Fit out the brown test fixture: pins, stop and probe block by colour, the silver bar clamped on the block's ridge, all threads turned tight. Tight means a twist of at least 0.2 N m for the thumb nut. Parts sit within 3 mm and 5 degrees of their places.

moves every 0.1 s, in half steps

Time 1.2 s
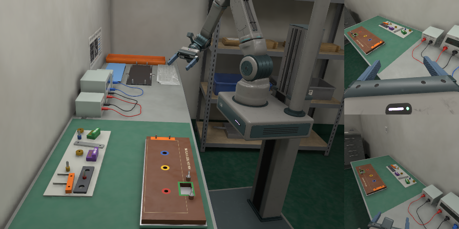C524 R509598625444546431423501564110e568499622

hold
B500500503
B500500510
B500500520
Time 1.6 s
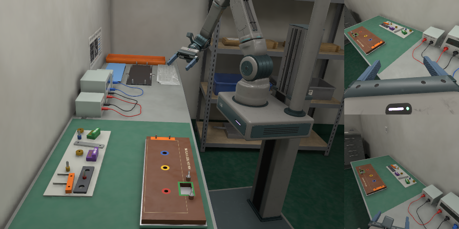C524 R509598624445546431422501563110e568499621

B500500532
R499500498 B500500542
B500500550
R500500497 B500500558
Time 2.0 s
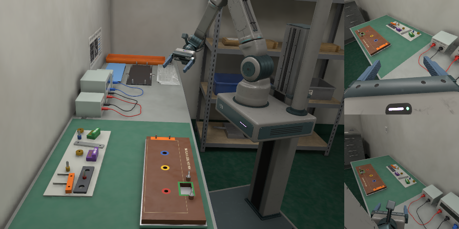C524 R504598611454546424415501553110e564499617

B500500565
B500500572
B500500577
R499500498 B500500581
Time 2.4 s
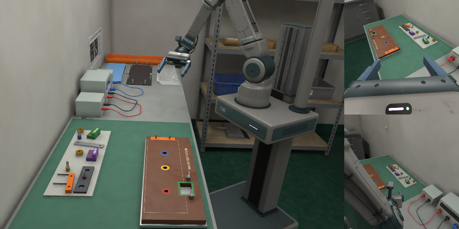C524 R501598592468546417407501537110e558499607

B500500585
B500500587
B500500587
B500500586
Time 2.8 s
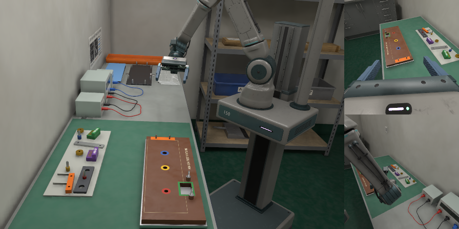C524 R503598562491546412401501510110e554499594

B500500584
B500500581
B500500575
B500500569
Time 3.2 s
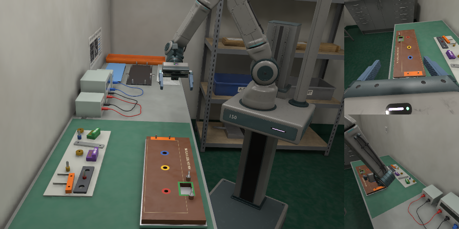C524 R510598538511546412401501488110e553499581

B500500562
B500500555
R500500503 B500500546
B500500536
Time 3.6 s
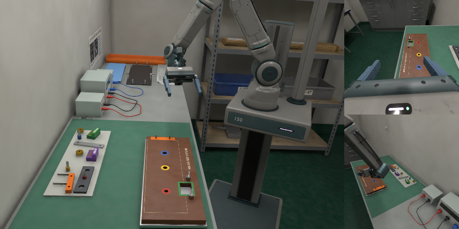C524 R517598525523546415403501474110e554499572

B500500526
B500500516
R498500501 B501500507
B508500501
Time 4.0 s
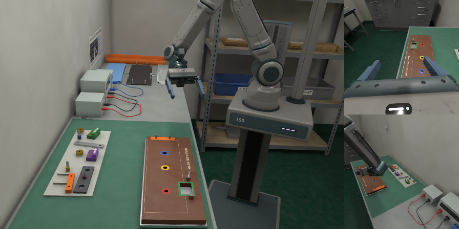C524 R520598520528546416405501469110e555499568

B520500499
B535500499
B548500499
B557500499
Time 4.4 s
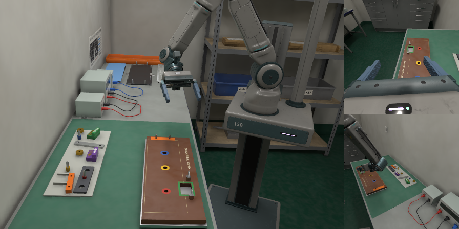C524 R515598506528546416405501469110e551499557

B563500499
B565500499
B565500500
B560500500
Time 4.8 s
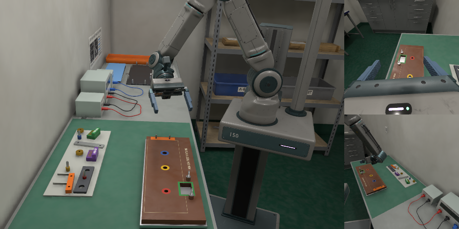C524 R506598481528546416405501469110e542500532

B553500500
B543500499
B530500500
B516500500
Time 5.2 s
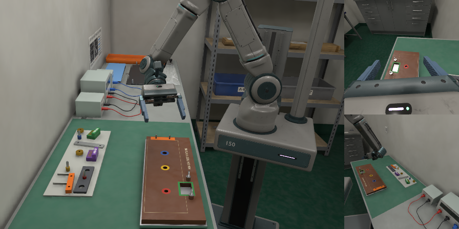C524 R500598466528547416405501469110e536500515

hold
hold
hold
hold
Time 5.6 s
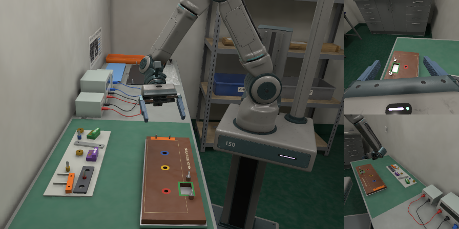C524 R500598466527546416405501470110e535500514

R499498498
R489492499506504498500
R477484498512508495500
R462484495519514495500
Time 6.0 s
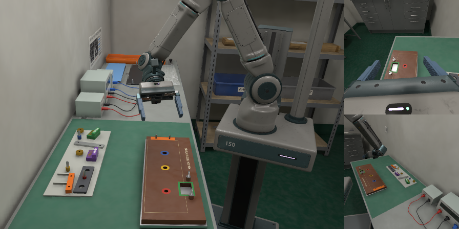C524 R497596466525550417404505473110e537499513

R451488494525518492486
R442492493528522490500
R440496493528524490486
R437498493529526491500
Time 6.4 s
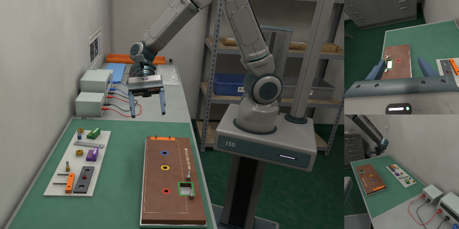C524 R487595464518563424402514488083e540497510

R437500493529528491486
R437502493528528493500
R438502494526530494487
R437504495526532497500
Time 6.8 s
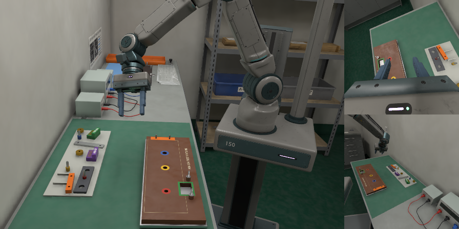C524 R472595463507578437403520514056e539498505

R438504494524532498486
R438506494523532499500
R437506495523532499486
R437506495521534501500
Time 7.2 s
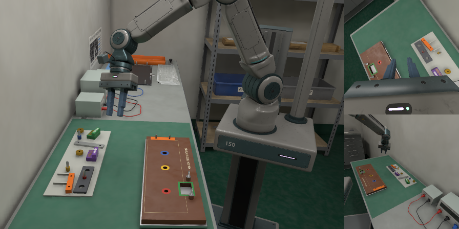C524 R459596462495587451409516538028e538499499

R435508494520536502500
R437510495521536503500
R437512495519536505500
R441514494515534506500
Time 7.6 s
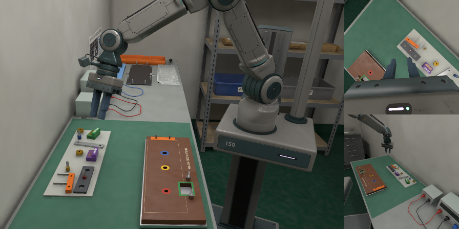C524 R446599460482592466422507562028e535503490

R446516495514530507500
R459520498509522505500
R473520499507516505500
R486514501
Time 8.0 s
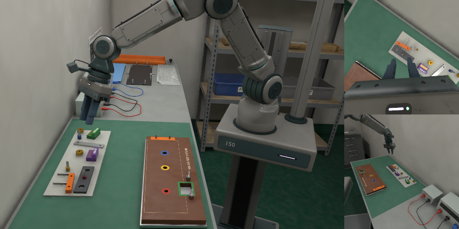C524 R439603460475594475432501573028e532508483

hold
R500500500500500500500
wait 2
R502506499e501506504
R502518499e501518504
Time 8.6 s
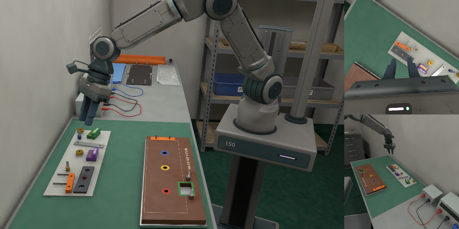C524 R438603460474594476432500573028e531509483

R500534500e500532503
R500546500e497542500
R500556500e496548498
R501554502e497548500
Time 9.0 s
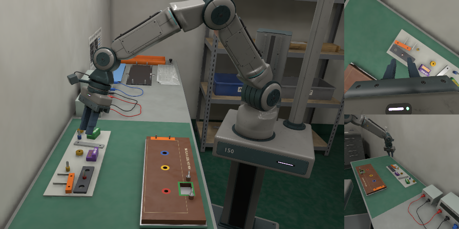C524 R439612460475594476432501573028e531517483

R500546500e500546500
R500542500e500544500
R500542500e500544500
R500542500e500544500
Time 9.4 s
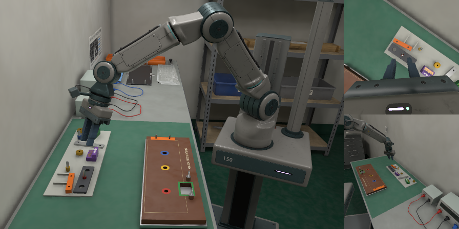C524 R439621460475594476432501573028e531526483

R500544500e500544500
R500542500e500544500
R500542500e500544500
R500542500e500544500
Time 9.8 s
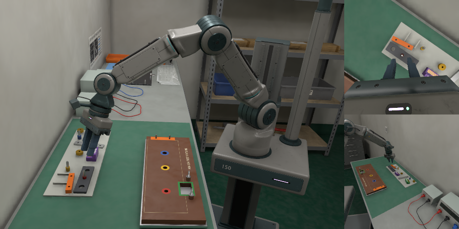C524 R439631460475594476432501573028e531535483

R500542500e500544500
R500538500e503542500
R500526500e504536502
R500512500
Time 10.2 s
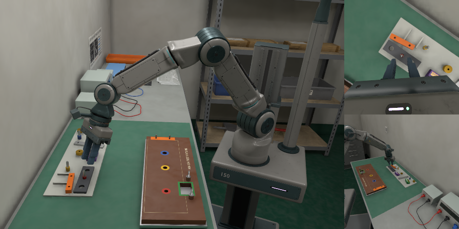C524 R439639460475594476432501573028e531544483

hold
hold
hold
hold
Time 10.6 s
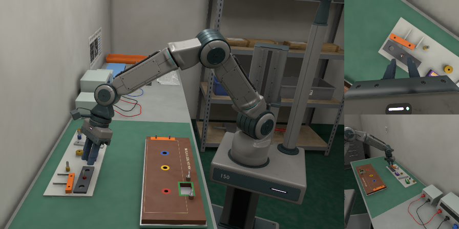C524 R439639460475594476432501573028e531544483

R497514497
R495528494
R490542490
R490544490
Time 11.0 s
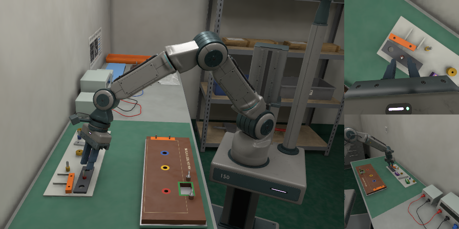C524 R437644459475594476432501573028e529547482

R491538492
R492528494
R496514495
hold
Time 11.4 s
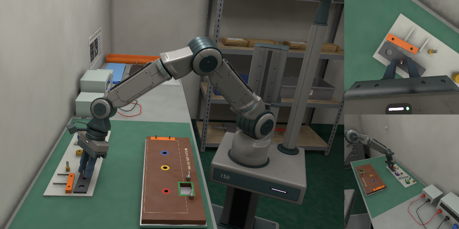C524 R436650457475594476432501573028e526550481

hold
R500500500500502500472
hold
hold
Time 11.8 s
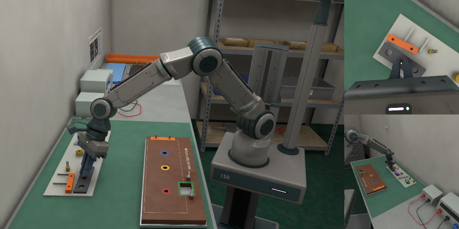C524 R436650457474594476433501574007e526550480

hold
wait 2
R503480500
R510462497500498500500
R536450491500494500500
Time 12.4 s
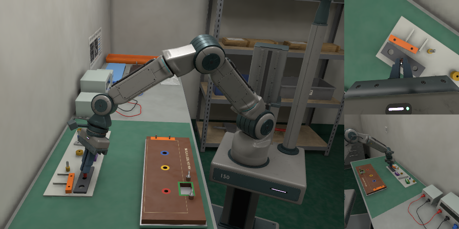C524 R437646457474594476432501573007e528548481

R565452485500490500500
R591460479500486500500
R606472475502484499500
R613484474502482499500
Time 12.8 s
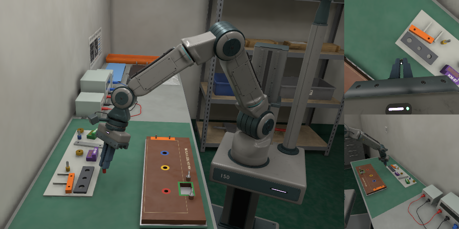C524 R456638452477594474425500566007e541538483

R613488474502482499500
R613492474499482498500
R613496474500482497500
R613502474502482499500
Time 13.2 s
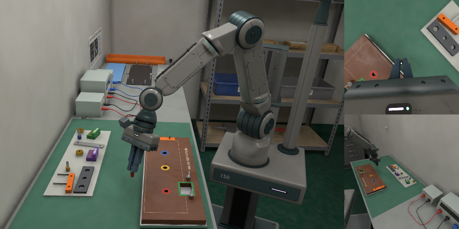C524 R480636447481594471417500556007e555530488

R613506474500484500500
R606512475499484498500
R594516479499486498500
R570520484500490500500
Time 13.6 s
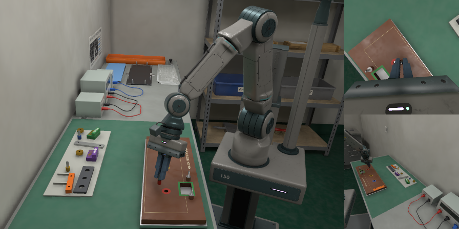C524 R501639443484594469412500547007e566525494

R544520490500494500500
R519514495
hold
hold
hold
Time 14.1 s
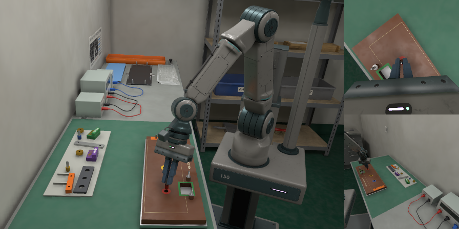C524 R505641442485594468411500545007e567525494

R498508501500498500500
R498514501
R498516501
R500512500
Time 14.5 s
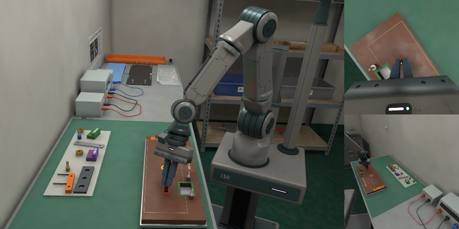C524 R504644442485594468410500544007e565526493

R500514500
R500518500
R500518500
R500516500
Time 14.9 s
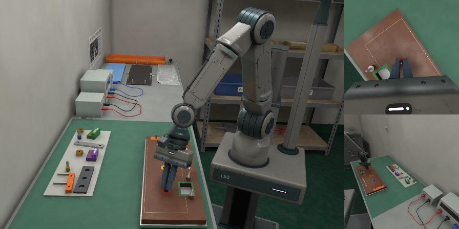C524 R504646442485594468410500544007e563527491

R500510500
hold
hold
R500502500500500500517
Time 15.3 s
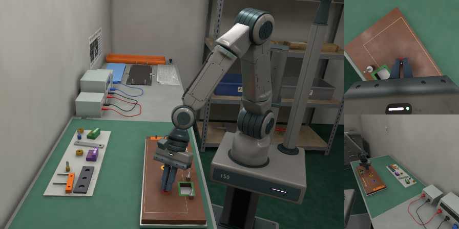C524 R504648442485594468410500544007e563527491

hold
hold
hold
R501496502
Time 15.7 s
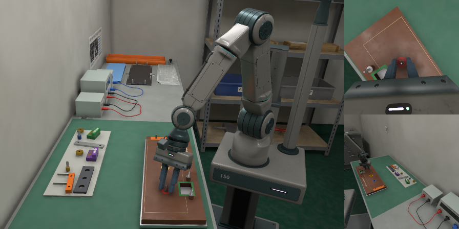C524 R504648442485594468410500544024e562527491

R504482507
R503464513
R493458519500502500500
R472460523500506500504
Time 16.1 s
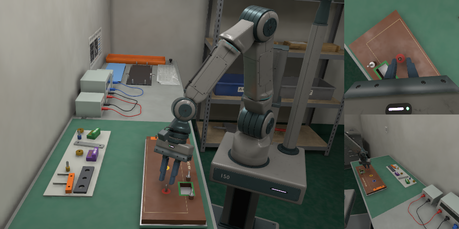C524 R504642444484593468411500545024e566525495

R442470530502510499500
R416476536502514499500
R397484539502516499500
R391488538500518500500e448518484
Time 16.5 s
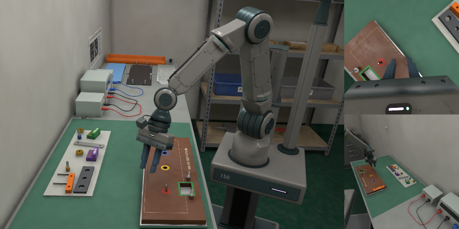C524 R486637452482594471416501554028e562526493

R390490539500518500500
R390494539500518500500
R387496536501518502500
R389500535501518502500
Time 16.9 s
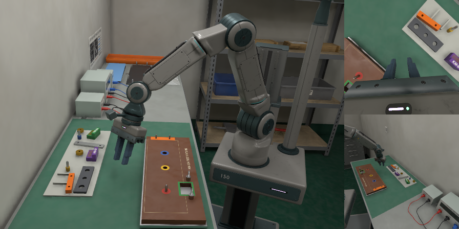C524 R466636458479594473422501563028e549532489

R387502536500518503500
R389504535498518501500
R387506533498518501500
R389508532498516501500
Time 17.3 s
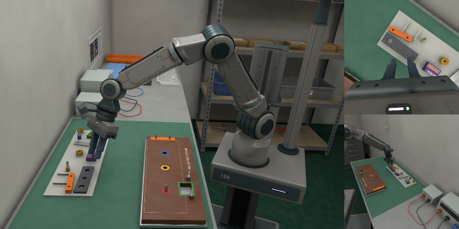C524 R440637466475594476432501573028e535541485

R395512527500516503500
R405516524500514503500
R430518516500512503500
R454518510498508501500
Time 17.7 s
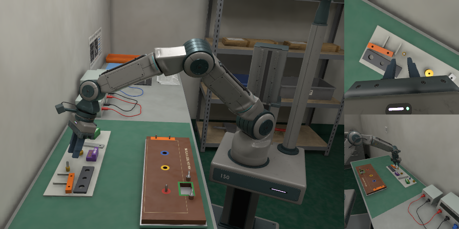C524 R422640471472594478439501579028e521553484

R478512502
hold
hold
hold
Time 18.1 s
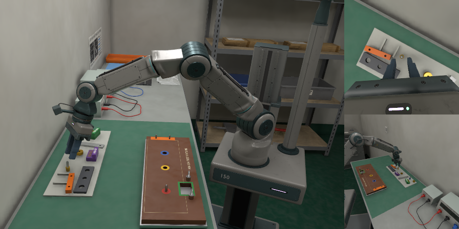C524 R421641471472593478440501580028e519555484

hold
R495518497
R488536492
R487544490
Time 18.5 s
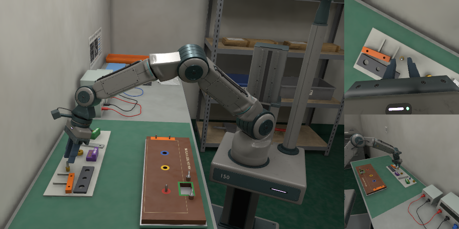C524 R419646469472593478440501580028e517557483

R488536492
R493520495
hold
hold
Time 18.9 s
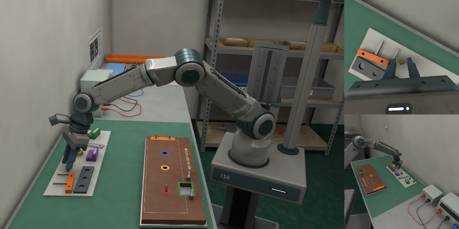C524 R418650469472593478440501580028e515560483

R503498500501500502472
hold
R500500500500500500500
hold
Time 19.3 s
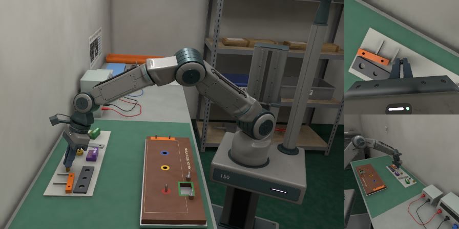C524 R418650469472593478440501580007e515560483

hold
hold
R510482500500498500500
R526466500502492499500
R554456502502484499500
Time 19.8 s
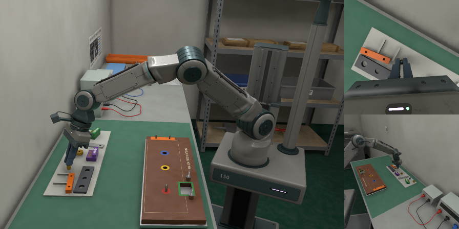C524 R420646469472594478438500579007e517557483

R581460503503476497500
R600468505503470497500
R610474505503468497500e568432535
R614482507502466496500e569436539
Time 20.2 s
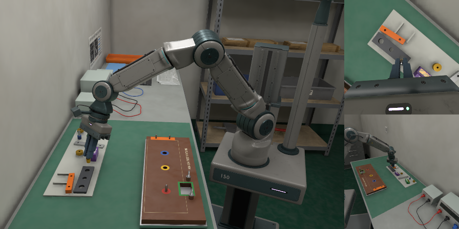C524 R439640470478594475424499565007e530544488

R617486507500466497500
R616490505500464497500
R616494505500464497500
R617496507500464497500
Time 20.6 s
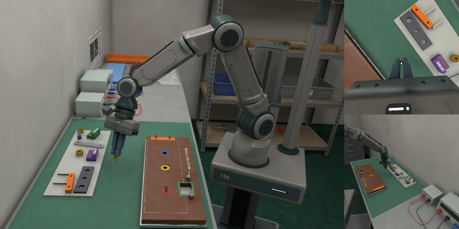C524 R460637471484594471412500547007e544533495

R617500507499466498500
R617502507499466498500
R614506507497466500500
R606510506497468500500
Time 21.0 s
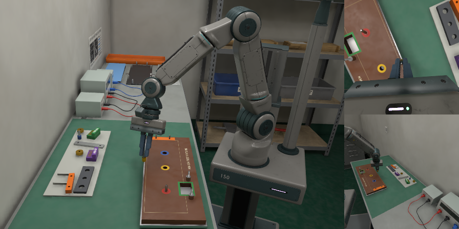C524 R484637473492594467403500524007e557526502

R595516505497472500500
R571520504497478500500
R544520503499486498500
R520512502499494498500
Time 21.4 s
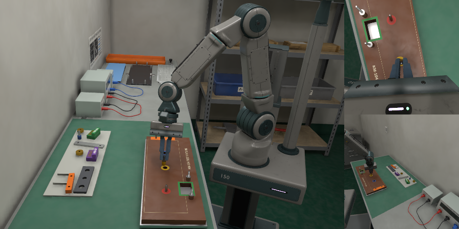C524 R502641474498593464400500505007e564524506

R506506501
hold
hold
R500502500
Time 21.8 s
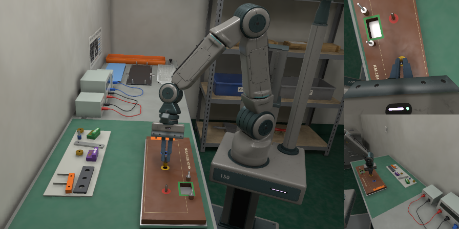C524 R502642474499593464400500505007e563524506

R500506500
R500510500
R497512500
R500514500
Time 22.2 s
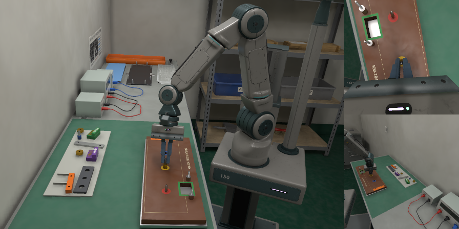C524 R502644474499593464400500505007e562525505

R500518500
R500520500
R500518500
R500510500
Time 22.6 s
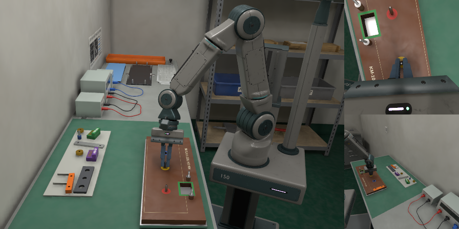C524 R502648474499593464400500505007e559526504

hold
hold
R500502500500500500517
hold
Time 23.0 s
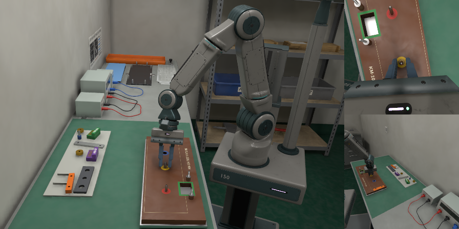C524 R502648474499593464400500505024e559526504

hold
hold
R501488504
R500472510
R493460519503504500500
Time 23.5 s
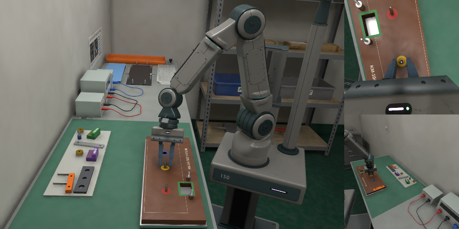C524 R503646475499593464400500505024e561525505

R479458528503510500500
R457466539503518497504
R431474552503528497500
R411482558506536498500
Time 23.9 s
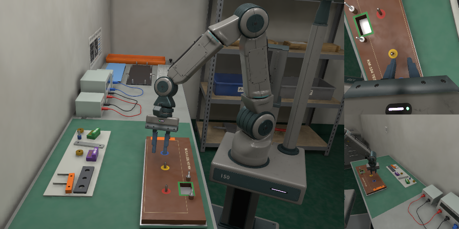C524 R494638482495594466401501517028e562525507

R403486562506538498500
R402490560504538499500
R399492560504540499500
R401494559504540502500
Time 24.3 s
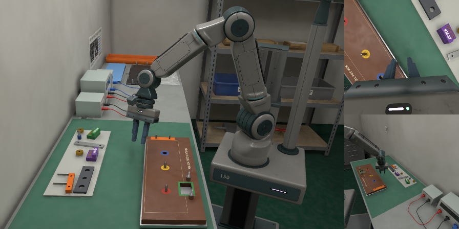C524 R474636494488595472410502543028e551528504

R401496559504540502500
R401498559501540502500e436530498
R399500557500540503500
R398502559500540503500
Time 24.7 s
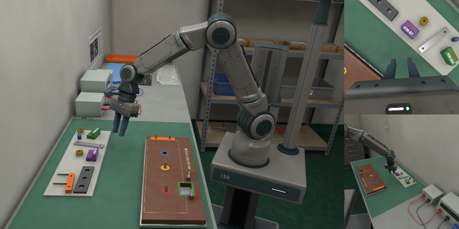C524 R453635506481595477426501567028e538534503

R398504556501540504500
R398504556499540506500
R399506557497540505500
R402510555497538505500
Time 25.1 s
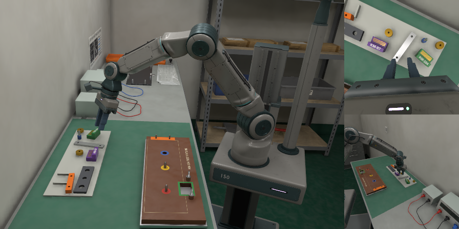C524 R432636518473595483448500585028e524544503

R407514548498536507500
R423516538498530507500
R444518526498520504500
R466516512498512504500
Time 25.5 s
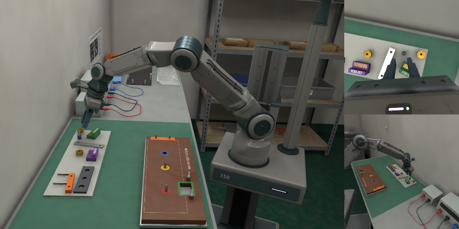C524 R416640526467594488467501594028e513556504

hold
hold
R503500500500500500500
hold
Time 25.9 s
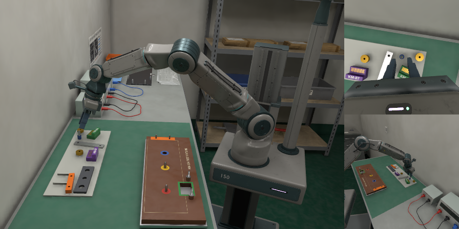C524 R414641526466593488469501595028e512557504

R499506498
R494516499
R490528498
R487534497
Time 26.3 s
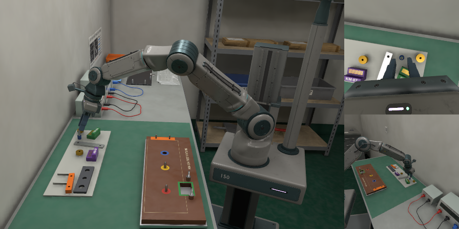C524 R414643526466593488469501595028e510558504

R488534495
R491526495
R495516497
hold
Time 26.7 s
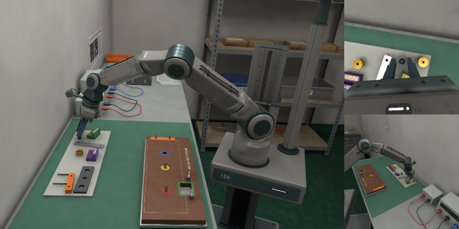C524 R411649525466593488469501595028e508562504

hold
hold
R500500500500500500472
R500500500
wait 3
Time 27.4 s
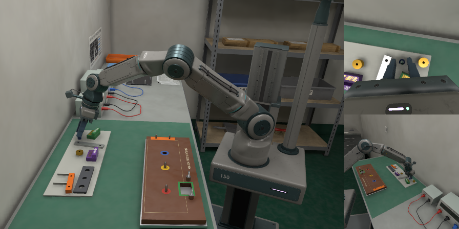C524 R411650525466593488469501595028e508562504

hold
hold
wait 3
R509480498502496499500
R521460493502492499500
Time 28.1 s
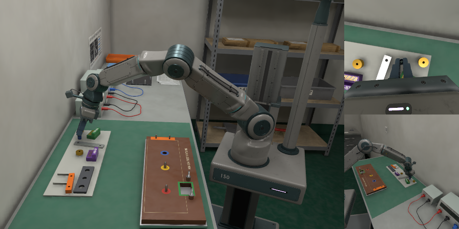C524 R411650525466593488469501595007e508561504

R545448486502480496500
R569450480503470495500
R585458474503464495500
R592466470503462495500
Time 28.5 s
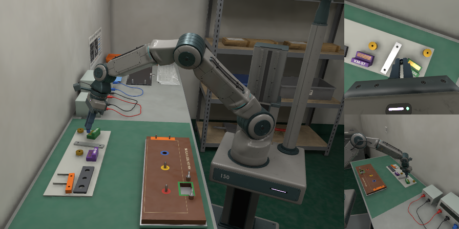C524 R424639521471594485451499587007e518550504

R594476469503460495500
R594482469503460495500
R595484471502460496500
R594488472501458494500
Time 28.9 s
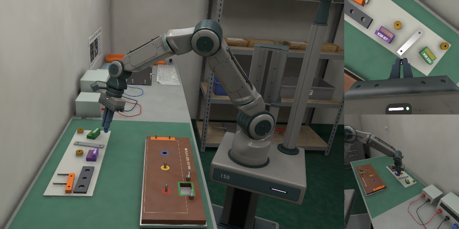C524 R443634515478596480429499570007e531539504

R594490472499458496500
R592492470499460496500
R595494471499460498500
R595496471499460498500
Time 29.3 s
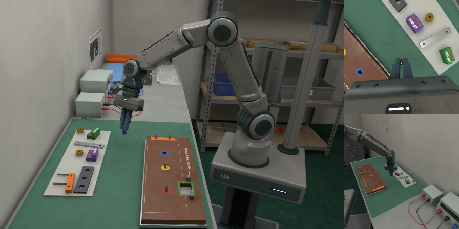C524 R463633510487596474412500547007e543531507

R592498470496460498500
R592500470496460498500
R594504472494460499500
R592504470494460499500
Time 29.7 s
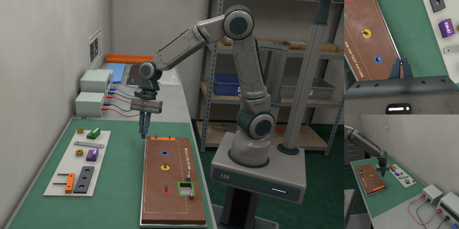C524 R482633504495595469402501520007e555526509

R589508473493462501500
R580514475493464501500
R564520481496472501500
R541526487497482500500
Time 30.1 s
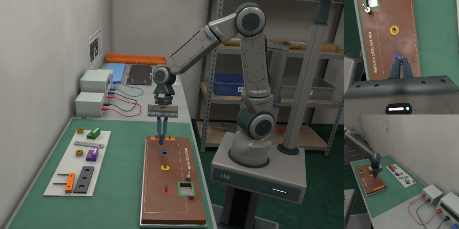C524 R499636499502594465400500495007e564524511

R521534493
R506536498
R500524500500500500500
hold
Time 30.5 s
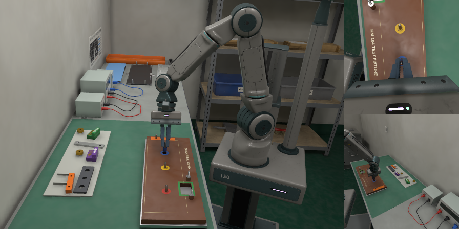C524 R501642498504593464400501492007e560525510

hold
hold
R498504501
R498508501
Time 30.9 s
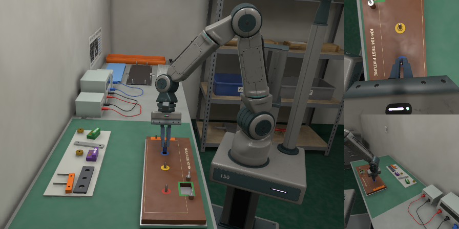C524 R501642498504593464400501492007e560525510

R500510500
R500510500
R500514500
R500518500
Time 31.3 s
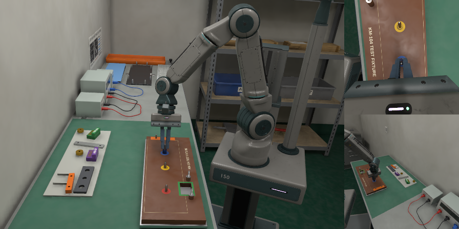C524 R501645498504593464400501492007e558525510

R500520500
R500516500
R500510500
hold
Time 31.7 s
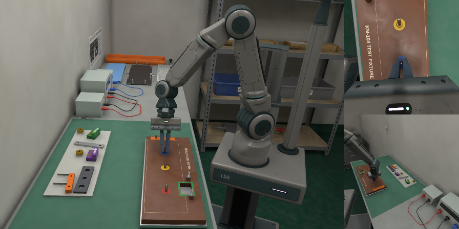C524 R501648498504593464400501492007e555526509

hold
R500502500501500502517
hold
hold
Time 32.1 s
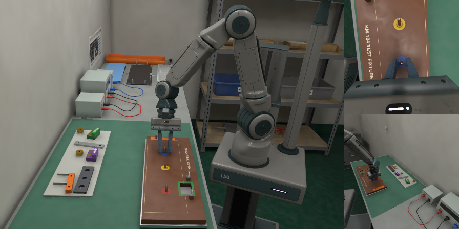C524 R501648498503593464400500492024e555526509

hold
R501496502
R501482507
R497466513
R486458509
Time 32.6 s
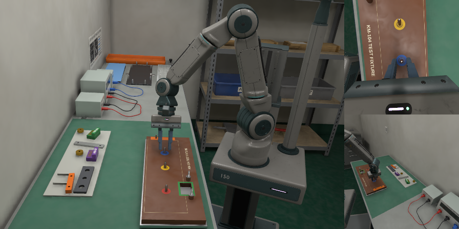C524 R501645500503593465400500492024e558525510

R472460497500498500510
R448468478503498500500
R427474462506496501500e466512487
R411482449506496501500
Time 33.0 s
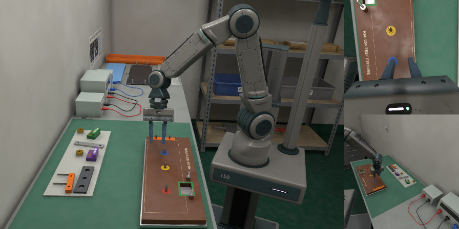C524 R491638496503594467400500490034e556526509

R406488446506496501500
R406492440506496501500
R405494438506496501500
R405496438506498501500
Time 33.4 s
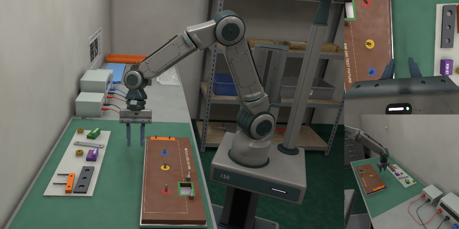C524 R475636486504595470401501487034e543532502

R406498440505498503500
R406500440505496503500
R406502440507496502500
R405506438506496501500
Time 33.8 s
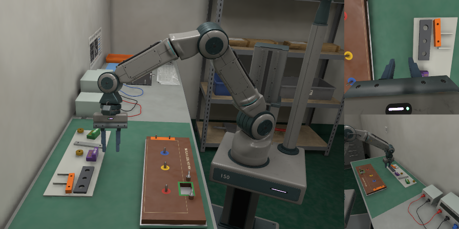C524 R453635472504597475401501485034e530542493

R407506437504496502500
R408508439504496502500
R412512441507496502500
R425518447
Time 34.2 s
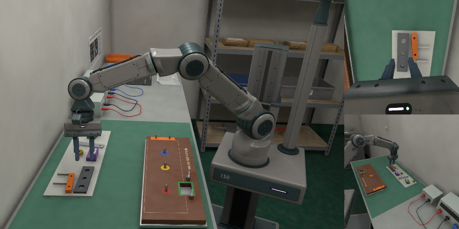C524 R434637459505598480402501482034e515558486

R442522458503498503500
R466526474
R486526486
R498516494
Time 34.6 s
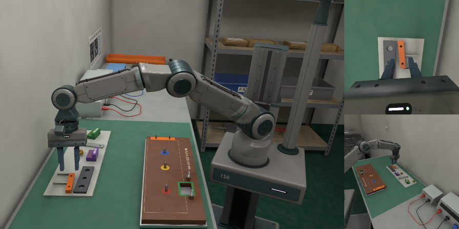C524 R426642453504598481402501481034e508570482

R500506497500500500500
R500502500
hold
hold
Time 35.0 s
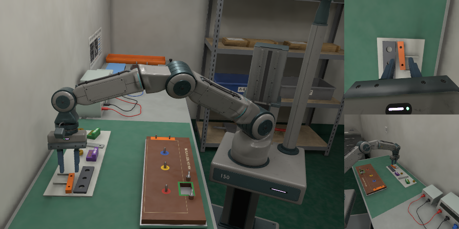C524 R426643452504598481402501481034e508570482

hold
R500498500
R501498502
hold
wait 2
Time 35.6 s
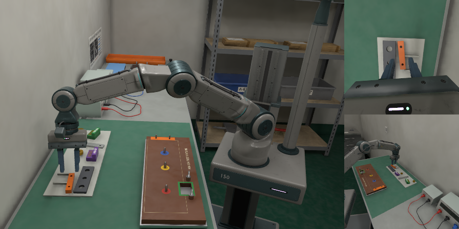C524 R426643453504598481402501481034e508570482

R499520496
R499538493
R502548490
R502538493
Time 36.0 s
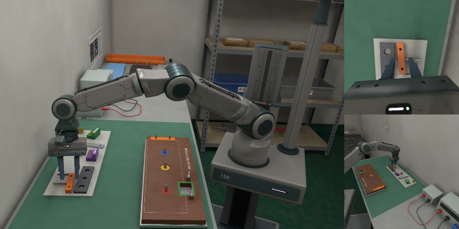C524 R426650451504598481402501481034e507572481

R502522496
hold
hold
R502498499500500500466
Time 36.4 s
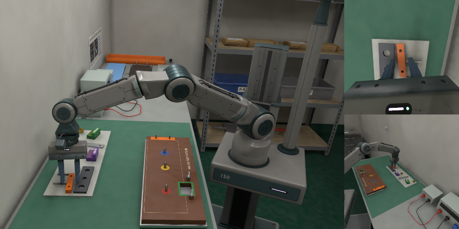C524 R426652451504598481402501481034e507573481

R500500500
R500500500
hold
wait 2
R501480502500502500500
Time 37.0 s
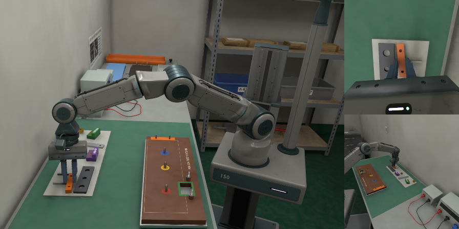C524 R426652451504598481402501481017e507573481

R507462505500504500500
R522448523503514500500
R540452542504526499500
R553458555504534499500
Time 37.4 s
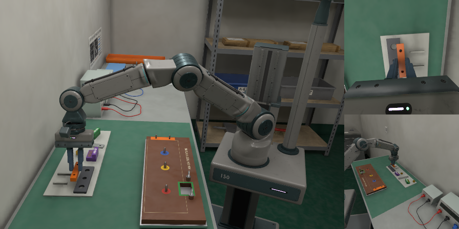C524 R430644455503598482400501491017e513564482

R557470559504538499500
R558478561504540499500
R558482561504540499500
R559484562503538497500
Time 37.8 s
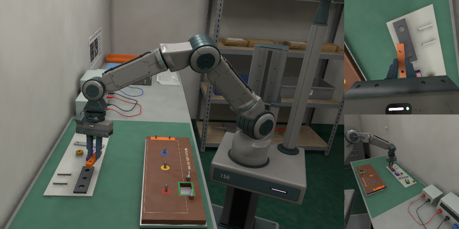C524 R444638469498599485402501522017e525549484

R558488561503538497500
R558490561504538499500
R558492561503540500500
R559492562503540500500
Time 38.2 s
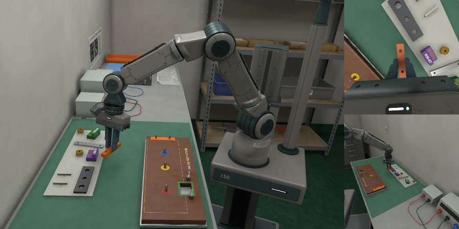C524 R454637480495599487411501545017e536539488

R559494562503540500500
R558496561503538500500
R558496561500538500500
R558496561500538500500e548470533
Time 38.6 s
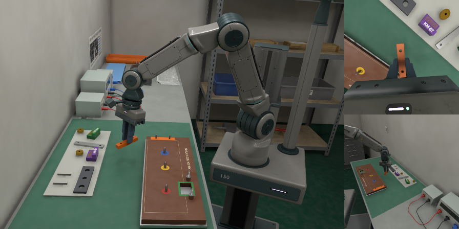C524 R466636493491599490427500568017e546532492

R558498561501540502500
R557500562501540502500
R558500561500538503500
R558502561500538503500
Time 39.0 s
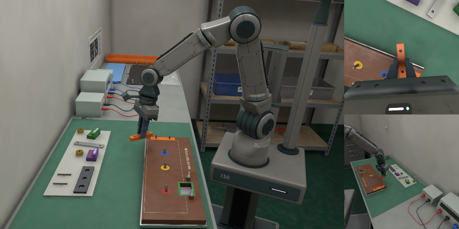C524 R479636507487599493451499587017e556527499

R558502561500538503500
R557506559497540503500
R558506561497538503500
R556510558498536504500
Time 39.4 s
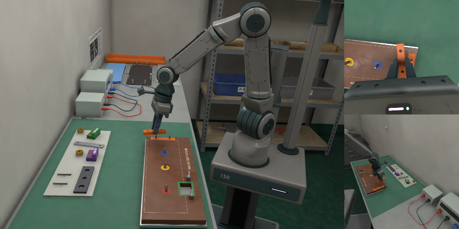C524 R491637520483598496477500597017e566523507

R549512550500532503500
R536516538498526501500
R524516526498516501500
R511512514500508500500
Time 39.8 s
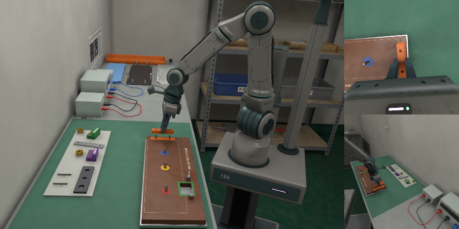C524 R498640527481598498493501600017e571522512

R504504505
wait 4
R499500498
hold
hold
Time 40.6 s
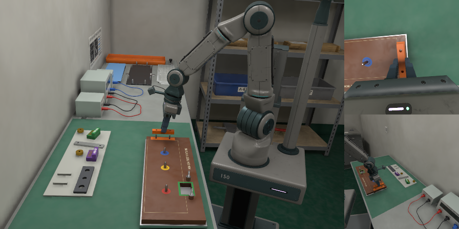C524 R498640527481598498493501600017e571522511

hold
R500504500
R500508500500502503500
R501512502
R501512502
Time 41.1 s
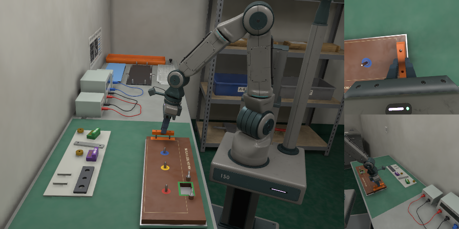C524 R498642527480598498494501600017e570523511

R500516500
R499518498
R500520500
R501520502
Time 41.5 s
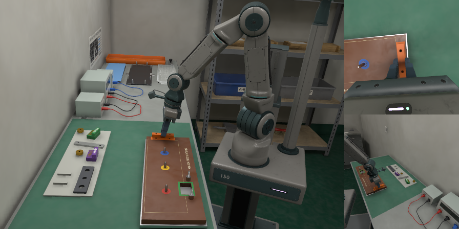C524 R498645527480598498494501600017e566523508

R501514502
hold
hold
R500502500500500500517
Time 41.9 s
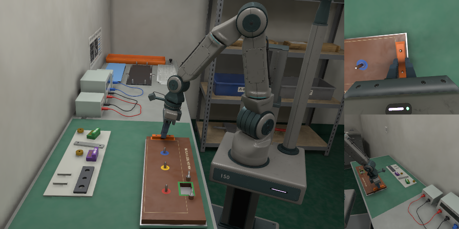C524 R498647527480598498494501600017e565524508

hold
hold
hold
R499496498500498500500
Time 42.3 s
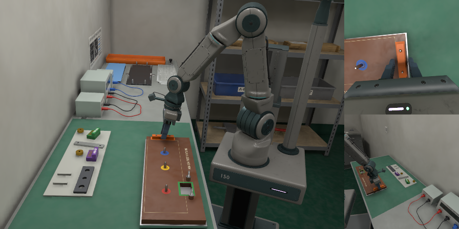C524 R498647527480598498494501600034e564524508

R493484501500496500500
R484470503499492498500
R467464507499482498500
R449468511499472498496
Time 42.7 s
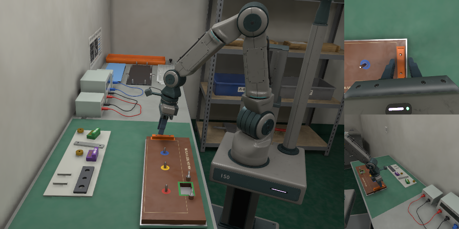C524 R493641528481598496485501599034e565524508

R435476512499466498500
R432480512496462498500
R431484511496462498500
R429488512496462501500
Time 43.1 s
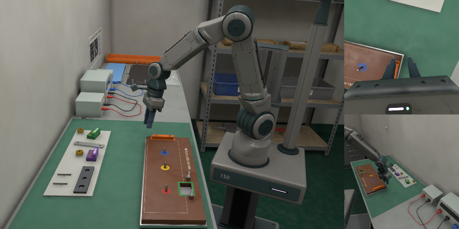C524 R479637530484598489460504591030e554527506

R429492512497464503500
R431494511495464504500
R432494509495464504500
R431496511495462504500
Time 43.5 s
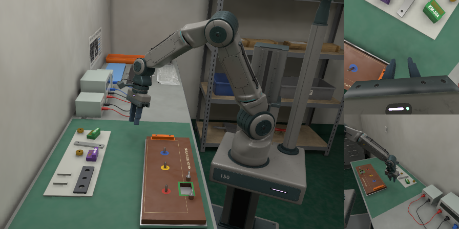C524 R465636532486597482437505578030e541533507

R431498511495462504500
R431498511495464504500
R431500511494464505500
R430502509495464507500
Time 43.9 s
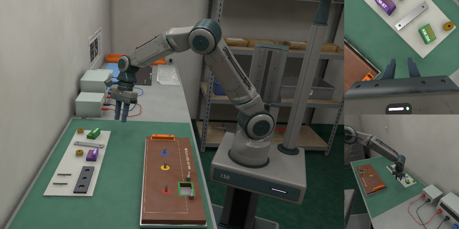C524 R451636534489596475419506558030e528540511

R430504509494464508500
R431504508494464508500
R432508509494464508500
R433510506494466508500
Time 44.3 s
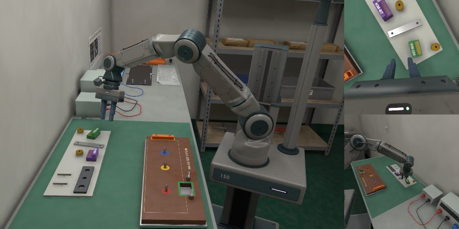C524 R436637536492594468406504535030e517550517

R442516502494470508500
R453520500495476507500
R471524496498486504500
R485526491
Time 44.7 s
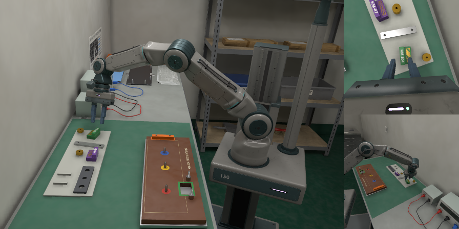C524 R428640536494593464402501521030e509560522

R496518493500500503500
hold
hold
hold
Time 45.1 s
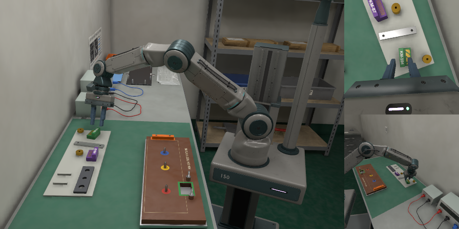C524 R428643535492593464402500521030e508561522

R499514496
R497528490502500499500
R497536487
R498528488
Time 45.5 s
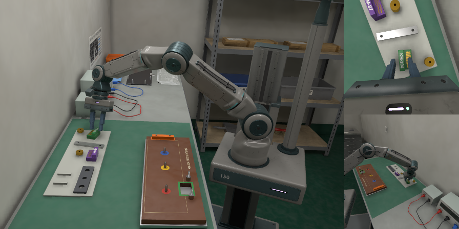C524 R427648533493593465402501521030e507563521

R499516493
hold
hold
R500498500500500500470
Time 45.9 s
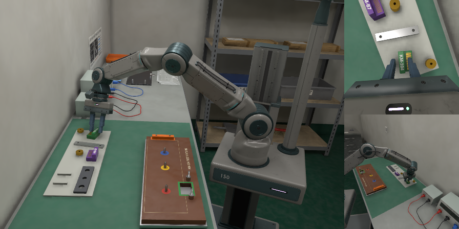C524 R427649532493593465402501521028e506563520

hold
hold
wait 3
R506482495
R517462486500498500500
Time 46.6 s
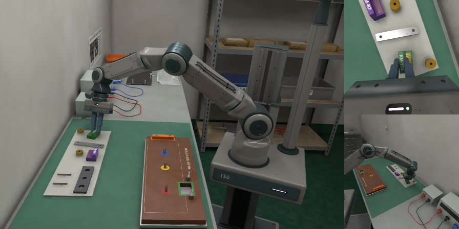C524 R427649532493593465402501521013e507563520

R537448467500496500500
R557448450500494500500
R573454434500494500500
R581462428500494500500
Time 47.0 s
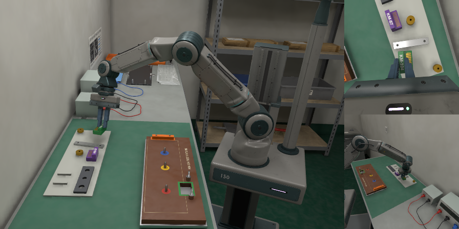C524 R436639525494593465402500518013e517550514

R584470423500494500500
R584474423500492497500
R586480421500492497500
R586484421499492498500
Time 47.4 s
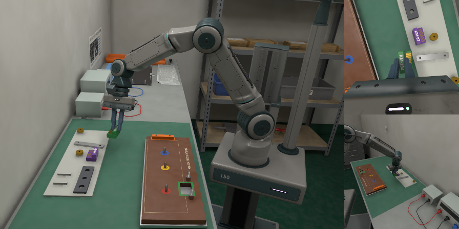C524 R453634509496593465401500513013e533537507

R586486421500492500500
R586488421500492500500
R587490420502494499500
R588492422500494497500
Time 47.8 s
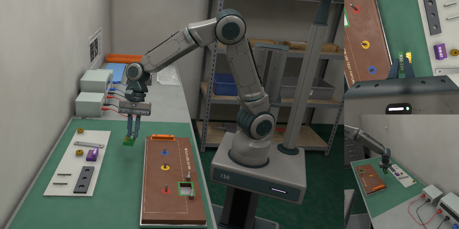C524 R473631491498594465400500508013e549529504

R587494420499492498500
R586496421499492498500
R586496421500492500500
R586498421500492500500
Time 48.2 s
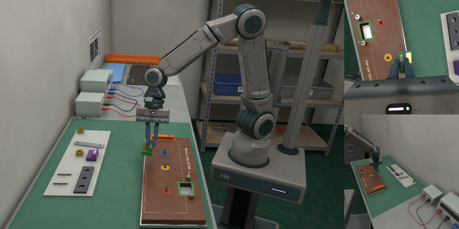C524 R489630477500594465400501503013e563524505

R586500421500492500500
R586502421499494498500
R586506421499494498500
R584510423499492498500
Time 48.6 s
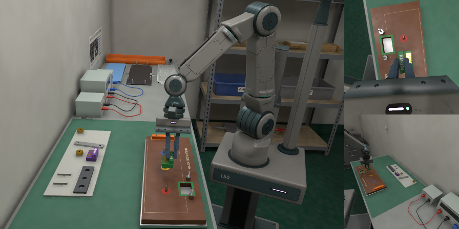C524 R509631459502594465400501498013e572522507

R576512432500492500500
R563516445
R540526464499498498500
R519536482499498498500
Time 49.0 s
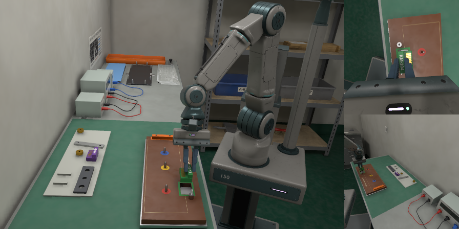C524 R522635448503594465400501494013e575522506

R505542493
R502540499
R500524500
R498508501
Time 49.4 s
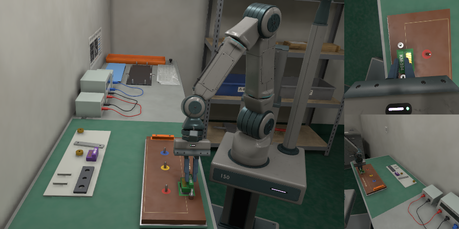C524 R523642447504594465400501493013e571523502

hold
hold
R500504500
R500508500
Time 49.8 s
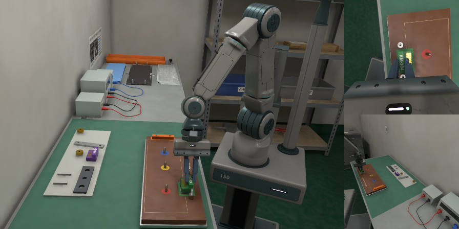C524 R523642447504594465400501493013e570523502

R500510500
R500510500
R500514500
R500518500
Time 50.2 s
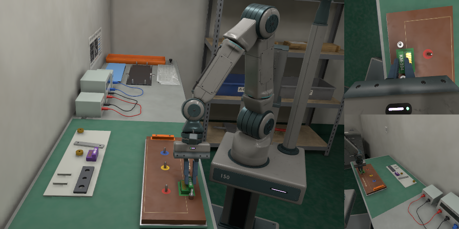C524 R523645447504594465400501493013e569524500

R500518500
R500516500
R500510500
hold
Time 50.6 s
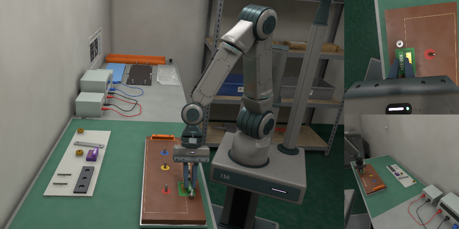C524 R523648447504593465400501494013e567524498

hold
R500502500502500499517
hold
hold
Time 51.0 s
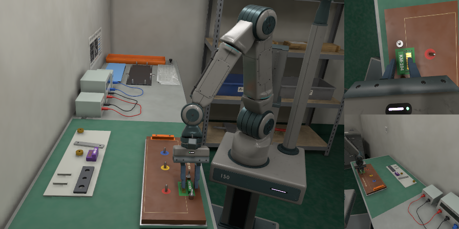C524 R523648447504594465400502494030e566525498

hold
R501496502
R499480508
R500460516
R498444520
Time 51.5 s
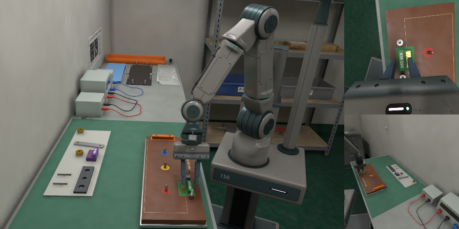C524 R523644448504594465400502493030e569523501

R494442524501498502508
R479454531502492506500
R461470537503484510500
R442482546507476515500
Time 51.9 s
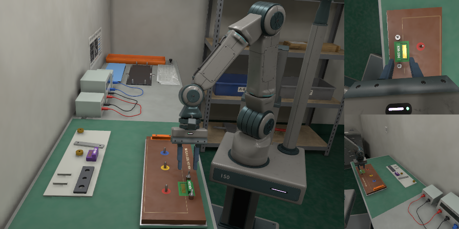C524 R519635455502594467401498488038e575522507

R427486553510470518500
R418490558511468520500
R416494559512468521500
R418496558514468520500
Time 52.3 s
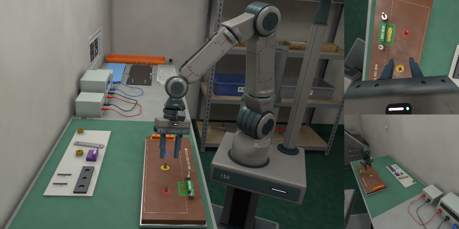C524 R503632466496596473407486466038e571523506

R416498559514466520500
R416500559514466517500
R416500559514466517500
R418500558514466517500e455512496
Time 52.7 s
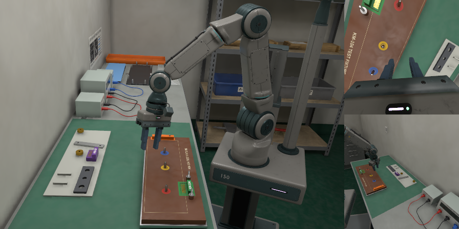C524 R486632477489597480420480443038e563525503

R417502556517468517500e453514500
R415504557517468517500
R417506556517466514500
R417506556517466514500
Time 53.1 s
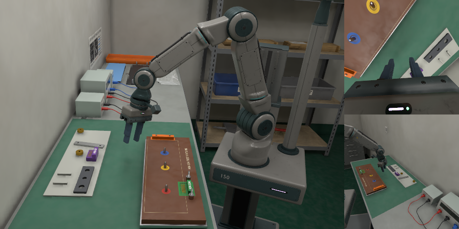C524 R468633489482598488439479424038e552528503

R414508556519466513500
R414508556519468513500
R415512554519468513500
R415514554519468513500
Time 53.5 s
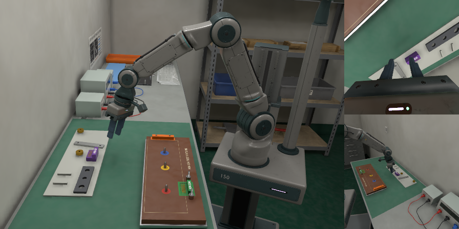C524 R450635500475597495460485410038e541533503

R415518554520466512500
R418522552522468511500
R428528544519472510500
R446530532514480507500
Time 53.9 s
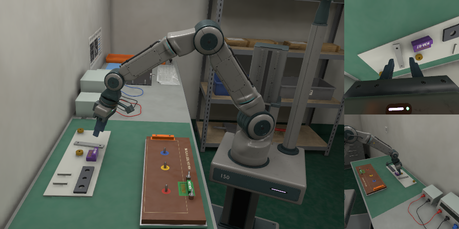C524 R434639510468595502482496402038e529540505

R464528519508488504500
R482516507505494503500
hold
hold
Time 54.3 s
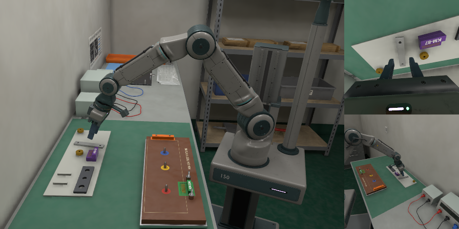C524 R429643513466594504488500401038e524544505

hold
R496514501
R490528503499500498500
R484542503
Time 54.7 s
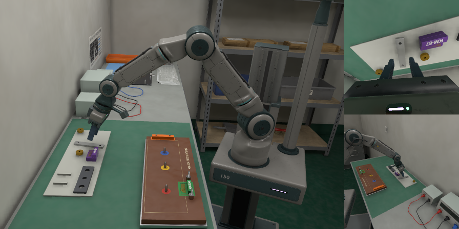C524 R428645513466594504488500401038e523545505

R484544503
R487538500
R490528500
hold
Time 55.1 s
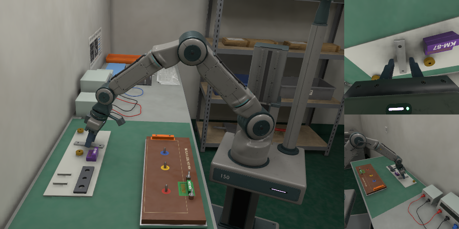C524 R425653513467594503488499401038e518550506

hold
R500500500
R500500500500500500462
hold
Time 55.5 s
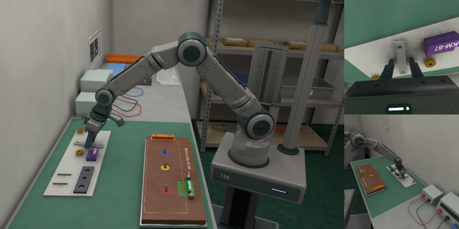C524 R425654513467594503488499401030e517550506

hold
hold
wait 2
R507480496500498500500
R517460489502492499500
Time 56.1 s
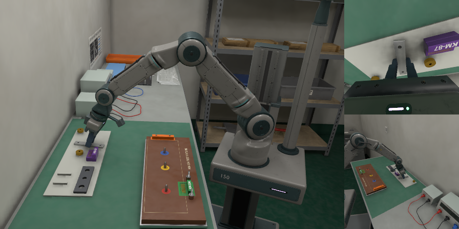C524 R425653513467594503489499401021e518549506

R536446475502482496500
R555446460504470492500
R571452451504464492500
R578462446504462492500
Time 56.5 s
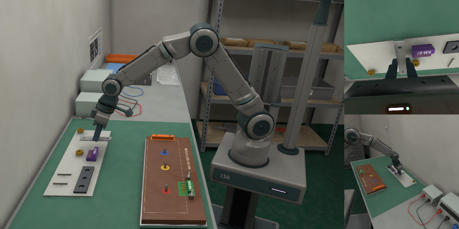C524 R436642506470595500507502400021e528541506

R578472446502460493500
R575476446501460492500
R578480446501460492500
R578484446502460493500
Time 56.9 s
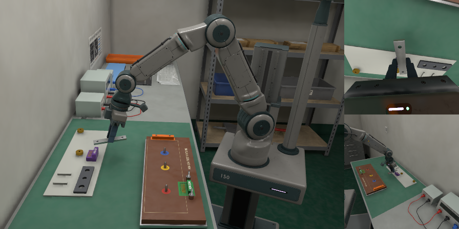C524 R452637495476597493535502406021e539533507

R578488446501460494500
R578488446499460496500
R576490448499460496500
R578490446499460496500
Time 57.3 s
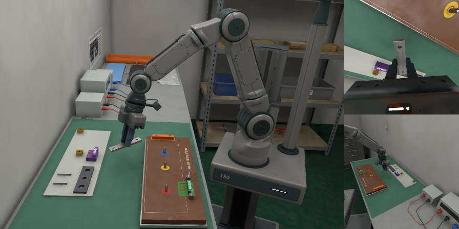C524 R466635486480597488557501418021e550528508

R578492446497460497500
R578494446497460497500
R576496448496460498500
R575496446496460498500
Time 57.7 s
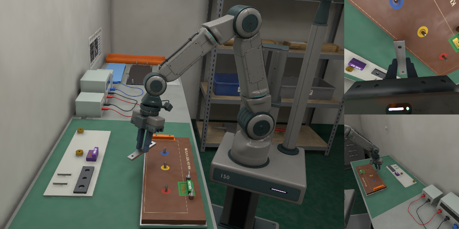C524 R484634474487597482580499440021e558525508

R576496448494460499500
R578498446494460499500
R578500446494460499500
R578502446493460501500
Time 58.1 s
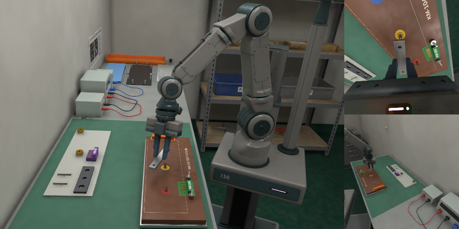C524 R500633463494597475594497466021e566523508

R578504446494460502500
R576506448493462504500
R571508451491464502500
R564510455491466502500
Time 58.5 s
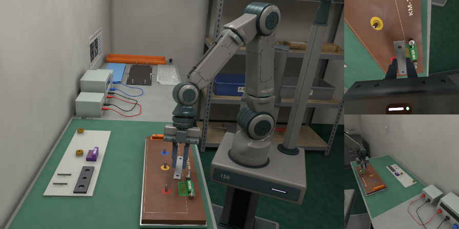C524 R515635453499595470600498493021e572522508

R549514465494474502500
R535516476496484501500
R517510489498492501500
R506504498
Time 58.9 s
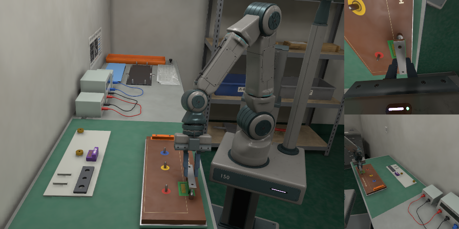C524 R523637447503594467600500506021e572522507

R500500500500500500500
hold
hold
R498504501
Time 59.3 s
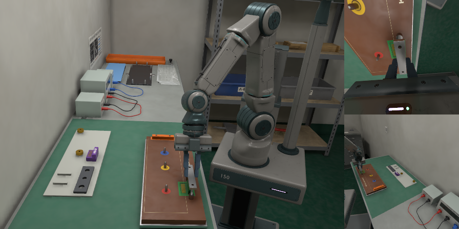C524 R523637447503594467600500506021e572522507

R498508501
R500510500
R500510500
R500516500
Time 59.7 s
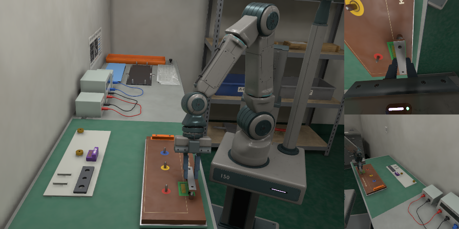C524 R523639447502594467600500506021e571523506

R500524500
R500526500
R500524500
R500514500
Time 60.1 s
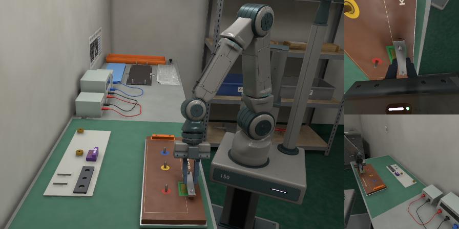C524 R523645447503594467600499506021e566524505

hold
hold
R500500500500500500517
hold
hold
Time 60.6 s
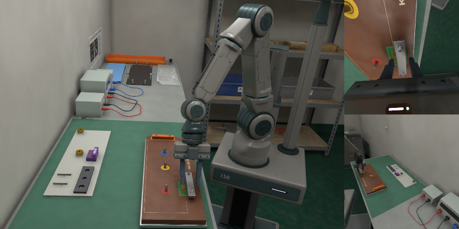C524 R523645447503594467600500506038e566524505

hold
R500492503
R500474510
R493462516501498502500
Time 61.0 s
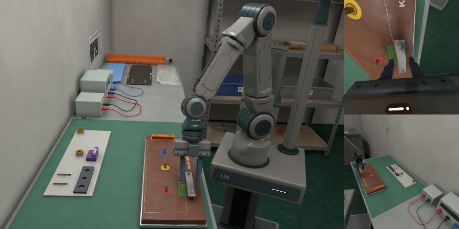C524 R523642448502594467600500506038e568523506

R482464522503494503500
R462472526505488509505
R441480533509480514500
R424486540511474517500
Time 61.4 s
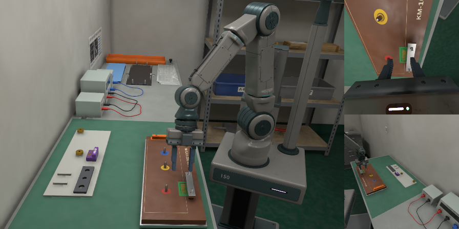C524 R516636453500595470599505515043e571523507

R412490544512470518500
R408492545512470518500
R409494544514470517500
R408498545515470518500e451512507
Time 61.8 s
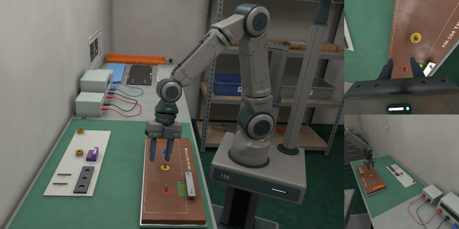C524 R495635463493597479591515539043e563524507

R409498544515470518500
R408498545516470516500
R408500542517468514500
R407502541518468516500
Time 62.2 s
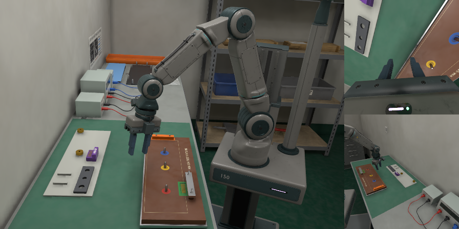C524 R476634472486598487578519560043e553527509

R408502542518470516500
R406504544517470514500
R406506544519470513500
R409506544520470512500
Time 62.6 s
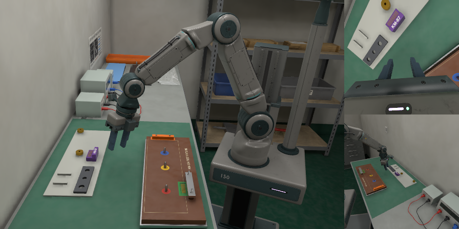C524 R457635481478597496561517578043e542532509

R409506541520470512500
R408510542520470512500
R407512541520470512500
R411516540520470509500
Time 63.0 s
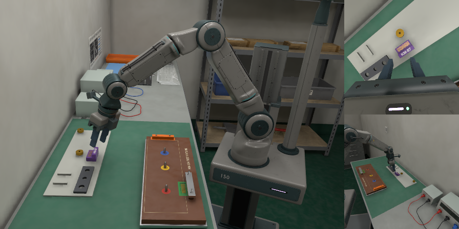C524 R440637488472596503544510589043e530539509

R417520538519472507500
R432524530516478507500
R453524521512486505500
R475518510505492503500
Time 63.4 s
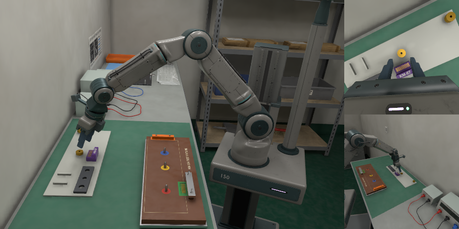C524 R425642495466594510528500596043e521547510

R490508503
R498500501501500502500
hold
hold
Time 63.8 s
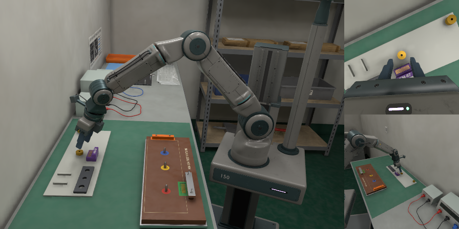C524 R424643495466593510527500596043e520548509

R494514502
R490528503
R485542504
R484544506
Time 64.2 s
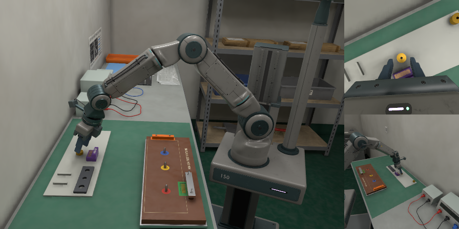C524 R422649496466593510528500596043e517550509

R485538504
R491528502
R496514501
hold
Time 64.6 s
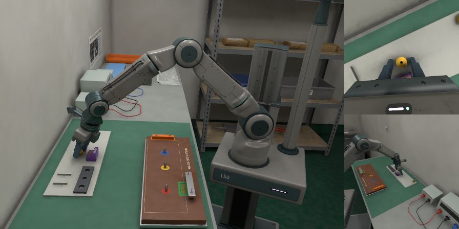C524 R420654496466593510528500596043e514554509

hold
R502498499500500500460
R502500499500500500460
R500500500500500500474
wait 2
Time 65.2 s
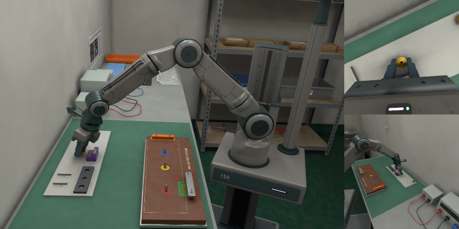C524 R420654496466593510528500596026e514554509

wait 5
R506480495
R517460489500498500500
R539444475500494500500
R563446463499490498500
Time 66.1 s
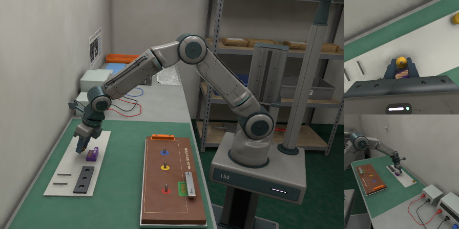C524 R423649495465593510527500596026e518549509

R581450451499488498500
R592458445500488497500
R595468442502488499500
R598474442502488499500
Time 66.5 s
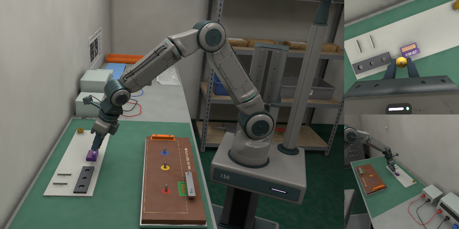C524 R439639485465594507519500598026e532538507

R599480441499486498500
R599482441499486498500
R599486441499488498500
R601488440502488499500
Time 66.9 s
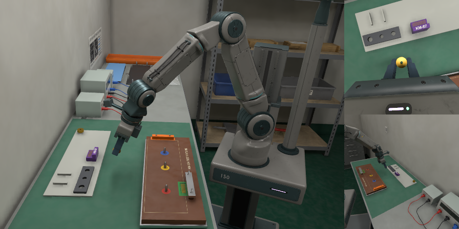C524 R460635473465594503509500600026e547530504

R600492438502486499500
R598492440500486500500
R599494441499486498500
R601496440499486498500
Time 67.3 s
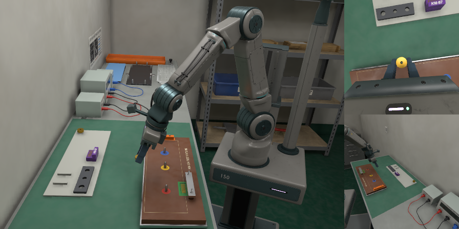C524 R483633459465594500498500600026e559526503

R601500440500488500500
R598500440500488500500
R598502440500486500500
R598506440500486500500
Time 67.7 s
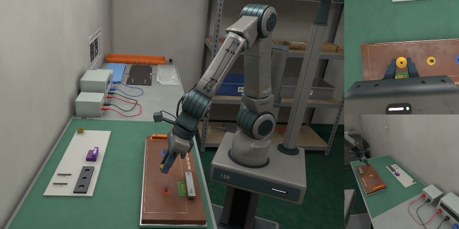C524 R501633449465593497491499600026e569524502

R595510445500488500500
R584514451500488500500
R562518465
R539518475499494498500
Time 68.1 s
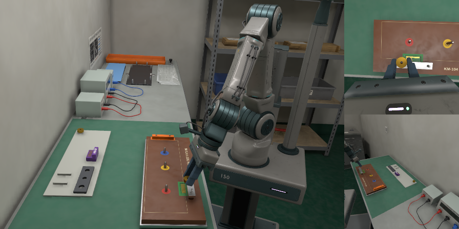C524 R520635438464593494481499598026e572523500

R518512488
hold
R502500499500500500500
hold
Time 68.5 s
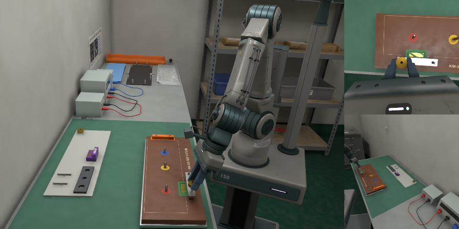C524 R523637436465593493480500598026e571524499

hold
R500502500
R500506500
R500510500501500502500
R498512501
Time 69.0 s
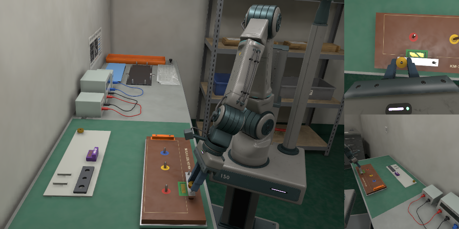C524 R523638436465593493480500598026e571524498

R498516501
R500518500
R500514500
hold
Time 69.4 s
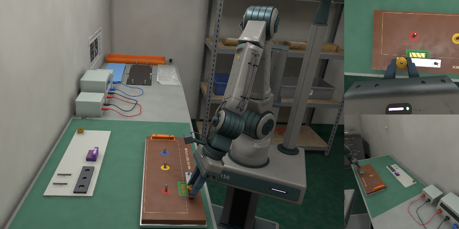C524 R523642436464593494480499598026e569524496

hold
R500502500499500498511
hold
R500502500500500500500
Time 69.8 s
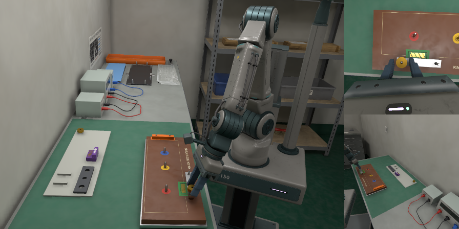C524 R523642436465593493480500598037e569524496

hold
R500500500502500499500
R500498500503500487500
R500498500505500475500
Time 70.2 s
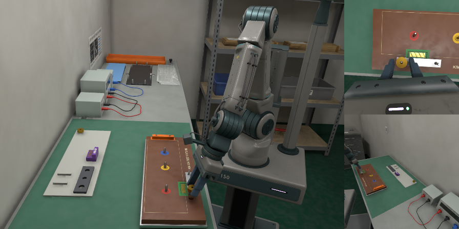C524 R523642436467594494480499598037e568525496

R500498500506500466500
R500500500505500465500
R502498499505500465500
R501498502506500466463
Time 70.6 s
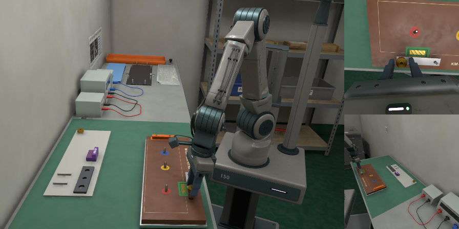C524 R523642436491600499480500598037e560526496

R502500499503500479500
R500500500
hold
R500500500500506500500
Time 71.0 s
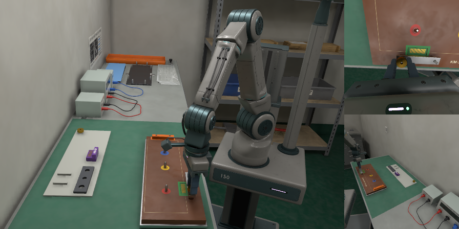C524 R524641436500600500480500598026e557528496

R500500500500538500500
R500500500500576500500
R500500500500604500500
R500500500500618500500
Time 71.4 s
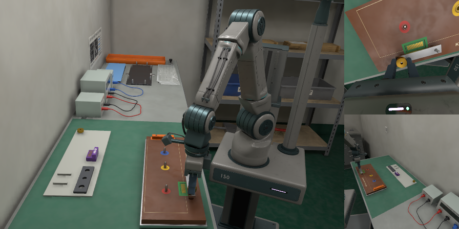C524 R524641436500600500525500597026e558527495

R500500500500622500500
R502500499500624500500e505500493
R502500499500624500500
R502500499500626500500
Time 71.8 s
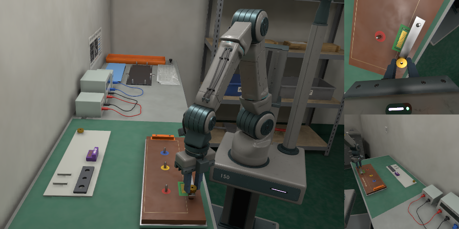C524 R524641436500600500590500543026e560527493

R500500500500626500500
R499502498500624500500
R499502498500624500500
R499502498500624500500
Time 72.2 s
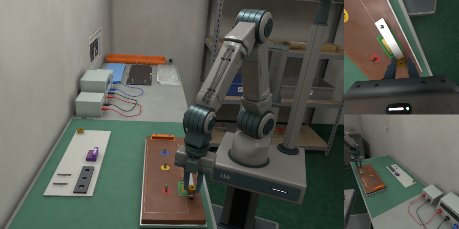C524 R524641436500600500591500458026e563527491

R499502498500626500500
R499502498500626500500
R499502498500624500500
R499502498500624500500
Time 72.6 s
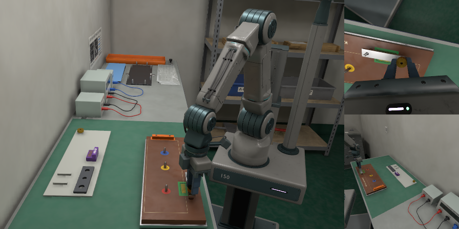C524 R524641436500600500524500403026e565527489

R499502498500626500500
R500502500500626500500
R500502500500624500500
R500502500500624500500
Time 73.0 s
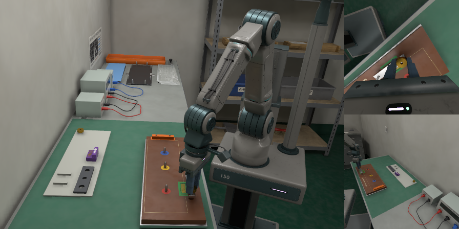C524 R524642436500600500441500420026e567527487

R500502500500624500500
R500502500500626500500e505502493
R500502500500626500500
R500502500500622500500
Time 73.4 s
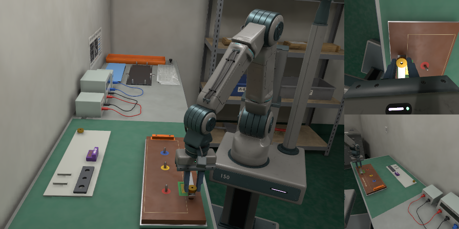C524 R524642436500600500400500495026e569527486

R500502500500602500500
R500502500500578500500
R500502500500544500500
hold
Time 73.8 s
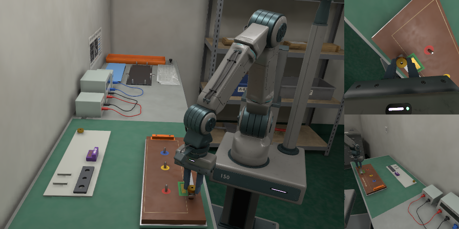C524 R524642436500600500413500550026e571527485

hold
hold
R500502500500500500511
hold
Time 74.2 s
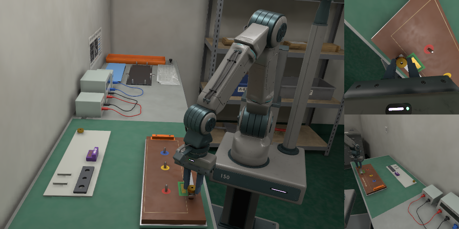C524 R524642436500600500414500551037e571527485

hold
hold
R500498500500476500500
R500498500500434500500
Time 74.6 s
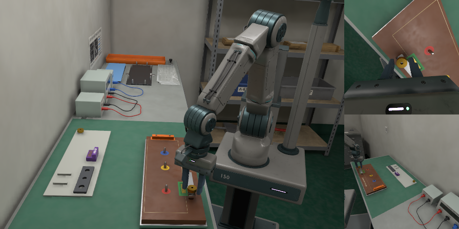C524 R524642436500600500409500541037e571527485

R500500500500398500500
R500500500500380500500
R500500500500376500500
R500500500500376500500
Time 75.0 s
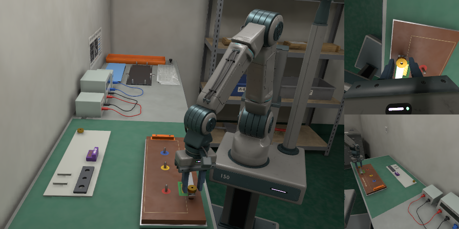C524 R524642436500600500405500470037e569527486

R500500500500376500500
R500500500500376500500
R498500501500374500500
R498500501502374499500
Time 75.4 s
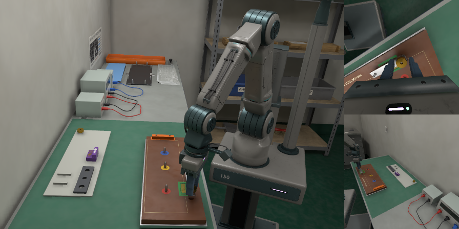C524 R524642436500600500473500404037e567527488

R500500500502376499500
R500500500500376500500
R500500500500376500500
R500500500500376500500
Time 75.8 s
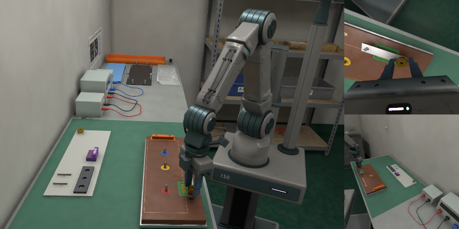C524 R524642436500600500557500418037e565527489

R500500500500376500500
R500500500499374498500
R500498500500374500500
R500500500500376500500
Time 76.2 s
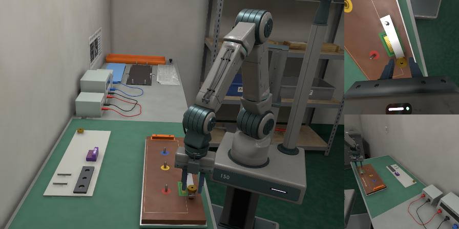C524 R524642436500600500600500492037e562527491

R500500500500376500500e483502514
R500500500500376500500
R500500500500376500500
R500500500500374500500
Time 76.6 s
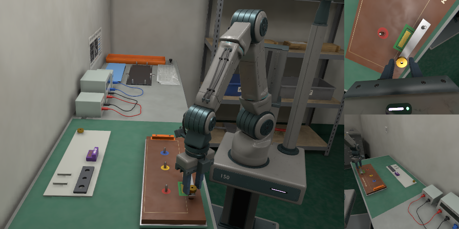C524 R524642436500600500577500564037e559527494

R500500500500374500500
R498500501500376500500
R500500500500388500500
R500500500500408500500
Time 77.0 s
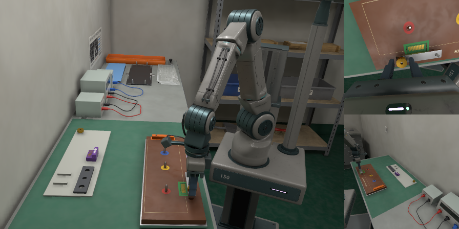C524 R524642436500600501502499600037e557528495

R500500500500438500463
R500500500500472500500
hold
R500500500500500500500
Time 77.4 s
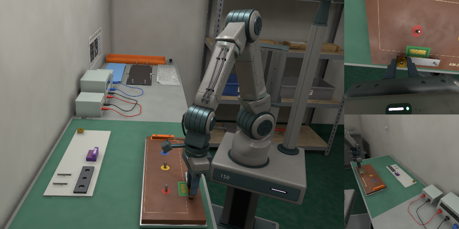C524 R524642436500600501475499597026e556528496

R500500500500524500500
R500500500500566500500
R500500500500602500500
R502500499500618500500
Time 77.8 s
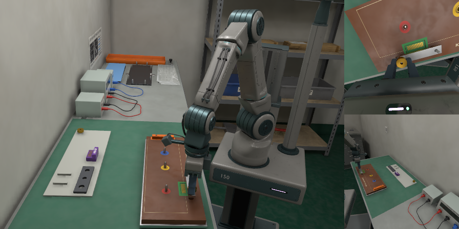C524 R524642436500600500525500597026e557528495

R502500499500622500500
R502500499500624500500
R502500499500626500500
R502500499500626500500
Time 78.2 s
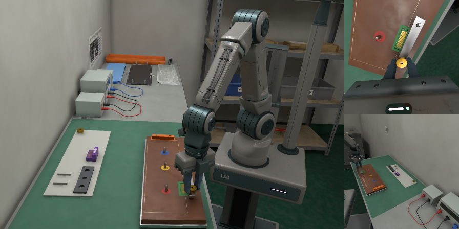C524 R524642436500600500585500552026e560527493

R500500500500624500500
R499500498500624500500
R499500498500624500500
R499500498500626500500
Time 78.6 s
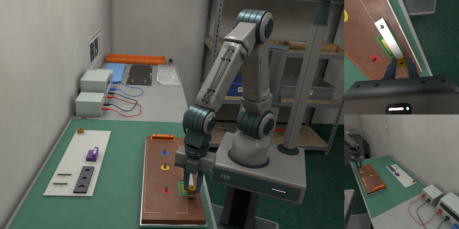C524 R524642436500600500595500468026e563527491

R499500498500626500500
R499500498500624500500
R499500498500624500500
R499500498500626500500e503500495
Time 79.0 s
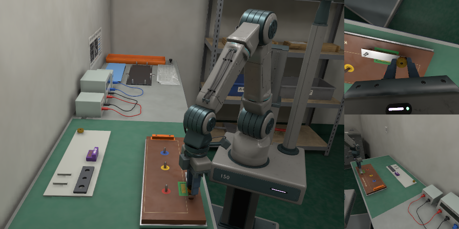C524 R524642436500600500525500403026e565527489

R499500498500626500500
R499500498500624500500
R499500498501624502500
R500500500500626500500
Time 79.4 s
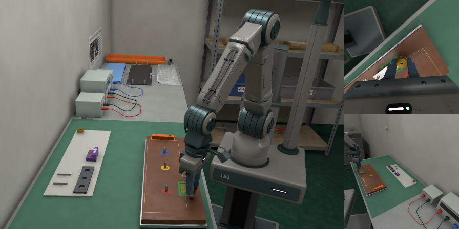C524 R524642436500600500450500413026e567527488

R500500500500626500500
R500500500500624500500
R500500500500624500500
R500500500500624500500
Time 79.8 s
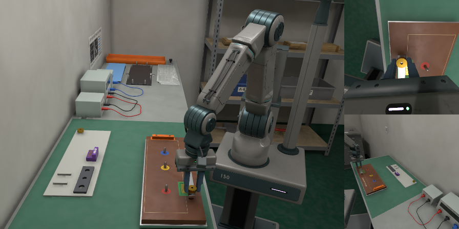C524 R524642436500600500400500495026e569527486

R500500500500614500500
R500500500500592500500
R500500500500562500500
hold
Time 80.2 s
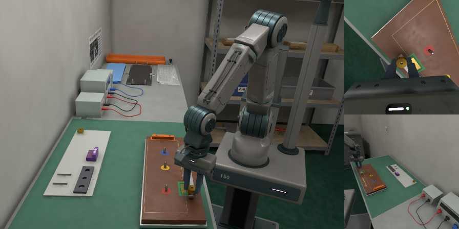C524 R524642436500600500412500548026e571527484

R500500500500508500500
hold
hold
R500500500500500500511
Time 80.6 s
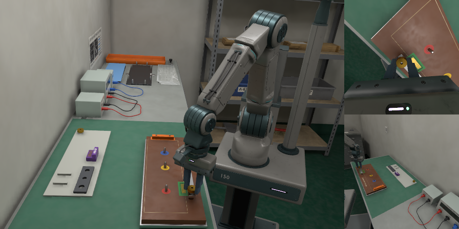C524 R524642436500600500414500551026e571527484

hold
hold
hold
R500500500500476500500
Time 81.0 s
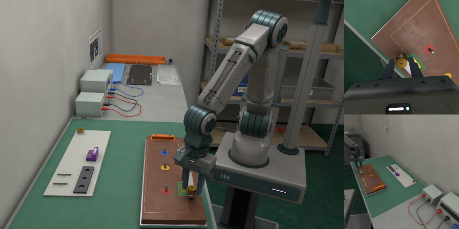C524 R524642436500600500413500550037e571527484

R500500500500434500500
R500500500500398500500
R500500500500382500500
R500500500500376500500
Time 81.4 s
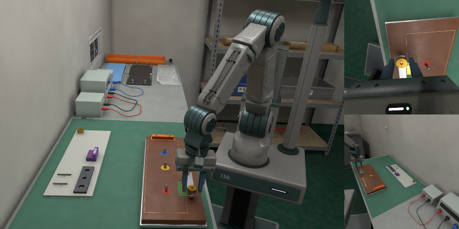C524 R524642436500600500402500481037e569527485

R500500500502376499500
R500498500502376499500
R500500500500376500500
R500500500499374498500
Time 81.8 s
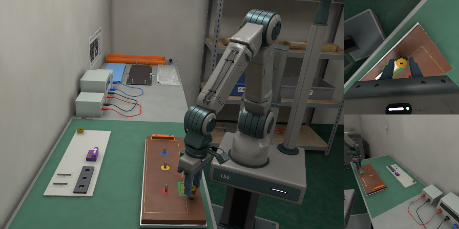C524 R524642436500600501443500418037e567527487

R500500500499374498500
R500500500500376500500
R500500500500376500500
R500500500500374500500e485500513
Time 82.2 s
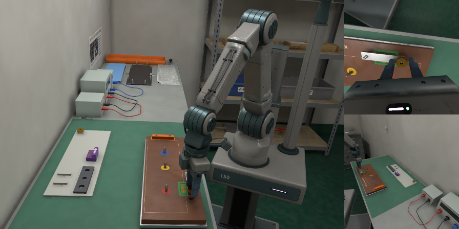C524 R524642436500600500538500407037e565527489

R500500500500374500500
R498500501500376500500
R500500500500376500500
R500500500500376500500
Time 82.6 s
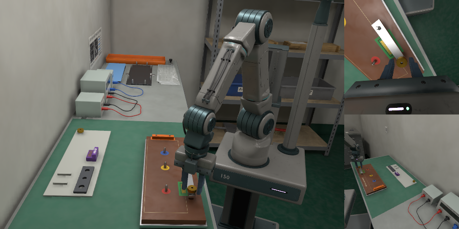C524 R524642436500600500596500470037e562527491

R500498500500376500500
R500500500500376500500
R500500500500374500500
R500500500500374500500
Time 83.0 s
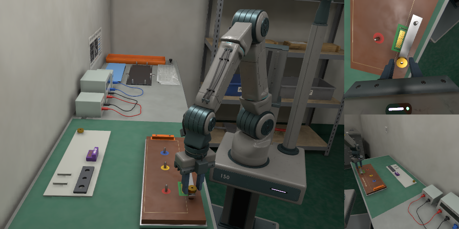C524 R524642436500600500583500555037e560527493

R500500500500376500500
R500500500500376500500
R500500500500376500500
R501500502500386500500
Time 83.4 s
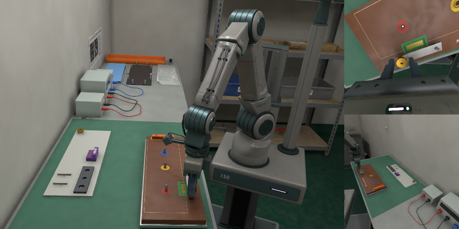C524 R524642436500600500522500598037e558527495

R500500500500408500500
R500500500500440500463
R500500500500472500500
hold
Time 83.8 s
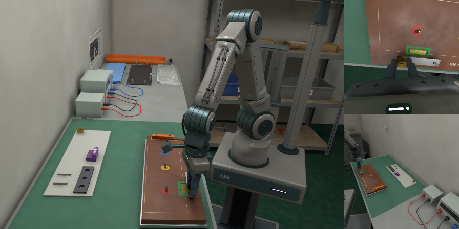C524 R524642436500600500475500597026e556528496

hold
R500500500500524500500
R500500500500566500500
R500500500500602500500
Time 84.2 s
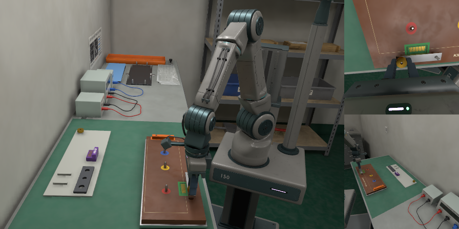C524 R524642436500600500504500600026e557528495

R500500500500618500500
R500500500500622500500
R500500500500624500500
R500500500500626500500e508500494
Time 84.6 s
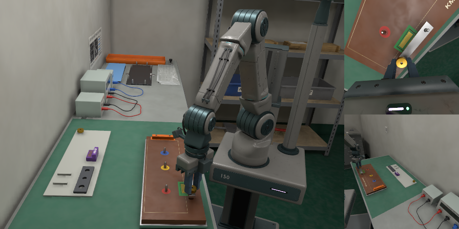C524 R524642436500600500579500562026e560527493

R500500500500626500500
R500500500500624500500
R500500500500624500500
R500500500500624500500
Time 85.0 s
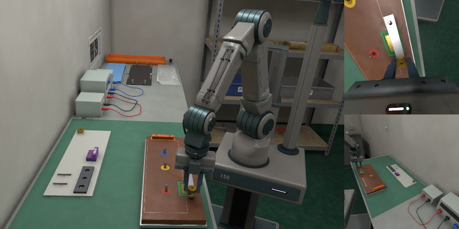C524 R524642436500600500599500489026e562527492

R499500498500626500500
R499500498500626500500
R499500498500624500500
R499500498500624500500
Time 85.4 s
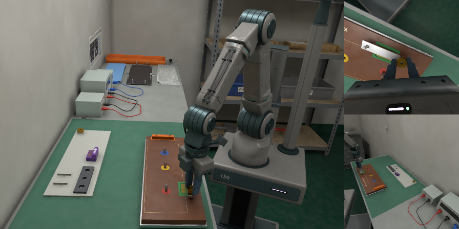C524 R524642436500600500555500416026e564527490

R499500498500626500500
R499500498500626500500
R500500500500624500500
R500500500500624500500
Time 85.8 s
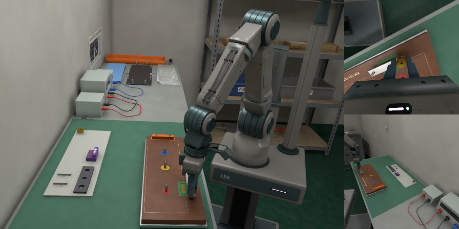C524 R524642436500600500460500408026e567527488

R500500500500624500500
R500500500500626500500
R500500500500626500500e505500493
R500500500500624500500
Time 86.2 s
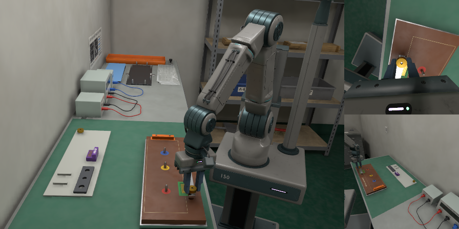C524 R524642436500600500404500473026e569527486

R500500500500624500500
R500500500500614500500
R500500500500592500500
R500500500500560500500
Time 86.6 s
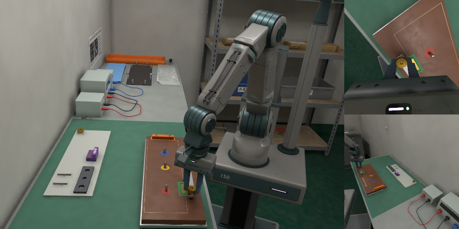C524 R524642436500600500408500539026e570527484

R500500500500528500500
hold
hold
R500500500500500500511
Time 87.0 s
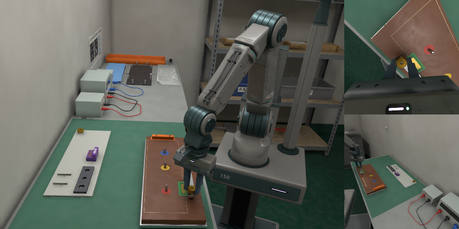C524 R524642436500600500414500550027e571527484

hold
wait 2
R500500500500498500500
R500500500500482500500
R500500500500460500500
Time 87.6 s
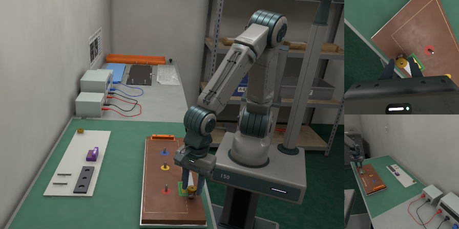C524 R524642436500600500413500549037e571527484

R500500500500424500500
R500500500500396500500
R500500500500380500500
R500498500500376500500
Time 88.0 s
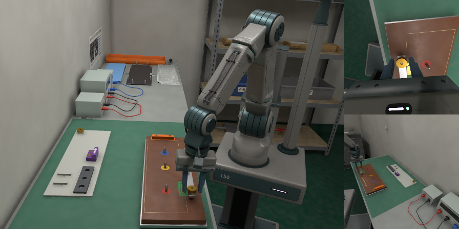C524 R524642436500600500402500483037e569527485

R500498500502374499500
R500500500502374499500
R500500500500376500500
R498500501499376498500
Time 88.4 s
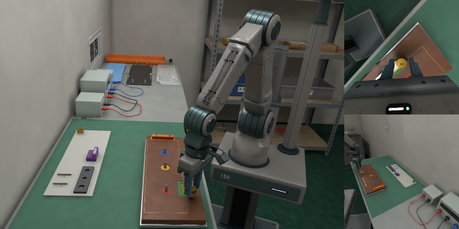C524 R524642436500600501442501419037e567527487

R500500500499376498500
R500500500500374500500
R500500500500374500500
R500500500500376500500
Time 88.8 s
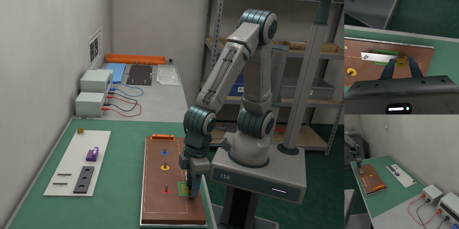C524 R524642436500600500526500404037e565527489

R500500500500376500500
R500500500500376500500
R500500500500376500500
R500500500500376500500
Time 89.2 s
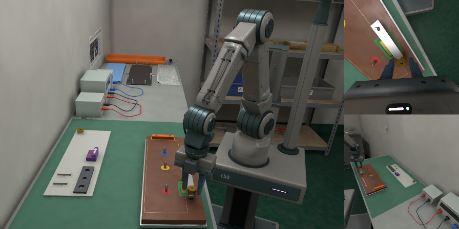C524 R524642436500600500595500469037e562527491

R500500500500374500500e483502514
R498500501500374500500
R498500501500376500500
R500500500500382500500
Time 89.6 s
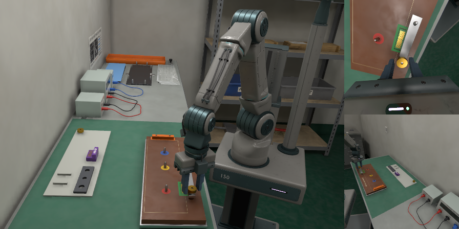C524 R523642436500600500590500544037e559527493

R502500499500410500500
R500500500500442500463
R500500500500474500500
R500500500500492500500
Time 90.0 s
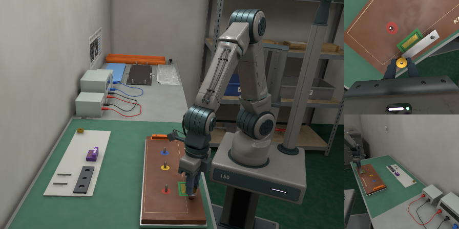C524 R524642436500600500551500586026e558527494

hold
R500500500500504500500
R500500500500518500500
R500500500500540500500
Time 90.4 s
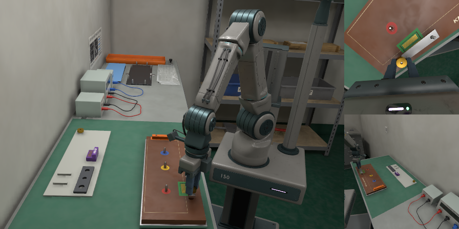C524 R524642436500600500555500584026e558527494

R500500500500576500500
R500500500500606500500
R500500500500620500500
R500500500500624500500
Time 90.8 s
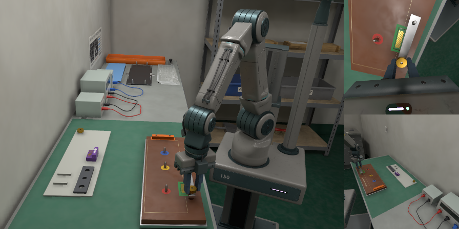C524 R524642436500600500590500543026e560527492

R500500500500624500500
R500500500500624500500
R500500500500624500500
R500500500500626500500
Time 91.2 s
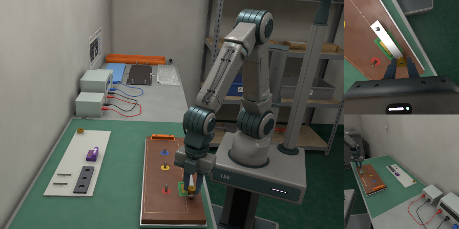C524 R524642436500600500591500458026e563527490

R500500500500626500500
R500500500500626500500
R500500500500624500500
R500500500500624500500
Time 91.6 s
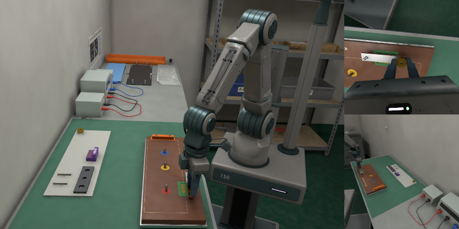C524 R524642436500600500514500401026e565527488

R500500500500624500500
R500500500500626500500e505500493
R500500500500626500500
R500500500500624500500
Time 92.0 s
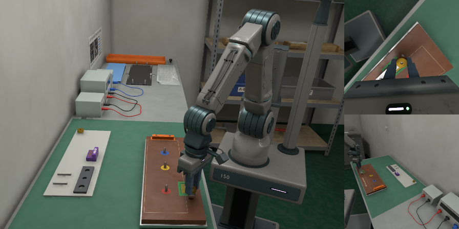C524 R524642436500600500432500427026e567527487

R500500500500624500500
R500500500500626500500
R500500500502626499500
R500500500500618500500
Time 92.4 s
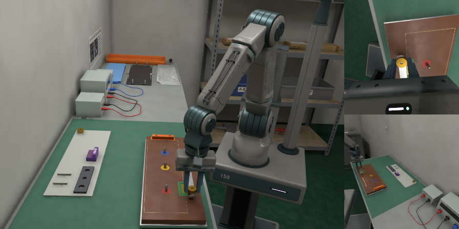C524 R524642436500600500400500506026e570527485

R500500500500590500500
R500500500500558500500
R500500500500528500500
hold
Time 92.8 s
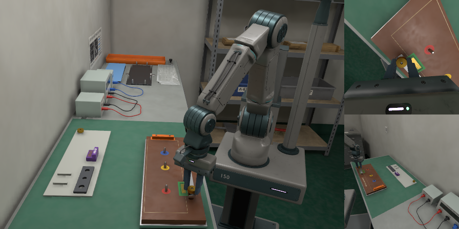C524 R524642436500600500414500551026e571527484

hold
R500500500500498500511
hold
hold
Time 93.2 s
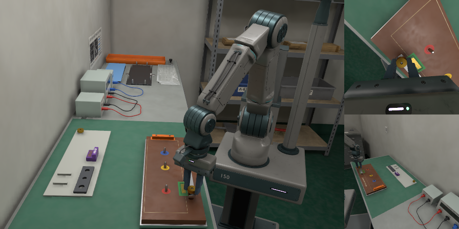C524 R524642436500600500414500551026e571527484

hold
hold
hold
R500500500500494500500
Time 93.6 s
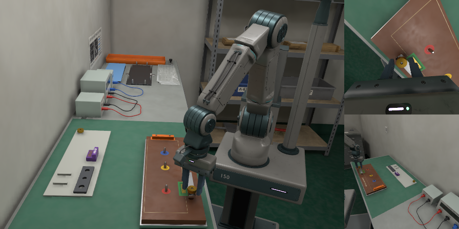C524 R524642436500600500414500550037e571527484

R500500500500456500500
R500500500500414500500
R500500500500388500500
R500500500500380500500
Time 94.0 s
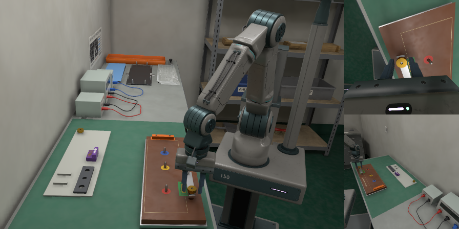C524 R524642436500600500400500503037e570527485

R500500500500376500500
R500498500500376500500
R500498500500376500500
R500500500500374500500
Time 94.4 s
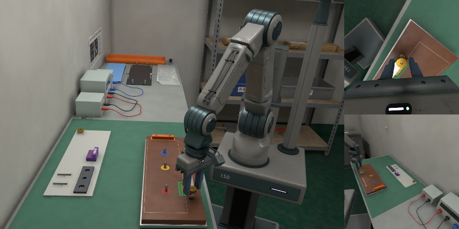C524 R524642436500600500434500425037e568527487

R500500500500374500500
R500500500502376499500
R500500500502376499500
R500500500500376500500
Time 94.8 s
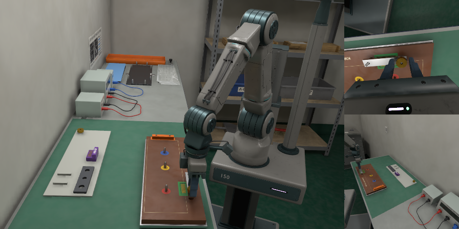C524 R524642436500600501517501401037e565527488

R500500500499376498500e484502516
R500500500500376500500
R497500500500374500500
R500498500500374500500
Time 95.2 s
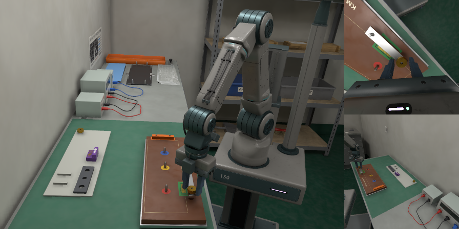C524 R524642436500600500587500450037e563527491

R500500500500376500500
R500500500500376500500
R500500500500376500500
R500500500500376500500
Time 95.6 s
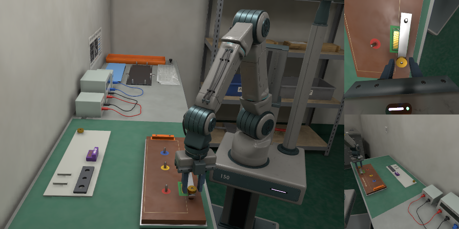C524 R524642436500600500594500535037e560527493

R500500500500374500500
R500500500500374500500
R500500500500376500500
R500500500500380500500
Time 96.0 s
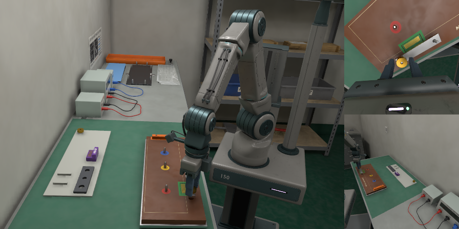C524 R524642436500600500542500591037e558528494

R500500500500398500500
R500500500500422500463
R500500500500456500500
hold
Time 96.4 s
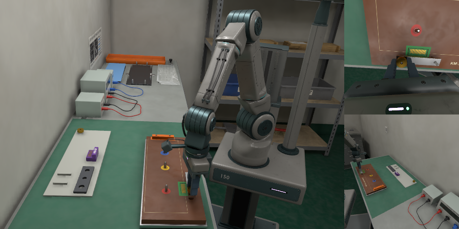C524 R524642436500600501476499597026e556528496

R500500500500498500500
R500500500500506500500
R500500500500540500500
R500500500500578500500
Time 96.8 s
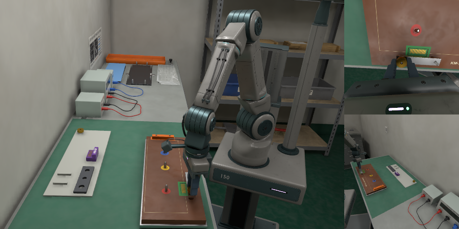C524 R524642436500600501485499599026e556528496

R500500500500606500500
R500500500500618500500
R500500500500624500500
R500500500500624500500
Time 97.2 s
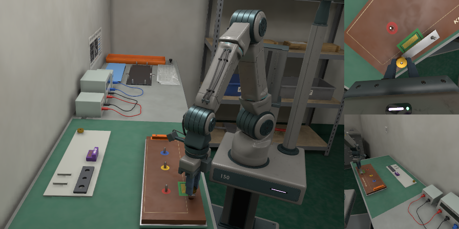C524 R524642436500600500560500580026e559527493

R500500500500624500500
R500500500500624500500e506498495
R500500500500626500500
R500500500500626500500
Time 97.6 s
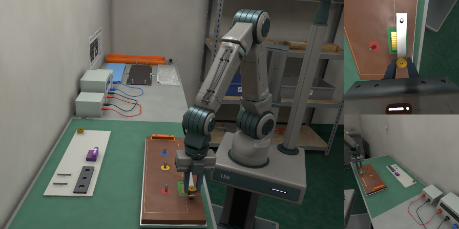C524 R524642436500600500600500504026e561527492

R500500500500624500500
R500500500500624500500
R500500500500626500500
R500500500500626500500
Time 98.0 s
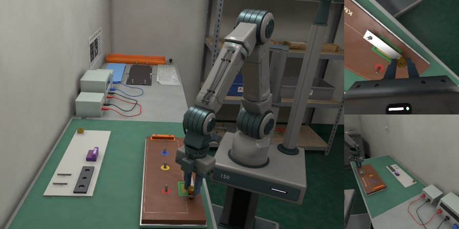C524 R524642436500600500574500433026e563527490

R500500500500624500500
R500500500500624500500
R500500500502624499500
R500500500502626499500
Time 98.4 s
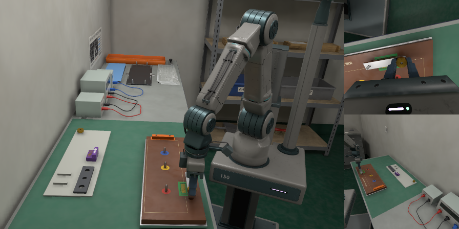C524 R524642436500600500496500400026e566527488

R500500500500626500500
R500500500501620502500
R500500500501602502500
R500500500500578500500
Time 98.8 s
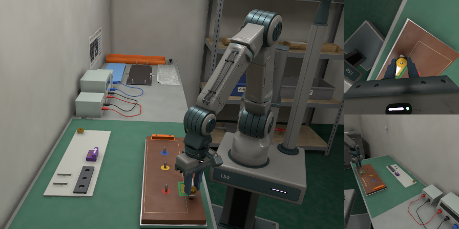C524 R524642436500600500422500438026e568527486

R500500500500544500500
R500500500500518500500
hold
hold
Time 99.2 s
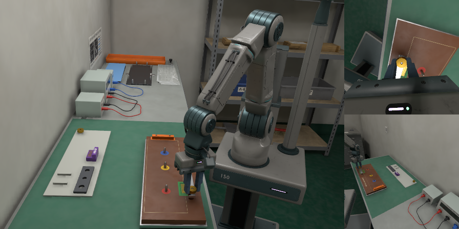C524 R524642436500600500408500461024e569527486

R500500500500502500516
hold
hold
hold
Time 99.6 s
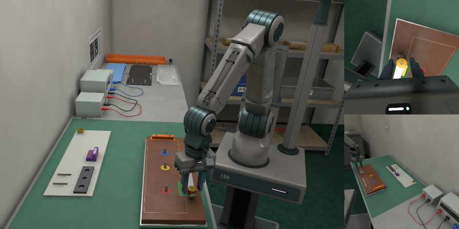C524 R524642436500600500408500462040e569527486

R500498500
R498486501
R495474504500496500500
R483472517501482502500
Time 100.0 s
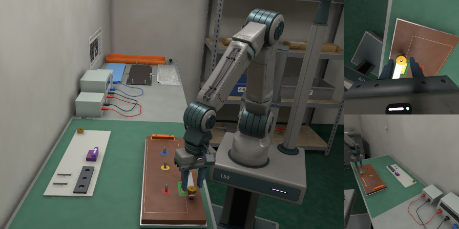C524 R523640436500600500408500461040e569527487

R466478531503466503503
R449484548503450503500
R436488561504438505500
R430490569505432503500
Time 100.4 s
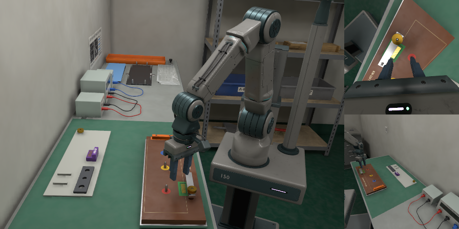C524 R512636447497600502430499429043e568526491

R430492569508428504500
R427494568508426504500
R427496568508428504500
R425496570508428504500
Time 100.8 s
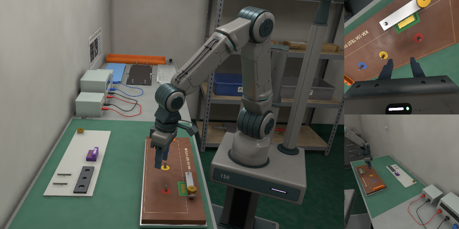C524 R499635459494600504467502406043e564526494

R427496568510428502500
R427498568511426501500
R427498568513426503500
R428500570513428503500e464508519
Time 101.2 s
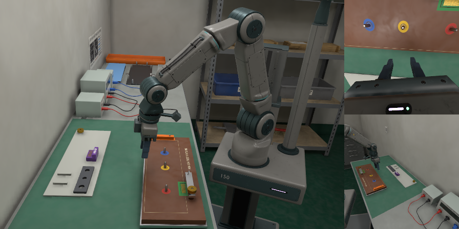C524 R482634475489599507524510404043e557527496

R428498570513428503500
R427500568513428500500
R427500568514428499500
R427502568516428500500
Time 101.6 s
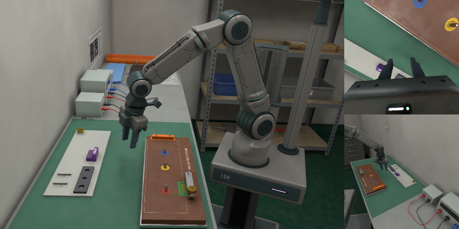C524 R466634489485598509568517429043e549530500

R427502568516428500500
R427502568517430499500
R427502568517430499500
R427504568517428499500
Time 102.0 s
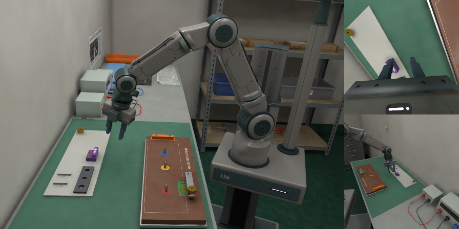C524 R453635501481598512592522466043e539534505

R428504570519428498500
R427506568520430496500
R427506568520430496500
R427508568520430496500
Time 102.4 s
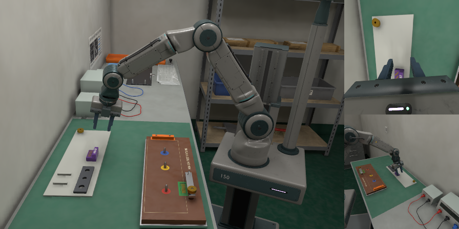C524 R438636515477596514596520518043e529539512

R427508568522430498500
R428512567523430496500
R428512567523432496500
R432516562522436495500
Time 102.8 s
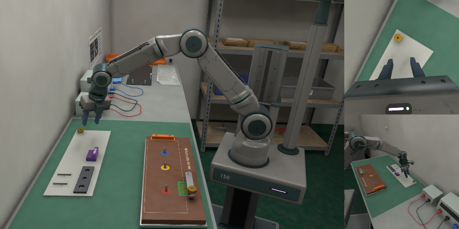C524 R421638530472595517573510568043e520548521

R439520555520444496500
R453522541516458497500
R469520528512472498500
R485512510506486498500
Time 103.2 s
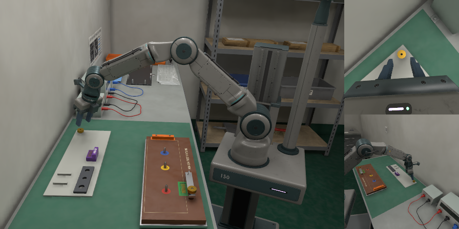C524 R412643538470594518551500586043e513556527

R495504504
hold
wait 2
R497514503500500503500
R491528505
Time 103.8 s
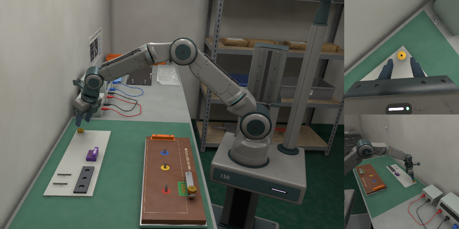C524 R412643538470594518551500586043e512557528

R488542507
R485542507
R488538507
R489526506
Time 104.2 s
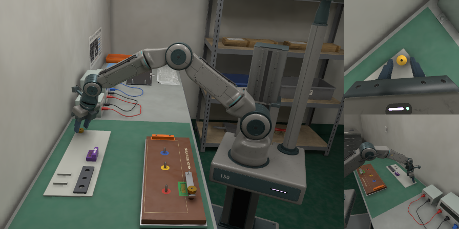C524 R409652540469593518551500586043e508563528

R497514503
hold
R500500500
hold
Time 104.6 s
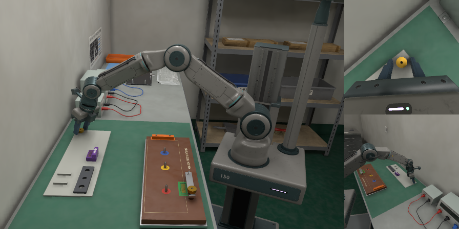C524 R408653540469593518551500586043e507564529

R500500500500500500460
R502498499500500500460
R500500500500500500471
R500500500
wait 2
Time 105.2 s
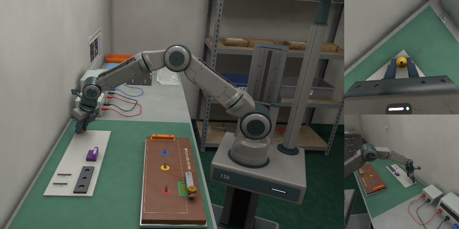C524 R408654540469593518551500586025e507564529

R506480495
R517462489
R537448472500498500500
R558450457
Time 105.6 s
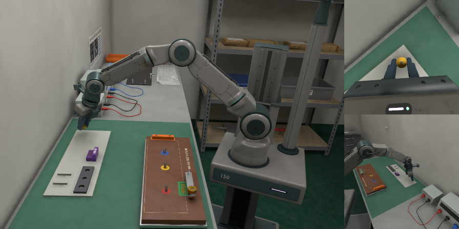C524 R413646537468593518550500586025e511558527

R575452443500496500500
R584460438499496498500
R587470436500496497500
R589476435500496497500
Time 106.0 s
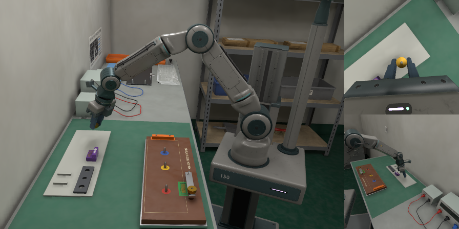C524 R431639524468593517548500588025e524544522

R592478432
R591482435500496500500
R591486435
R590488433499496498500
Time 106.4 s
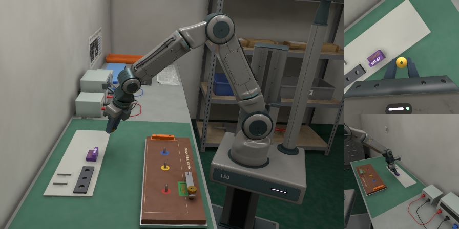C524 R450635511468593517546500589025e539533515

R592488432499496498500
R590490433499496498500
R590492433500496500500
R590494433
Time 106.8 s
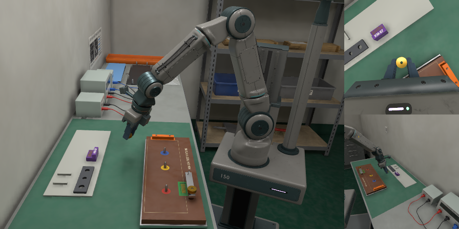C524 R468634497467593515543500590025e553527510

R593496434502496499500
R593496434500496497500
R592498432499496498500
R590498433
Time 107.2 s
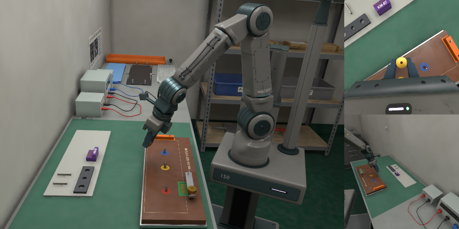C524 R488633484467593515541500591025e566524508

R590500433500496500500
R590502433500496500500
R592506432500496500500
R590508433499496498500
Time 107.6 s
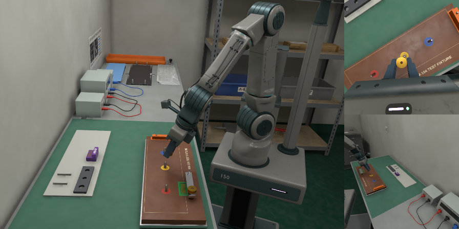C524 R506634470466593514538500592025e575522507

R584510438500496497500
R575512446
R556516458500498500500
R537518472
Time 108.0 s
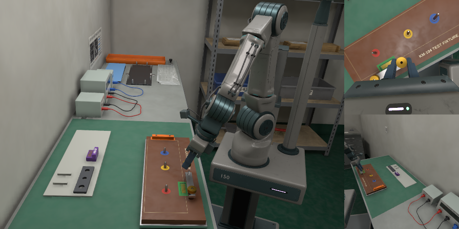C524 R519636461466593514537500593025e578522505

R518512488
hold
hold
hold
hold
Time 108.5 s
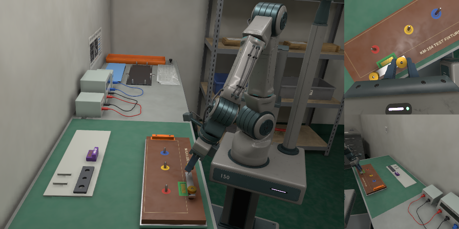C524 R522637459466593513536500593025e577522505

hold
R499504498500498500500
R499508498
R500510500
R500510500
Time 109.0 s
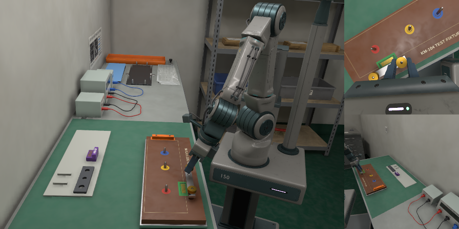C524 R522638459466593513536500593025e576522504

R500516500
R500520500
hold
hold
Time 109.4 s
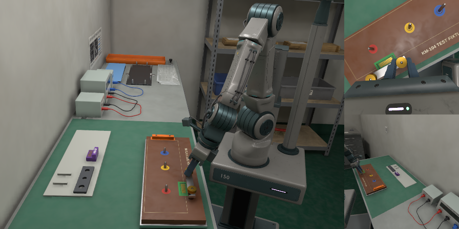C524 R522642459466593513536500593025e573523502

hold
R500502500500500500512
hold
hold
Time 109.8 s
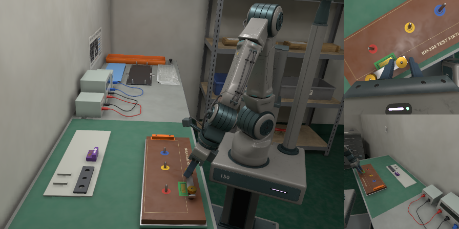C524 R522642459466593513536500593037e573523502

hold
R500500500496500493500
R500500500492500481500
R500498500489500471500
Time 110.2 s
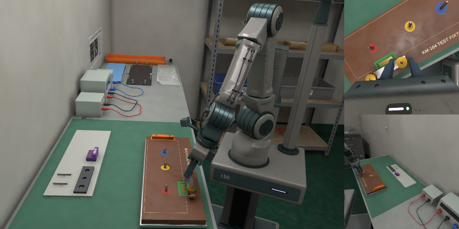C524 R522642459471595511536500593037e573523503

R500498500487500469500
R502498499487500469500
R502498499488500466500
R502498499490500472463
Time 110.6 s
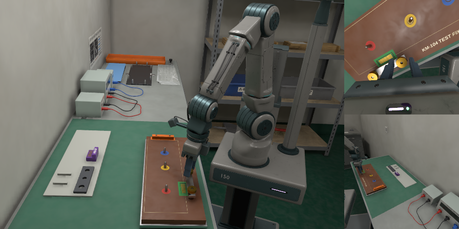C524 R522642459491599504536500593037e570523504

hold
hold
hold
R502500499500518500500
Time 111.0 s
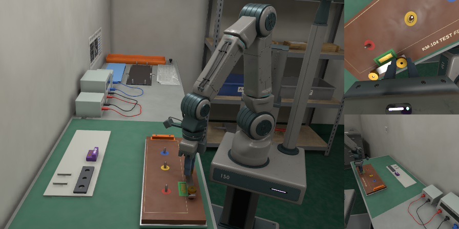C524 R522641459500600501536499593025e568523504

R500500500500550500500
R500500500500582500500
R502500499500608500500
R502500499500620500500
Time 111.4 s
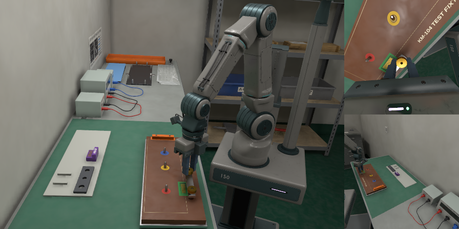C524 R522641459500600500577500563025e568523504

R502500499500624500500
R500500497500624500500e497500503
R499500498500624500500
R499500498500624500500
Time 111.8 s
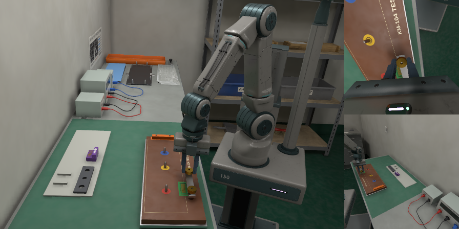C524 R522641459500600500598500481025e568523504

R499500498500626500500
R499500498500626500500
R499500498500624500500
R499500498500624500500
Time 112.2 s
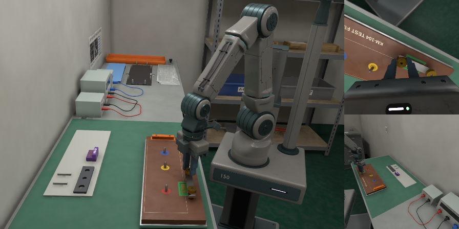C524 R522642459500600500548500412025e569523503

R499500498500624500500
R499500498500626500500
R499500498500626500500
R499500498500624500500
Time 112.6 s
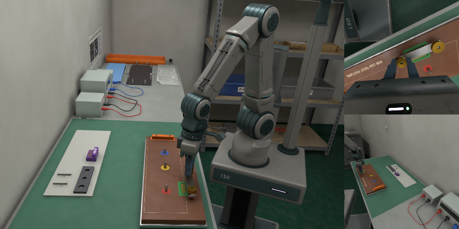C524 R522642459500600500462500408025e570523502

R500500500500624500500
R500500500500624500500
R500500500500626500500
R500500500502626499500
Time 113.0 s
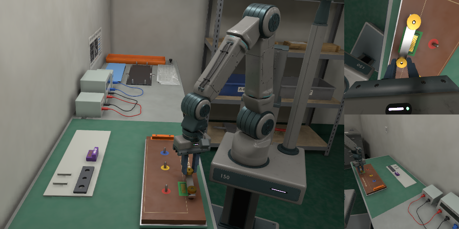C524 R522642459500600500408500460025e570523502

R500500500502624499500
R500500500500612500500
R500500500500592500500
R500500500500562500500
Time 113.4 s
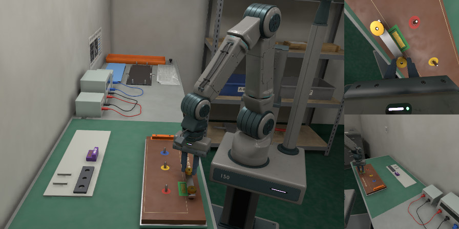C524 R522642459500600500411500546025e571523501

R500500500500530500500
hold
hold
R500500500500500500512
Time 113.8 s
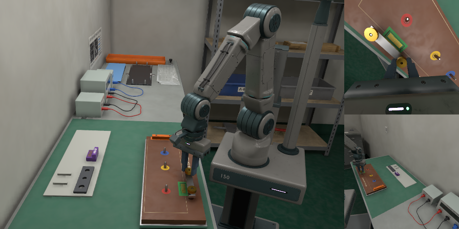C524 R522642459500600500418500558025e571523501

hold
hold
hold
R500500500500492500500
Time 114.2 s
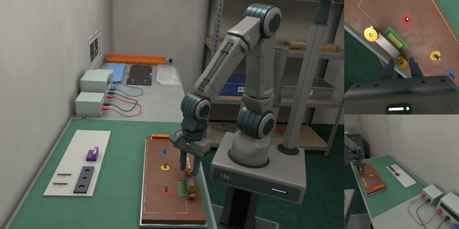C524 R522642459500600500418500558037e571523501

R500500500500454500500
R500500500500414500500
R500500500500388500500
R500500500500380500500
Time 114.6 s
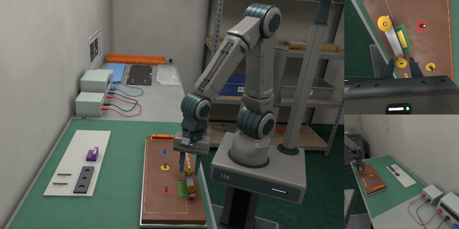C524 R522642459500600500401500511037e571523501

R500500500500376500500
R500500500500374500500e494500508
R500500500500374500500
R498500501500376500500
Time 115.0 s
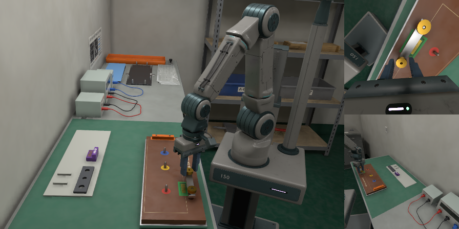C524 R522642459500600500429500430037e570523502

R502500499500376500500
R500500500500376500500
R500500500500374500500
R500500500500374500500
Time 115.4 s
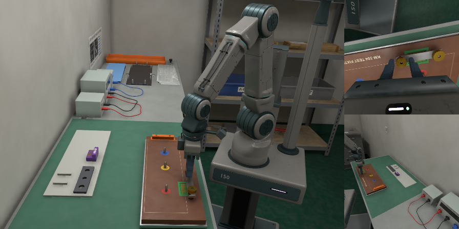C524 R522642459500600500497500400037e569523503

R500500500502376499500
R500500500502376499500
R500500500500376500500
R500500500500374500500
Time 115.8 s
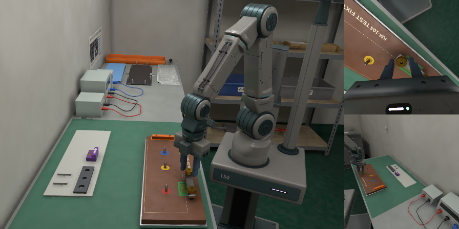C524 R522642459500600500582500443037e569523503

R498500501500374500500
R500500500500374500500
R500500500500376500500
R500498500500376500500
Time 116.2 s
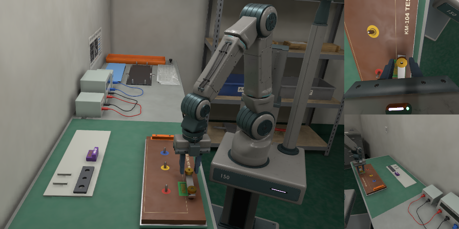C524 R522642459500600500596500528037e568523504

R500500500500376500500
R500500500500376500500
R500500500500376500500
R500500500500378500500e492500509
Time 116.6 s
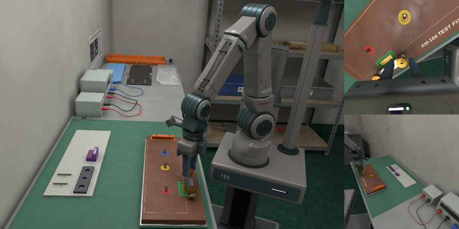C524 R522642459500600501550500587037e568523504

R500500500500396500500
R498500501500422500463
R500500500500456500500
hold
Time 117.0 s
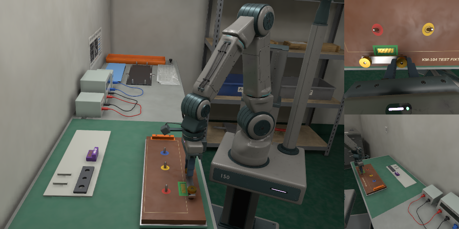C524 R522642459500600501486499599026e567523505

hold
R500500500500508500500
R500500500500544500500
R500500500500586500500
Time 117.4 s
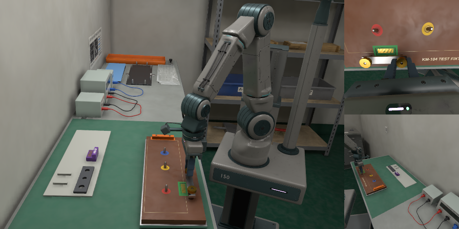C524 R522642459500600501487499599026e567523505

R500500500500612500500
R502500499500620500500
R502500499500624500500
R502500499500626500500
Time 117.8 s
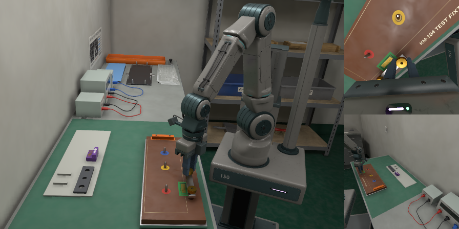C524 R522642459500600501569499572026e568523504

R500500500500626500500
R500500500500624500500
R499500498500624500500
R499500498500626500500
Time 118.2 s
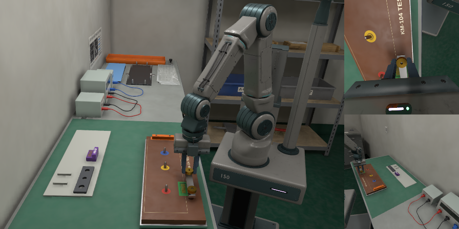C524 R522642459500600500600500492026e568523503

R499500498500626500500
R499500498500624500500
R499500498500624500500
R499500498501626502500
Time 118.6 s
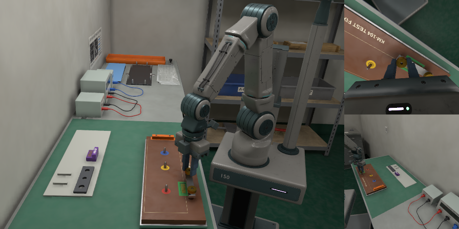C524 R522642459501600500557500418026e569523503

R499500498501626502500
R499500498500624500500
R499500498500624500500
R499500498500626500500
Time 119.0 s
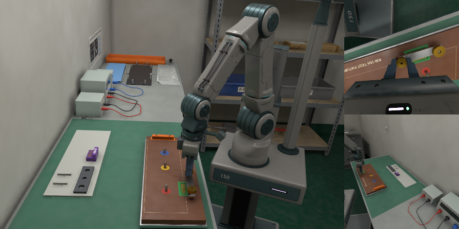C524 R522642459500600500484500401026e570523502

R500500500500626500500
R500500500500624500500e498500504
R500500500500624500500
R500500500500626500500
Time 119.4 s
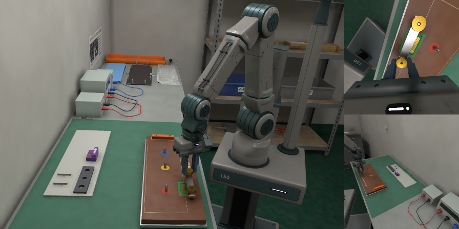C524 R522642459500600500408500460026e570523502

R500500500500626500500
R500500500500622500500
R500500500500602500500
R500500500500578500500
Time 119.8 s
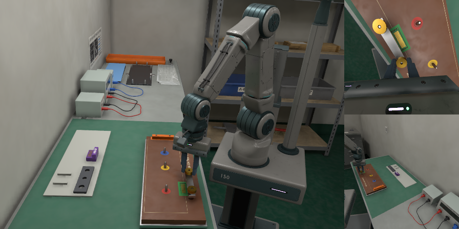C524 R522642459500600500406500533026e570523502

R500500500500544500500
hold
hold
R500500500500500500500
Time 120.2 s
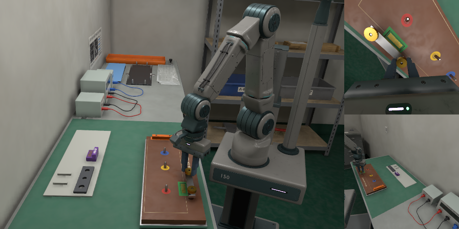C524 R522642459500600500418500557026e570523501

R500500500500500500511
hold
hold
hold
R500500500500494500500
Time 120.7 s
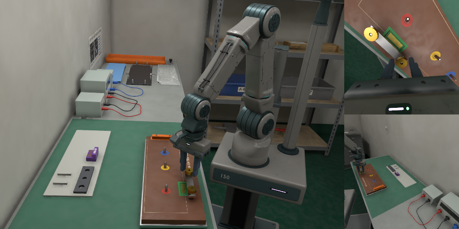C524 R522642459500600500418500557037e570523501

R500500500500456500500
R500500500500414500500
R500500500500388500500
R500500500500380500500
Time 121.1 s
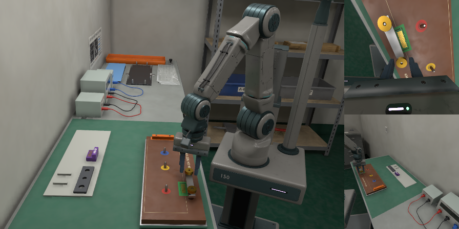C524 R522642459500600500401500511037e570523502

R500500500500376500500
R500500500500374500500
R500500500500374500500
R500500500500376500500
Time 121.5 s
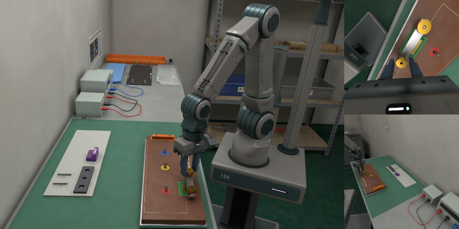C524 R522642459500600500428500430037e570523502

R500500500500376500500
R500498500500374500500
R500498500500374500500
R500500500500376500500
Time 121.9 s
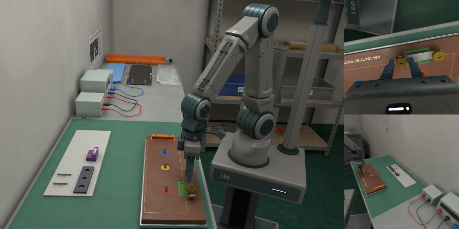C524 R522642459500600500509500400037e569523502

R500500500500376500500
R500500500500376500500
R500500500500374500500
R500500500500374500500
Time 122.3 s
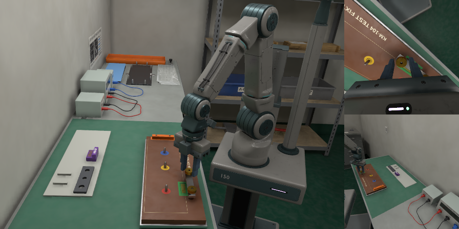C524 R522642459500600500582500443037e569523503

R500500500500376500500e494500508
R500500500500376500500
R498500501500376500500
R500500500500374500500
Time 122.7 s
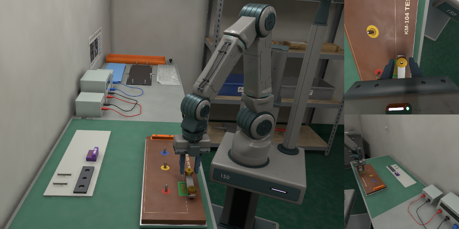C524 R522642459500600500599500517037e568523504

R500500500500374500500
R500500500500376500500
R500500500500376500500
R500498500498380501500
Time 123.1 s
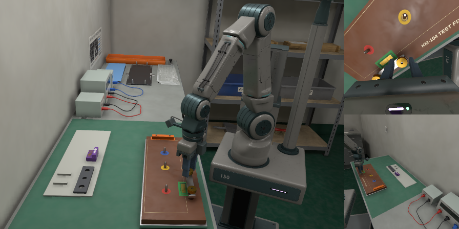C524 R522642459500600501540499592037e567524504

R500500500500396500500
R500500500500422500463
R500500500500456500500
hold
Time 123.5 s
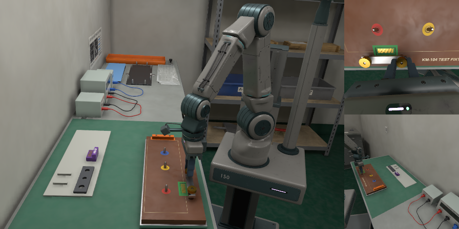C524 R522642459500600501484499599026e567524505

hold
R500500500500508500500
R500500500500544500500
R500500500500586500500
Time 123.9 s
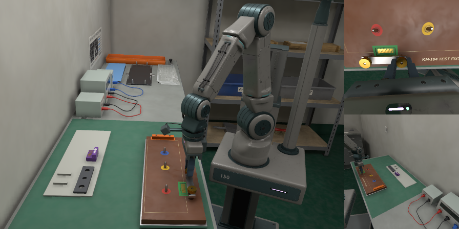C524 R522642459500600501494499600026e567524505

R500500500500612500500
R500500500500620500500
R500500500500624500500
R500500500500624500500
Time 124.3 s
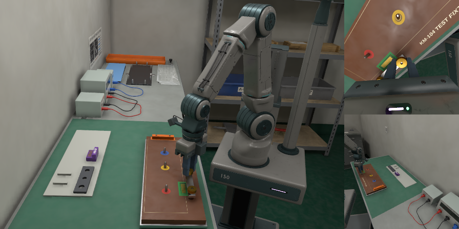C524 R522642459500600501569499572026e568523504

R500500500500626500500
R500500500500626500500
R500500500500626500500
R499500498500624500500
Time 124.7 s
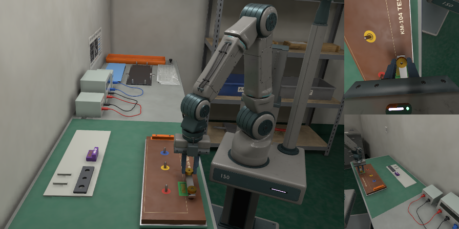C524 R522642459500600500600500492026e568523503

R499500498500624500500
R499500498500624500500e498500501
R499500498500626500500
R499500498500626500500
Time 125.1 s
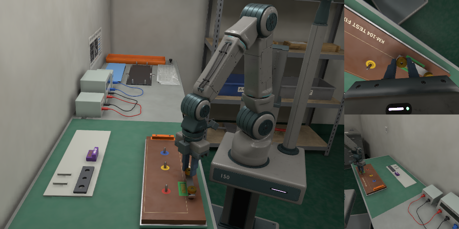C524 R522642459500600500566500425026e569523503

R499500498500624500500
R499500498500624500500
R500500500502626499500
R500500500502626499500
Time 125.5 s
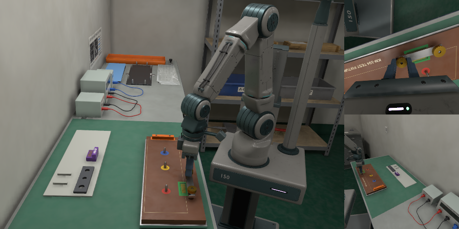C524 R522642459500600500473500404026e569523502

R500500500500624500500
R500500500500624500500
R500500500500626500500
R500500500500626500500
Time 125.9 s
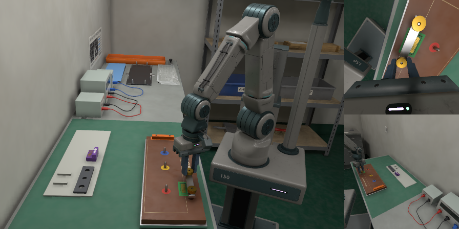C524 R522642459500600500408500460026e570523502

R500500500502624499500
R500500500502620499500
R500500500500604500500
R500500500500580500500
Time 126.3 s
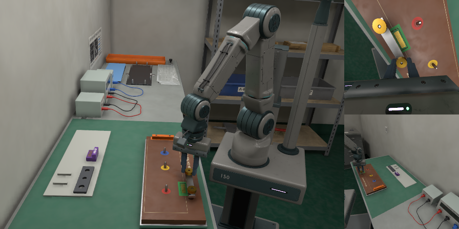C524 R522642459500600500408500540026e570523501

R500500500500544500500
R500500500500516500500
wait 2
R500500500500500500511
hold
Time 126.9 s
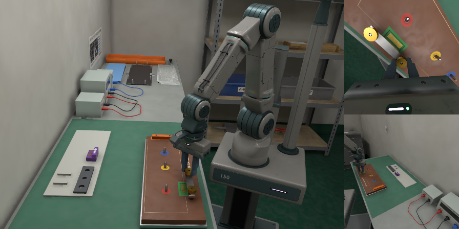C524 R522642459500600500418500558026e570523501

hold
hold
hold
hold
R500500500500492500500
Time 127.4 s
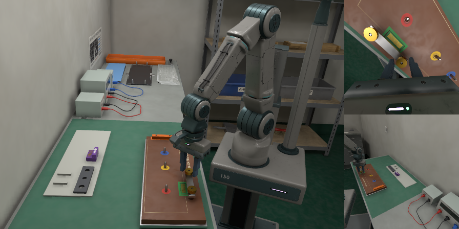C524 R522642459500600500418500558037e570523501

R500500500500456500500
R500500500500414500500
R500500500500388500500
R500500500500380500500e494500508
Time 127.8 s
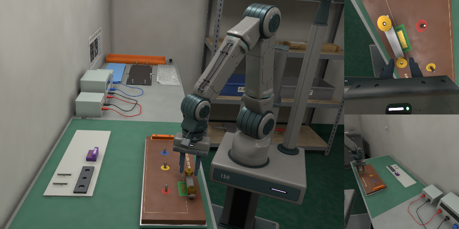C524 R522642459500600500402500521037e570523501

R500500500500376500500
R498498501500376500500
R500500500500374500500
R500500500500374500500
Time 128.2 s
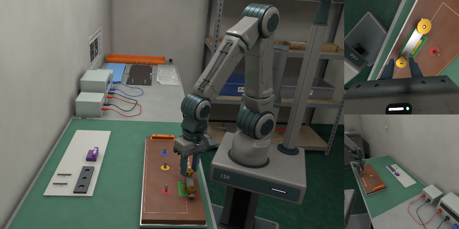C524 R522642459500600500428500430037e569523502

R500500500500376500500
R500500500500376500500
R500500500500376500500
R500500500500374500500
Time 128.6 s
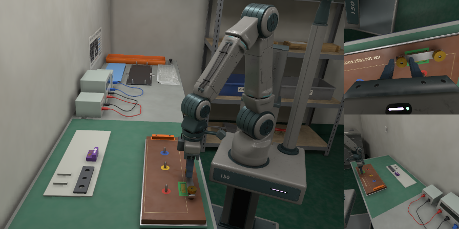C524 R522642459500600500508500400037e569523503

R500500500500374500500
R500500500500376500500
R500500500502376499500
R500500500500376500500
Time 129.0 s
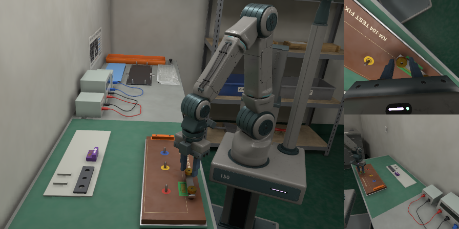C524 R522642459500600500582500443037e568523503

R500500500500374500500
R500498500500374500500
R500498500500374500500
R500500500500376500500
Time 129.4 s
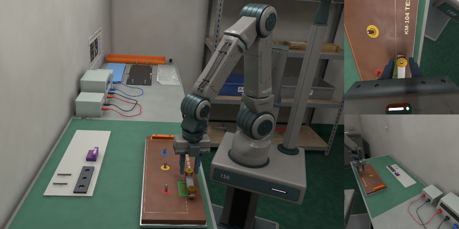C524 R522642459500600500596500528037e568523503

R500500500500376500500
R500500500500376500500e492500509
R500500500500376500500
R498500501500378500500
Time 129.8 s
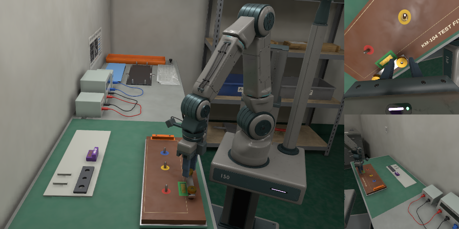C524 R522642459500600501540499592037e567524505

R502500499500396500500
R500500500500422500463
R500500500500456500500
hold
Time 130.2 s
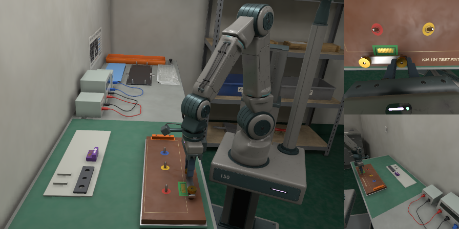C524 R522642459500600501484499599026e566524505

hold
R500500500498508501500
R500500500498544501500
R500500500500586500500
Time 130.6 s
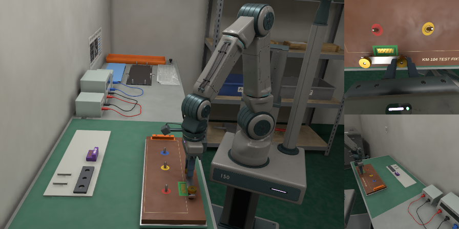C524 R522642459500600501494499600026e567523505

R500500500499614498500
R500500500499622498500
R500500500500624500500
R500500500500624500500
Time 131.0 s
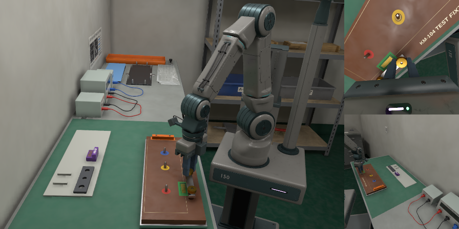C524 R522642459500600500569500572026e567523504

R500500500500624500500
R500500500500626500500
R500500500500626500500
R500500500500626500500
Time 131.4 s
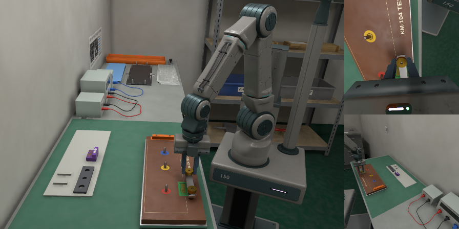C524 R522642459500600500600500492026e568523503

R500500500500624500500
R500500500500624500500
R500500500500624500500
R500500500500626500500
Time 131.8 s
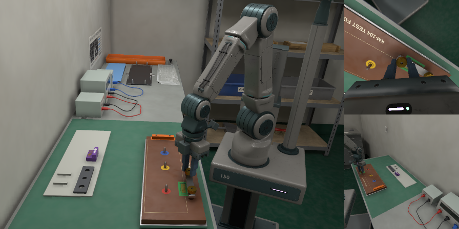C524 R522642459500600500557500418026e569523503

R500500500500626500500
R500500500500626500500
R500500500500624500500
R500500500500624500500
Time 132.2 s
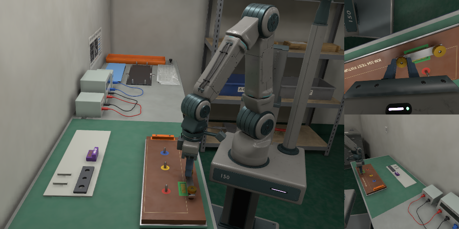C524 R522642459500600500473500404026e570523502

R500500500500624500500
R500500500500626500500e497500503
R500500500500626500500
R500500500500626500500
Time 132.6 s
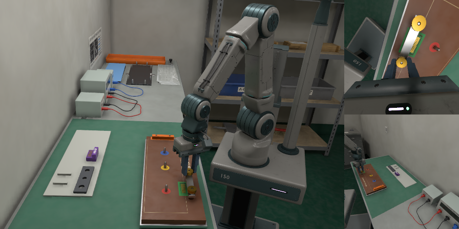C524 R522642459500600500408500460026e569523502

R500500500500624500500
R500500500500620500500
R500500500500602500500
R500500500500580500500
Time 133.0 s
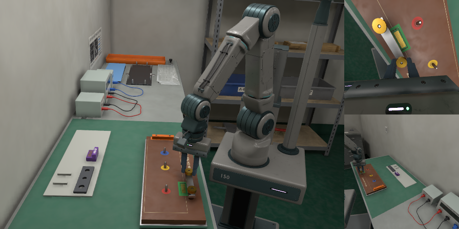C524 R522642459500600500406500533026e570523501

R500500500500546500500
hold
hold
hold
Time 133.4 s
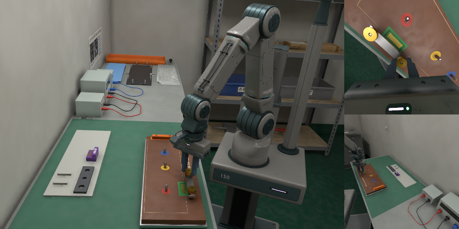C524 R522642459500600500418500558026e570523501

R500500500500500500511
hold
hold
hold
R500500500500490500500
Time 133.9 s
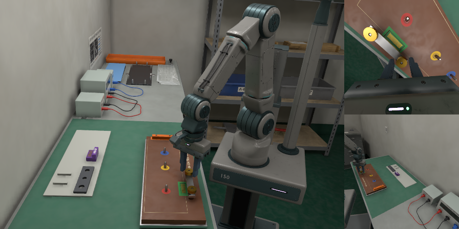C524 R522642459500600500418500558037e570523501

R500500500500472500500
R500500500500442500500
R500500500500408500500
R500500500500386500500
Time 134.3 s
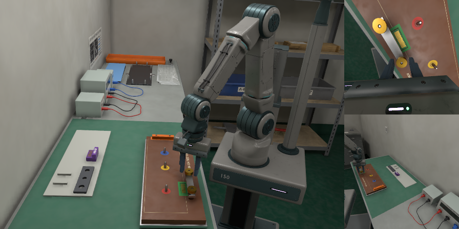C524 R522642459500600500403500523037e570523501

R500500500500376500500
R500500500500376500500
R500500500500376500500
R500500500500374500500
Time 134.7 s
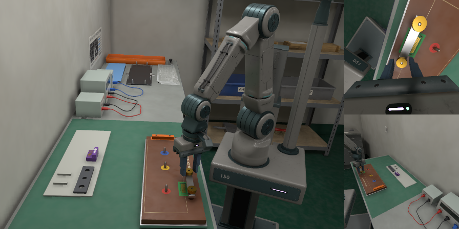C524 R522642459500600500414500449037e570523502

R500500500500374500500
R500500500502376499500
R500500500502376499500
R500500500500374500500
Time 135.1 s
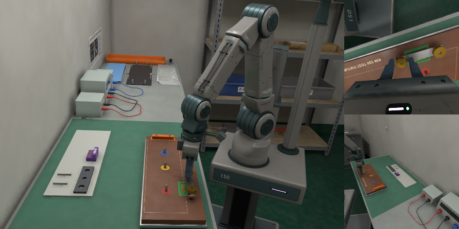C524 R522642459500600501496501400037e569523502

R500498500499374498500
R500498500500376500500
R499500498500376500500
R500500500500376500500
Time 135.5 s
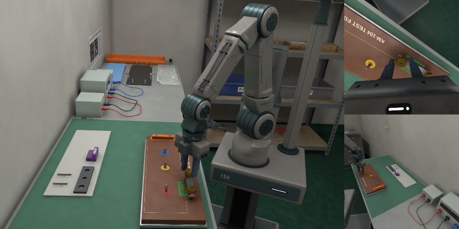C524 R522642459500600500575500433037e569523503

R500500500500376500500e492502509
R500500500500374500500
R498500501500374500500
R500500500500374500500
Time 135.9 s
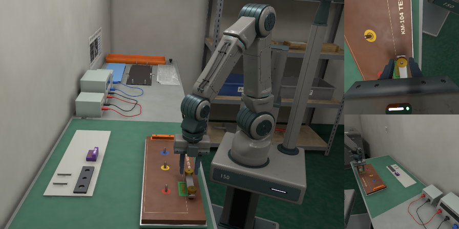C524 R522642459500600500599500516037e567524504

R500500500500376500500
R500500500500394500500
R500500500500426500500
R500500500500460500463
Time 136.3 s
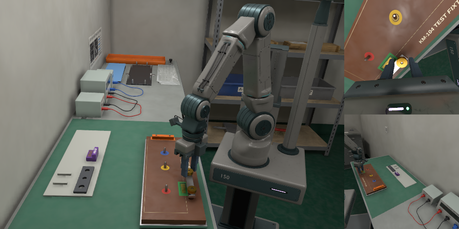C524 R522642459500600500567500575037e567524504

R500500500500484500500
hold
hold
R500500500500510500500
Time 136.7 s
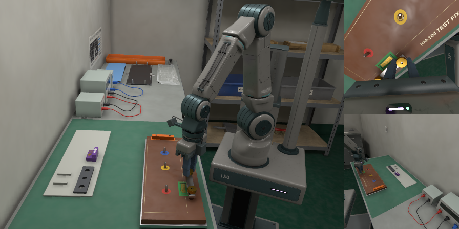C524 R522642459500600501557499582026e567524504

R500500500500528500500
R500500500500558500500
R500500500500592500500
R500500500500616500500
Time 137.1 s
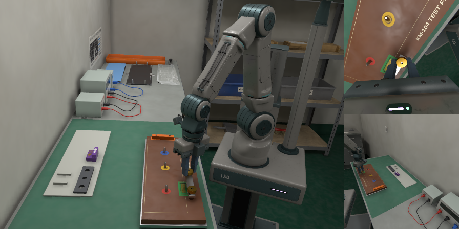C524 R522642459500600500584499554026e567524504

R500500500500624500500
R500500500500624500500
R500500500500624500500
R500500500501626502500
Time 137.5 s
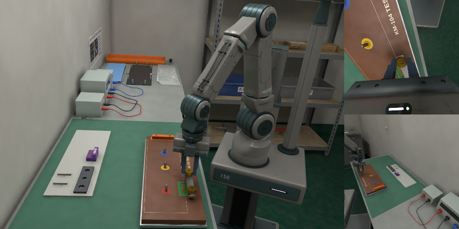C524 R522642459500600500596500470026e568524503

R500500500500626500500
R500500500500624500500
R500500500500624500500
R500500500500626500500
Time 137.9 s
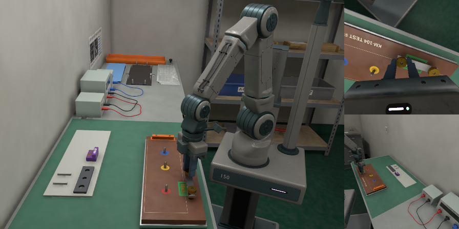C524 R522642459500600500538500407026e569523502

R500500500500626500500
R500500500500626500500
R500500500500624500500
R500500500500624500500
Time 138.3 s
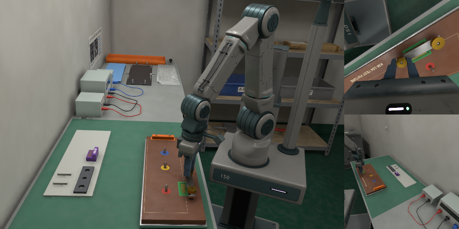C524 R522643459500600500452500412026e570523502

R500500500500624500500
R500500500500626500500
R500500500500626500500e497500503
R500500500500608500500
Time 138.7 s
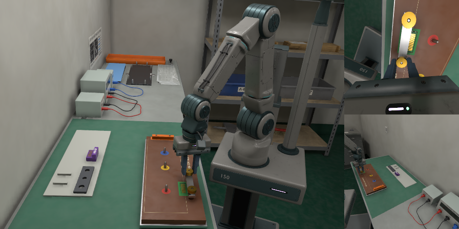C524 R522643459500600500404500470026e570523501

R500500500500574500500
R500500497500542500500
hold
R500500500
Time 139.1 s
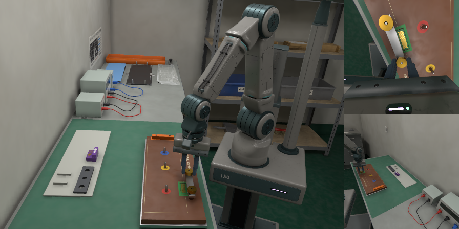C524 R522643459500600500402500518025e570523501

hold
hold
R500500500500516500500
R500500500500534500500
R500500500500544500500
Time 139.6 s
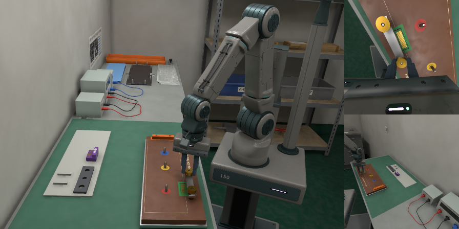C524 R522643459500600500404500528024e570523501

R500500500500544500500
R500500500500530500500
hold
hold
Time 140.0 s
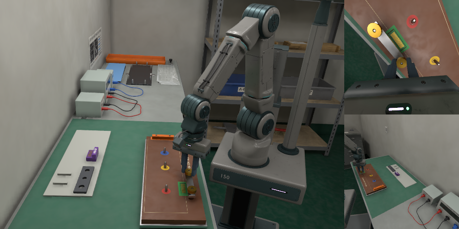C524 R522643459500600500411500546024e570523501

R501500502500504500521
hold
hold
hold
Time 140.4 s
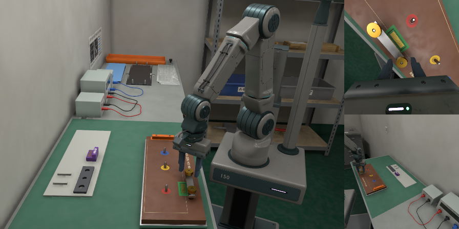C524 R522643459500600500412500547045e570523501

R499496498
R500480500
R499458498
R490430490494500505500
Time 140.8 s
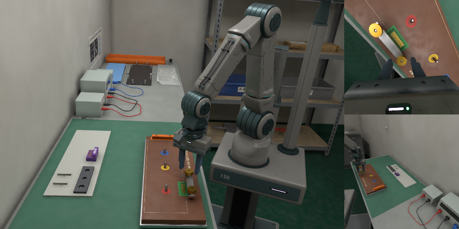C524 R522639459500600500412500547045e572523503

R481414480490500510540
R471410472484500516540
R466416466483500517540
R469434471484500516526
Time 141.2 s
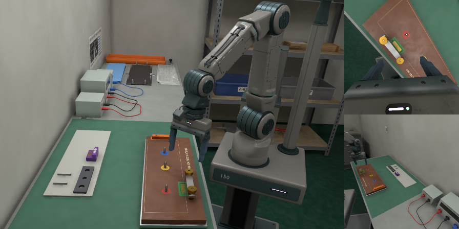C524 R517621454491599490412496548093e581522510

R478454479489500512500
R488478489
R496492495
hold
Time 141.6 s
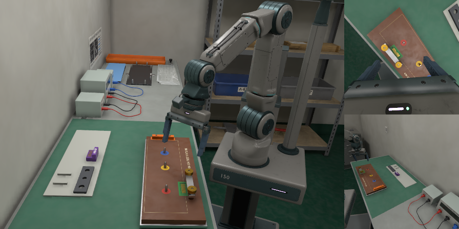C524 R514615451486598486412494548110e583521512

hold
hold
hold
hold
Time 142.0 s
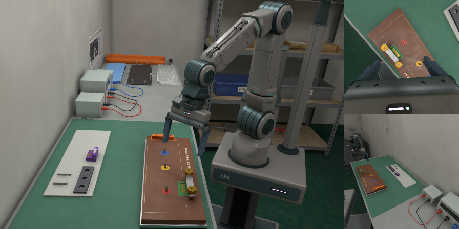C524 R514615451486598486412494548110e583521512

hold
hold
hold
hold
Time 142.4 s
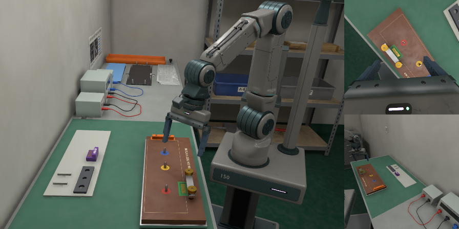C524 R514615451486598486412494548110e583521512

done
